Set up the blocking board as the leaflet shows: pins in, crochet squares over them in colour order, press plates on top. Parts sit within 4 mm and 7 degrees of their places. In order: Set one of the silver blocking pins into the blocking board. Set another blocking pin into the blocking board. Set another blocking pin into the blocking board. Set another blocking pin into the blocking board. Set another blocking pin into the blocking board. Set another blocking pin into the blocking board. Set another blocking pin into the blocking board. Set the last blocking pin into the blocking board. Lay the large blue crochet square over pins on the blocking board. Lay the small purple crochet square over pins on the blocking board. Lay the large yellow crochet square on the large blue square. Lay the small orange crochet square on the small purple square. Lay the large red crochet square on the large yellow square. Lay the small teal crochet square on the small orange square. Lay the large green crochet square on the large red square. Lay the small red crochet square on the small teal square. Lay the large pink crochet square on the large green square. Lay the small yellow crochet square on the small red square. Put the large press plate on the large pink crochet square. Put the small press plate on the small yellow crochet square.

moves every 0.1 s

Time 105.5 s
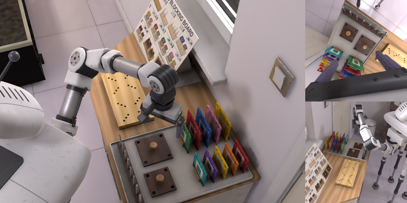C551 R511734410500600500412500547110e447712463

hold
R500498500
R500494500e500494500
R500488500e500488500
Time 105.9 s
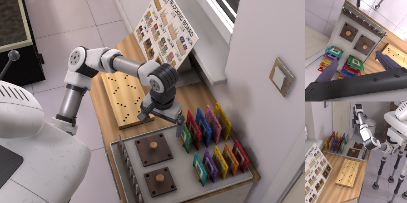C551 R511732410500600500412500547110e447711463

R500482500e500482500
R500478500e500479499
R500474500e501477498
R500476499e501478499
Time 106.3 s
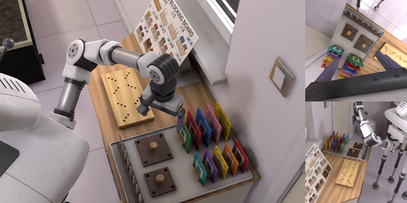C551 R511723410500600500412500547110e447703462

R500478500e500478500
R500479500e500478500
R500478500e500478500
R500478500e500478500
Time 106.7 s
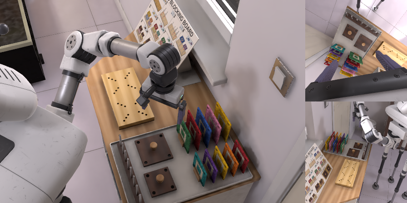C551 R511714410500600500412500547110e447694462

R500479500e500479501
R500479500e500479501
R500479500e500478500
R500478500e499478500
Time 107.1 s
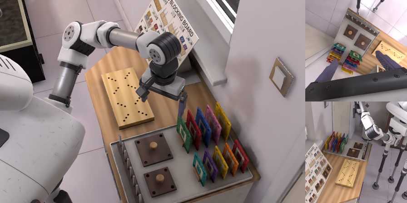C551 R511705410500600500412500547110e447685462

R500479500e500478500
R500478500e500478500
R500478500e500478500
R500478500e500478500
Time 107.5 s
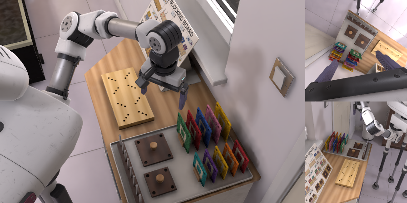C551 R511696410500600500412500547110e447676462

R500478500e500478500
R500480500e500479501
R500485500e499481502
R500491500e499488502
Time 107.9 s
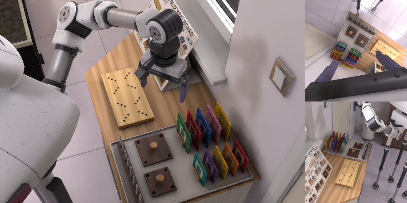C551 R511688410500600500412500547110e447667463

hold
hold
hold
R500499500 B494497503
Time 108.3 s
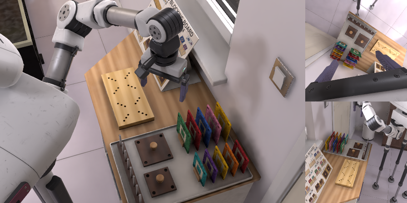C551 R511688410500600500412500547110e447666463

B481492508
B465485514
B453480519
B449478521
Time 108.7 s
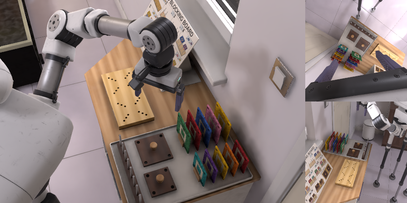C551 R507688399500600500410500543110e441666452

B453480519
B463484515
B478490509
hold
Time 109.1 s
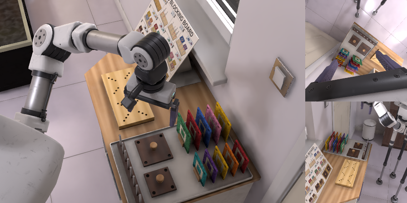C551 R503688388500600501408500540110e435666436

hold
hold
hold
hold
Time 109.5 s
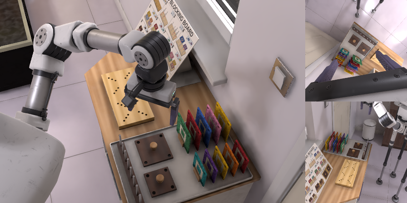C551 R504688389500600500408500540110e435666436

hold
hold
R496509504500499500460
R492519509500499500460
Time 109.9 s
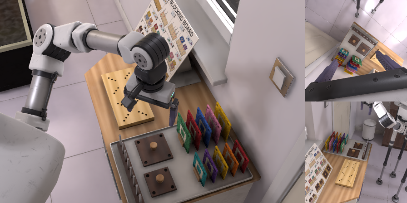C551 R503690390500600500408500539110e434667437

R487532517500498500460
R484539521500497500500
R481544523500497500460
R480545524500497500460
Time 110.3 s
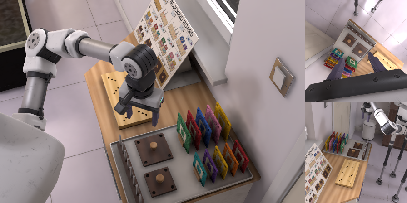C551 R496707399500600500407500536060e425677444

R480546524499497500460e466528513
R480546525500497500469e459516506
R480546525500497500500e459514503
R479546525500497500500e463521503
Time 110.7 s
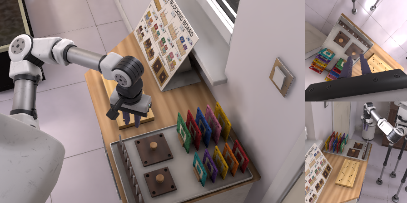C551 R488726409500600500405500531022e409685447

R480546524500497500500
R481546524500497500500
R482546523500497500500
R482547522500497500500
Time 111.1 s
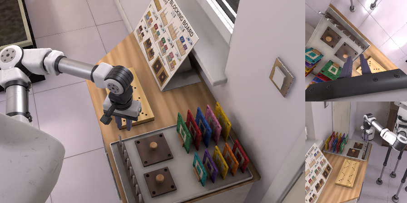C551 R480745419500600500404500527022e396698448

R483546521500497500500
R485543519500498500500
R489534515500498500500
R492523510
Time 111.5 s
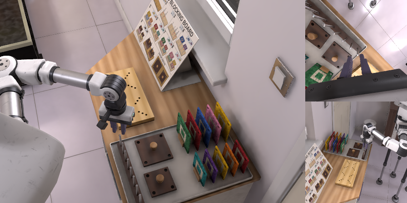C551 R474761426500600499403500524022e386708446

R496512505501499500500
hold
hold
hold
hold
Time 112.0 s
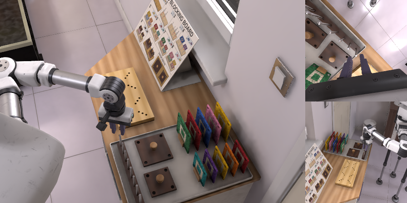C551 R474763427500600500403500523022e385709446

R501508501
R502517501
R502525501
R501527501
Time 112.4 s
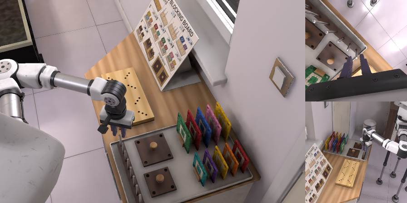C551 R474769428500600500403500523022e386712446

R500526501
R500523500
R500514500
hold
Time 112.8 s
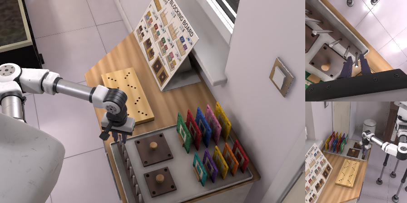C551 R474778428500600500403500523022e386716446

R500500500
R500500500500500501478
R500500500
R500500500500500500500
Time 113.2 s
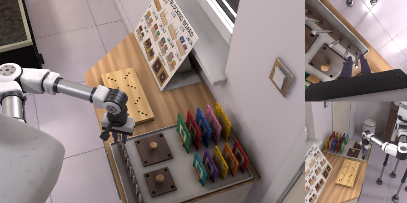C551 R474779428499600500403499523020e386716446

hold
hold
hold
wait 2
R500486500
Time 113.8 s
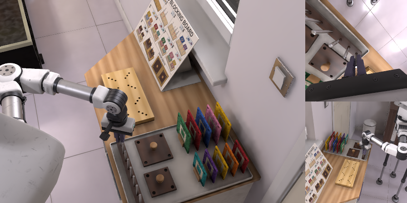C551 R474778428500600500403500523007e386716446

R500473504
R501475522
R501487542e495498498
R501495554
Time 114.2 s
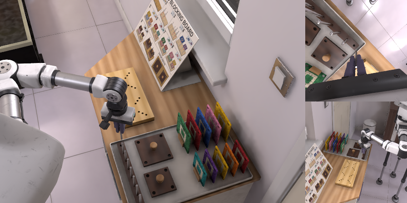C551 R474770436500600500403500523007e385712446

R501496556
R501497556
R502498556
R502499557
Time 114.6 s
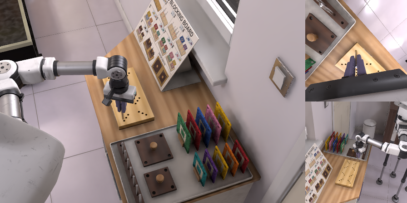C551 R475769459500600499403500523007e385712446

R502499557
R501499556
R502500556
R502501557501500501500
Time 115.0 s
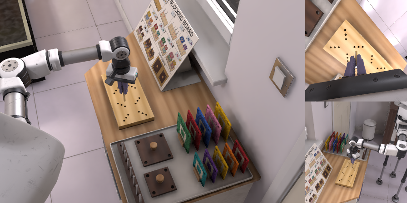C551 R475768482500600499403500523007e391711448

R503502557
R503502556
R503503556
R503505554
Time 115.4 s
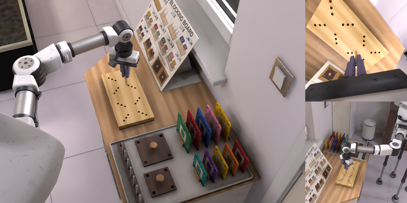C551 R476769505500600499403500523007e404712451

R503506550
R503505539
R502504527
R502502514
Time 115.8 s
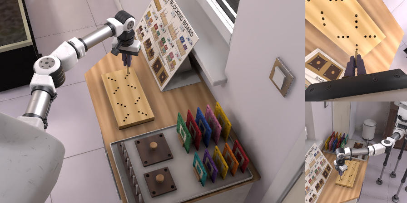C551 R477771521500600499403500523007e420713452

R501501505
hold
hold
R502501501
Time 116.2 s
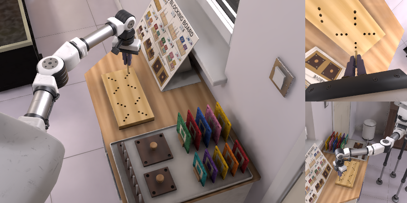C551 R477771523500600500403500523007e421713452

R502502501500500499500
R502505500
R500508500
R501514500
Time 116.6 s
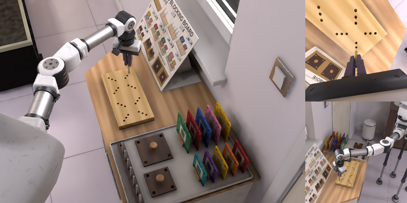C551 R478773523501600500403501523007e421714452

R501518500
R500513500
hold
hold
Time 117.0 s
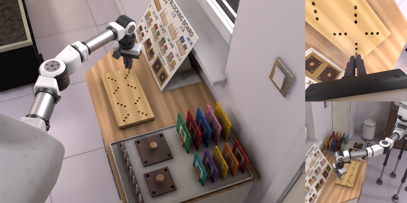C551 R478777523501600500403501523007e422716451

R500502500500500500515
hold
hold
hold
hold
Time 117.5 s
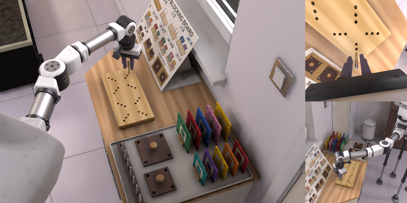C551 R478778523501600500403501523022e422716451

R500500500
hold
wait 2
R500493500
R500485500
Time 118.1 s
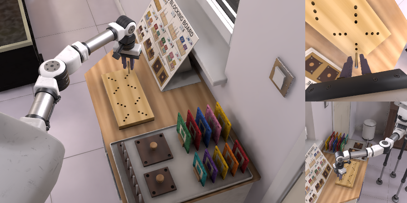C551 R478777523501600500403501523022e422716452

R500475500
R500471497
R500477479
R500488459e457497499
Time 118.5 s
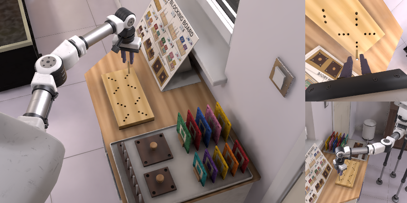C551 R478767520501600500403501523022e418711452

R499495446
R500496441
R500495439
R500496439
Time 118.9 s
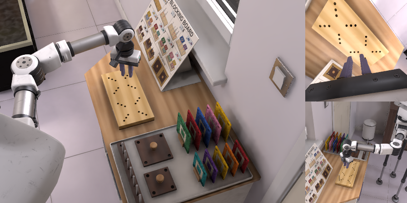C551 R478765497500600501403500523022e400710450

R500497440
R500498440
R500498439
R500498439e485504496
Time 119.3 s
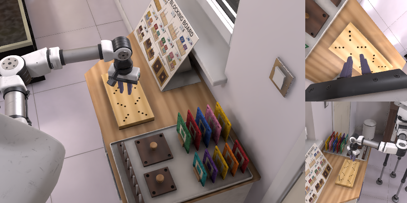C551 R478764472500600501403500523022e390709448

R500498439e489503497
R500499439
R499501439
R499502440
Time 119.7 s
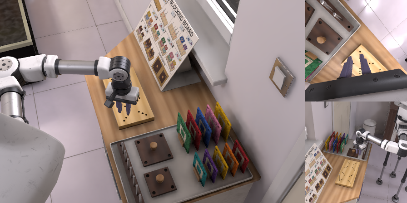C551 R478764448500600501403500523022e387709447

R499503441
R500504443
R500504451
R499504462
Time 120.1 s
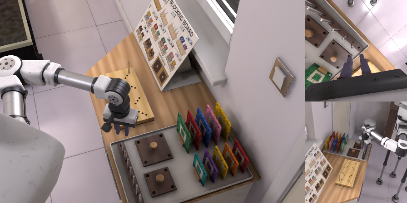C551 R477765425500600501403499523022e390708448

R499503478
R500501491
hold
R500500500499500500500
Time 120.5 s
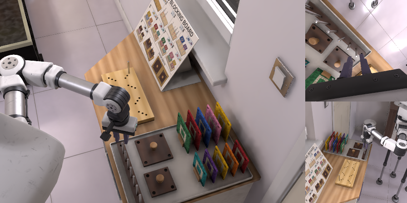C551 R477766419500600501403500523022e391708448

R500501500
R500506500
R501512500
R500520500
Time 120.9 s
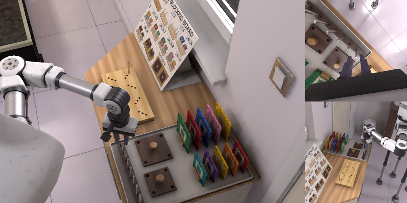C551 R477768420500600500403500523022e391710448

R500524500
R500523500
R500519500
R500511500
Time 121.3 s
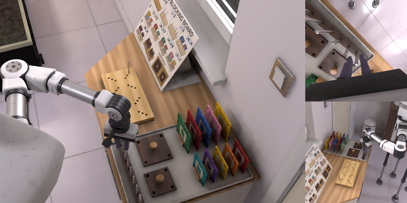C551 R477777420500600500403500523022e392714448

hold
R500500500
R500500500500500500478
hold
hold
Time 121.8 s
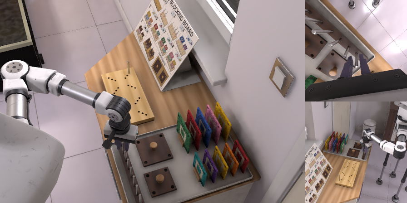C551 R477778420500600500403500523012e392714448

hold
hold
hold
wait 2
R500486500e500496500
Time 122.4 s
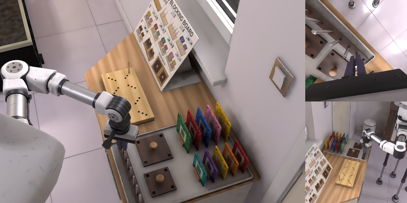C551 R477778420499600500403500523007e392714448

R500474504
R496475522
R491485542
R488492554
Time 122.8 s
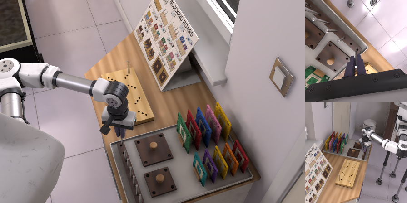C551 R475769431500600499403500523007e387711447

R488494556
R488495556501500500500
R488496557e488501495
R488497557e493501497
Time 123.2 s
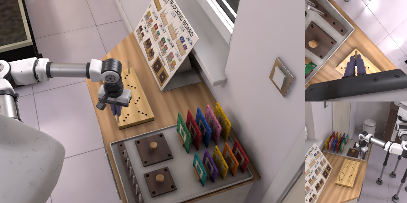C551 R470767454500600499403500523007e380710444

R488497556e498500499
R488497556e502500501
R488500556
R488501557
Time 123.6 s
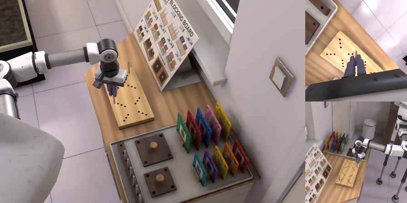C551 R464766477500600499403500523007e380711444

R488502557501500501500
R487503556
R487504556
R488506554
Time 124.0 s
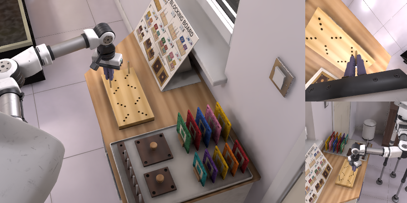C551 R459767500500600499403500523007e385711446

R490507550
R492507539
R494506527
R498504514
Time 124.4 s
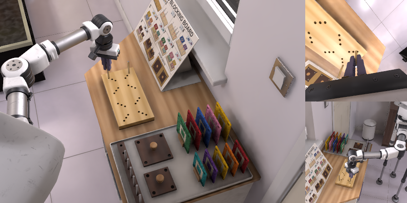C551 R455770514500600500403500523007e393712449

hold
hold
hold
R499502501
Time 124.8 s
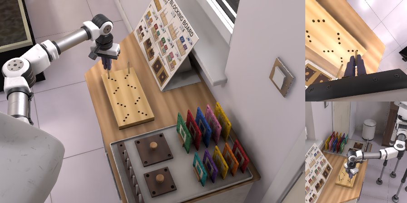C551 R456770515500600500403500523007e394712449

R498504501
R499507501499500499500
R499509500
R500514500
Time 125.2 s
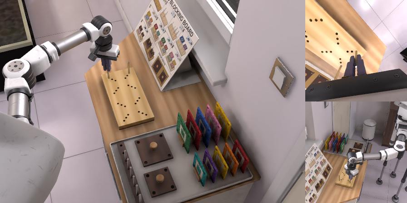C551 R455773515501600500403501523007e394714449

R500517499
R501513499
R501505499500500500500
hold
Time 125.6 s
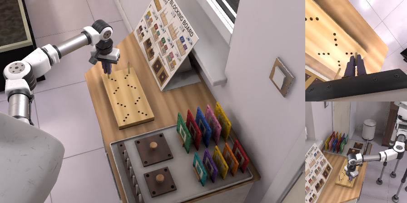C551 R455777515500600500403500523007e394716449

hold
R500501500499500500515
hold
hold
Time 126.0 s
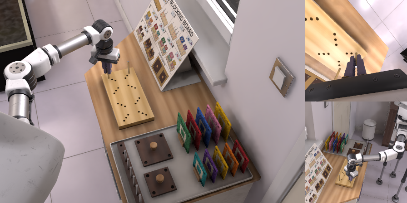C551 R455777515500600500403500523012e394716449

hold
hold
R500500500
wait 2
R500493500
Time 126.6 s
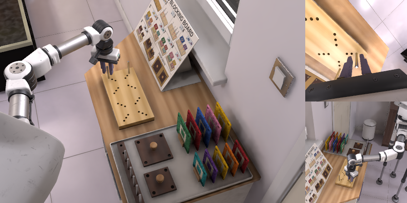C551 R455777515500600499403500523022e394716449

R500485500
R500475500
R501470497
R505476479
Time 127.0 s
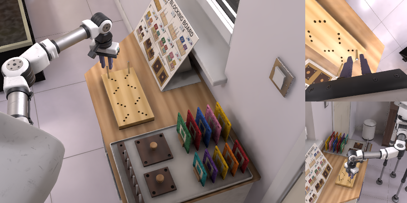C551 R456767514500600499403500523022e394711449

R509487458
R511494447
R512496445e476501491
R513497445e482501493
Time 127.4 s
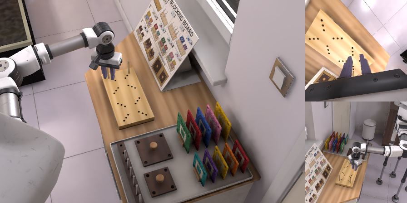C551 R460765493500600500403500523022e384709446

R513497445e485501494
R513496445
R512498444
R513499444
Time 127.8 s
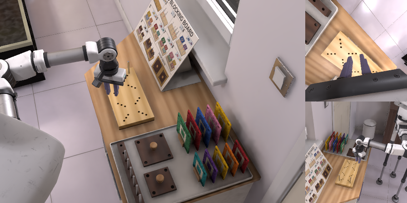C551 R465764471500600500403500523022e379709444

R513499444
R513499444500500499500
R513499445
R513500445
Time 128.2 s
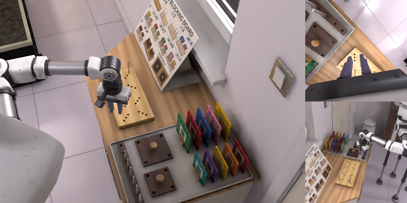C551 R471763448500600501403500523022e379708444

R514501445499500500500
R514501445
R513502445
R513504448
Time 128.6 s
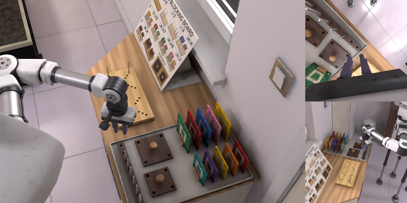C551 R476764426500600501403500523022e387707446

R512505452
R510504462
R507503474
R503501487
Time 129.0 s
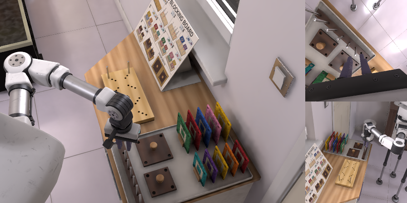C551 R480766412500600500403500523022e397706449

hold
R500500500
hold
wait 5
R501507500
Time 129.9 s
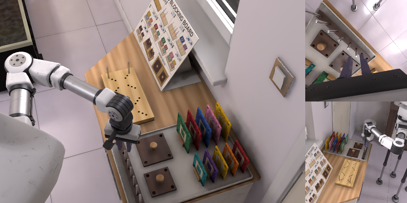C551 R480766411500600500403500523022e398706449

R501514500
R500521500500500501500
R499524500e502515501
R500523500
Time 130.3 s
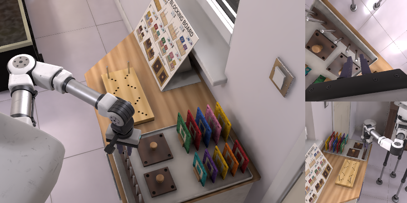C551 R480774412499600500403499523022e399710450

R500518500
R500510500
hold
hold
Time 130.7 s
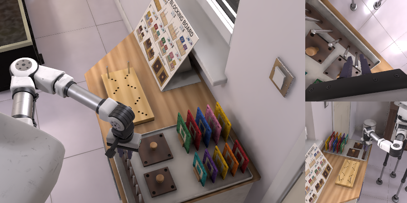C551 R480779412499600500403499523022e399713450

R500500500500500500478
hold
hold
hold
hold
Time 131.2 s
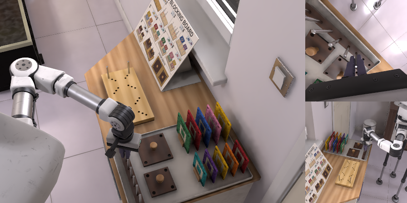C551 R480779412499600500403499523007e399713450

hold
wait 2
R500486500
R500473504
R502474523
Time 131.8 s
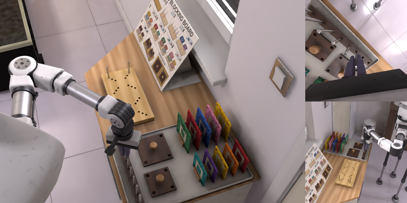C551 R480773412499600500403499523007e398710450

R503485545
R504492557
R504495560
R504496560e493501498
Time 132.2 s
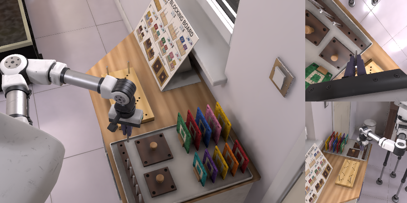C551 R482768432499600499403499523007e393708448

R503497560e496502499
R504498560e502504501
R504499560
R504501560
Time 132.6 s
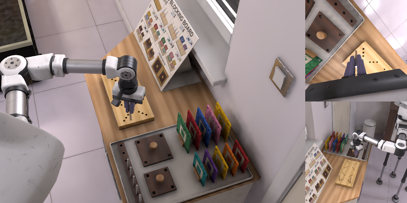C551 R483767457499600499403500523007e393709449

R504502560
R504502560
R504503560
R505505558
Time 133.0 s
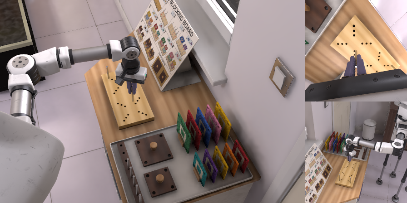C551 R484768482500600499403500523007e400710450

R505507554
R504506543
R502504530
R501502515
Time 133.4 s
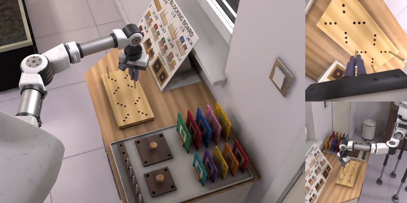C551 R485770500500600499403500523007e409711451

R501501505
R501501500501500500500
hold
hold
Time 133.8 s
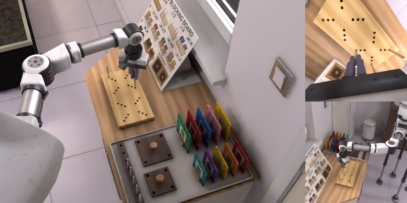C551 R485770501500600500403500523007e410711451

R500502500
R500505500
R500507500500500499500
R500509500
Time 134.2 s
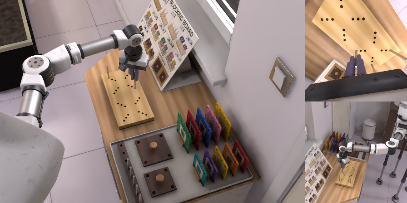C551 R485772501501600500403501523007e409712451

R500514500
R500518500
R500514500
hold
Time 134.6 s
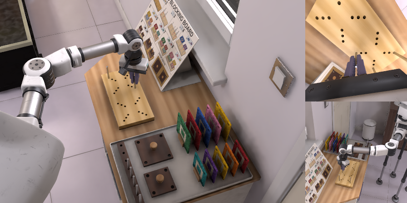C551 R485777501501600500403501523007e409714451

hold
R500501500500500500515
hold
hold
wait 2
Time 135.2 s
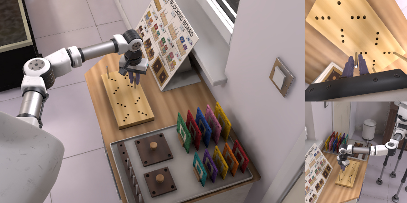C551 R485778501501600500403501523022e409715451

hold
hold
hold
R500493500
R500485500
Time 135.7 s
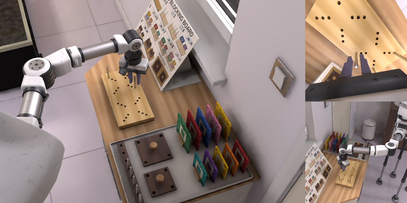C551 R485777501501600500403501523022e409714451

R500475500
R500471497
R499477478
R498487457
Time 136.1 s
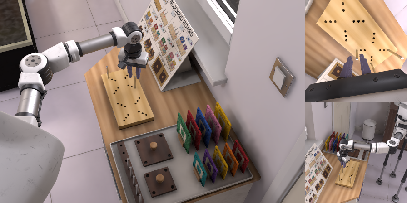C551 R485767498501600500403501523022e407709451

R497494444
R498496442499500500500
R498497442
R498497442
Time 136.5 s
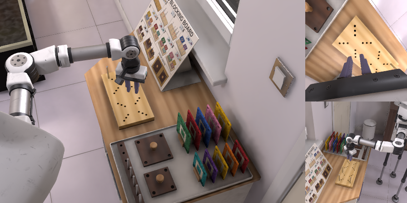C551 R484765475501600501403501523022e397707449

R498498441
R498498441e492502498
R498498442e496502499
R498499442e498498499
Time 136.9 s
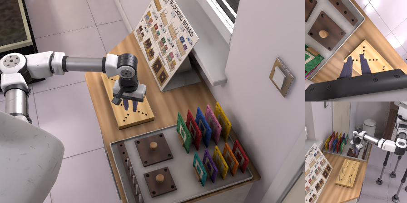C551 R484764451500600501403500523022e393707448

R499500441e503496500
R499501441e505500502
R499499442
R499501442
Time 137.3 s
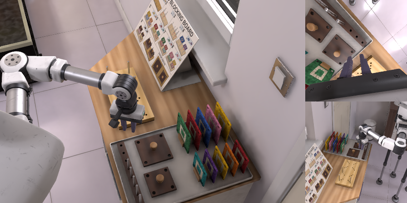C551 R483764428500600501403500523022e395705449

R499504444
R500504449
R500504459
R500503472
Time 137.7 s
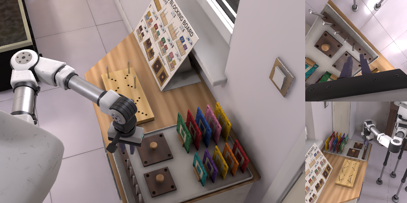C551 R483766407500600501403500523022e404705451

R500502486
R500501495
hold
hold
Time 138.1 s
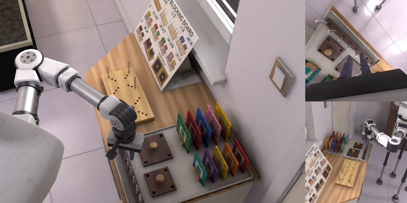C551 R483766403500600500403500523022e406705451

R500507500
R500514500
R500521500
R500524500
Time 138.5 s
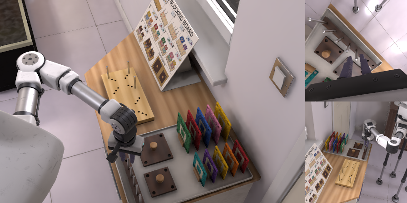C551 R483772403500600500403500523022e406707451

R500522500
R500517500
R500510500
hold
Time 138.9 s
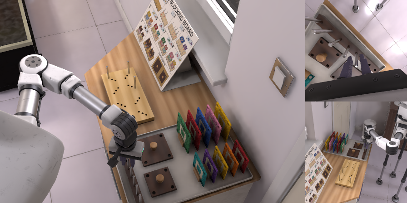C551 R483779403500600500403500523022e407711451

hold
R500500500500500501478
hold
hold
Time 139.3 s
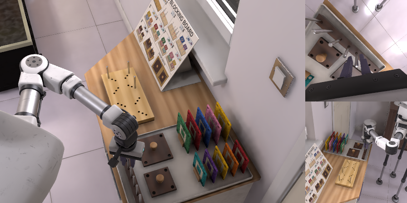C551 R483779403499600500403499523014e407711451

hold
hold
hold
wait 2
R500486500
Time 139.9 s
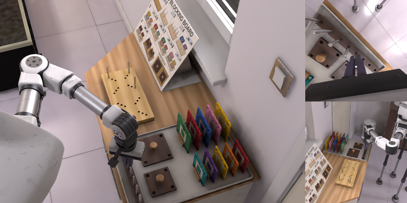C551 R483779403499600500403499523007e407711451

R499473504
R495474523e478490497
R491485544
R489492556
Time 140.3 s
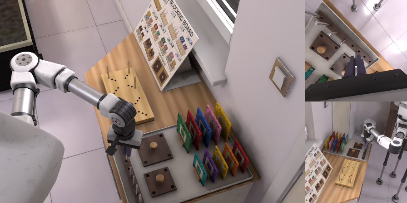C551 R481770412499600500403499523007e399707450

R488494559
R488496559
R488498558
R488498558501500500500
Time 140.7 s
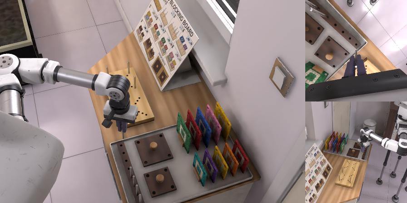C551 R476768436499600499403500523007e387706446

R487499558
R487499558
R487500558e492505497
R488501559
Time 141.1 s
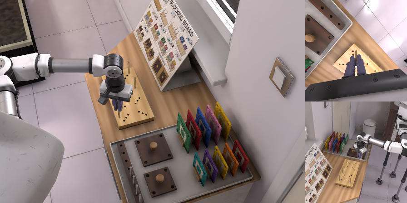C551 R471767460500600500403500523007e382706445

R488503558
R488504557
R489506554
R491506547
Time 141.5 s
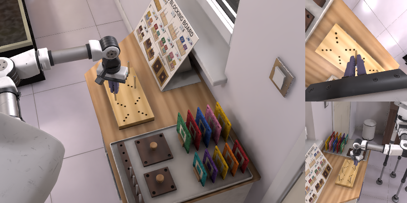C551 R465769483500600499403500523007e383708445

R493506537
R496504522
hold
hold
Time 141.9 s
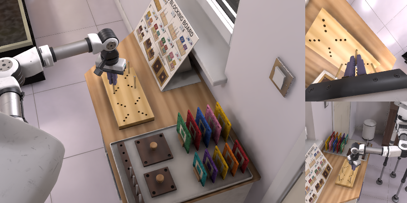C551 R463770493500600500403500523007e386709446

hold
R499502500
R499505501
R499508500
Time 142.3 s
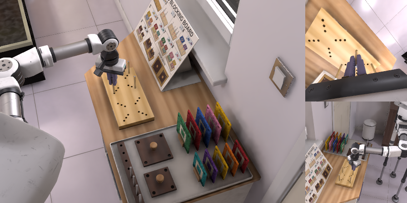C551 R463771493500600500403500523007e386710446

R500509500
R500514500
R501517500
R501513500
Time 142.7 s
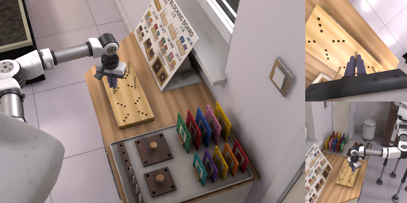C551 R463777493500600500403500523007e386713446

hold
hold
R500501499499500499515
hold
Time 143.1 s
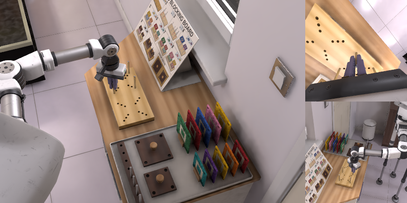C551 R463777493500600500403500523008e386713446

hold
R500501500500500500500
hold
hold
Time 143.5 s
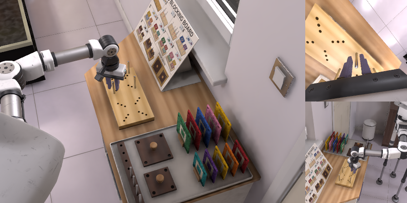C551 R463778493500600500403500523022e386713446

hold
hold
R500493500
R500485500
R500475501
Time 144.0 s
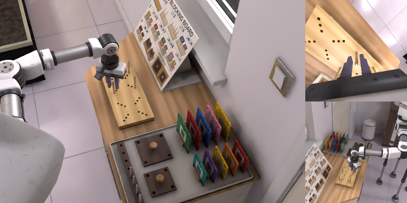C551 R463775493500600500403500523022e386712446

R501470497
R505476478
R509486456
R513494444
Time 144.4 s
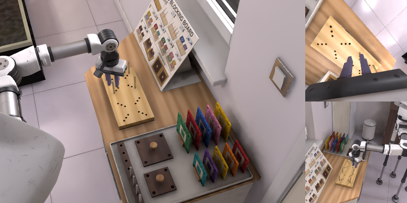C551 R465766485500600500403500523022e383707445

R514496442
R514498442e497499499
R513498441e499500500
R513499441e502499501
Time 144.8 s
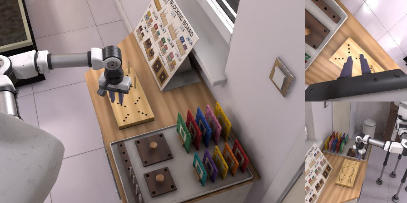C551 R471765461500600500403500523022e382705444

R513500442e508500503
R514499442
R514499441
R513500442
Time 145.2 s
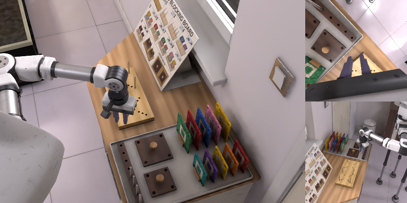C551 R476765437500600500403500523022e386705446

R513500442
R513500442
R513501442
R513501444
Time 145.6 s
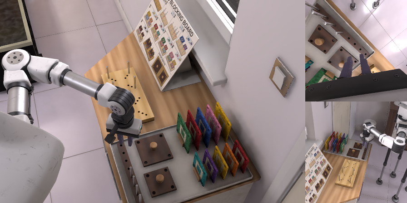C551 R482765414500600501403500523022e399703450

R512502448
R509503459
R506503472
R503502486
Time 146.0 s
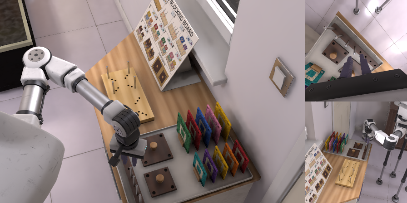C551 R486766396500600500403500523022e414702451

hold
hold
hold
R500506500
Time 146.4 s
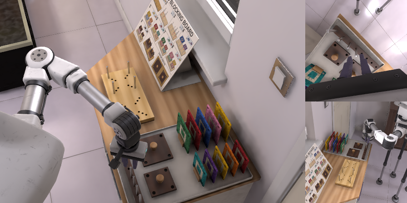C551 R486766395500600500403500523022e415702451

R500514500
R500522499
R500525499
R500522500
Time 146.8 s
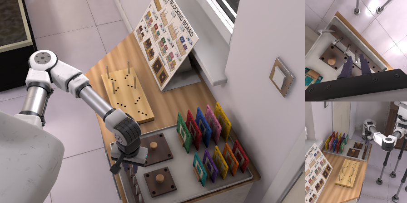C551 R486775395500600500403500523022e416706452

R500517500
R500509500
R500503500
hold
R500500500500500500478
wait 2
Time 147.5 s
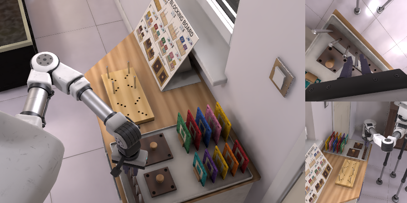C551 R486778395500600500403500523022e417708452

hold
hold
hold
hold
hold
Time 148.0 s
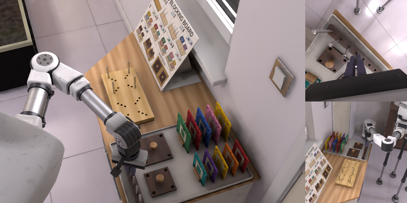C551 R486778395500600500403500523007e417708452

R500486501
R500474504
R501475523e481491499
R502485545
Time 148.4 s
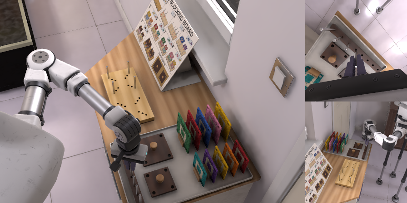C551 R486771398500600500403500523007e413705451

R502491557
R502494559
R502495559501500500500
R502496559
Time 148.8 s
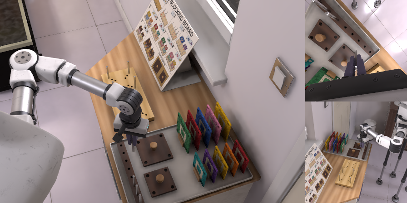C551 R487768422500600499403500523007e401704450

R502497559
R502498559
R502498559
R502499559e499504500
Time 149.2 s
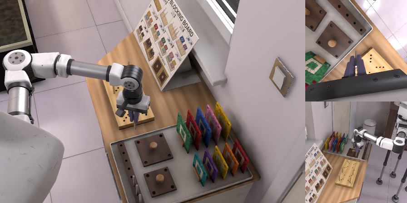C551 R487767446500600499403500523007e397704449

R502500559e503506501
R502502559
R503504557
R503507552
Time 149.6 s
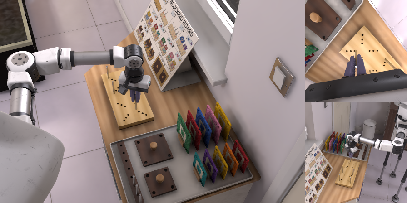C551 R488767470500600499403500523007e400706450

R502509541
R501509528
R501506514
hold
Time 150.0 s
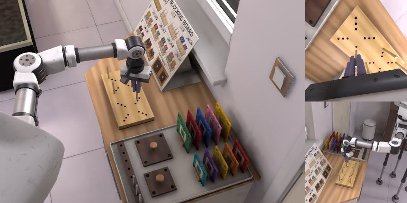C551 R488770483500600500403500523007e404708451

hold
hold
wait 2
R501500499
hold
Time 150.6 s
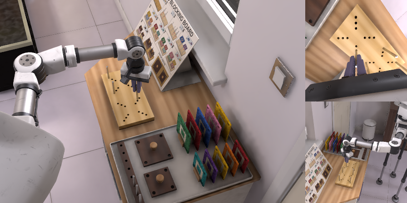C551 R488770483500600500403500523007e404708451

hold
hold
R500502500
R500504500
R500507501
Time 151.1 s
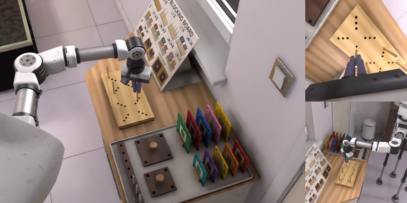C551 R489771483500600500403500523007e404709451

R500509500
R499514500
R500518499
R500514500
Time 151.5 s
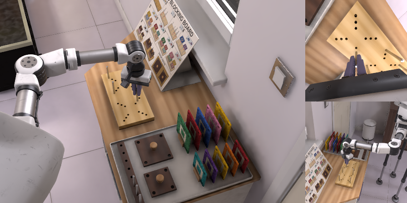C551 R488776483500600500403500523007e404711451

hold
hold
R500501499499500500515
hold
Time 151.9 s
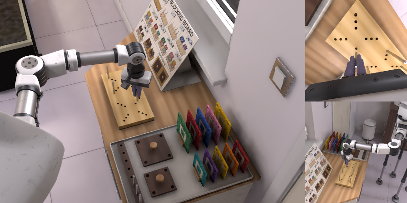C551 R488777483500600500403500523007e404712451

hold
R501501499500500500500
hold
R500500500
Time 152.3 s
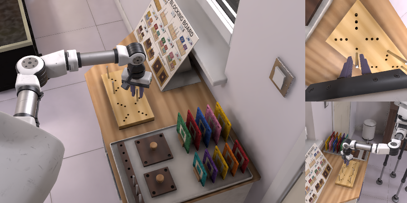C551 R489778483500600500403500523022e404712451

hold
hold
hold
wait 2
R500500501
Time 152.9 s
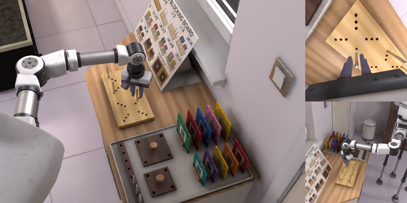C551 R488777483500600500403500523022e404712451

hold
hold
hold
R500493500
R499485500
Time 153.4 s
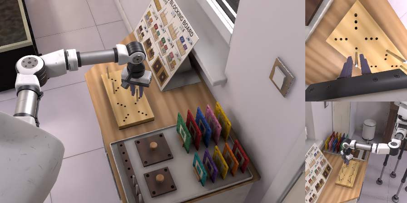C551 R488776483500600500403500523022e404711451

R499475500
R500471497
R500477478
R500487457
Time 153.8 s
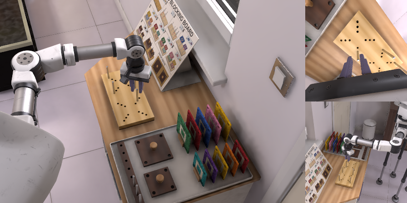C551 R488766477500600500403500523022e403706450

R499494445
R500495443
R500496443
R500497443e494499499
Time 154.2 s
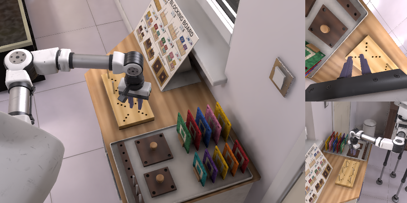C551 R488764454500600500403500523022e398703449

R499498443
R499498443
R500498443
R501499442
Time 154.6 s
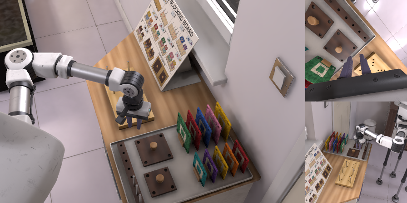C551 R488764431500600500403500523022e399702449

R501499442
R500500443
R500501443
R500502444
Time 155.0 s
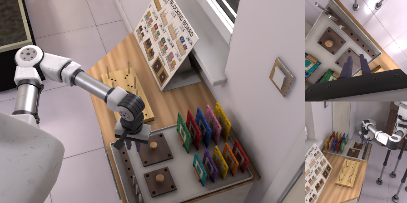C551 R488764407500600500403500523022e408700450

R500503446
R500505450
R501505460e531504501
R501503473
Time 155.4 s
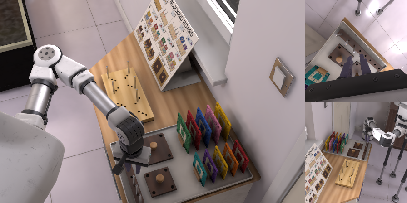C551 R489766389500600500403500523022e422700451

R500501486
hold
hold
hold
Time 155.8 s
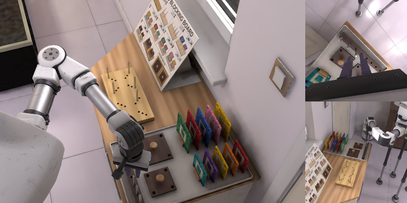C551 R489766387500600500403500523022e425700451

R501507500
R501515500
R500522499
R500524500
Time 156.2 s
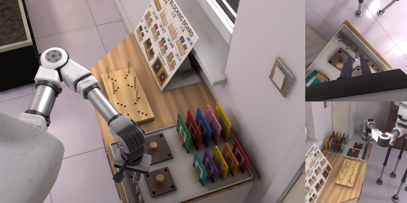C551 R489772387500600500403500523022e426703451

R500522500
R500517500
R500509499
hold
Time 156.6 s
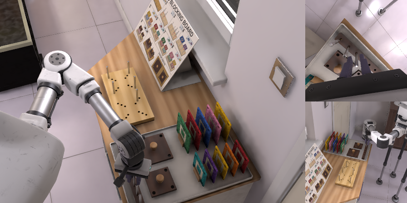C551 R489778387500600500403500523022e427706451

R500500500
R500500500500500500478
hold
hold
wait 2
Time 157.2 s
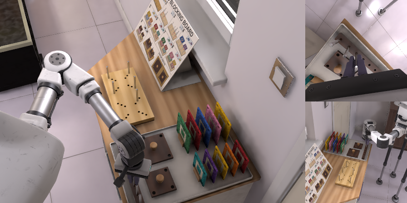C551 R489778387500600500403500523008e427706451

hold
hold
hold
R500486501
R499474504
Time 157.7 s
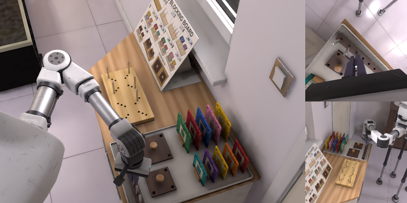C551 R489775387499600500403499523007e427705451

R496474523
R492483544
R489490557
R489494558e449501497
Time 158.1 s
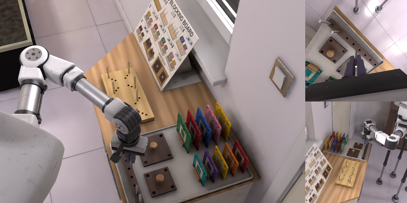C551 R485768404500600500403500523007e411701451

R490496558e456502495
R490497558e462503494
R489497559501500500500
R489498559
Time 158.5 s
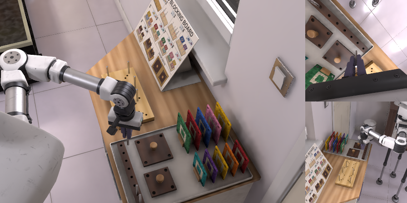C551 R481767428500600499403500523007e394702448

R489499559
R489501559
R489502559
R490503558
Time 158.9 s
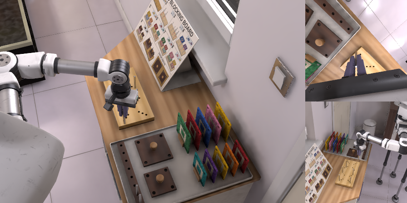C551 R476767452500600499403500523007e387703446

R490505557
R491507555
R492507547
R494506537
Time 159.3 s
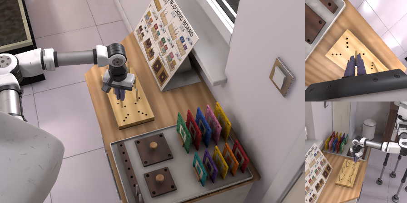C551 R472769473500600499403500523007e386705446

R497504521
hold
R501500501
hold
R500500500
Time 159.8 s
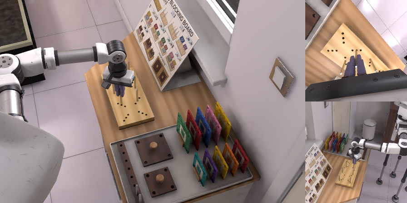C551 R472770477500600500403500523007e387706447

R500503500
R499505500
R500507500
R500509500
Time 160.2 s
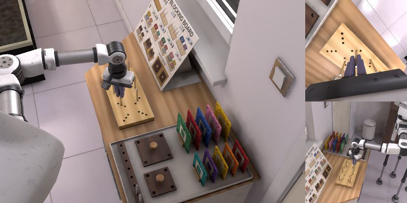C551 R472772477500600500403500523007e387707447

R500514500
R500517500
R500513500
hold
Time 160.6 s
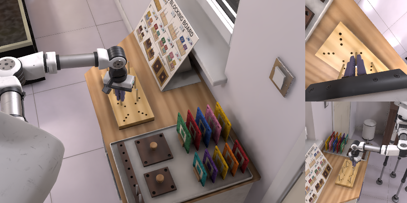C551 R472777477500600500403500523007e387709447

hold
R500501500500500500515
hold
hold
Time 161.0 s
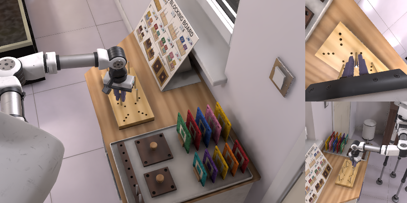C551 R472777477500600500403500523020e387709447

hold
hold
hold
hold
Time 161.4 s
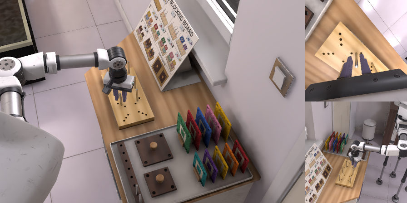C551 R472778477500600500403500523022e387709447

hold
R501493500
R500485500
R500475500
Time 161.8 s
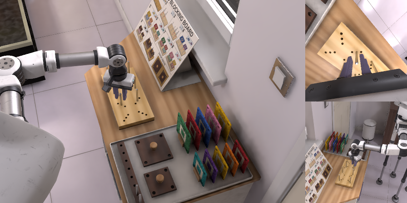C551 R472774477500600500403500523022e387708447

R500471497
R505476477
R509486456
R511492444e498496499
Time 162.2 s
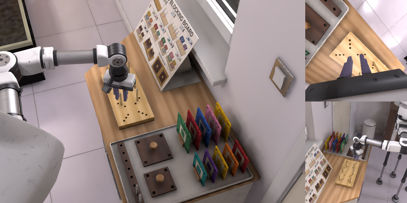C551 R474765465500600500403500523022e386703446

R511494442
R511495442499500500500
R511496442
R511496441
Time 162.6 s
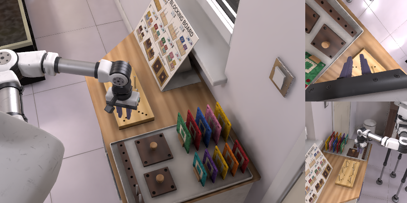C551 R479763442500600500403500523022e388701446

R512497441
R512497442
R512498442
R511498442
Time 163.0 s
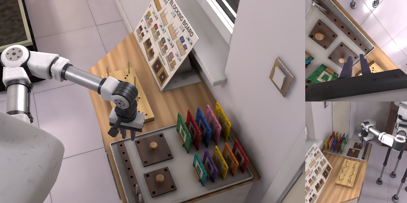C551 R484762418500600500403500523022e398698449

R511500441
R511501441
R511502442
R511504445
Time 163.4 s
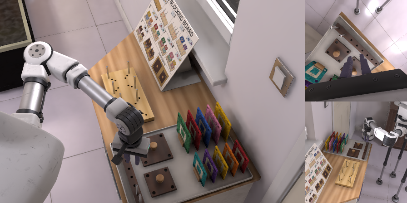C551 R489763394500600500403500523022e416696450

R510507448
R508508459
R505506472
R503503486
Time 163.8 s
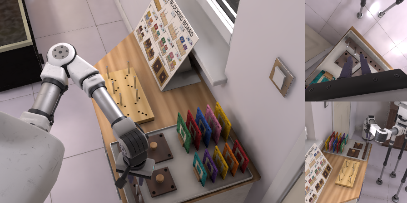C551 R492766379500600500403500523022e434696449

hold
hold
hold
R500507500
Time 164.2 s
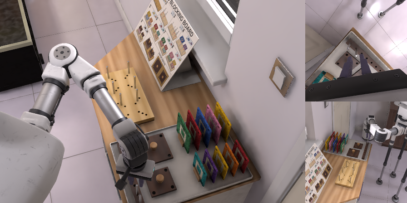C551 R492766378500600500403500523022e435696448

R500515499
R500522499
R500524500
R500522500
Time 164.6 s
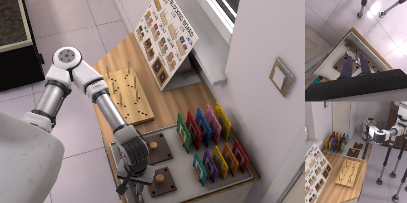C551 R492775378500600500403500523022e437700449

R500517500
R500509500
R500503500
hold
R499500500500500500478
hold
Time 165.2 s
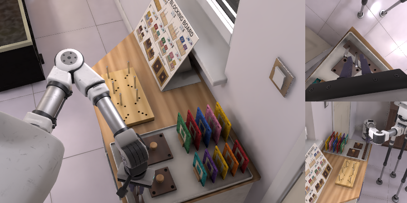C551 R492778378500600500403500523022e438702449

R500500500
hold
hold
hold
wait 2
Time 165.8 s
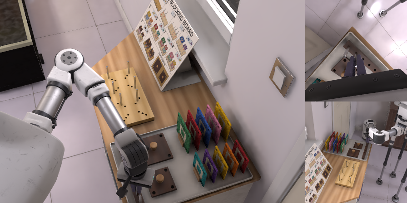C551 R492778378500600500403500523007e438702449

R500486500
R500474504e491490501
R501474523
R502483544
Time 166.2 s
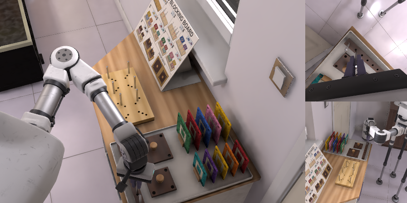C551 R492771381500600500403500523007e433699449

R502490556
R502493559
R502496559
R502497560
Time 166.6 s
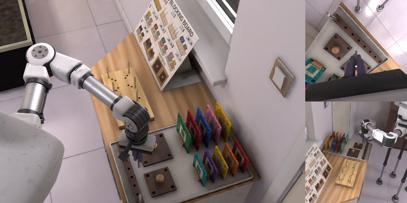C551 R493767405500600499403500523007e415698451

R502498559
R502499559
R502500559
R502501559
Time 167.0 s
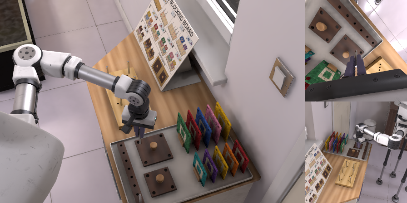C551 R493766429500600499403500523007e406699450

R502502559
R502503559
R502505557e499509501
R502507553e504512502
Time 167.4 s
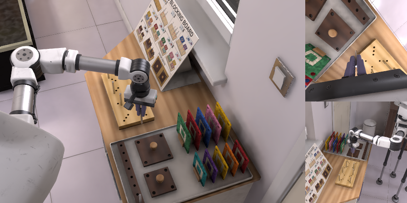C551 R494767453500600499403500523007e404701450

R502508541e504508501
R501506529e505505501
R501503515e504503501
hold
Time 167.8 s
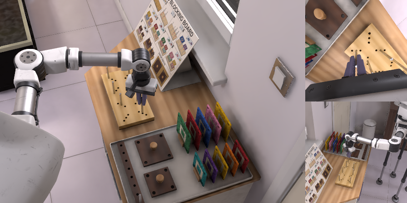C551 R494770467500600499403500523007e405704451

hold
hold
R500503499
R500505499
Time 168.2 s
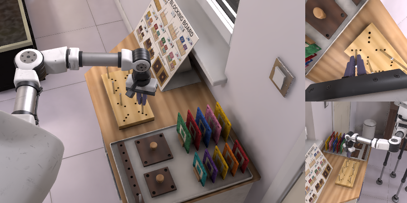C551 R494770467500600500403500523007e405704451

R500508499
R500509500
R500514500
R501517499
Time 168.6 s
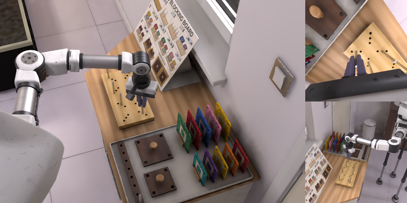C551 R494774466500600500403500523007e406706451

R501513500
hold
hold
R500502499500500500515
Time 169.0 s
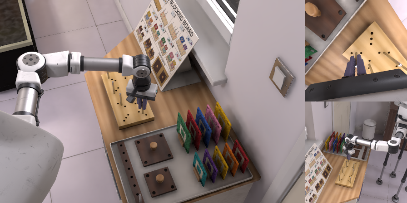C551 R494777467500600500403500523007e406708451

hold
hold
hold
hold
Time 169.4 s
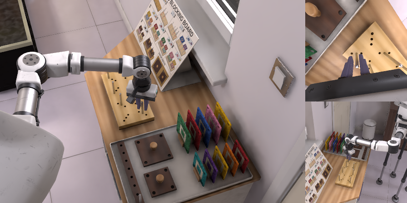C551 R494778466500600500403500523022e406708451

hold
hold
hold
hold
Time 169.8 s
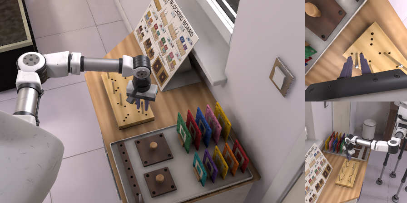C551 R494778466500600500403500523022e406708451

hold
R500493501
R500485501
R500475501
R500471496
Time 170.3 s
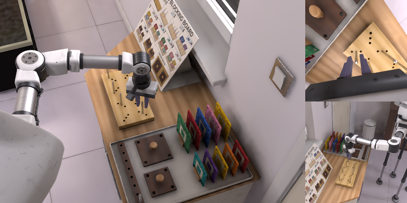C551 R494772466500600500403500523022e406705451

R500477478
R499487457
R499494445
R499495443
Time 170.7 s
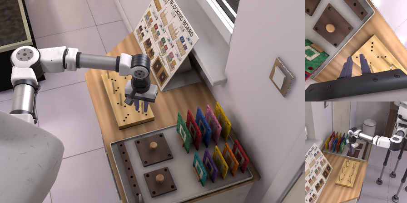C551 R494765452500600500403500523022e404700450

R499496443
R499497443
R500497443
R500497443499500500500
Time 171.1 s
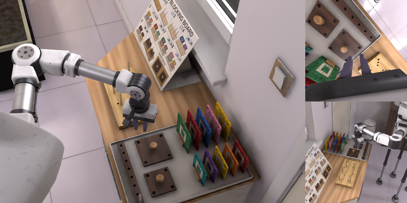C551 R494764429500600500403500523022e406698450

R499497443
R499498443
R500499443
R500500443
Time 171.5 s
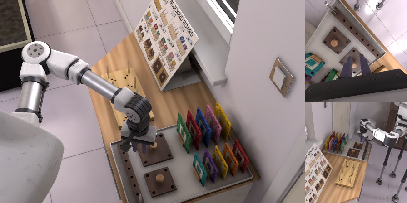C551 R494763405500600500403500523022e416695450

R500501443
R501502444
R501504446
R501505450
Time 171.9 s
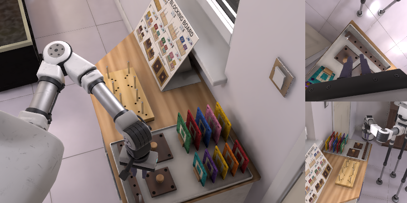C551 R494764382500600500403500523022e434694448

R501504461
R501503473
R501502487
R501501495
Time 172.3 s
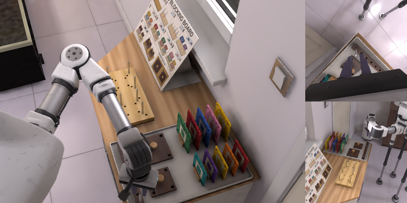C551 R495766370500600500403500523022e446694445

hold
R500500500
R500501500
R500507500
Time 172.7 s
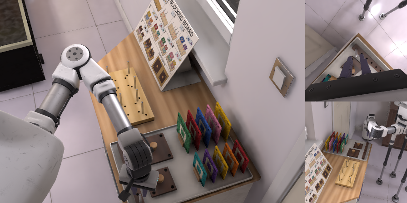C551 R495766370500600500403500523022e446694445

R500514500
R500521500
R500524499
R500522500
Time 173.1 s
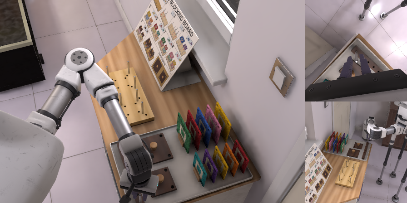C551 R495775370500600500403500523022e448698445

R500517500
R500509500
hold
R500500500
R500500500500500500478
hold
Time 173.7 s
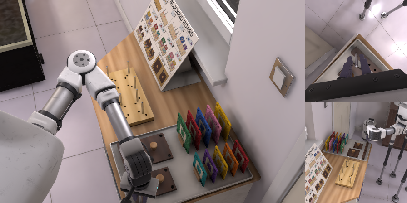C551 R495778370500600500403500523022e448700445

hold
hold
hold
hold
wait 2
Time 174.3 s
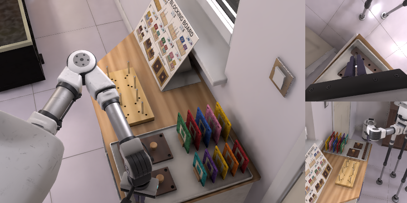C551 R495778370500600500403500523007e448700445

R500486500
R499473504
R496474523
R492484544
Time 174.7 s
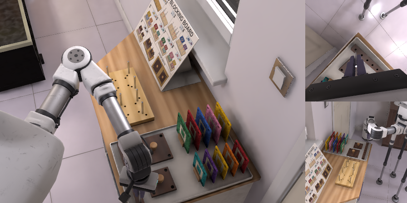C551 R494770373500600500403500523007e443696446

R489491556
R489494558e438501509
R489496558501500500500
R489497559
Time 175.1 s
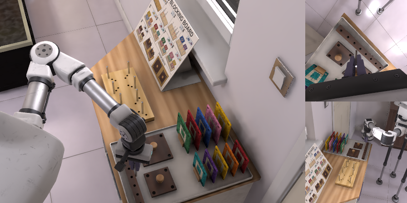C551 R490767396500600499403500523007e418696450

R489497559
R489498559
R489500559
R489501559
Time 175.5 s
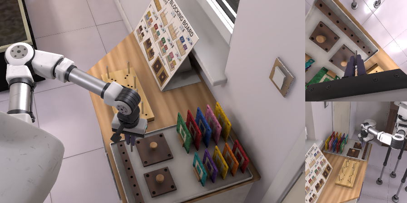C551 R485767421500600500403500523007e399696449

R490502558
R490503558
R490505558
R491506555
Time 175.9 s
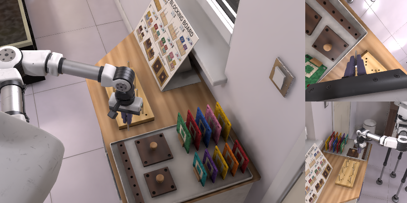C551 R480768445500600499403500523007e391698447

R493507547
R494507538
R496504522
R499501508
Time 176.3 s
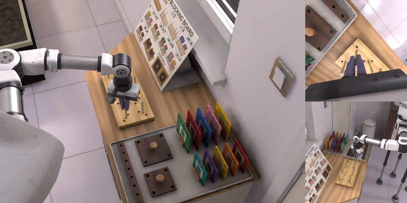C551 R478770460500600499403500523007e389700447

hold
hold
R500503500
R500505501
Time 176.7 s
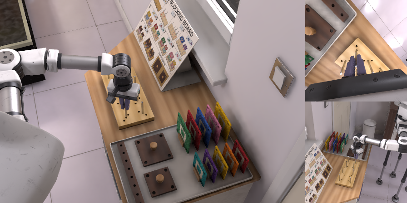C551 R478770461500600500403500523007e389701447

R500507501499500501500
R500509500
R500514499500500500500
R500517499
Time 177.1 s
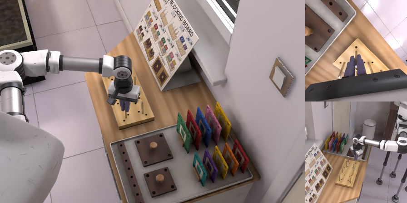C551 R478774461499600499403499523007e390702447

R500513500
hold
hold
R501501500500500500515
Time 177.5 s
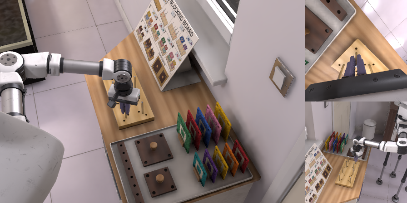C551 R478777461499600500403499523007e390704447

hold
hold
hold
hold
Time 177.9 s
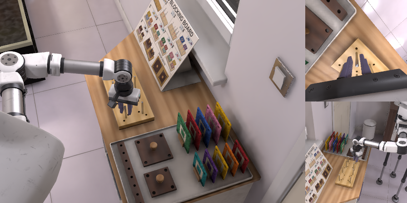C551 R478778461499600500403499523022e390704447

hold
hold
hold
hold
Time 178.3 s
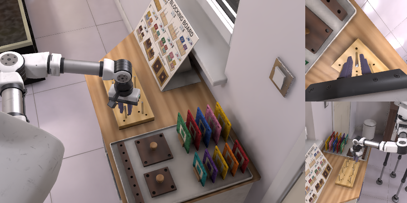C551 R478778461499600500403499523022e390704447

hold
R500494500
R500485500
R500475500
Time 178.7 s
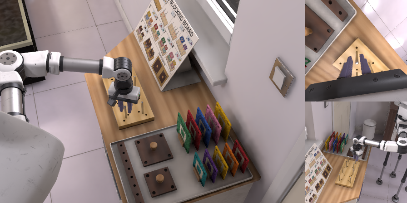C551 R478774461499600500403499523022e390703447

R503470500500499500504
R518470496503494500500
R535474492506490500500
R547480487507488500500
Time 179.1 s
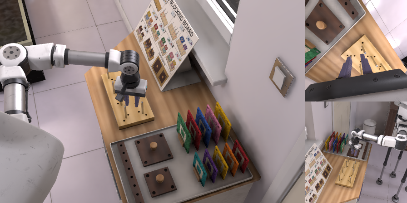C551 R487762459499600505401498514026e396696448

R550485487506489500500
R550489486505490500500
R550491486505490501500
R551494485506490501500
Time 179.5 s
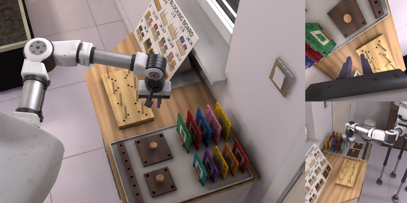C551 R508757453497599512400497498026e417691449

R552495485506491500500
R552497485505491499500
R551499486505491500500
R551501487506491500500
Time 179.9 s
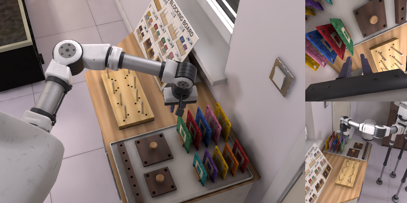C551 R529756447494598519401497485026e440690446

R551503487506491500500
R549505488506490500500
R545507490506490500500
R535507493506492499500
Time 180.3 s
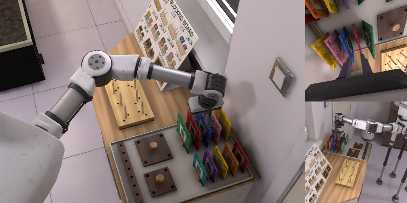C551 R549758442491596525404498471026e462693437

R523505496504494499500
R511503499502496499500
R504502500
hold
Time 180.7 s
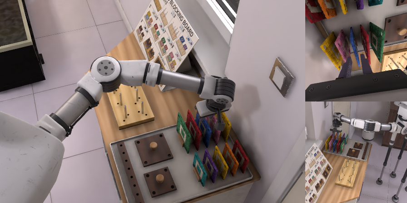C551 R553760441490596527406500467026e469694433

R500500500
R500501500
R499509502
R499518505
R498522506
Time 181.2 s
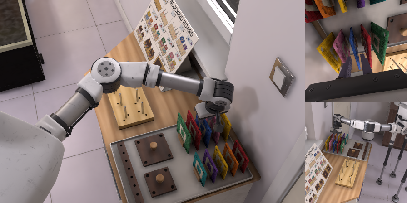C551 R553764443490596527406500467026e469696433

R498520506
R499513504
hold
hold
R499500499500500500474
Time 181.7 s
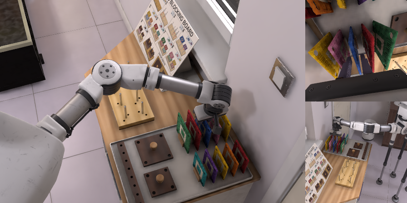C551 R553769444491596527406500467026e469699434

hold
R500500500
hold
hold
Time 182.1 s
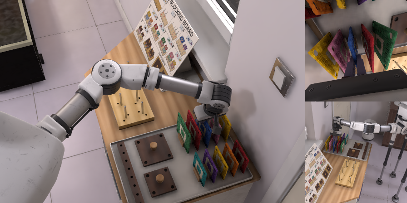C551 R553769444491596527406500467006e469699434

hold
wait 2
R500483500
R500464501
R500448501
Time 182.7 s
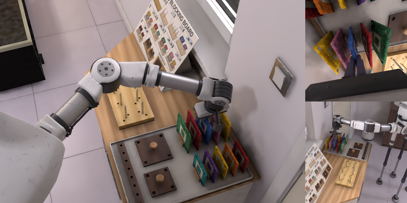C551 R553762444491596527406500467006e468696434

R500446501
R498449502497497499500
R494456503494493498500
R490467505490489497500
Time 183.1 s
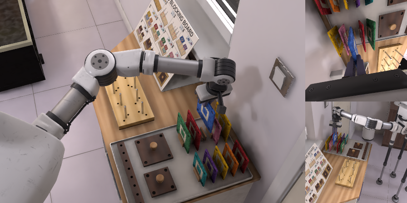C551 R551741444491597523407501463006e466686433

R488477505488487496500
R487484506487485495500
R486486506486485495500
R485487507486486496500
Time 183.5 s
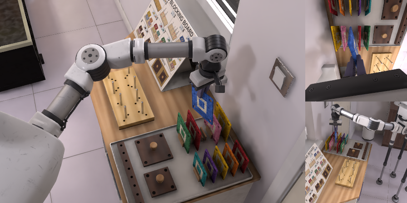C551 R546733447495600504416498445006e459685436

R484488508486486496500
R482491508487486495500
R481493508487486495500
R480495508486486495500
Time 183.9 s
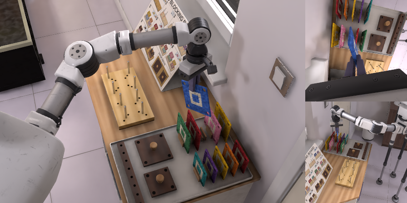C551 R539729450503599485428492431006e450687442

R480496509486486496500
R478498510486486496500
R477499510486486495500
R477500511486485495500
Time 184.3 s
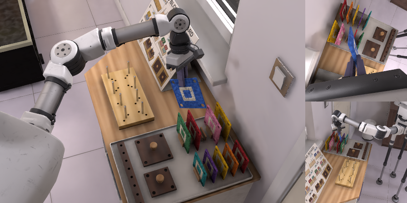C551 R530728454514593467442481421006e437692447

R477501511487485496500
R476503511487486496500
R475504512487486495500
R475505513486486495500
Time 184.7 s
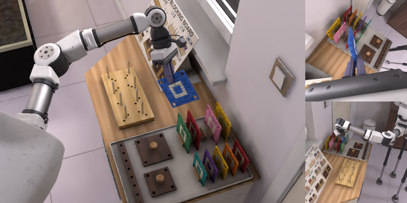C551 R520729458528585455458469415006e422699451

R475506513486486495500
R475508513486486495500
R474509514486486495500
R474509514486486495500
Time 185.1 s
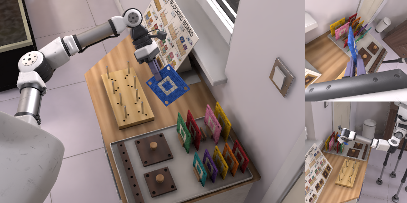C551 R510732464544572447473454415006e407708451

R474510514487486496500
R475511515487486496500
R475511515486486496500
R475512516486486495500
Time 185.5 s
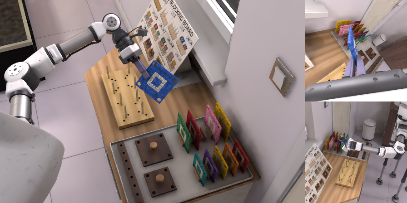C551 R499736470559559445486440421006e393719448

R475513516487486495500
R476514516487486495500
R476514516487486495500
R477514517487486496500
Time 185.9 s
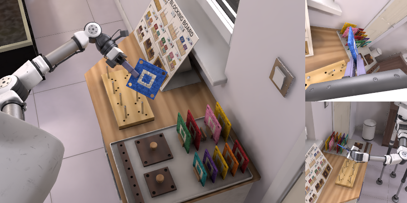C551 R489742477574543449496427432006e382729443

R477514517487486496500
R478514517487486495500
R479515517486486495500
R480516518486486495500
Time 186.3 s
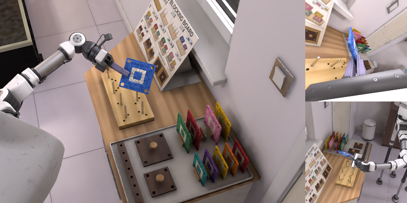C551 R479747484586529458503415447006e375739437

R481516518487486496500
R482515517487486496500
R483515517487486495500
R484515518487486495500
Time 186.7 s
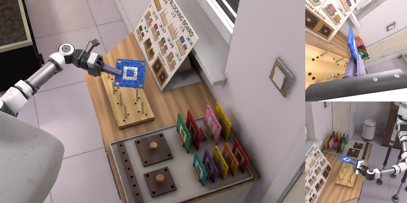C551 R472754491594516471505406465006e370748430

R485515518487486495500
R487515518487486496500
R488515517486486496500
R489514517487486496500
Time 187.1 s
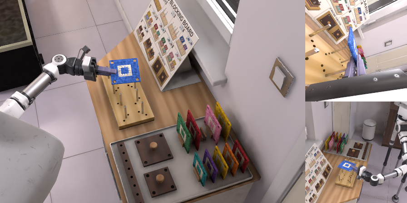C551 R466760499599506489504401485006e368755424

R491513515488487496500
R493510512491489497500
R495507509493493498500
R497503505497496499500
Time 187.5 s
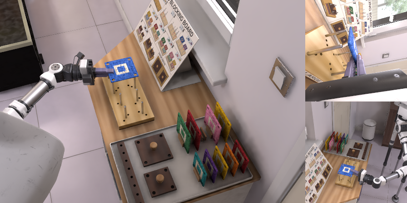C551 R462765504600501503501400499006e367760419

R499501502499499499500
R500500500
hold
hold
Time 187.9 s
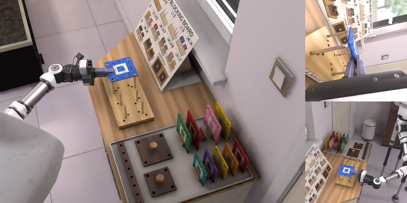C551 R462765504600500504500400500006e367760419

R499503500
R499506501500501500500
R499509501
R500511500
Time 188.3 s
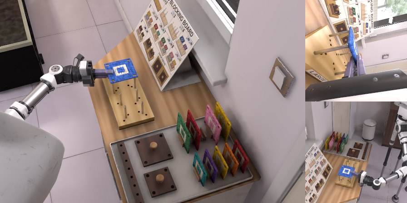C551 R462767504600500503500400500006e368761419

R500514500500500501500
R500517500499500502500
R500520500498500505500
R500523500498500507500
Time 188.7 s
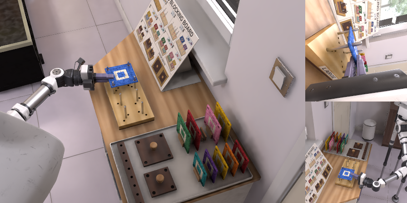C551 R462775505600504503504400502006e369762419

R500521500498500507500
R500518500498500506500
R500510500
R500503500
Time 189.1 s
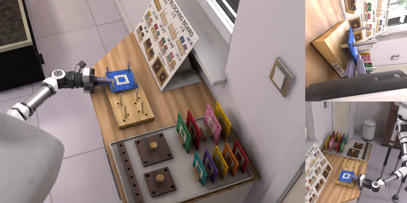C551 R462781505599511503511401504006e369761420

hold
R500500500
R500500500500500500510
R500500500500500500507
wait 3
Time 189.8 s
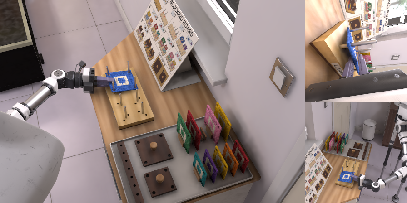C551 R462781505599511503511401504013e369761420

hold
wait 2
R493500497
R485499495
R475499492
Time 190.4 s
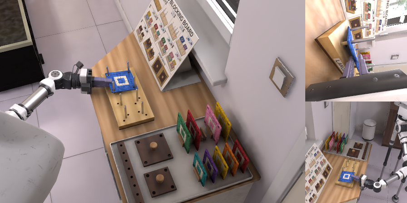C551 R458781503599511504511401504013e367761419

R472498489501501500513
R482492485505506502500
R496485482510512503500
R506481480512515504500
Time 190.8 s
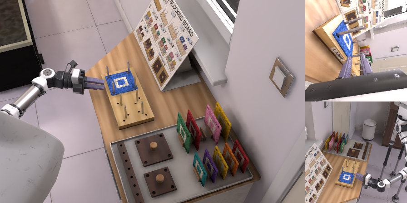C551 R452777497599514494514401493026e362759416

R508481480513516504500
R509481479513516505500
R510482478513516505500
R512483476513516504500
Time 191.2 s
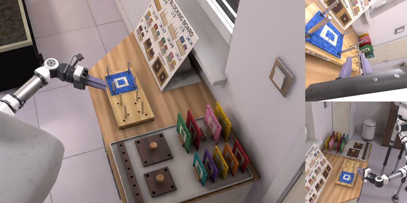C551 R456769488594524476517406472026e361752420

R514484476513516504500
R516485475512515504500
R518486474512515504500e502481513
R520487473513516504500
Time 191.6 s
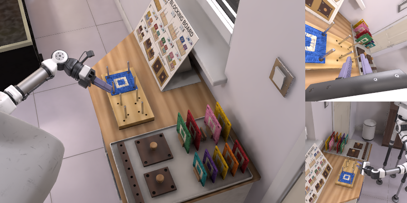C551 R464763477585535462514413452026e362746425

R521488473513516504500
R523488473513515504500
R524489472513515505500
R525490472513515505500
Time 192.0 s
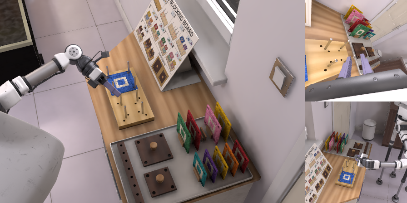C551 R473759466573549452507425434026e365738431

R526492472513516504500
R527493472512516504500
R528493471512515504500
R528494471513515504500
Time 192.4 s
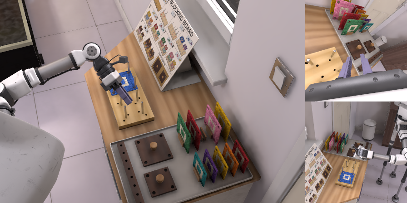C551 R485756454558562447495438422026e372731438

R529494471513515504500
R530495472513516504500
R531496472513515505500
R531497472513515505500
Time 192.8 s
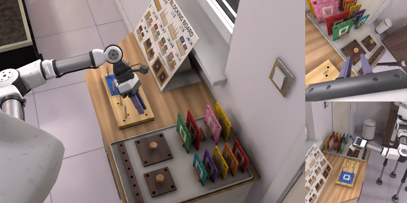C551 R497754442542575449481453414026e385722445

R531498473513515504500
R532499473513516504500
R532500474513515504500
R532501475513515504500
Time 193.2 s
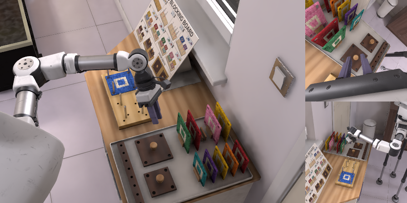C551 R511754432526586457464467413026e403712451

R531501475512515504500
R531502475512515504500
R531503477513515504500
R531503478513516504500
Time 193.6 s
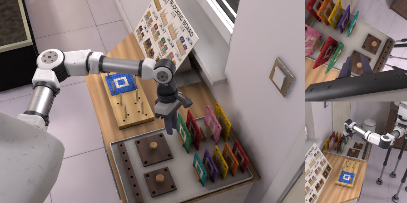C551 R524754422513594469447480418026e424705451

R530504478513515505500
R530505479513515504500
R529506480514515504500
R528506482513515504500
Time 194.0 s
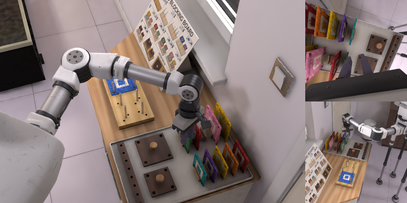C551 R536757413501599485431490428026e445698446

R527507483513516504500
R526508484513516504500
R525509485514515504500
R524510486513515504500
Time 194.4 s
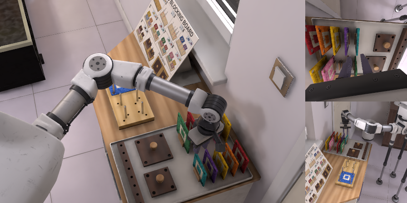C551 R547760407493600504417497444026e464695437

R522510487513515504500
R521510489513515504500
R519509490512514504500
R515508492509511503500
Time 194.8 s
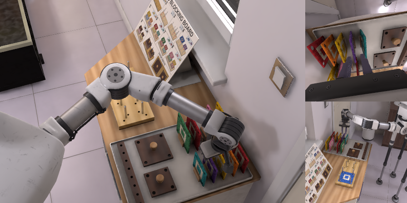C551 R555764402490597523408499462026e478695426

R511506495507508502500
hold
R502501499
hold
hold
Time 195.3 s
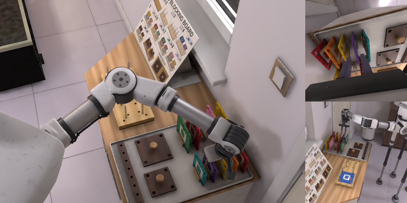C551 R557765401490596528406500466026e481695422

hold
R498509503
R497519506
R496524507
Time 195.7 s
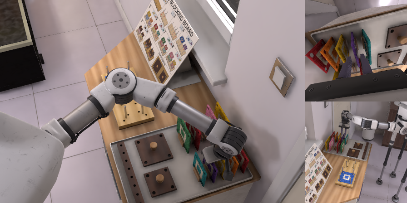C551 R556770403490596528406500466026e481697423

R498522506
R499514504
hold
hold
R500500499500501500474
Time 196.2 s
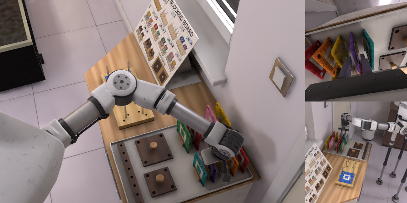C551 R556775404490596528406500466026e481700424

hold
hold
hold
hold
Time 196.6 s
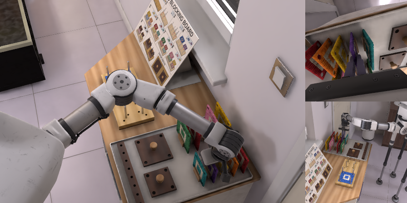C551 R556775404490596528406500467006e481700424

hold
hold
hold
R500482500
R500465501499499499500
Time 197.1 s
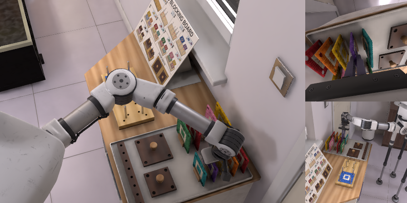C551 R556770404491596527406500467006e481699424

R500458502495495498500
R500464503491490497500
R500472504488487496500
R499478504487486496500
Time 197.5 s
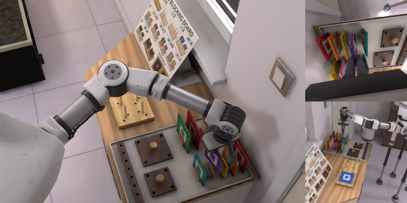C551 R556756405493599513411500454006e476693427

R498482504487486496500
R497484504486485496500
R495485506486485495500
R493486507486485495500
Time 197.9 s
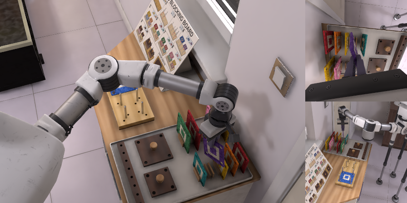C551 R554750407498600493422495437006e469694433

R490487508486485495500
R489488508486486495500
R488490510486486495500
R486491510486486496500
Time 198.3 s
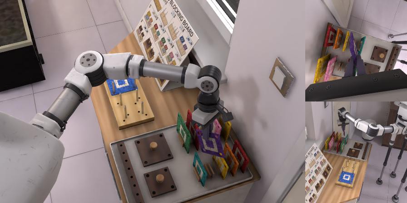C551 R549745411509596474436486425006e457697441

R485492511486485496500
R483493512486485495500
R482495513486485495500
R481496513486486495500
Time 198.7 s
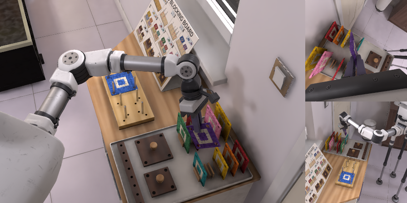C551 R542742416522589459452474416006e442702448

R481497514486486495500
R480497515486486496500
R478498516485486496500
R478500516486486495500
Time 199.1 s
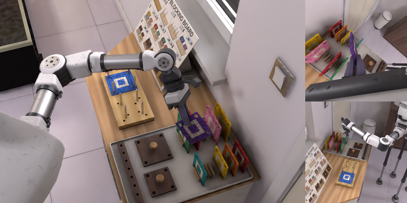C551 R534741422537577449467460415006e425711451

R477501517486485495500
R477501517486485495500
R476502518486486495500
R476503518486486495500
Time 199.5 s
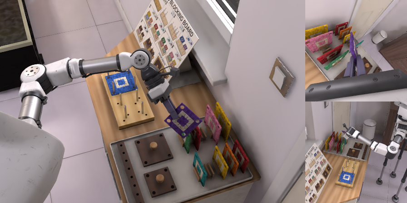C551 R524742429554563444481445419006e406722451

R475504518486486496500
R475505518486486496500
R475506519486486496500
R475507520486486495500
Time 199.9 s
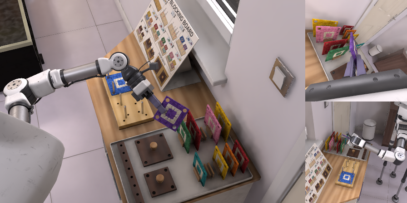C551 R513744437569548446493431428006e390733445

R475507520486485495500
R475508520486485495500
R476509520486486496500
R476509520486486496500
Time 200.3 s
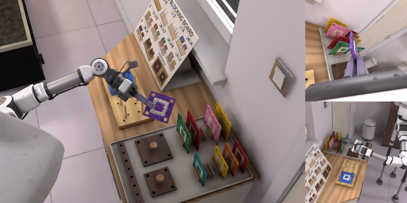C551 R503748445582533453501418443006e376745435

R476510520487486496500
R476511521487485495500
R477512520486486495500
R478512520486486495500
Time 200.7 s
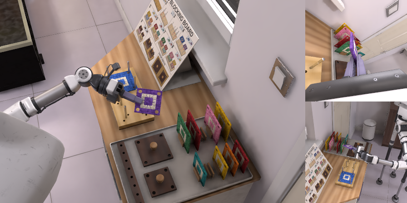C551 R493753454592519466505408461006e367755423

R479513520486486496500
R480513520487485496500
R481514519487485496500
R482514518487485495500
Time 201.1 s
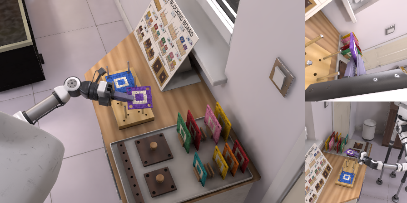C551 R484758462598508484505402480006e362763411

R483514518486486495500
R484514517487487496500
R487512514489489497500
R490509511492491497500
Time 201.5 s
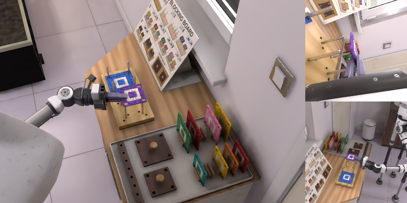C551 R478764468600501501501400498006e360770401

R495505506
hold
R500500500
hold
R500501500
R500505499
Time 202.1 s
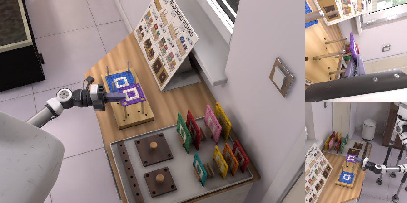C551 R477765469600500503500400500006e359771399

R500509499
R500512499500500501500
R500513500
R500514500499500501500
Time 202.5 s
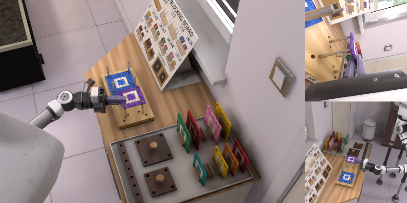C551 R477769469600501503501400500006e360772398

R500516500499500502500
R500520500498500505500
R500523500498500507500
R500522500498500507500
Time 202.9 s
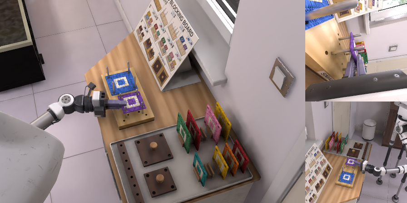C551 R477777469600507503506400502006e360772398

R500518499498500506500
R500511499
hold
hold
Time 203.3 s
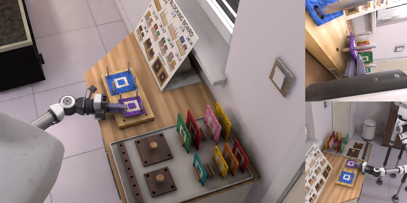C551 R477782469599512503512401504006e359770400

hold
R500499501500500500510
R500500501500500500507
R500500500
hold
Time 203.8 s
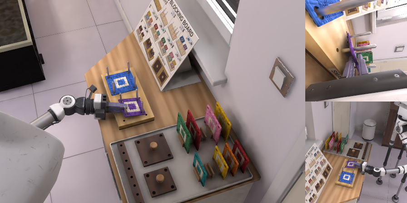C551 R477782469599512503512401504013e359770400

hold
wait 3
R492500498
R484499495
R475499492
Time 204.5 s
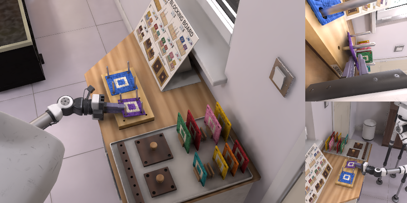C551 R474782468599512503512401504013e357770397

R472497489501501500513
R482489488505506502500
R496480487510511504500
R506475487513515505500
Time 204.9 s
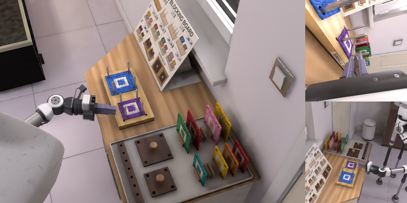C551 R467777463599515497515401496015e352766395

R507474487514515504500
R508475487514515504500
R509477488514515505500
R511479488513515505500
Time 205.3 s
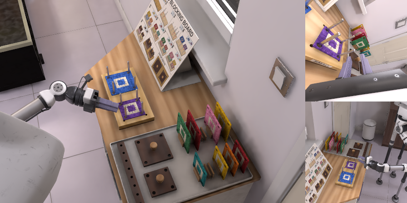C551 R471767458595524480518405473026e352757405

R513480488513515504500
R516482489514514504500
R518484490514514504500
R519486490513515505500
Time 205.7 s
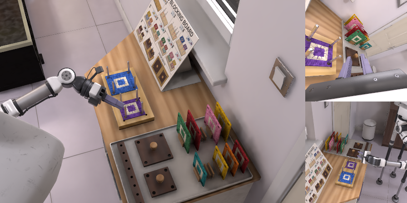C551 R477759453587535467516414452026e355749417

R520487491513515505500
R521488491514514505500
R523489491514514504500
R524491492513515504500
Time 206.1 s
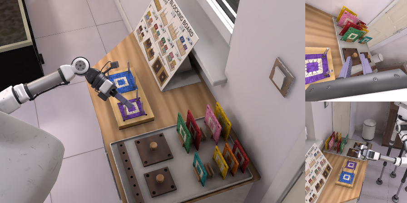C551 R486754450576548457510426433026e364739429

R525493493513515505500
R526493493514514505500
R527494493514514504500
R528495494513514504500
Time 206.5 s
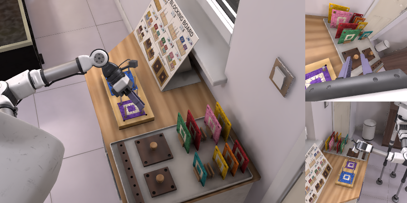C551 R497751447563562453499441420026e377729440

R529496495513515505500
R530498495514515505500
R530498496514514505500
R530499497514514504500
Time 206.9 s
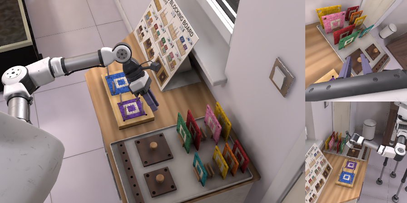C551 R509750445548575454484456411026e394719448

R531500497514514504500
R531501497514514505500
R531501498514514505500
R531502499514515505500
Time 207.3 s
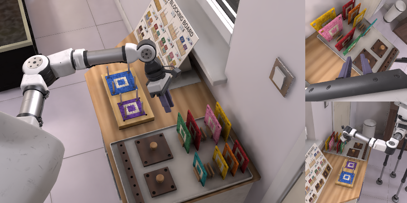C551 R522750443534586462468472409026e413711452

R531503499514515505500
R532503499514514504500
R531504500514514504500
R531505501514515505500
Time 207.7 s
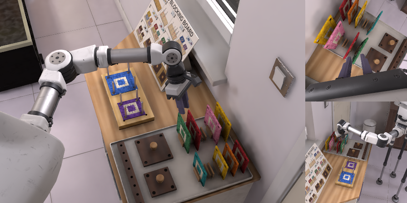C551 R535751443521594473451487414026e432704450

R531505501514515505500
R530505501514514504500
R529505502514514504500
R529506503514515505500
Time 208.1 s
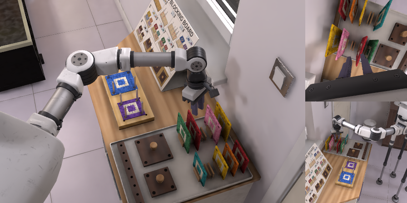C551 R547753444511599489434499425026e451700444

R529506503514515505500
R527506503514515504500
R526506504514514504500
R525507504514514504500
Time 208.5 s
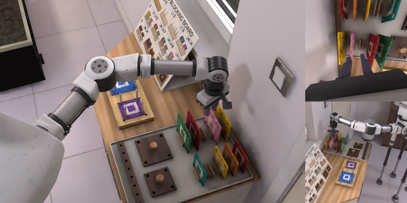C551 R559756445503600506420507441026e466698436

R524507504514515504500
R523506504514515504500
R521505505513513504500
R517505504510510503500
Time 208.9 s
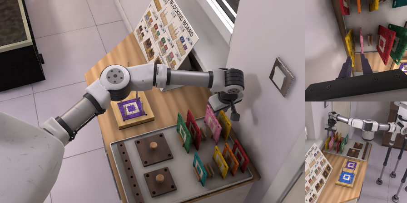C551 R568758447500597525409511460026e478699427

R511504503507507502500
R506502501504504501500
hold
hold
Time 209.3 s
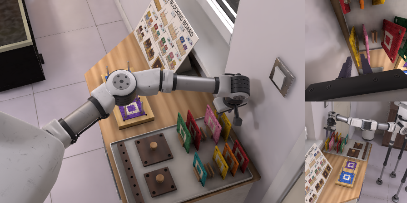C551 R571759447500595531406511467026e481699423

hold
hold
R500503501499500502500
R499507502498500504500
R499514503498501505500
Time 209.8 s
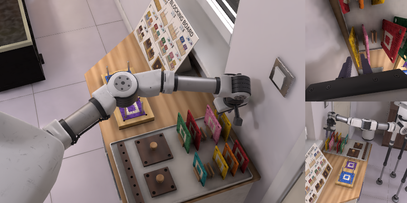C551 R571760448498595530406508467026e483701422

R499518505499501504500
R499519505
R499516505
R499510503
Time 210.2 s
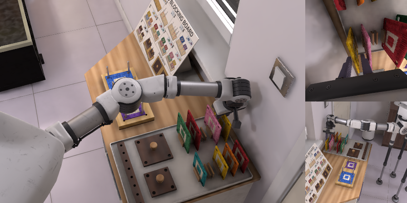C551 R571768450494596529406504467026e485705421

hold
hold
R500499500500500500474
hold
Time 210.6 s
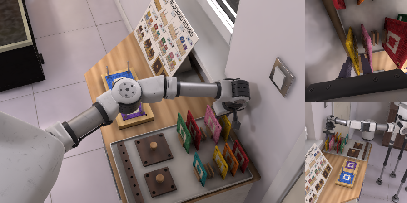C551 R571769450495596529406505467026e484706421

R500500500
hold
hold
hold
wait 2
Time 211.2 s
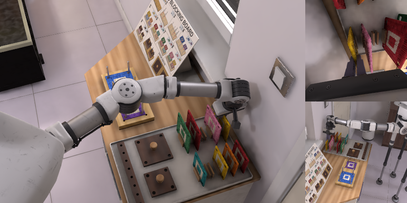C551 R571768450495596529406505467006e484706421

R497483499501500496500
R495465499502500493500
R496446500
R498442500500499497500
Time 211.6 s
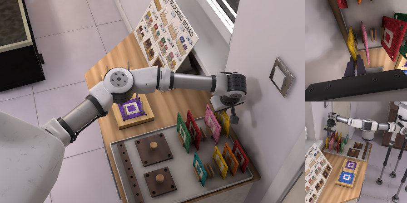C551 R569757450501595531406512468006e478698426

R497447500496496499500
R494454501493493498500
R489464502490490497500
R486474502488488496500
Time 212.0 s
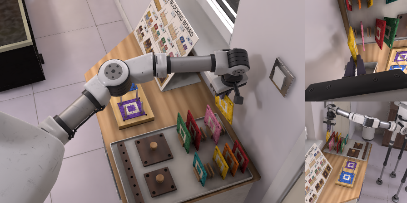C551 R567737450502597522410511459006e476690425

R485481503486487495500
R484483503486486495500
R482484503486486495500
R481486502486487495500
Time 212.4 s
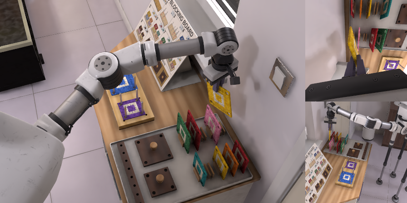C551 R560730451506600504420507441006e469688431

R479488503485487495500
R478491503485487496500
R477493504485487496500
R476494504486486495500
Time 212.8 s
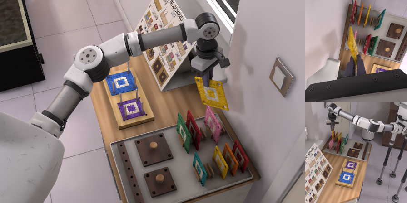C551 R551726452514598485432499426006e457689439

R475496505486486495500
R474498505485487495500
R474500505485487495500
R473501506485487495500
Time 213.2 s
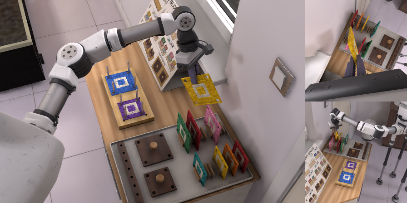C551 R540725454525592470448487416006e442693446

R472501507485487495500
R471503508485487495500
R471505508486487495500
R471506508486487496500
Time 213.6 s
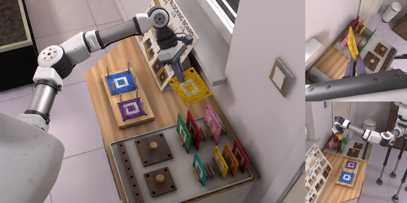C551 R529726457538582458462473411006e424701451

R471507508486487496500
R470508509485487495500
R470510510485487495500
R470510511485487495500
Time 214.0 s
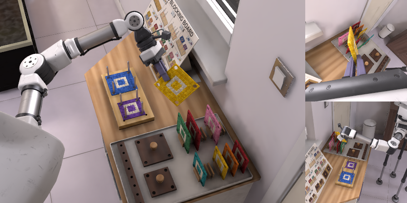C551 R516729461552570451477456413006e407712451

R471511512486487495500
R470512513486486495500
R470513513486487495500
R471514513486487496500
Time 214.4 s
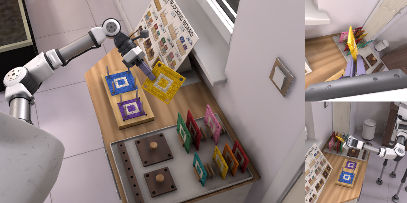C551 R504734466567555450489441420006e391724447

R472515514486487496500
R472515515486487495500
R472515517486487495500
R473516517485487495500
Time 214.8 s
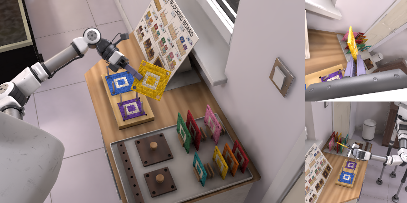C551 R492740472579541454499426433006e380735440

R473517517486487495500
R474517518486487495500
R475517519486487496500
R476517520486487496500
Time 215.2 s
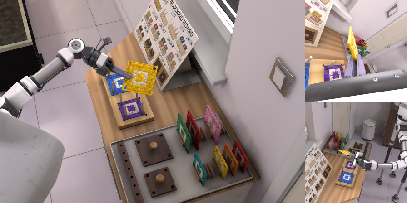C551 R481747480589526463504414449006e372746432

R477517521486486495500
R478518521486486495500
R480518522486487495500
R481517523486487496500
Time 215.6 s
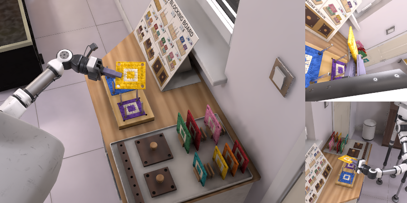C551 R472755489596513477506405469006e368754425

R483517524486487496500
R484517525486486495500
R485517524486487495500
R486516523487488496500
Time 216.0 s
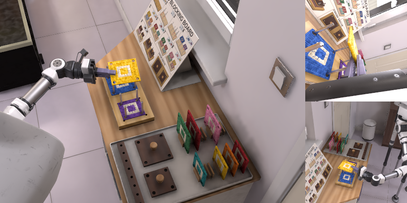C551 R465762499600504494503401489006e368760420

R490512518490490497500
R493509512493493498500
R496505507
R498502503499499500500
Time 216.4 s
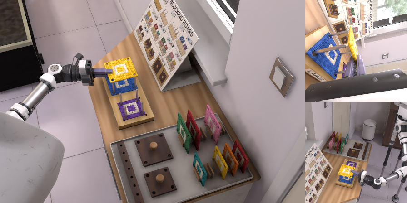C551 R461766504600500504500400500006e368763418

hold
hold
R501501499
R501503499
R501507500
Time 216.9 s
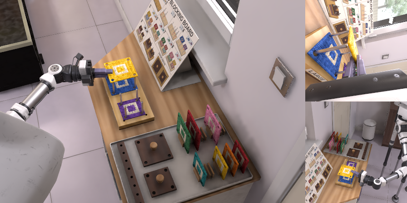C551 R462766504600500504500400500006e369763418

R500510500
R500514500500500501500
R500517500500500502500
R501520500499500505500
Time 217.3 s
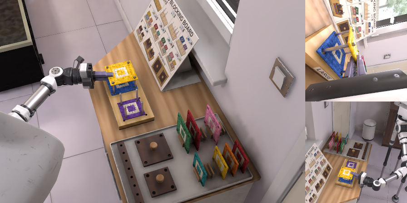C551 R461771504600501504501400500006e370765418

R501521500497500507500
R500519500497500507500
R500516500498500506500
R500509500
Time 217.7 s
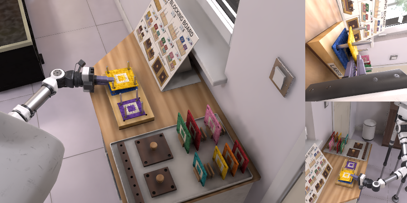C551 R462779504599510504510401504006e369763419

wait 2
R500500500
R500500500500500500510
R500500500500500500507
hold
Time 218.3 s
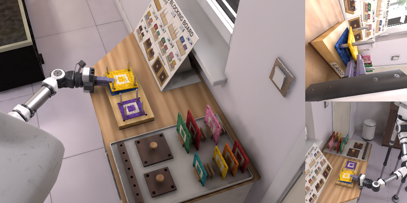C551 R462780504599512504511401504007e369763419

hold
hold
hold
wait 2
R493500497
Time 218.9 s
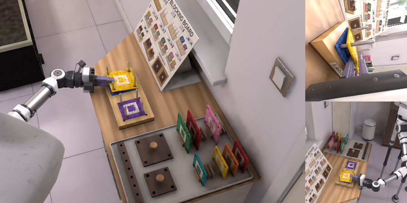C551 R462780504599512504511401504013e369763419

R484500494
R474499492
R472497489501501500513
R483490485505506502500
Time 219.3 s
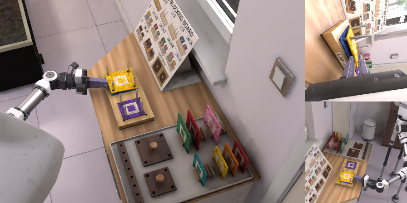C551 R453780501599512504512401503013e364764414

R498483480509512503500
R507479478512516504500
R509479477513516504500
R511479477513516504500
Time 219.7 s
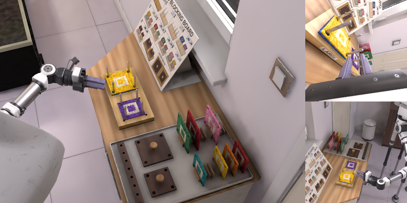C551 R454772493598518487516402486026e362758416

R512481476513516504500
R514482476513516504500
R516483476513515505500
R519484475513515505500
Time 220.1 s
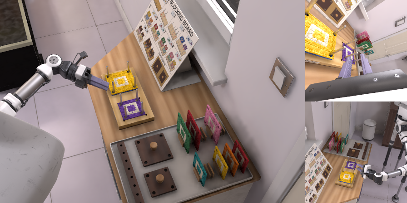C551 R460765483591528471517408464026e362752421

R520485475513516504500
R521487475513516504500
R523488475512516504500e509480517
R524489475513515504500
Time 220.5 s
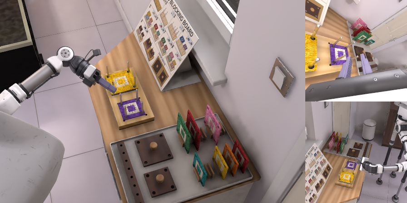C551 R469759472581540457512417445026e364745427

R526490475513515504500
R527492475513515504500
R529492475513516505500
R530493475513516505500
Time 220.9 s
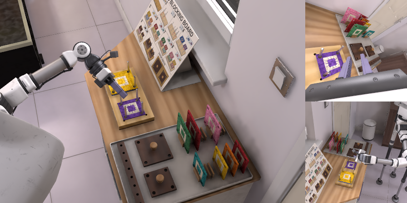C551 R480755462568554450503430429026e371737435

R531494476512515504500
R531495476512515504500
R532496476513515504500
R533497476513516504500
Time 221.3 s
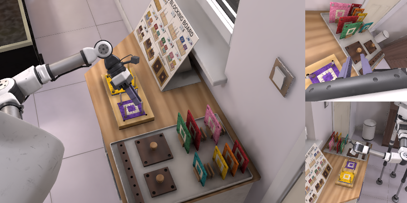C551 R493753452552567448490444418026e382729443

R534498476513515504500
R535499477513515504500
R535500477513515504500
R535500478513515505500
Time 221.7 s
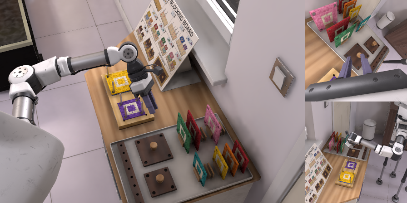C551 R508753442536579451474458413026e399720450

R536501478513515505500
R536502478513516504500
R536503479513516504500
R536503479513515504500
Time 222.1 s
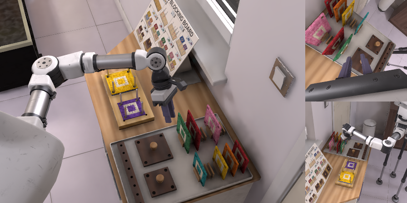C551 R523754433521589460457472414026e420712452

R537504480513515504500
R537505481513515504500
R536505481513515504500
R536505482513515504500
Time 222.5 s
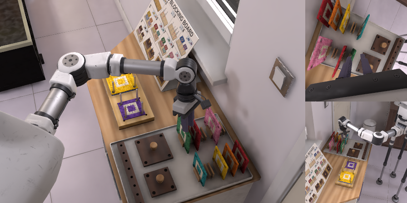C551 R538755425508596474440484421026e443705447

R535506482513515504500
R535507483514515504500
R534508483514516504500
R534508484513516504500
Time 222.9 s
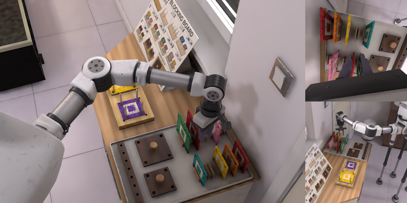C551 R552758418498600492425493434026e464701437

R533509485513515504500
R532509486513515504500
R531509486514515504500
R530509487513515504500
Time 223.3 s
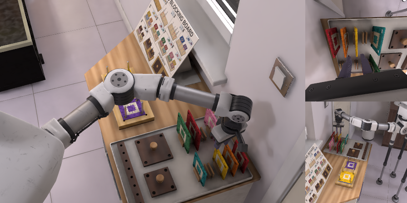C551 R566762412492599511413498451026e482700423

R528509488512514504500
R522507491510511503500
R516505493507508502500
R508503497
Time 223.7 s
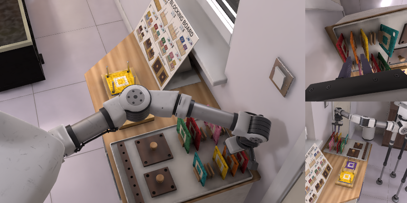C551 R575764408490596526406499466026e492702409

R503501499501502500500
R500500501
hold
R500502500
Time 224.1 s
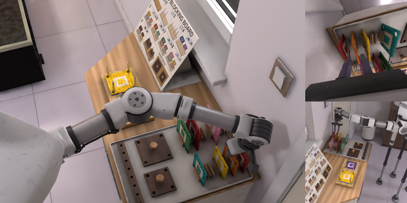C551 R576765408490596528405500467026e493702409

R499510502500500499500
R497519505
R496523507
R497522506
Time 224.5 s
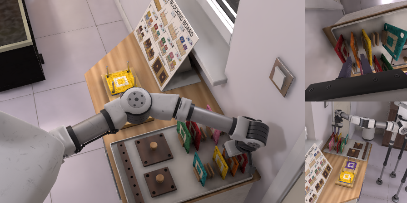C551 R575771409491596528405501467026e492705411

R499514504
hold
hold
R500500500499500499474
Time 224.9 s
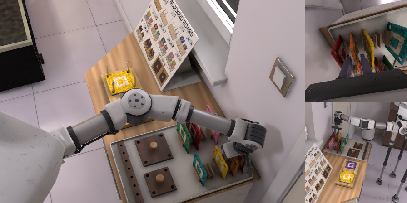C551 R575775410491596528405500467026e492706411

R500500500
R500500500500500500500
hold
hold
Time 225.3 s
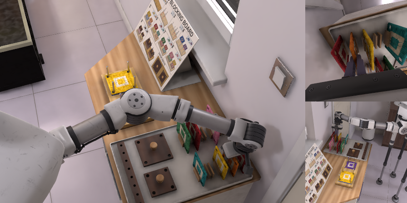C551 R575775410491596527405501467006e492706411

hold
hold
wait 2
R500482500
R499465501500499500500
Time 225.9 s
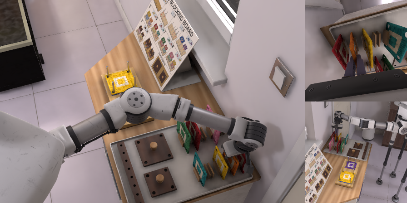C551 R575770410491596527405501467006e492705411

R499452502497497499500
R497454503495494498500
R495463506491491497500
R494475506488488496500
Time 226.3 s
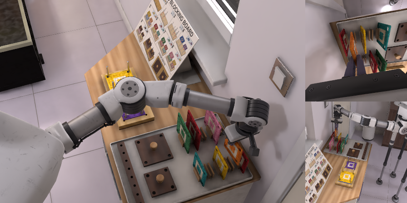C551 R573753412493598518409501458006e489697414

R493481508486486496500
R491483508486485496500
R489485508486485496500
R488486508487486495500
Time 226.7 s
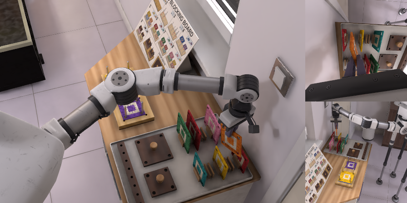C551 R569746415497600497420496441006e482696422

R487488509487486495500
R485489510486486496500
R483490510486486496500
R482491510486486495500
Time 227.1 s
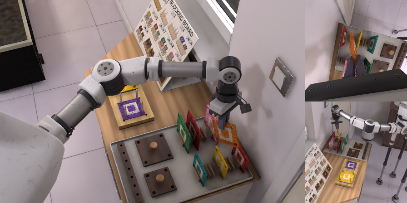C551 R563742419507597479432489427006e471697432

R481493510486486495500
R480495511486486496500
R479496512486486496500
R478497512486486495500
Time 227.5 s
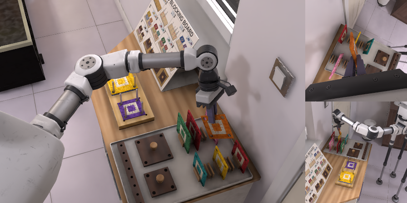C551 R554740424519591463447478418006e456702442

R476497513486486495500
R475499513486486496500
R475500513486486496500
R475501513486486495500
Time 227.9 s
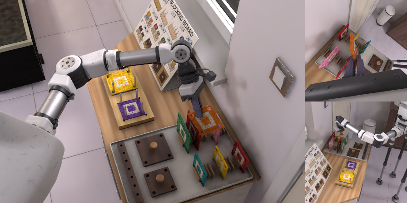C551 R544739429533581451462464415006e438709449

R474501514486486495500
R473502514486486496500
R473504514486486496500
R473505515486486495500
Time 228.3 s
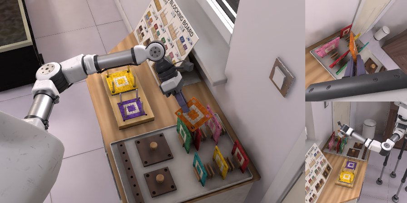C551 R533741435549568445476450417006e420720451

R473505515486486495500
R472506515487486495500
R472507515487486496500
R472507516486486496500
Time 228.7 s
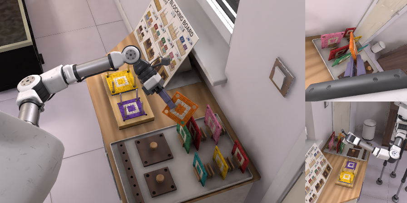C551 R521743441565553445489436424006e401732448

R472508516486486496500
R472509516486486495500
R473509516486486495500
R473510516487486495500
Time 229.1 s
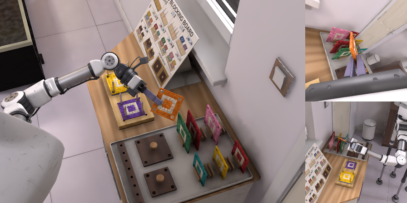C551 R510747448579538451498422437006e386744440

R473510516487486496500
R473511516486487496500
R474511516486487496500
R475512515487486495500
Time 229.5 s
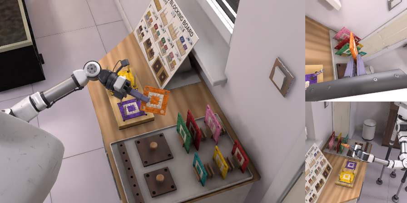C551 R499752455589524461504411454006e375755429

R476511515487486495500
R477512515487486496500
R478512516486486496500
R478513515486486496500
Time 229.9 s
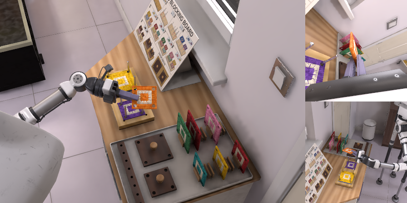C551 R489757461597512477505404473006e367764416

R479513515487486495500
R480512514487486495500
R482512513487486496500
R483511512488487496500
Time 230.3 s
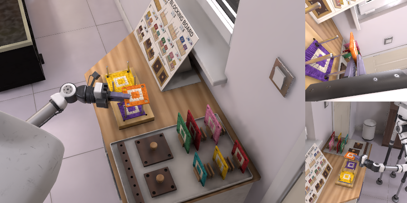C551 R481762467600503496503400492006e363771403

R487509510490490497500
R491507508493493498500
hold
hold
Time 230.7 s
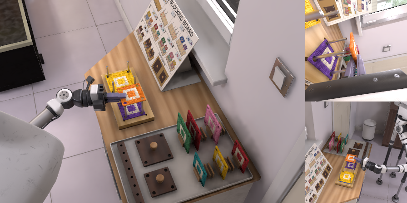C551 R477764469600500504500400500006e362774397

R500500500500500500500
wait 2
R499505499
R499510498
R499512499
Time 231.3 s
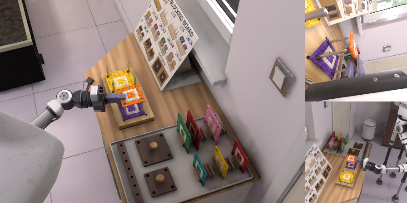C551 R477766469600500504500400500006e363775396

R500512500500501501500
R500514500500501502500
R501517499499500503500
R500520500498500505500
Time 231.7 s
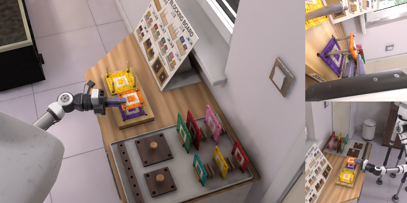C551 R477772469600502503502400501006e363776395

R500522500498500507500
R500520500498500507500e497496503
R500516500498500505500e498498502
R500509500499500503500
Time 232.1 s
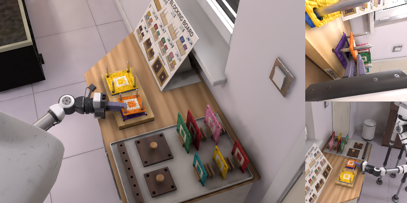C551 R477780469599511503511401504006e362774397

hold
hold
R500500500500500500510
R500500500500500500507
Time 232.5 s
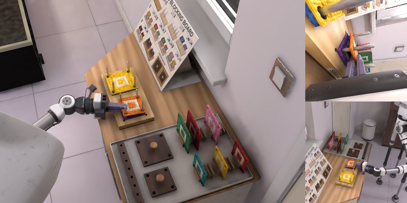C551 R477781469599512503512401504006e362774397

hold
hold
hold
hold
R493500498
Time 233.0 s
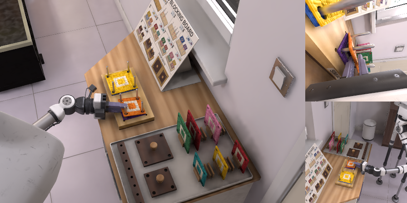C551 R477781469599512503512401504013e362774397

R484499495
R475499492
R472497489501501500513
R481492488505506502500
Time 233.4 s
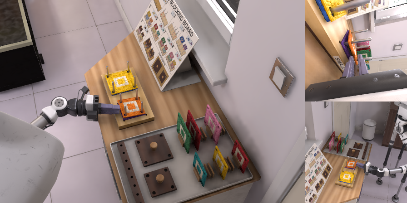C551 R468781466599512503512401503013e357773390

R494485488509512503500
R503481489512515504500
R504481489513516504500
R505482488513516505500
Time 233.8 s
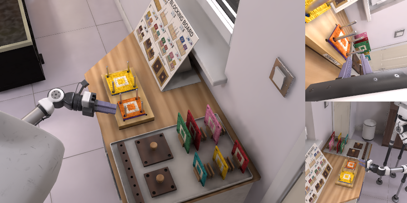C551 R468773461598518487516402486026e355767397

R505483488513516505500
R507483489513515504500
R509484489512515504500
R511485488512516504500
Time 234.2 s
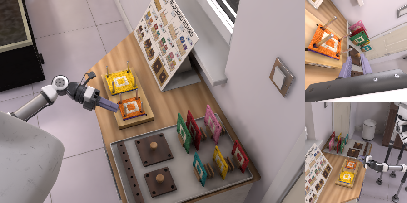C551 R471766456591528471517408465026e356760408

R511486488513516504500
R512487489513515504500
R514488489513515504500
R515490488513515504500
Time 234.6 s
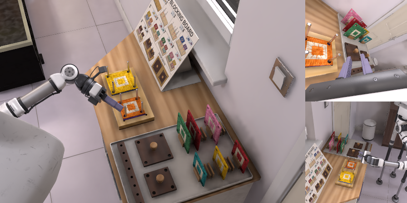C551 R476761451581541458512417445026e360751419

R516490489513516504500
R517491490513515505500
R518491490513515505500
R519492490512515504500
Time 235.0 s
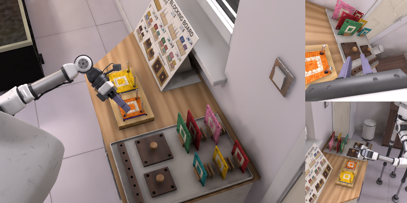C551 R483757447567554450504430429026e367742430

R519493490512516504500
R520495490513516504500
R521495491513515504500
R521495492513515505500
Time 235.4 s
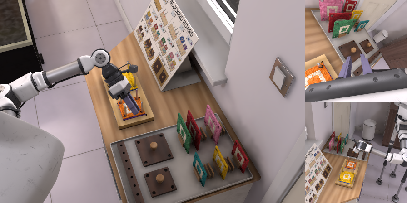C551 R491754443552567447490444418026e378733440

R522496492513515505500
R522497492513515504500
R523497493513515504500
R523498494513515504500
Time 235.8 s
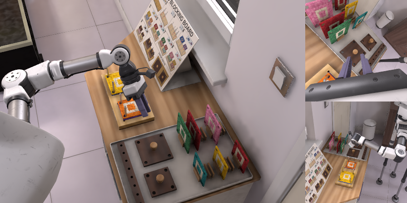C551 R500753440536580451475458413026e393723448

R523499494513515504500
R523500494513516505500
R523500495513516505500
R524500496513515504500
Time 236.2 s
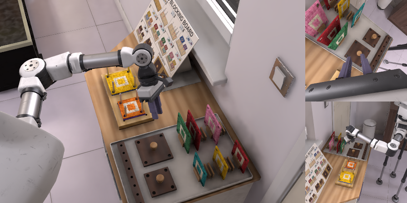C551 R510752437520590460457472414026e409714451

R523501496513515504500
R523502497513515504500
R523503497513515504500
R523503498513515504500
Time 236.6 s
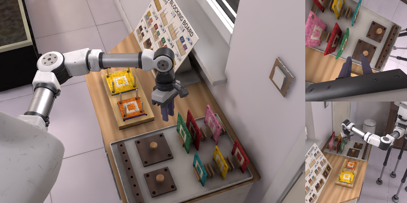C551 R520753436508596474441484421026e425707451

R523503499513516504500
R523504500513516505500
R522505500513515505500
R521505500513515504500
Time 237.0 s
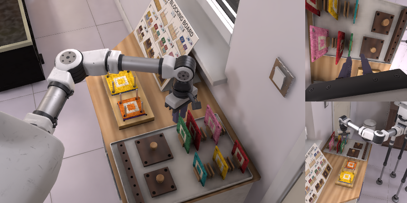C551 R529755436497600492425492434026e441701448

R521505501513515504500
R520506502514516504500
R520507503514516504500
R519507503513515504500
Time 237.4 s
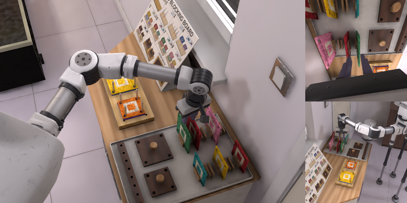C551 R538757437492599512413498452026e453698443

R517507503511514504500
R513505502509511503500
R509503502507508502500
R505501501
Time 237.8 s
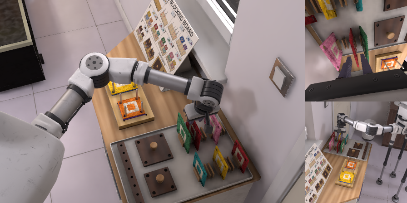C551 R543759438490596527406499466026e461697439

hold
hold
hold
hold
R499510503500500499500
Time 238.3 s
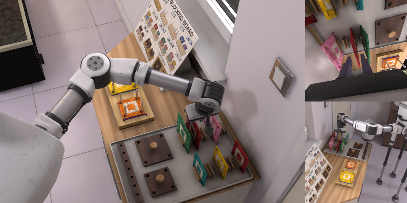C551 R544759438490596528406500467026e461697438

R498519506
R498524507
R498520506
R498513504
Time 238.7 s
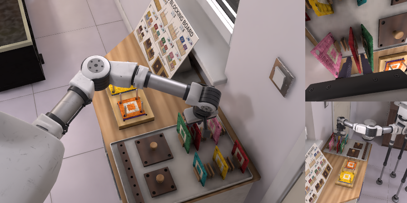C551 R543768440491596528406500467026e460701440

R499505502
hold
R501500500500500500474
hold
hold
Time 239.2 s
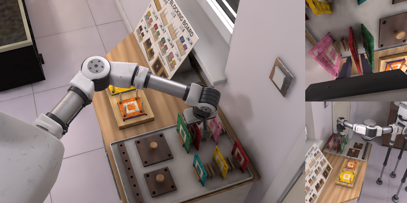C551 R543769441491596528406500467026e460701440

hold
hold
hold
hold
hold
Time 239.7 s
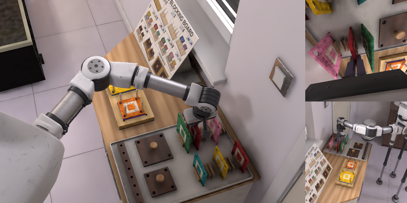C551 R543769441491596528406500467006e460701440

R500482500
R500464500
R500449501
R499446501500499500500
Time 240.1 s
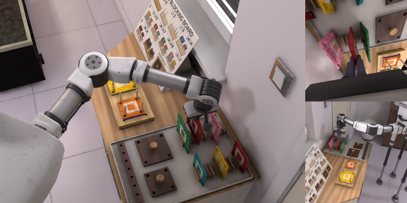C551 R543757441491596528406501467006e459695439

R499449501497496499500
R499457500494493498500
R498471500490490497500
R497483500488487496500
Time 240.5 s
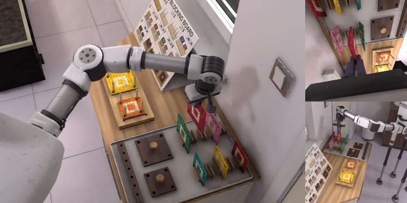C551 R542739441492598519409500459006e457688438

R496490501486486496500
R495491502486486496500
R494492503487486495500
R492493503487485495500
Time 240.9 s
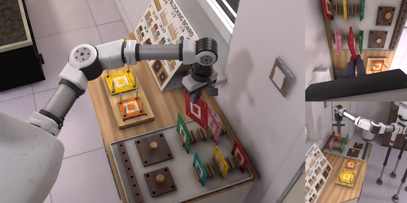C551 R540735441496600499419496442006e453690441

R489494505487485495500
R488495506486486496500
R486497507486486496500e478517512
R486498508486486495500e476518512
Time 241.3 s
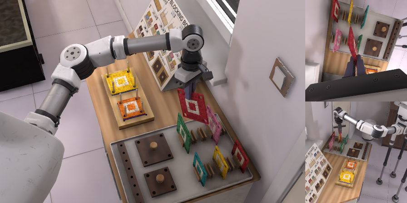C551 R536733443505598480432489428006e445695446

R484499509487486495500
R483500510487486495500
R481500510486486496500
R480502511486486496500
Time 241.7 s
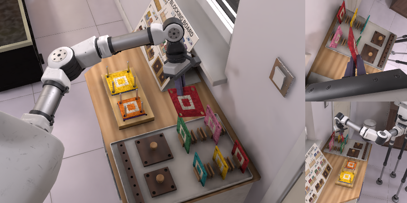C551 R529732447517592464446478419006e433701450

R480503512486486495500
R479503513487486495500
R478504514487486496500
R478504514486486496500
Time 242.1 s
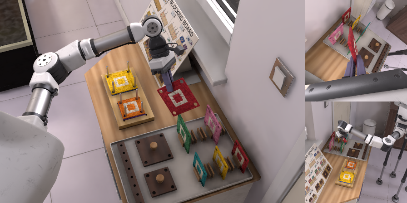C551 R520734453532582453461466415006e419710452

R477506515486486495500
R476507516486486495500
R476507517486486495500
R476507518487486495500
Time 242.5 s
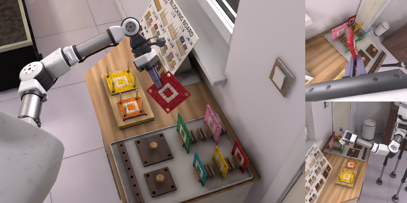C551 R510736459547569445476451417006e405720451

R475508518487486496500
R475509518487486496500
R475510519486486496500
R475511519486486495500
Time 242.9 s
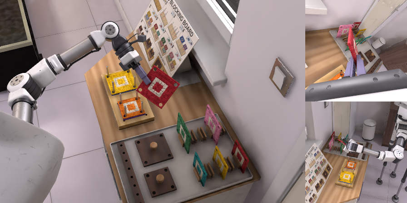C551 R500740467563555445488437424006e393730446

R476511520487486495500
R476512520487486495500
R476512520487486496500
R476513520486486496500
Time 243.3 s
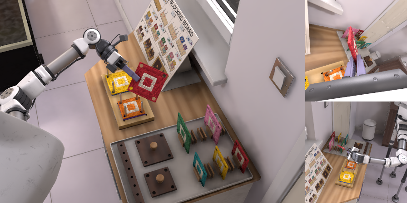C551 R489745475577540450498424436006e383740440

R477512520486486496500
R477513521487486495500
R478513521487486495500
R478514521487486495500
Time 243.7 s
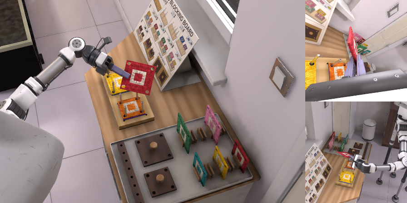C551 R480750484588525460503412452006e377749433

R480514521487486496500
R480514521487485496500
R482514520487485496500
R482515519487486495500
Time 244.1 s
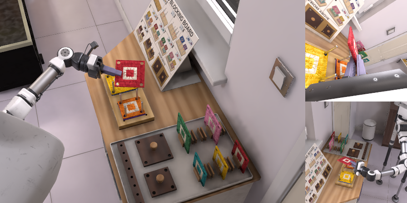C551 R471756492596513476506405470006e373756426

R484515519486486495500
R485515519486486495500
R486515519487486496500
R488514517488487496500
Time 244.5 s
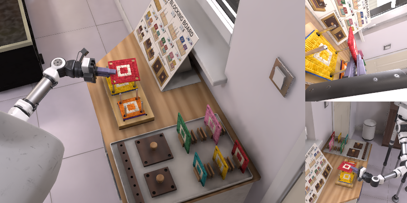C551 R465762500600503493503401490006e372763420

R490511514491490497500
R493507509494493498500
R496504505497496499500
hold
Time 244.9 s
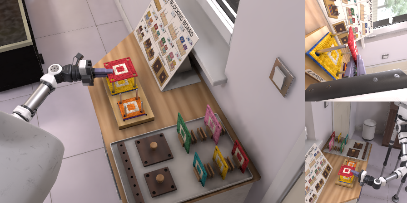C551 R462766504600500504500400500006e371766417

hold
hold
R501501500
R501503500
R501507500
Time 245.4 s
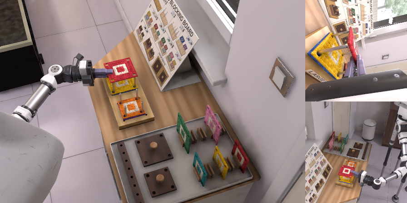C551 R462766504600500504500400500006e372767417

R500510500500501500500
R500513500500501501500
R500515500499500502500
R500518500498500505500
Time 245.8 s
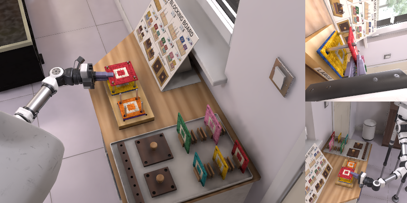C551 R462772504600502504502400501006e373768417

R500518500498500507500
R500516500498500507500
R500513500498500506500
R499507500
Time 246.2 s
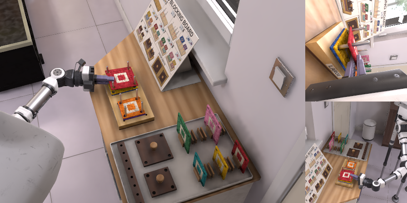C551 R462778505599511503511401504006e372766418

R500503500
hold
hold
R500499500500500500510
R500499500500500500507
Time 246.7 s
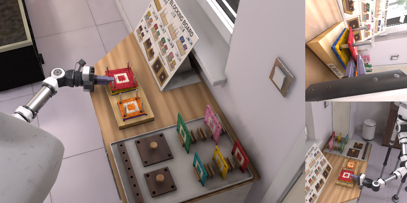C551 R462779504599511503511401504006e372766418

hold
hold
hold
hold
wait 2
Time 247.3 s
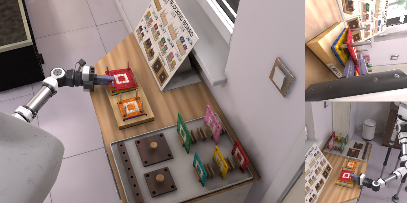C551 R462778505599511503511401504013e372766418

R493500497
R484500494
R475499492
R472498490501501500513
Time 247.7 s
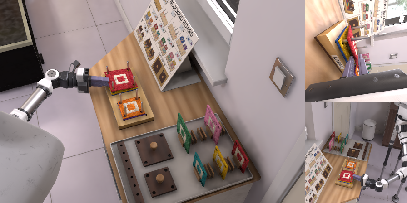C551 R455778502599511504511401504013e369766415

R483493485505506502500
R498488482509511503500
R508485480512515504500
R510485480513516504500
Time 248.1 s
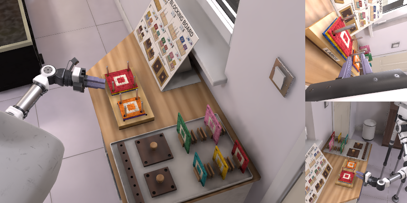C551 R454774494598516490515402488026e366764414

R510484479513516505500
R511485478513516504500e497483513
R513486476513516504500e498484512
R514487475513516504500
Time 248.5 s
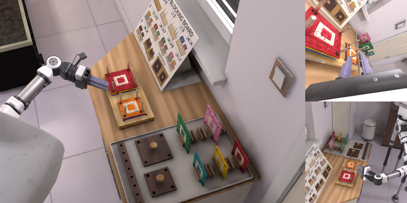C551 R459768485592526472516407467026e365757420

R515488474513515505500
R516489474513515504500
R517489473513516504500
R519490472512516504500
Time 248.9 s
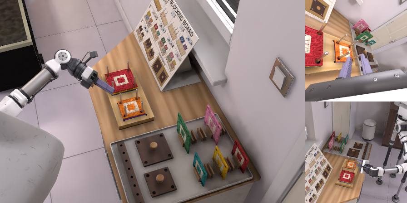C551 R466763474583538459512416447026e365752424

R520490471513515505500
R521492470513515505500
R522492470513516504500
R522493470512516504500
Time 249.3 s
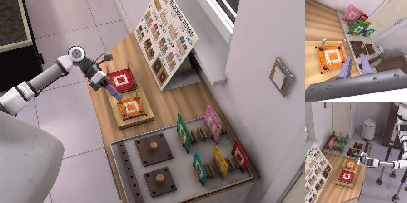C551 R475760462569552450504428431026e368746429

R523493470513515504500
R523493470513515504500
R524495470513515504500
R525495470512515504500
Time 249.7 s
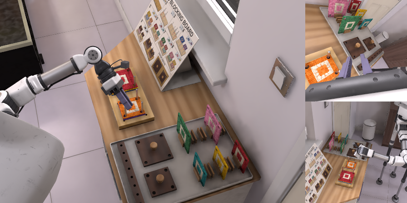C551 R485757450555565448492442419026e374739436

R526496470512516504500
R526497470513516505500
R526498471513515505500
R526498471513515504500
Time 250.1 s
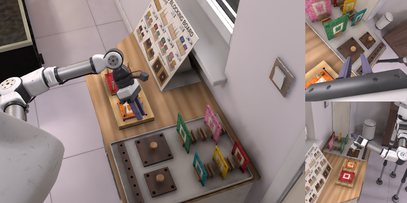C551 R496756437538578450477456413026e386731444

R526498472513515504500
R527499472513515504500
R527500473513515504500
R527501473513515504500
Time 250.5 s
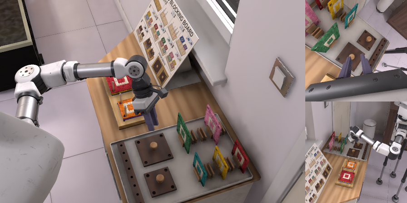C551 R507756426523588459460471413026e402721450

R527502474513515504500
R527502475513516505500
R527502477513516505500
R527503478513515504500
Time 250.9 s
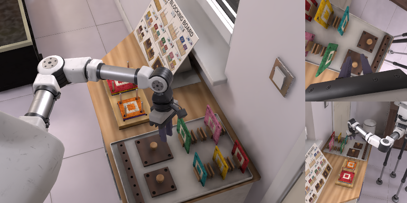C551 R518757416509596473442483420026e422712452

R526504479513515504500
R526505479513515504500
R526505481512515504500
R526506482513515504500
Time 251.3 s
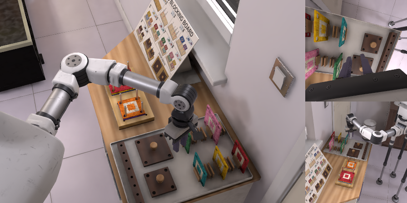C551 R529759408499599489427492432026e443705448

R525507484513516504500
R524507485513516504500
R523508487513515504500
R522508488513515504500
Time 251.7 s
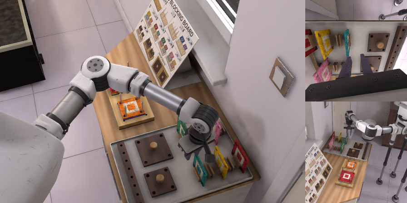C551 R539762402492599509414498449026e461700439

R522508489513515504500
R520508491512514504500
R516506493510511503500
R511505496507508502500
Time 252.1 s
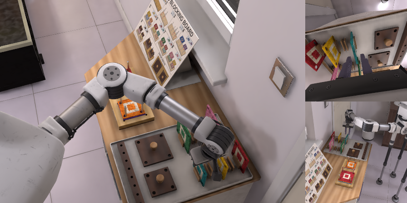C551 R547765398490596526406500465026e474698430

R506502498
hold
hold
hold
R499510503
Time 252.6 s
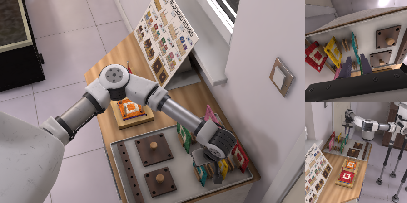C551 R548765398490596528406500467026e476698428

R497519505
R496524507
R497522506
R499514504
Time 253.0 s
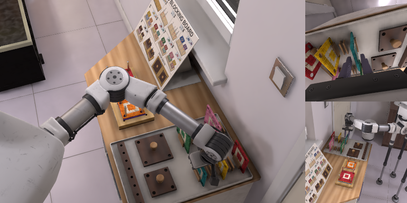C551 R546774401490596528406500467026e475702429

hold
hold
R500500500500500500474
hold
hold
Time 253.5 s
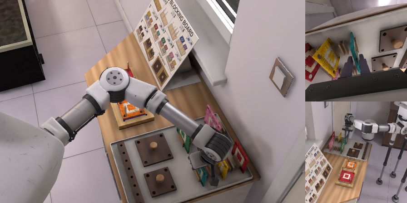C551 R546775401490596528406500467012e475703430

hold
hold
hold
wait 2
R500482500
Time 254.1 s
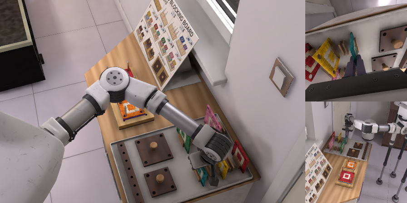C551 R546774401490596528406500467006e475703430

R500467500499499499500
R499471500494494498500
R498487500489489497500
R497496500487486496500
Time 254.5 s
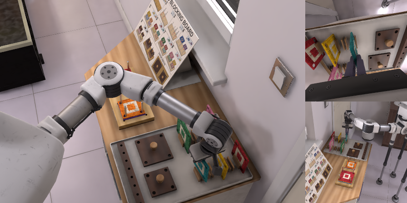C551 R546765401491598517410499457006e472700432

R496496500486485495500
R495495501486485495500
R495495502486485495500
R494495504486486495500e476515516
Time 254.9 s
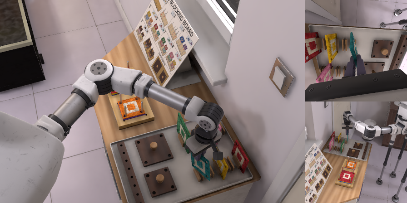C551 R544763401497600496420496440006e463703438

R492495505486486496500e474517516
R490495507486485496500
R489495508486485495500
R487495510486485495500
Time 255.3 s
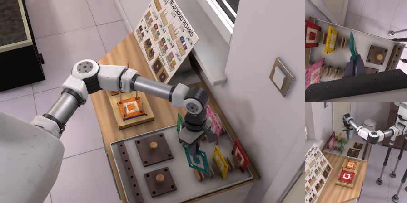C551 R540761404507597477434487426006e451710445

R486495511486486495500
R486494512486486496500
R485495513486486496500
R484495515486485495500
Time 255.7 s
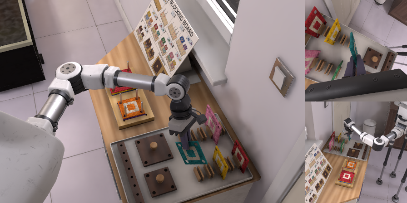C551 R533759410519590461449476418006e436717449

R483495515486485495500
R483495516486486495500
R483495517486486496500
R481496519486486496500
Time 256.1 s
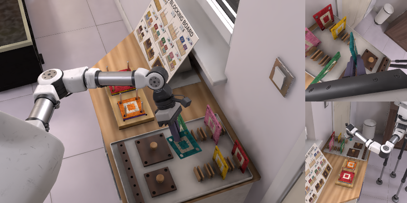C551 R526757416535579450464462415006e419726450

R481496520486485495500
R480496520486486495500
R480496520486486495500
R480496521486486496500
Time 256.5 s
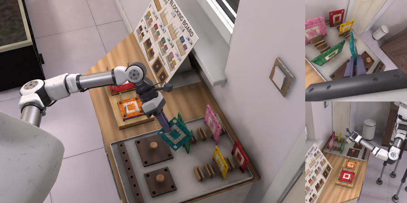C551 R518755425551566444478447418006e402736447

R480497521486485496500
R479498521487485496500
R479499522487486495500
R479499523486486495500
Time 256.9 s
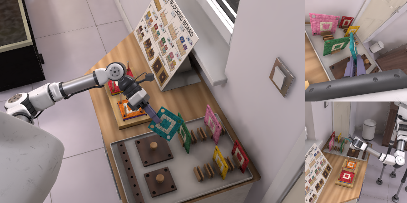C551 R509754434566551445491433426006e388746440

R480500523486486495500
R479500523486486495500
R479501523486486496500
R480501523486485496500
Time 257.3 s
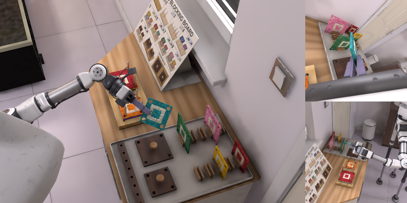C551 R500754443580536452500420440006e378756430

R481502522487485496500e483524473
R481503522487486495500e486524472
R480504522486486495500
R481505522486486495500
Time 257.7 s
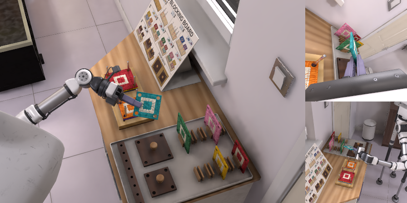C551 R492756452591521464505410458006e372765419

R482506521486485495500
R483508520486485496500
R483508520487486496500
R484509519487486496500
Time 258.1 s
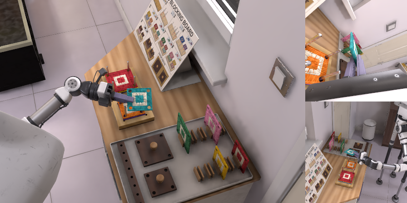C551 R485759461598510481505403477006e368772408

R485510518486486495500
R486511517487486495500
R487510516488487496500
R490508512490489497500
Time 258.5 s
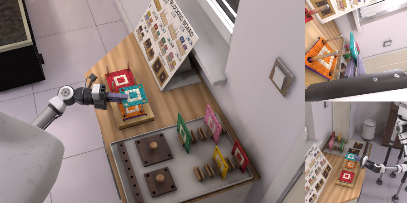C551 R479763468600501499501400496006e367778398

R493506509493492498500
hold
R499501501499499500500
R500500500
hold
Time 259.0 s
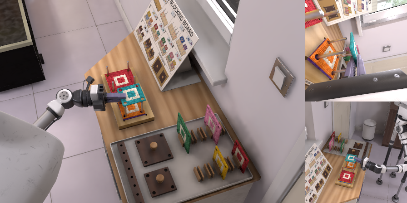C551 R477765469600500504500400500006e366779394

R500501500
R500505499
R499509499
R499512499
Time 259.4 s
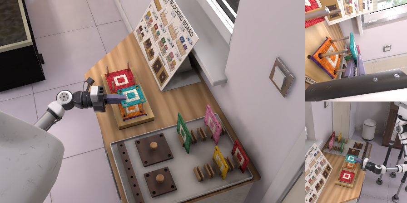C551 R477767469600500504500400500006e367780393

R500512500
R500514500499500501500
R500515500499500503500
R500517500498500505500
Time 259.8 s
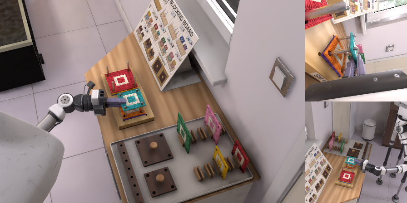C551 R477773469600503504503400501006e368781392

R500518500498500507500
R500517500498501507500
R500513499498500506500
R500507500
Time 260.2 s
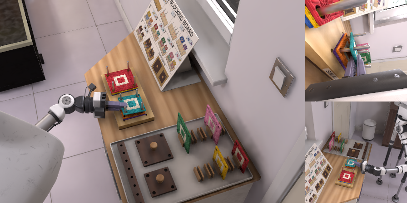C551 R477779469599512504511401504006e365778394

R500502500
hold
hold
R500500500500501500510
R500500500500501500507
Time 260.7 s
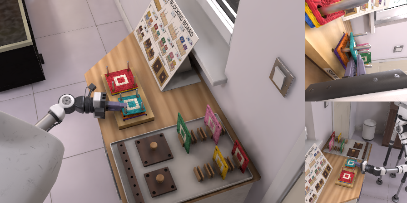C551 R477779469599512503512401504006e365778394

R500500500500500500500
hold
hold
hold
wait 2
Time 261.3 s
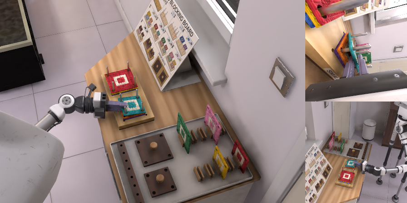C551 R477779469599512503512401504013e365778394

R493499497
R484499495
R475499492e490502481
R472498490501501500513
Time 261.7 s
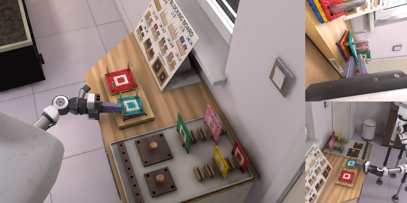C551 R470779466599512504512401504013e362778390

R481494488505506502500
R495491488510512504500
R504489487512515504500
R505489487512516504500
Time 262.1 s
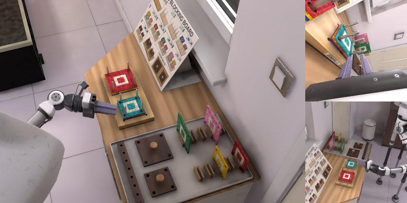C551 R468775461598517490516402489026e359775392

R505489487513516504500
R507489487513516505500
R509490487513515505500
R511490487513515504500
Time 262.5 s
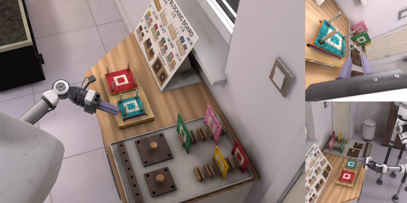C551 R471771456592527472518407467026e359768402

R513490486513515504500
R514491486513516504500
R515491487513516504500
R516492487512515504500
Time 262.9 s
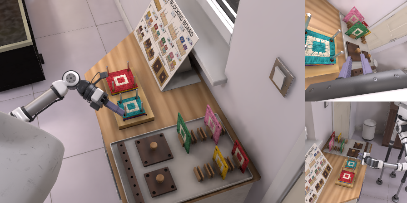C551 R477767450582539459513416447026e362762413

R518492487512515505500
R519492487513515505500
R520492488513515504500
R520493488513516504500
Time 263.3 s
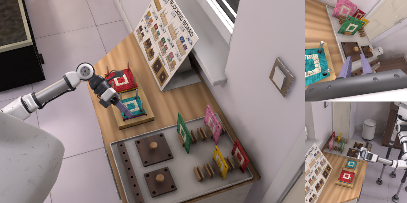C551 R485763445569552450505428431026e368753426

R521494488513516504500
R521494488513515504500
R522494489513515504500
R522494490513515505500
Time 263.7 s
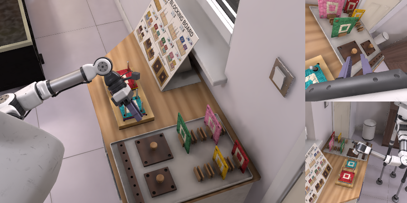C551 R494761440554566448492442419026e379743437

R523495491513515505500
R523496490512515504500
R523496491512515504500
R522497492513515504500
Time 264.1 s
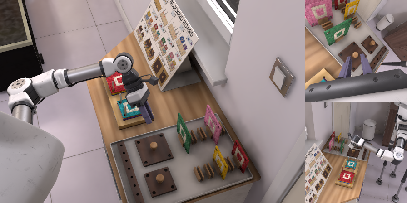C551 R504759437538578450477456413026e393733446

R522497492513515504500
R522497493513515504500
R522497494513516505500
R522498495513516505500
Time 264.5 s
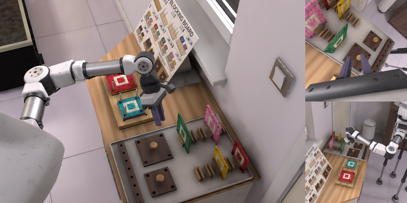C551 R513758434522588459460470414026e409723451

R521498495513515504500
R520499496513515504500
R519499497513515504500
R519500497513516504500
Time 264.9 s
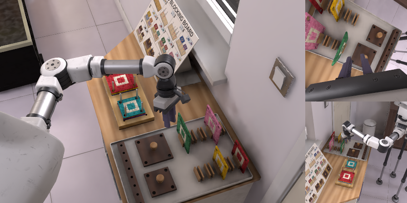C551 R521757432509596472443482420026e424714451

R518500498513515504500
R517500499513515504500
R515500500513515504500
R514501500513516505500
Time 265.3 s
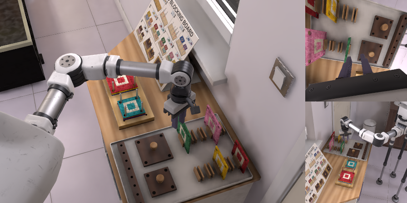C551 R528757432499599489427492432026e438707449

R512502501514516505500
R511502503514515504500
R509502504513515504500
R507503504513515504500
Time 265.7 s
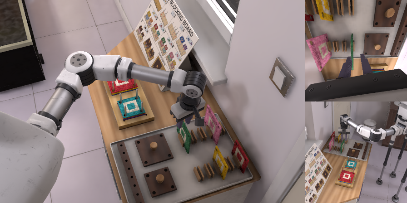C551 R532758433492599509414498449026e447702446

R506503504512515504500
R505503504511514504500
R504502504509511503500
R503501502507508502500
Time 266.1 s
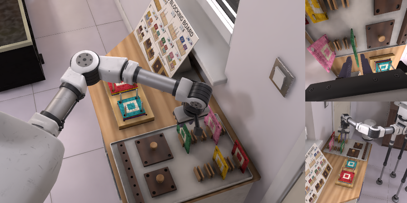C551 R534759434490596525407500464026e452698443

R501501502504504501500
hold
R500500500
hold
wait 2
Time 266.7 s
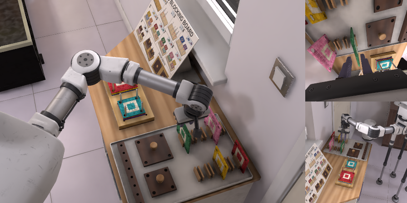C551 R534759435490596528406500466026e453698443

R499510503
R499519506
R498524507
R498522506
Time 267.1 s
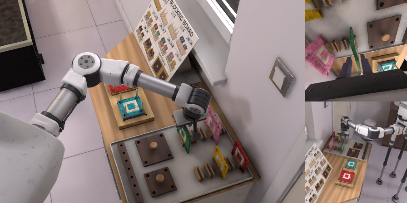C551 R534767437490596528406500466026e453701443

R498514504500501499500e496510503
Re498507502
hold
R500499500500500500474
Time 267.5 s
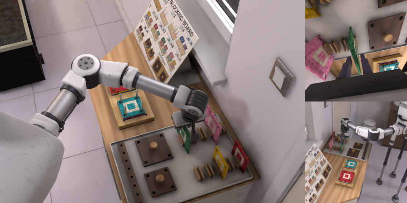C551 R534769438491596528406501467026e452703444

hold
hold
hold
hold
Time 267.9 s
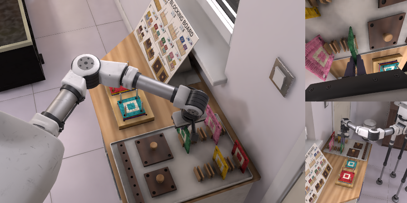C551 R534769438491596528406501467006e452703444

hold
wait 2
R500483500
R500468500499499500500
R499471500494494498500
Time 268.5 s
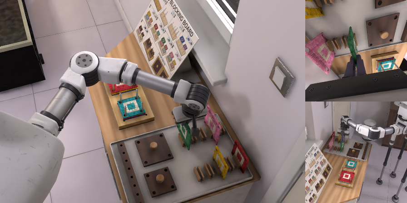C551 R533761437491596526406500466006e451700444

R498487499490489496500
R497496500487486496500
R496496500486485496500
R495496501486485495500
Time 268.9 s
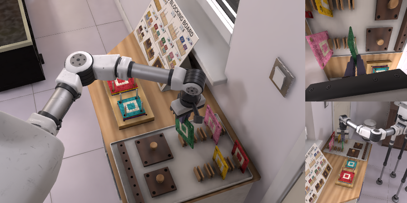C551 R532758437494600507414498448006e447702446

R494496502486485495500
R492497503486485495500
R491496505486485495500
R489497507486486495500
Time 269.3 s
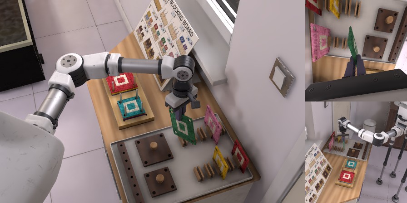C551 R529757439502599486427492432006e439707449

R488496508486486496500
R486497509486486496500
R485497510486485495500
R484497512486485495500
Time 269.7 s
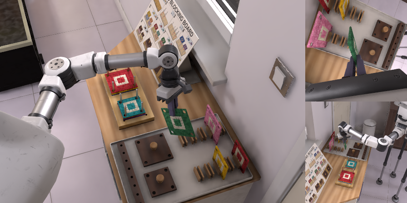C551 R523755443513594469441482421006e428713451

R483497513486486495500
R483497514486486496500
R482497515486485496500
R481498516486485496500
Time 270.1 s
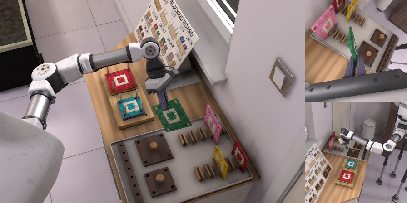C551 R515754449527585455457469415006e416720451

R480498516486486495500
R479498517486486495500
R479499518486485495500
R479499519487485495500
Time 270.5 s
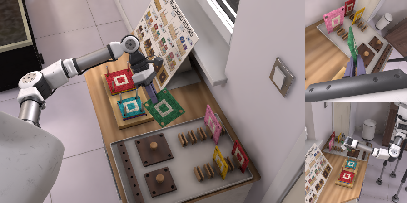C551 R507754456543573447472455415006e403728449

R479499520487486495500
R478499521486486496500
R478500521486486496500
R478500521486486495500
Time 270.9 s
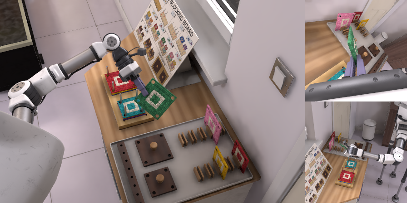C551 R498753464559559444485440421006e393736445

R478501521486485495500
R478502522486485495500
R478502522486486496500
R478503522486486496500
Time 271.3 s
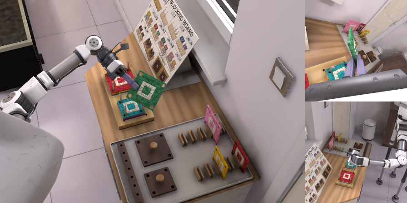C551 R488754474573543448496426433006e385744440

R478503523487485496500
R479504523487485495500
R479504522486486495500
R480505521486486495500
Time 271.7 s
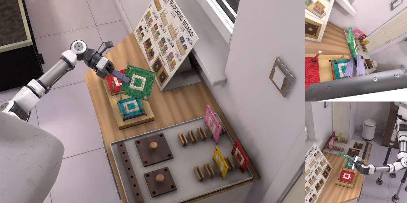C551 R479755483586528457503414448006e379750434

R480506522486485495500
R481506522487485495500
R482507521487485496500
R483508520486486496500
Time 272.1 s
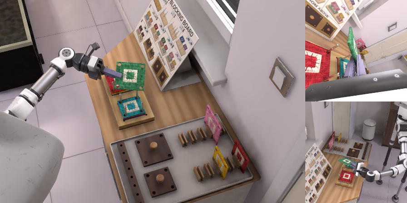C551 R471758492595516472506406467006e375756428

R484510519486486495500
R486510519486485495500
R486510519487485495500
R487511518487486496500
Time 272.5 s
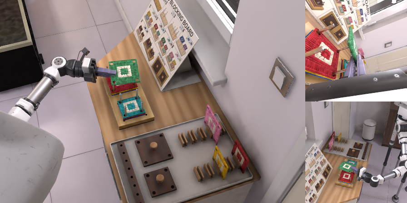C551 R465762499599505490503401487006e373763422

R488511516488487496500
R491508512490489497500
R494506508493492498500
R497503505
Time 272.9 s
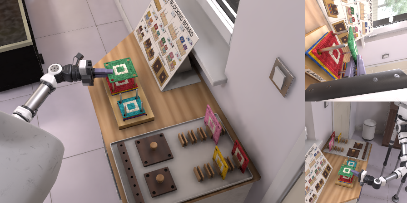C551 R461766504600500504500400500006e372767417

R499501502499499499500
hold
hold
R501501500
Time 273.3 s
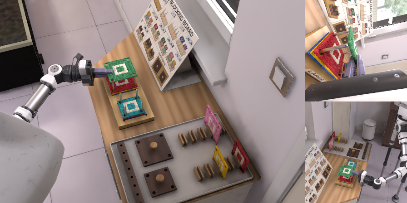C551 R461766504600500504500400500006e372768416

R501503500
R501507500
R500510500
R500516500499500503500
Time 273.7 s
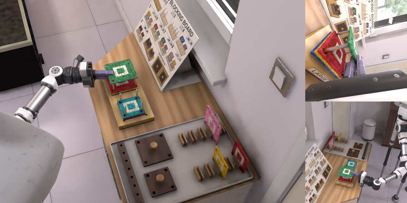C551 R462769504600500504500400500006e373768416

R500520500498500506500
R500520500498500508500
R500516500498500508500
R500510500498500505500
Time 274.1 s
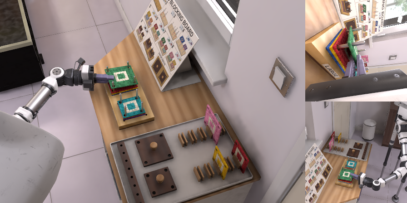C551 R462776504599510504510401503006e372767417

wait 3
R500500500500500500510
R500500500500500500507
hold
hold
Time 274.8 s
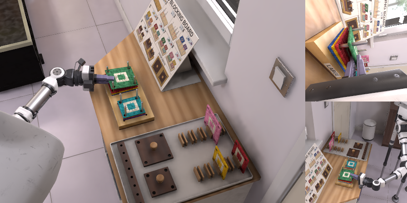C551 R462777504599511504511401504010e372767417

hold
hold
hold
hold
R493499498
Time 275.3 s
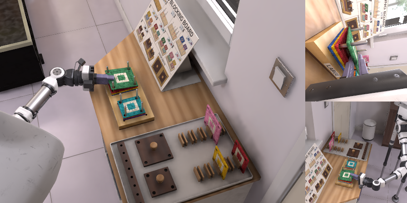C551 R462777504599511504511401504013e372767417

R484499495
R474499492
R472498489501501501513
R485492483505506502500
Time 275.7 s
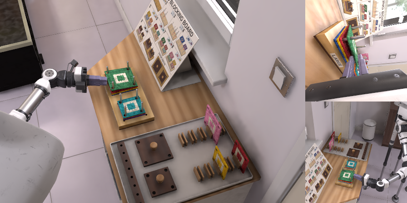C551 R453776501599511504511401504013e367767413

R503486478510511503500
R513483475513514504500
R515482474514515505500
R516482474514515505500
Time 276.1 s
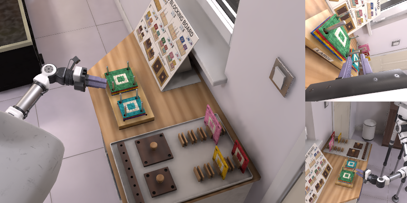C551 R456770491598518489516402485026e365764414

R517482475514515505500
R519484474514515504500
R520485474514515504500
R523487474513515505500
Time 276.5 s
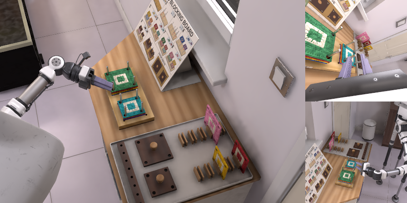C551 R464763481592528473517409462026e365759419

R524487475513515505500
R525488474513515505500
R526489474514515504500
R528490474514515504500
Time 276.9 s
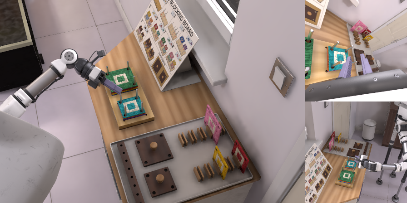C551 R474758470583541461513419443026e368752426

R529491474514515504500
R530492475513514505500
R531493475513514505500
R532494475514515504500
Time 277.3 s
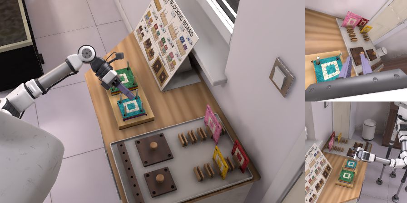C551 R487755460570555454504433426026e375744434

R532494476514515504500
R533495476514514505500
R534496477513514505500
R535497477513514504500
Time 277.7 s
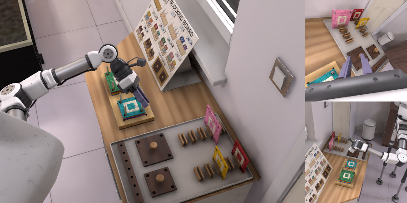C551 R501753450556568453491448415026e387735443

R535498478514515504500
R535499478514515505500
R536500478514514505500
R536501479514514504500
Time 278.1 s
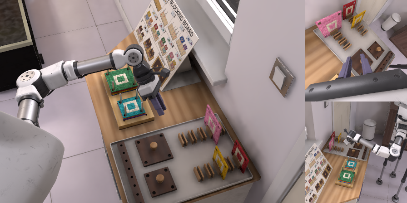C551 R516753441541580457476464410026e404725450

R536501480514514504500
R537501480513514505500
R537502480514515505500
R537503481514515504500
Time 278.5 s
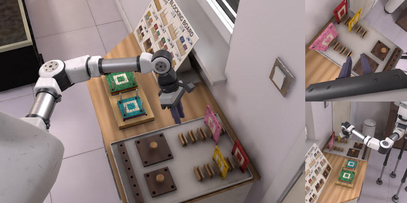C551 R531753432527590466459479411026e425716451

R537504482514514504500
R537505483514514505500
R536505483514515505500
R536506484514515504500
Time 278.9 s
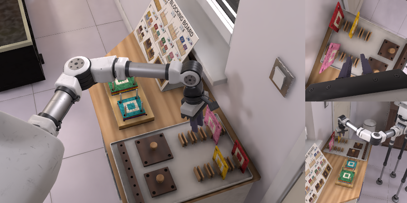C551 R546755425515597480442493419026e448708446

R535506485514514504500
R535507485514514504500
R535507486514514505500
R534508487514515504500
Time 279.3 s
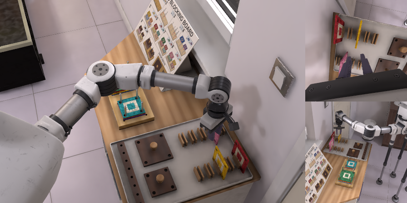C551 R561758419506600497426503432026e468703435

R533509488514515504500
R532510489514515504500
R532510489514514504500
R530510490514514504500
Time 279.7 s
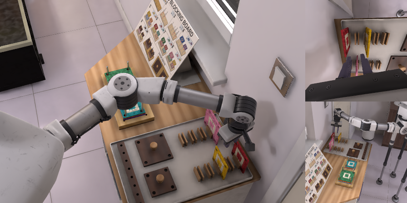C551 R574761414501599515414509450026e484702421

R528510491513513504500
R522508493511511503500
R515506495508508502500
R507503498
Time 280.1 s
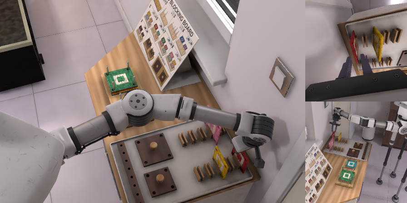C551 R584764411500595530407511466026e494704407

hold
R500501501500500500500
hold
hold
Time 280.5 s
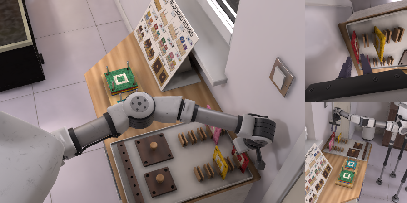C551 R584765411500595531406511467026e495704406

R500503500499500502500
R499507501498500504500
R499514503498500505500
R499519505498500504500
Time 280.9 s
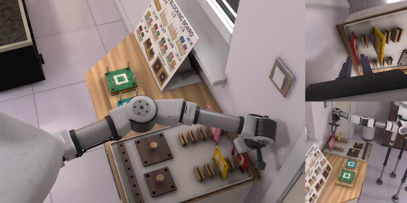C551 R584768412496596529406506467026e496707403

R499520505
R499517505
R499509504
hold
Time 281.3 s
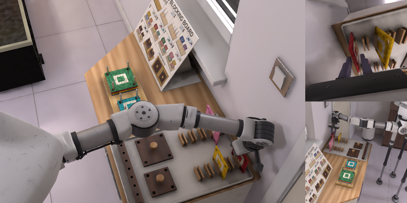C551 R584774413494596528406504467026e497710402

hold
R500500500500500500474
hold
hold
hold
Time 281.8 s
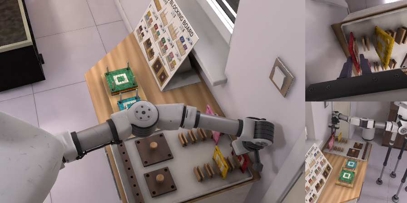C551 R583774413494596528406504467015e497710403

hold
hold
hold
hold
R498483499501500496500
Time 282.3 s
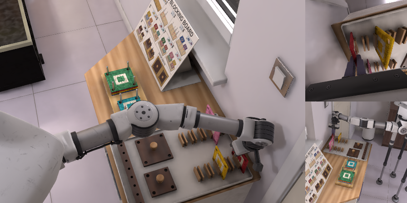C551 R583774413494596528406504467006e497710403

R495467499502499493500
R491463504497494492500
R486473507490489493500
R484481510485486495500
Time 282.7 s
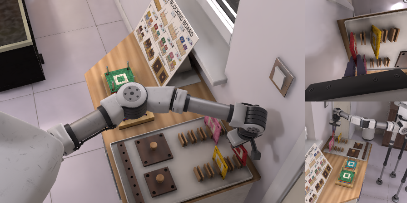C551 R579762415502598521410511457006e490703414

R484482511485486495500
R483482510485486496500
R482483510485486496500
R481485511485486495500
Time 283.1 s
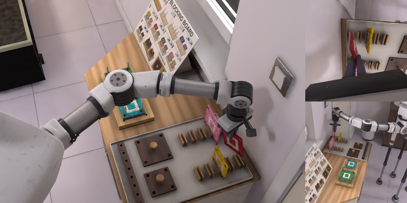C551 R572755419507600501421506438006e480701425

R480486511485486495500
R479487511485486495500
R479488511485486495500
R478489511485487495500e466514524
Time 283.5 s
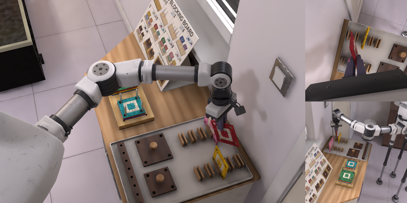C551 R563749424516597483435497424006e466703437

R477490512485487495500
R476492512485486495500
R476492512485486495500
R475493512485487495500
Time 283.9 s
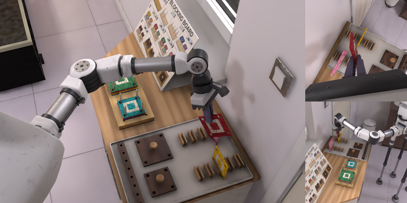C551 R553746429528590468450485414006e450710445

R475494512485487495500
R474495512485486496500
R474496512485486496500
R474497513485487495500
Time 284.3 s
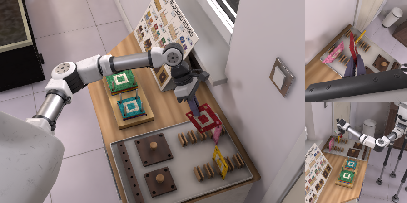C551 R543744434541580456466469411006e433718450

R474498513485487495500
R474498514485486495500
R473499514486486495500
R472501514486487495500
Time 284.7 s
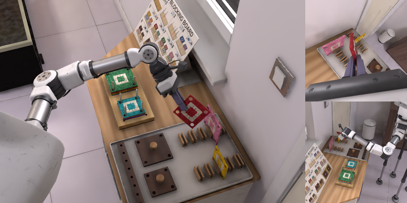C551 R531743440556567451481453414006e416728450

R473501513485487495500
R473502514485487495500
R473503514485486495500
R473504514486486495500
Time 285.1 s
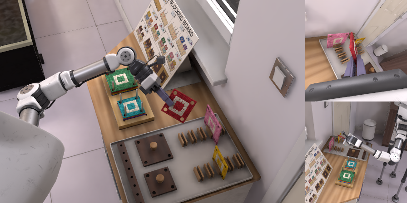C551 R520745445570551451493436423006e399740445

R473505514486487495500
R473506514485487495500
R473507514485487495500
R473508514486487495500
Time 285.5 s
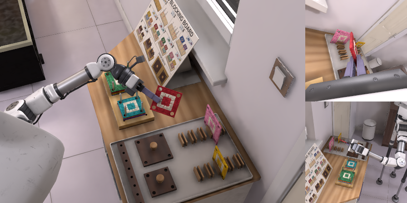C551 R509747451582536456501422437006e386752436

R474508514486486495500
R475509514485486495500
R475510514485487495500
R475511514486487495500
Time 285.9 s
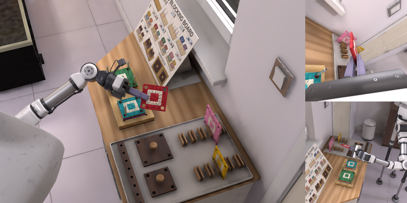C551 R498751457592522467505411455006e376763424

R475512514486487496500
R476512514485487496500
R477513514485487495500
R478514514486486495500
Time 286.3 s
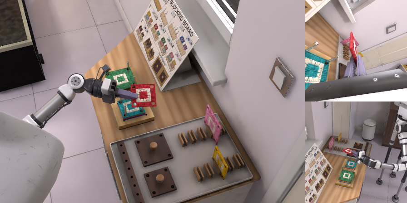C551 R488757463598510483505403476006e371772410

R478515513486486495500
R479515512486487495500
R481515512487488496500
R485512510490491497500
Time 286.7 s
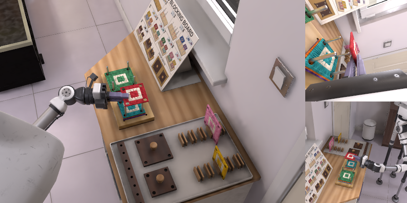C551 R479763468600501500501400495006e369780397

R489508507493493498500
R494504503
hold
R500500500500500500500
hold
R500501500
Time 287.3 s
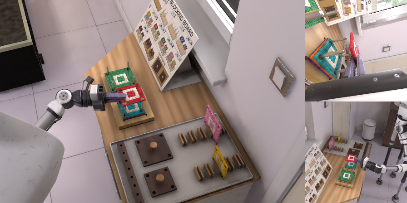C551 R477764469600500504500400500006e369781393

R500505499
R500510499e504505496
R500512500499501501500e505506496
R500513500e504504497
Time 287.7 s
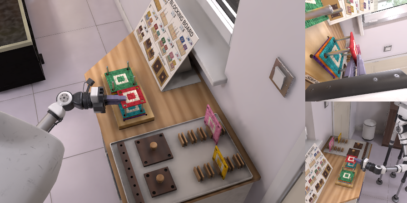C551 R477768469600501504501400501006e370783392

R500516500499500503500
R500520500498500505500
R500520500498500508500
R500517500497500508500
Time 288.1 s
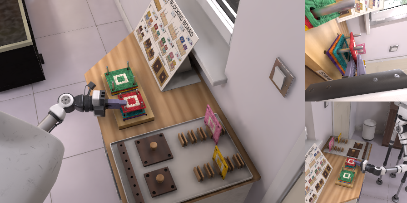C551 R477776469600509504509400503006e369782392

R499510500498500506500
hold
R500500500
hold
R500500500500500500510
R500500500500500500507
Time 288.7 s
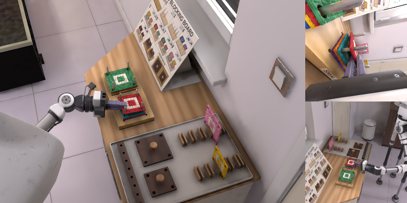C551 R477778469599512503512401505006e367780393

hold
hold
hold
hold
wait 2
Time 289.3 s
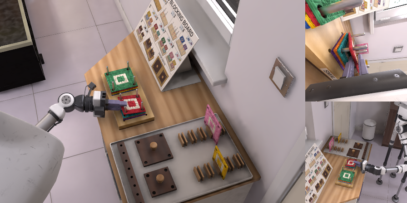C551 R477778469599512503512401505013e367780393

R493500497
R484499495
R474498492
R472497490501501500513
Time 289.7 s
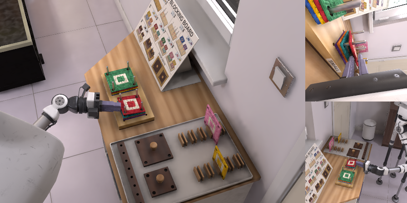C551 R470777466599512504512401505013e364780389

R482492490505506501500
R497485491510512503500
R505481492512515504500
R507480492513516505500
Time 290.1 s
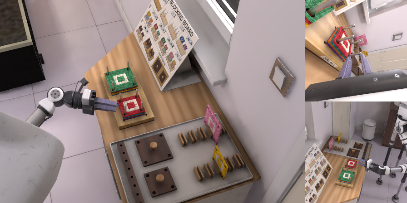C551 R468771463598517490516402489026e361776393

R507480492513516504500
R508482492513516504500
R510483493513515504500
R512484492513515504500
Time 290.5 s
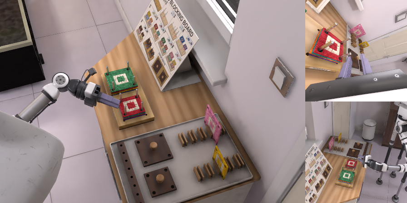C551 R472763459592527472517407467026e361768406

R514485491513515504500
R515486491512515505500
R516487492512515505500
R517488492513516504500
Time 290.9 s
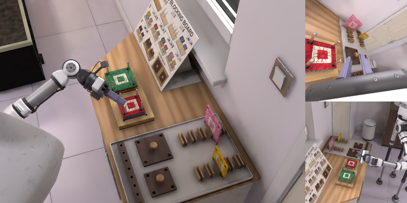C551 R478757456582539459514416448026e365758419

R519489492513516504500
R520489492513515504500
R521490492513515504500
R521492492513515504500
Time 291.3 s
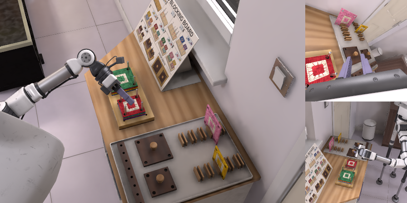C551 R487753453569552450505428431026e373748431

R522493492513515505500
R523493492513515505500
R525494493513515504500
R525495493513516504500
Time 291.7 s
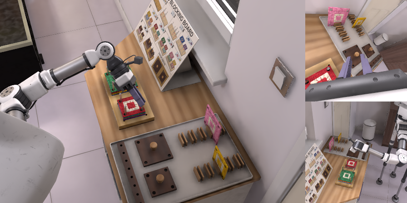C551 R497750449554566448492442419026e384738442

R526496494512515504500
R526496494513515505500
R526498494513515505500
R527498494513515504500
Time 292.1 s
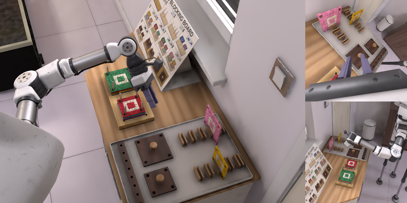C551 R508749447538578450477456413026e400727449

R528499495513515504500
R528500495513516504500
R528501495513516505500
R528501495513515505500
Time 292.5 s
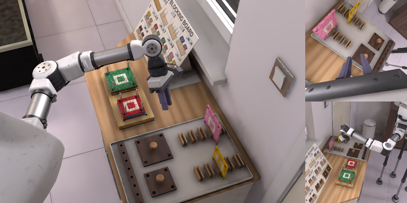C551 R519749445522588459460470414026e417718451

R528502496513515504500
R528503497513515504500
R529504498513515504500
R529504498513515504500
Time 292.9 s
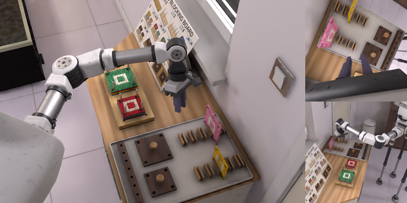C551 R531750444509596472443482420026e435710450

R528505498514516504500
R528505499514516504500
R527506499513515504500
R527506500513515504500
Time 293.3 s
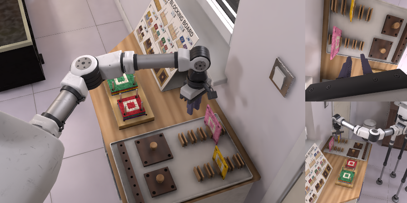C551 R543752443499599489427492432026e452705444

R527507500513515504500
R527508500513516505500
R525510501513516505500
R525510502514515504500
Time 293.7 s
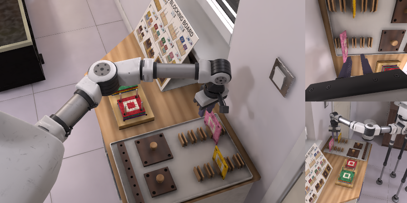C551 R553756443492599509414497449026e466702436

R524509502513515503500
R522508502512514503500
R518507502510511503500
R513505501507508502500
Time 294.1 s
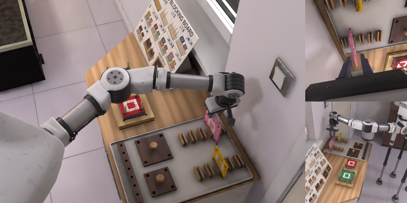C551 R562759444490596526406500465026e476702428

R506503500
hold
R500500500500500500500
hold
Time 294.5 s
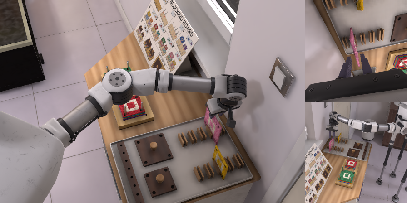C551 R563759444490596527406500467026e478702427

hold
R499509503
R499518506
R498524508
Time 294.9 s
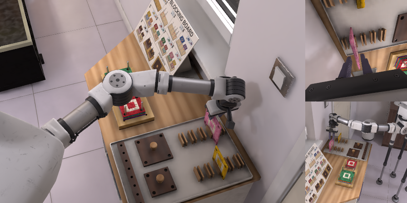C551 R563764446490596527406500467026e478704427

R499521507
R499513504
R500504501
hold
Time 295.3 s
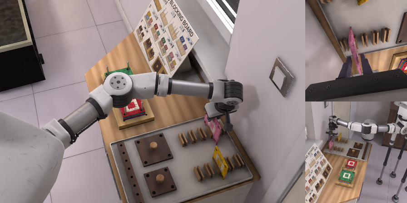C551 R562768447490596527406500467026e478707428

R500500500500500499474
R500500500
R500500500500500500500
hold
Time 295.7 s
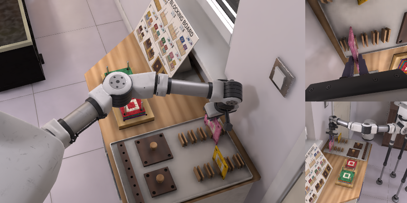C551 R562768447491596527406500467007e477707428

hold
hold
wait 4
R500483500
R499467500499499500500
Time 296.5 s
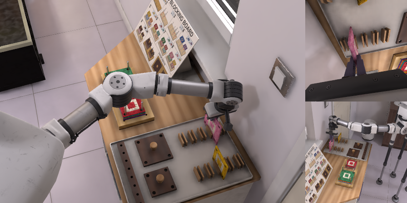C551 R562767447490596527406500467006e477706428

R492468500495494498500
R484482499490489496500
R481490500487486495500
R480491500485485496500
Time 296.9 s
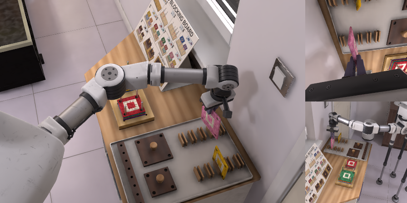C551 R557757447493599515411500455006e471702433

R480491500485485496500
R479492501486485495500
R479493502486485495500
R478493503486485496500e469512517
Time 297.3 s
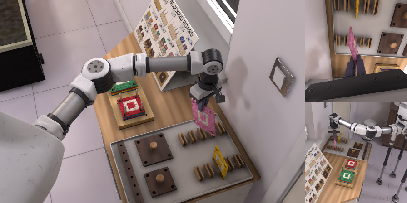C551 R549753447499600494422495437006e460704440

R477493503486486496500
R476494504486486495500
R476495506486485495500
R475496507486485495500
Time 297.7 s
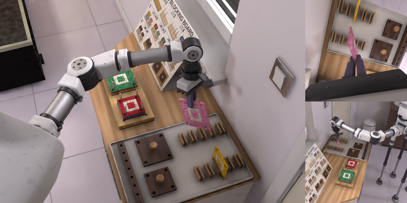C551 R539751449509597475436486424006e446709447

R475497507486486496500
R475497508485486495500
R474497509485486495500
R473498510486486495500
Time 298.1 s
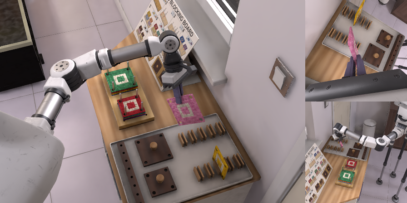C551 R528750452522589460451474417006e430716451

R474498510486486496500
R474499511486485496500
R474500512486485495500
R473500513486486495500
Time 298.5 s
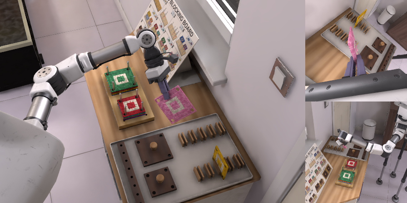C551 R517749457537578449467460414006e415724451

R473501514486486495500
R473501515486486496500
R474502515486485496500
R474502515486486495500
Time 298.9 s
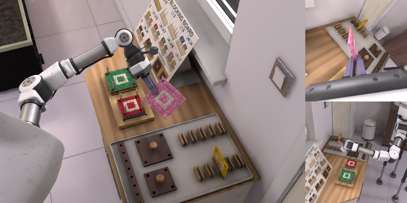C551 R506750463553564444481445419006e401733448

R474503516487486495500
R474503517486486495500
R475504518486485496500
R475505519486485495500
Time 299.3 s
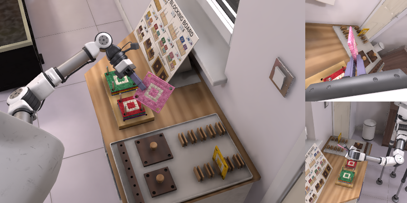C551 R495751470568549446492431428006e390743442

R475505519487486495500
R476506519486486495500
R477506520486486496500
R477507520486485496500
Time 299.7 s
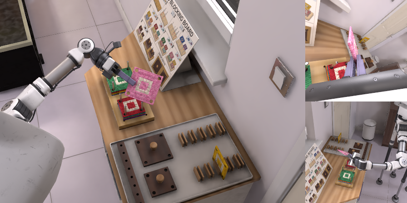C551 R485753478582534453501418442006e382751435

R477507520487485495500
R478508520487485495500
R479509521486486495500
R481509521486486495500
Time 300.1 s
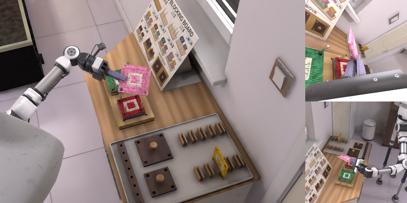C551 R476756486592520466505409460006e377758428

R482510522486486496500
R482510522487485496500
R483510522487485495500
R484511521486485495500
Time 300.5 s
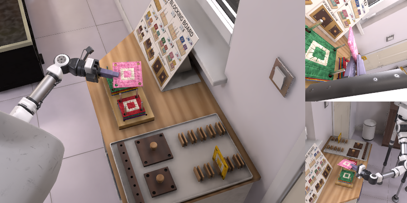C551 R468761495598508483505402479006e375764422

R485511521487486496500
R486511520488487496500
R489508516490490496500
R493506510493493497500
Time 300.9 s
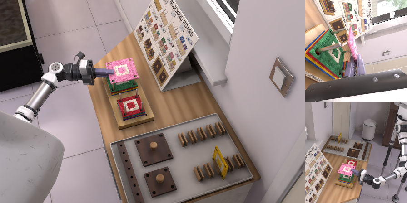C551 R462765503600501500501400497006e374769417

R497503505496496499500
R499501502499498500500
hold
hold
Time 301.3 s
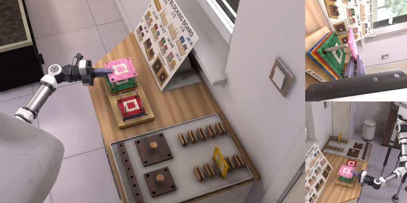C551 R461766504600500504500400500006e374769416

R500502500
R501504500
R501507500
R501510500500500501500
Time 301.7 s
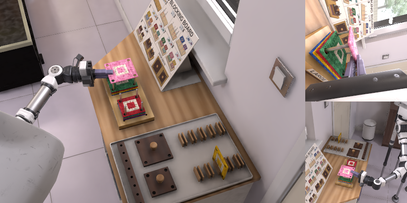C551 R462768504600500504500400500006e374770416

R500514500499500503500
R500517500498500506500
R500516500498500508500
R500512500498500508500
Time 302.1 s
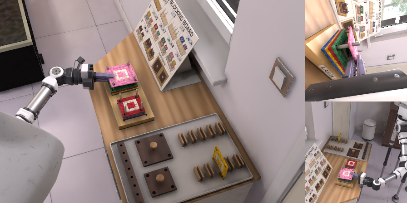C551 R462774504600508504508400503006e374769416

R500507500498500505500
hold
hold
hold
R500500500500501500510
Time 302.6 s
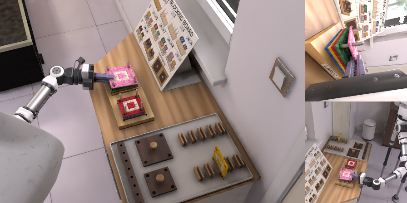C551 R462775504599511504511401504006e373768417

R500500500500501500507
R500500500500500500500
hold
hold
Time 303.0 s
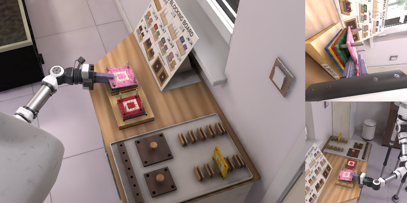C551 R462775504599511504511401504013e373768417

hold
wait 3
R492499497
R484499494
R475499492
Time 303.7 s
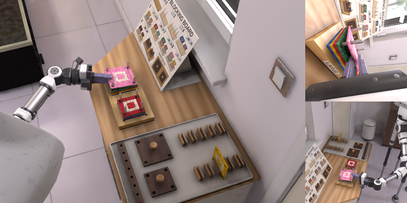C551 R459775503599511504511401504013e371768415

R473498489501501500513
R483494486505506502500
R498489483510512503500
R508486481512515504500
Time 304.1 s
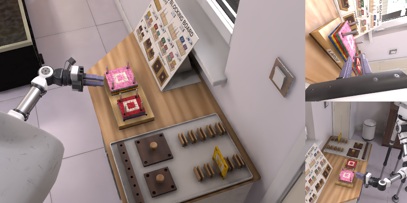C551 R452773498599514497514401496026e367767413

R509486480513516504500
R510487479513516505500
R512487478513516505500
R514488478513515505500
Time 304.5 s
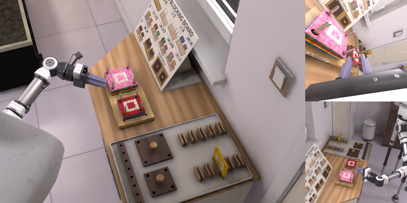C551 R456767489595523478517405475026e367762418

R516488477513515504500
R518489476512516504500
R519491476512516504500
R521491475513516504500
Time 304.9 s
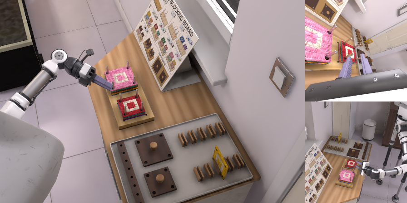C551 R464763480587534464515412454026e368757423

R523491474513516504500
R524492474513515505500
R525493474513515505500
R526493474513515504500
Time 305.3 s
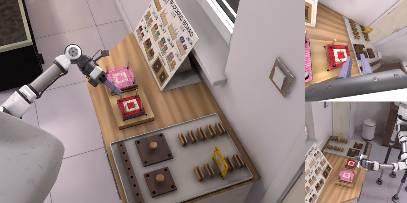C551 R474759469575547453509423436026e372751429

R528494474512516504500
R529495473512516504500
R530495473513515504500
R530496473513515504500
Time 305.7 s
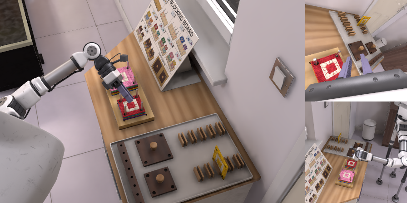C551 R486757458560561448497437423026e379744437

R531496473513515504500
R532497474513515505500
R532498474513515505500
R532499474513515504500
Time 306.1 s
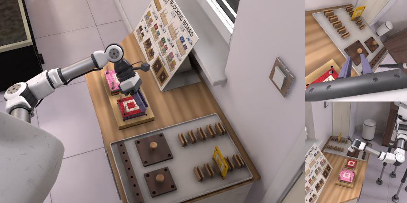C551 R499756447544574449483451414026e391736445

R533499475513515504500
R534499475513516504500
R534500475512516504500
R533501476513515504500
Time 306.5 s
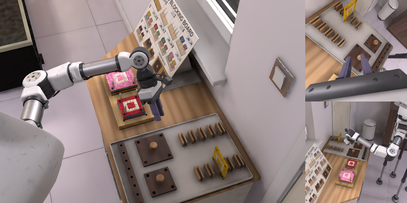C551 R513756437528585455466465413026e409727450

R533501476513515505500
R534501477513515504500
R534502477513515504500
R533504479513515504500
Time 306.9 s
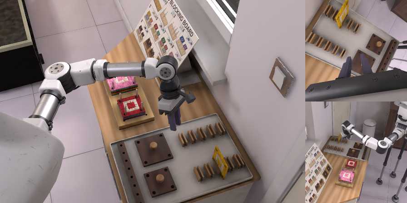C551 R527756427514593467449478417026e429718451

R533504479513515504500
R532504480513515504500
R532504480513515505500
R531505481513516505500
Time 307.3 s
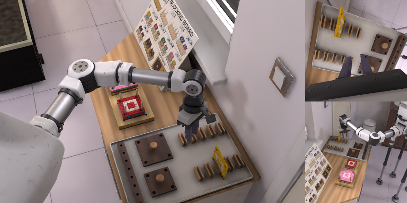C551 R540758419502599483433489426026e451710445

R531506482513516504500
R530506484513515504500
R528507484513515504500
R527507485513515504500
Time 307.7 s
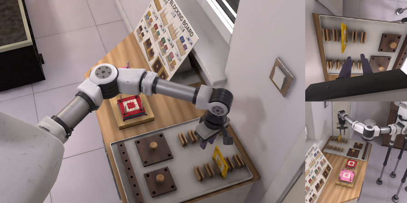C551 R553760412494600501419496442026e469705435

R526508486513516504500
R526508488513515504500
R524507488512514503500
R518505491510511503500
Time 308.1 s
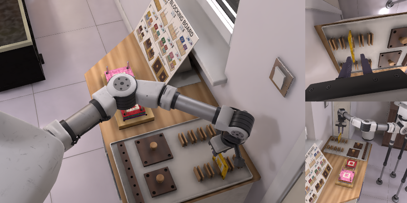C551 R563764406490597521409499460026e483704422

R512503494507508502500
R506502497
hold
hold
hold
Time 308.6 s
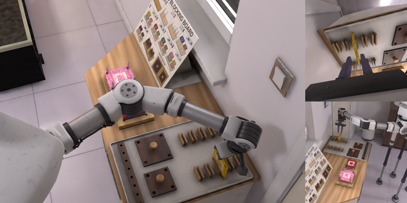C551 R567764404490596527406500466026e487703417

R498510503
R497519506500501499500
R496525507
R497523506
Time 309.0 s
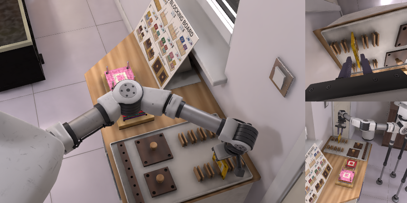C551 R566771406491596527406501467026e486706419

R498515504
hold
hold
R500499500500500500474
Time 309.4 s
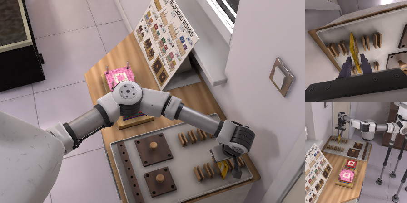C551 R565775407491596527406501467026e485708420

hold
hold
hold
hold
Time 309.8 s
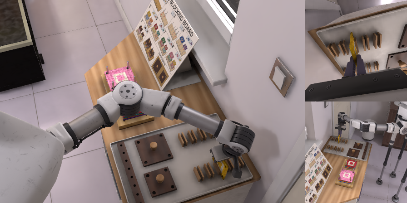C551 R565774407491596527406501467006e485708420

hold
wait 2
R500483500
R500468500499499500500
R498470500494494498500
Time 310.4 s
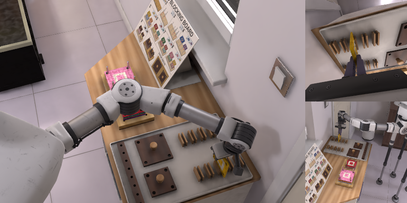C551 R565768407491596527406501467006e485705420

R495484501489488497500
R494493502487485496500
R493494501486485495500
R491494502486486495500e481512520
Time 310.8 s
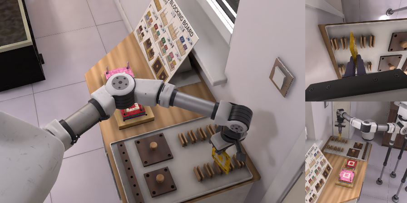C551 R563763408493599509413499450006e479705426

R490494504486486495500e478512521
R488495505486485496500
R486494506486485495500
R483495507486486495500
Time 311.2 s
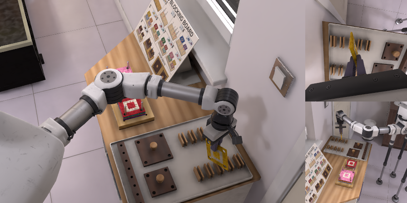C551 R558761410501599489425493434006e469710435

R482495509486486495500
R480495510486486496500
R479495512486485496500
R478496513486485495500
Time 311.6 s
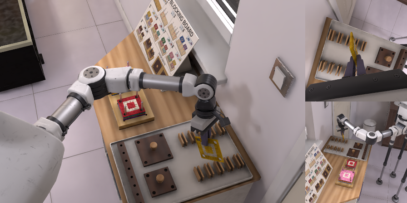C551 R550759414511595471439484422006e454716443

R477496514485486495500
R475496515485486495500
R474497515486486496500
R473497516486486496500
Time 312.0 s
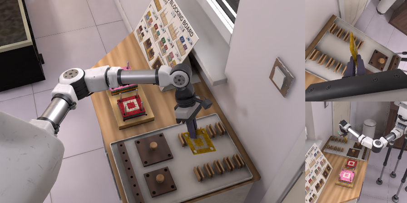C551 R540757420526586456455471416006e436724449

R473497517486486496500
R473497518486485495500
R472498518486485495500
R472498519486486495500
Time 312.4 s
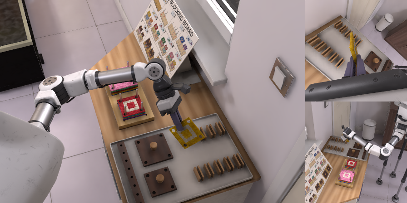C551 R528756427541574448470457415006e416735449

R472499520486486496500
R472499520486486496500
R472499520486486495500
R472500520486486495500
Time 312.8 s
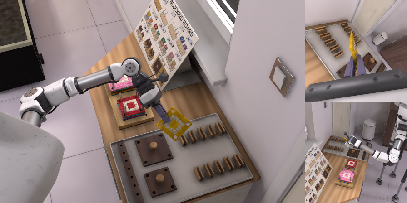C551 R516756435557560444484442420006e399745443

R472501520486486496500e467529478
R472501521486486496500
R473501521487486495500
R474501520487486495500
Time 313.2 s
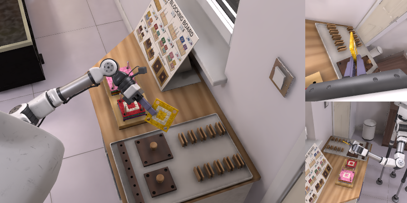C551 R505756444572545447494428431006e386756434

R475502520486486496500
R475503520486485496500
R476503520486485495500
R477503519486486495500
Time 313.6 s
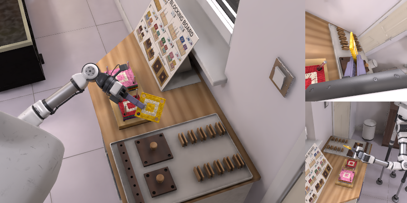C551 R494757452585530456502416446006e377766422

R479504519486486495500
R481505518486486496500
R482505517487486496500
R483505516487486496500
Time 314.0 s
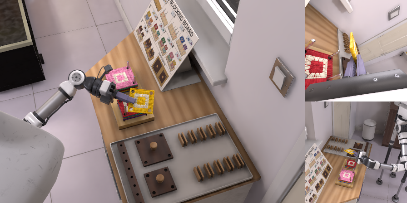C551 R486759460594517470505407465006e373773411

R485506515487485495500
R488507513486485495500
R490507513486486495500
R491507512487487496500
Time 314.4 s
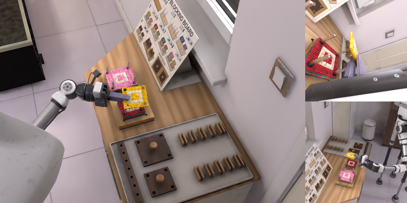C551 R480762465599506488504401485006e372780400

R492507511488487496500
R493505508490489497500
R496504505493493498500
R498502503497496499500
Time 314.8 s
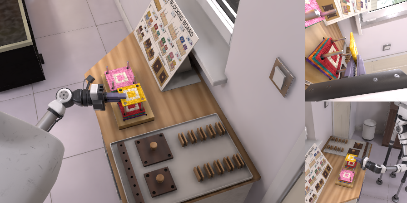C551 R477764469600501503501400499006e372784392

hold
hold
hold
R500505499500501500500
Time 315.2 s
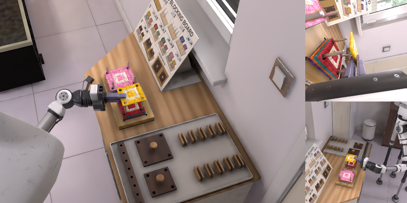C551 R477765469600500504500400500006e372785391

R500511498
R500513499
R500513500499500501500
R499514500499500504500
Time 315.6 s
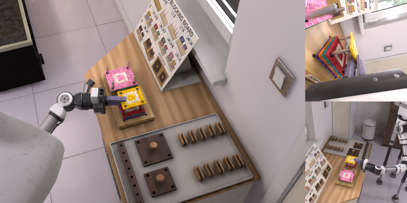C551 R477770469600501504501400501006e374786390

R500516500498500506500
R500515500497500508500
R500513500497500508500e493494505
R499507500e496496503
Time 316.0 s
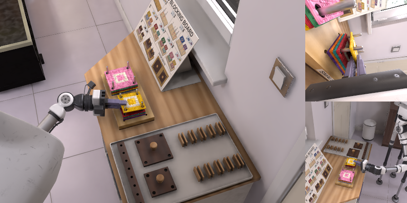C551 R477776469599511503511401504006e371783391

R500503500500500502500e499499501
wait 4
R500500500500500500510
R500500500500500500507
hold
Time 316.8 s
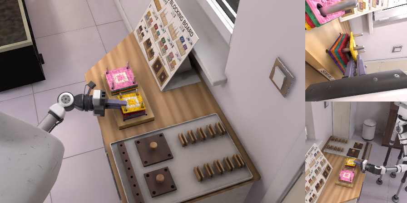C551 R477776469599512503512401504006e370783392

hold
hold
hold
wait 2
R493499497
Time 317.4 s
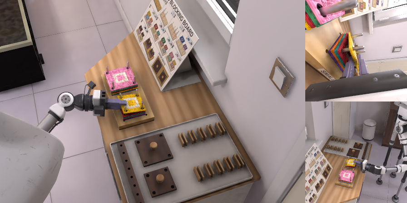C551 R477776469599512503512401504013e370783392

R484499494
R475499492
R472498490500501500533
R480495490505506500500
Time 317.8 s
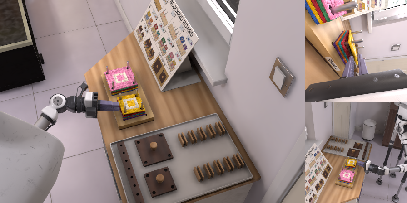C551 R468775466599512503512401504013e367783385

R493493490510512500500
R501492491512515501500
R502492490513516501500
R502492490513516500500
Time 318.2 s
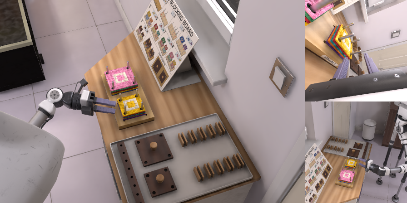C551 R467772461598514487512402486046e366780391

R503492490513516500500
R503492490513516500500
R504493489513516501500
R504494488512515501500
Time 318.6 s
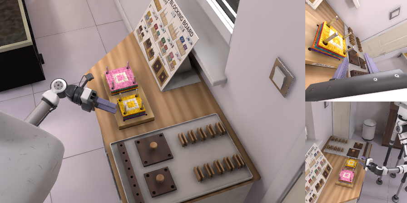C551 R468769457593518468507406466046e366775401

R505494488512515500500
R505495488513516500500
R506495488513516500500
R506496488512516500500
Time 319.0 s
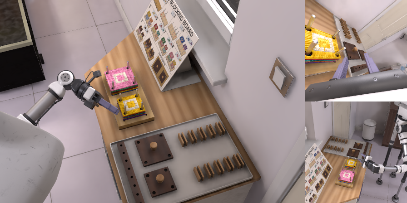C551 R470767452584526452498414449046e368770410

R506496488512516500500
R507497488512516500500
R507497488512516500500
R507498488512517499500
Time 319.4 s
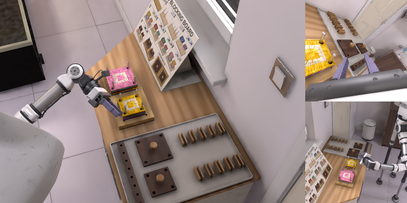C551 R473765447571536440485424437046e371765418

R507498489512517499500
R508498489511516499500
R508499489511516499500
R508499489512516499500
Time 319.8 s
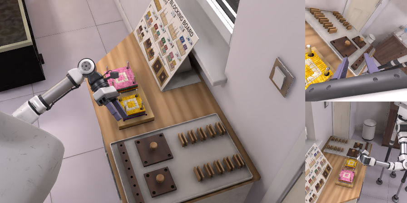C551 R476764443556546431468435431046e376760426

R508500489512517499500
R508500489511517499500
R509501490511517499500
R509501490511516499500
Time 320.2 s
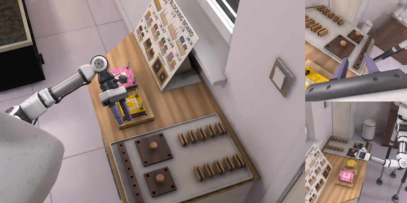C551 R480764438540557428450447431046e383755433

R509501491511516498500
R508501491511517498500e513479516
R509502492511517498500e513475517
R509502492511517498500e515480514
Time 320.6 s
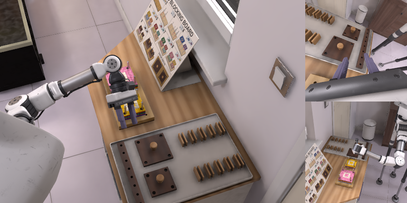C551 R484765435524567430433459438046e389747440

R509503492511517497500e515479513
R509503492511517497500e513475513
R509503493511517497500e515478512
R509504493510516497500
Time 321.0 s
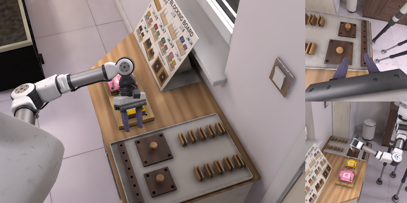C551 R488766432511577437418471451046e395738445

R509504494510517497500
R509504494511517497500e518486507
R509505494511517497500e515477508
R509505495510517497500e514478507
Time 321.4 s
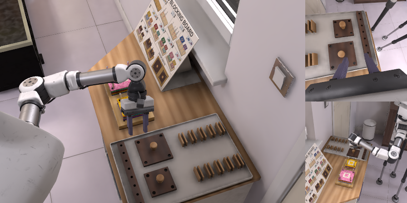C551 R491768429500586448407481468046e402732448

R509505496510517496500e516485505
R510506496509517496500e516490504
R509506496510517496500e515493503
R509506497510517496500
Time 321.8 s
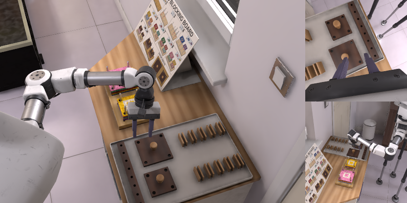C551 R495770427493592461401489490046e409727450

R509506497509517495500
R510507497509517495500
R509507498509517495500
R509508499509518495500
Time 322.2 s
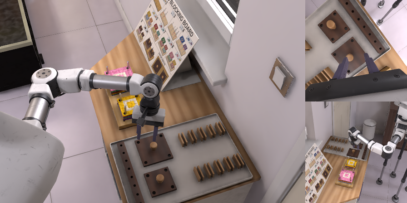C551 R499773426492597476401495513046e414725451

R509508499509518495500
R509508498509517495500
R509508499508517494500
R508508499508517494500
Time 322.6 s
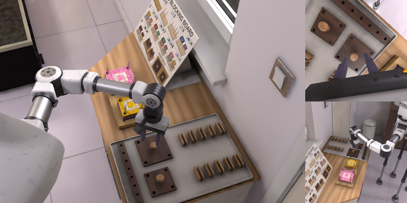C551 R503776426495599490407499537046e417724451

R508507499508516495500
R507506499506512496500
R505504500504509497500
R502502500
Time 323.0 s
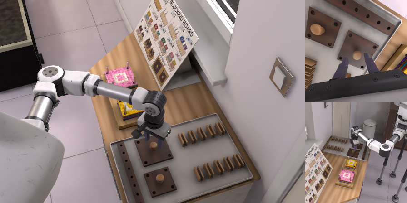C551 R506779426500600499416500554046e419723451

hold
hold
R500510501500500500500
R499520502
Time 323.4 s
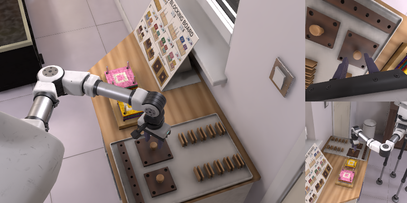C551 R506780426500600500416500555046e419724451

R499526502
R499524501
R500516500
hold
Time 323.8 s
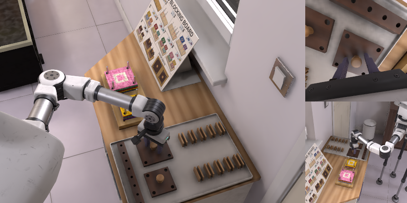C551 R505789426500600500416500555046e418728450

hold
R500499500500500500460
R500500500500500500460
R500500500500500500460e501503499
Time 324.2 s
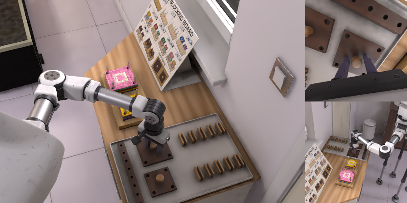C551 R506790426500600500416500555032e418728450

R500500500500500500460e501503499
Re499501500
hold
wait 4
R500493500
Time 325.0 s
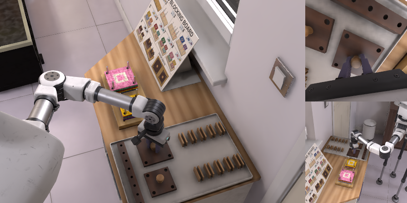C551 R506790426500600500416500555027e418728450

R499484502
R495470511
R491461521
R487457531e483479502
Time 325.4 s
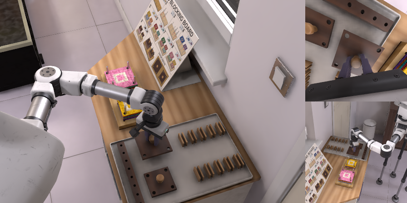C551 R504779430500600500417500555027e415722451

R485458537e480481501
R482463543e477481500
R480468546e478483499
R479474549e478488498
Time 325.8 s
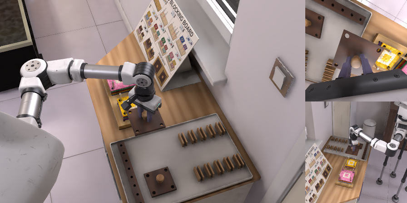C551 R496763447500600499417501555027e406715451

R479479552
R478485553
R477490554
R477494554
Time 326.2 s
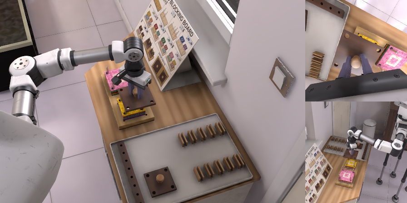C551 R487756468500600499417501555027e399711450

R477497555
R477502555
R477507555
R478512552
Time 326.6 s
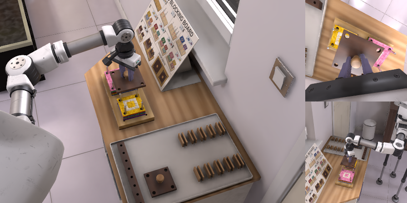C551 R478757491501600499417501555027e398710450

R480514548
R484514539
R489512528
R495507515501500501500
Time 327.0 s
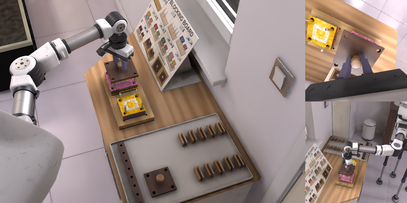C551 R471762507501600499417501555027e401712450

hold
hold
hold
R500503499
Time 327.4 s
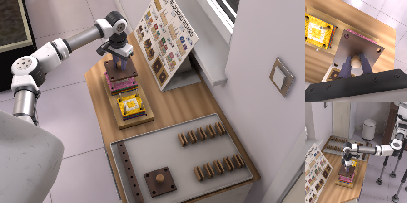C551 R470763508500600499417500555027e401712450

R500507499
R500510499500500499500
R500511500
R501516500e499512499
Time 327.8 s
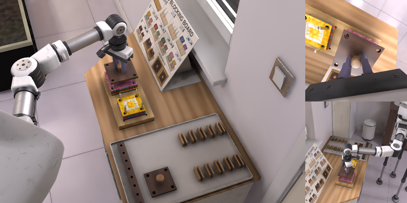C551 R470766508501600499417501555027e401714450

R503520500
R503517500
R501511500
R499507499
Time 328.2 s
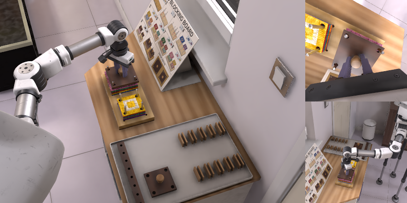C551 R471773508501600499417501555027e401718450

R498507499
R498506500
R498504500
R499503500
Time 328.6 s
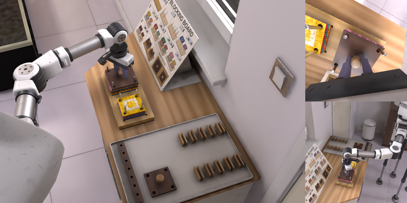C551 R471775508501600500417501555027e401719450

hold
hold
R499503500500500501515
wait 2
R499503500500500500500
hold
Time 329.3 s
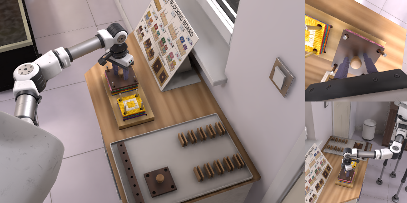C551 R470775508501600500417501555042e401719450

hold
hold
hold
R500495500
R500488500
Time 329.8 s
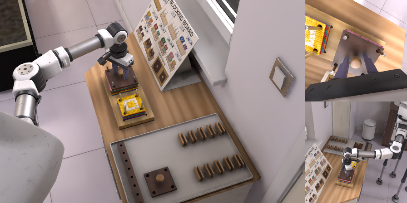C551 R470774508500600500417500555042e401719450

R500478501
R501473497500500500504
R508476479
R515483458
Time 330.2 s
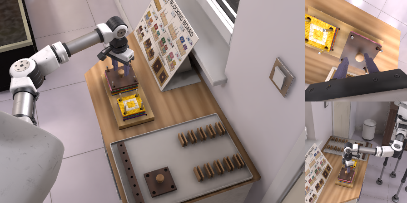C551 R472765503500600500417500555046e399714450

R520489447
R521493444
R520497444
R520500443e501507500
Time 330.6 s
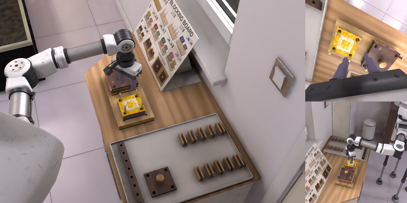C551 R480762480500600501417500555046e396713449

R521502443
R521504443
R520505444
R520506444
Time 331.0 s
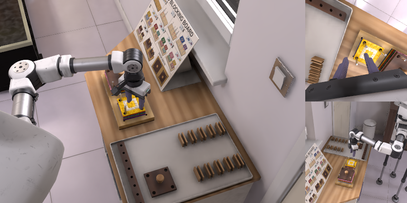C551 R489764457500600501417500555046e398716450

R521507444
R520508444
R520509445
R519510445
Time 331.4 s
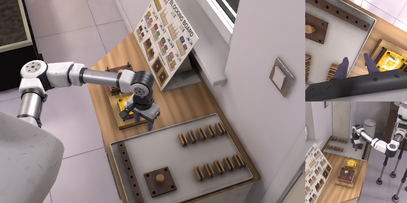C551 R497768435500600500417500555046e407717451

R519511445
R519512445
R519512445e539511498
R518513446
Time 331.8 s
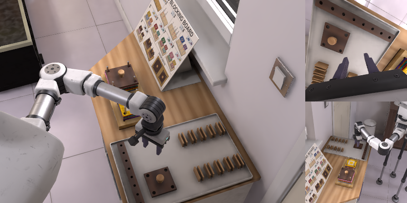C551 R505773412500600500417500555046e422720451

R517515448
R515514451
R512512461
R508509473
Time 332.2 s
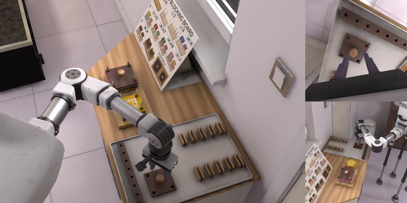C551 R511778394500600500417500555046e438723448

R505505487
R502501496
hold
hold
R499510501
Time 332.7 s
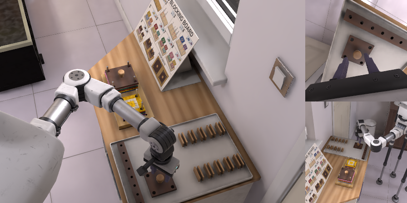C551 R512779392500600500417500555046e441724448

R499521502
R499527502
R499525501500500499500e494516499
R499516500
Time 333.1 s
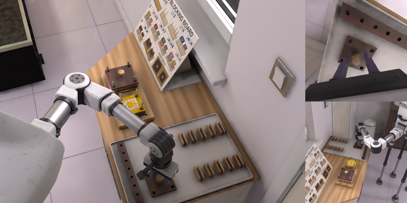C551 R512788393500600500417500555046e439729447

hold
hold
R500500500500500500460
R500500500500500500460
R500500500500500500460
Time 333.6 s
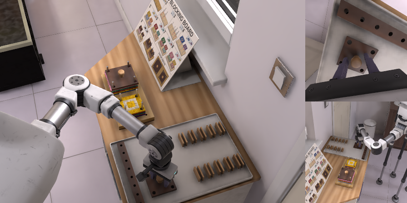C551 R511790393501600500417501555046e439730447

hold
R500500500500500500460
hold
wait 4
R500493500
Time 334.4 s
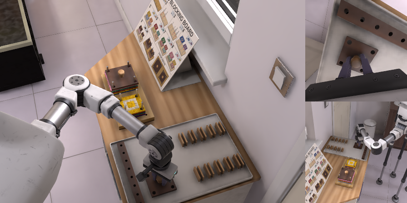C551 R511790393501600500417501555026e439730447

R500484503
R495475516
R490470531
R486469543
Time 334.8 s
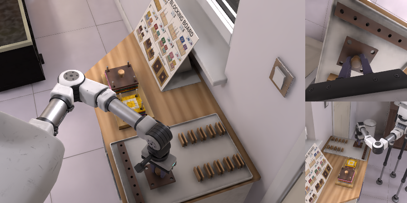C551 R509781399501600500417501555026e434725449

R483471548
R482475550e461487505
R482478552e461490503
R482481553e464492501
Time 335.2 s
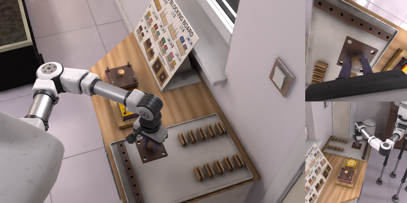C551 R502770419501600500417501555026e417719451

R482483554e468491499
R481486555e471493498
R481487555
R480490555
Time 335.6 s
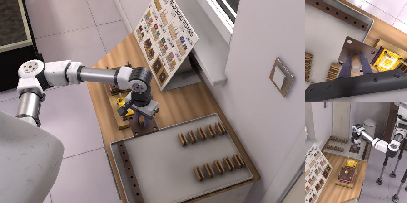C551 R494764441501600499417501555026e404716451

R481491555
R481494555
R482497552
R485502543
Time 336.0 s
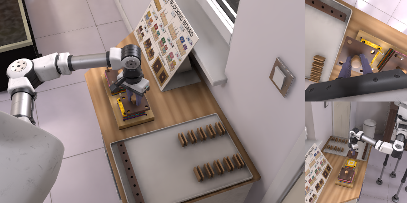C551 R486761463501600499417501555026e397714450

R489505531501500501500
R494505517
hold
hold
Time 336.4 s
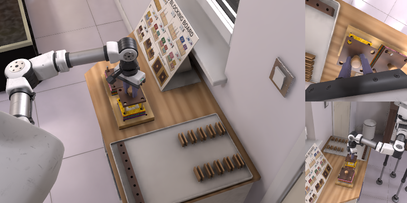C551 R483762472500600500417500555026e396714449

hold
hold
R500503500
R499507500501500499500
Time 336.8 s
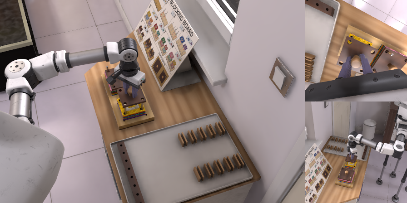C551 R483763472500600500417500555026e396714449

R498510500
R499511500
R501516501
R503520502
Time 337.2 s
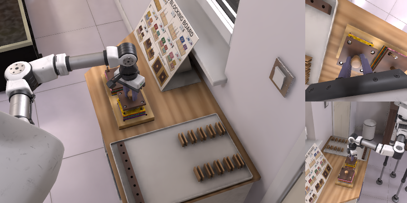C551 R483769472501600501417500555026e395717449

R502517502e503511500
R501511501e499510499
R499508499
R498507498
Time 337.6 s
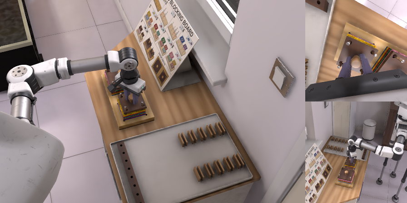C551 R483774472501600501417500555026e395720449

R498506498
R499504499
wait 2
R500501500500500500516
hold
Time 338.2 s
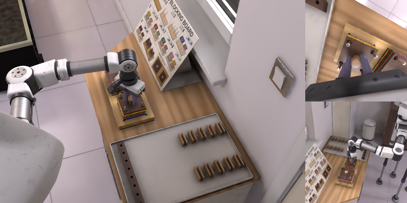C551 R483775472501600501417501555026e395721448

hold
hold
R500501500
hold
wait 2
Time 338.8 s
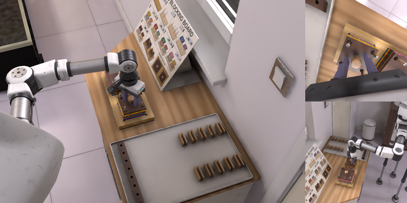C551 R483775472501600501417501555042e395721448

R500494500
R500486500
R500478500
R499472500500500500528
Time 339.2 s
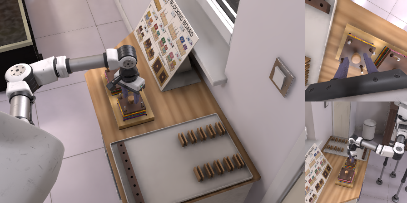C551 R483769472501600501417501555042e395719449

R496464499
R491458498
R484461495
R480468494e481478494
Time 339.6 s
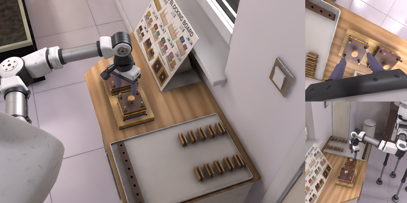C551 R478753470501600501417501555068e392711448

R481478494e481475493
R486485496
R493492497
hold
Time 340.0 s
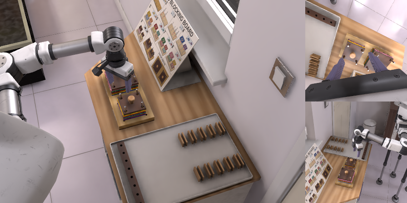C551 R473748469501600501417501555070e386704446

hold
hold
hold
hold
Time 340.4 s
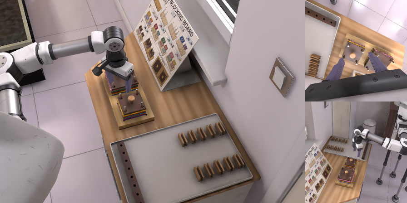C551 R473748469501600501417501555070e386704446

hold
hold
hold
hold
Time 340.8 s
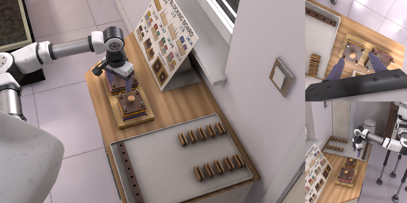C551 R473748469501600501417501555070e386704446

done
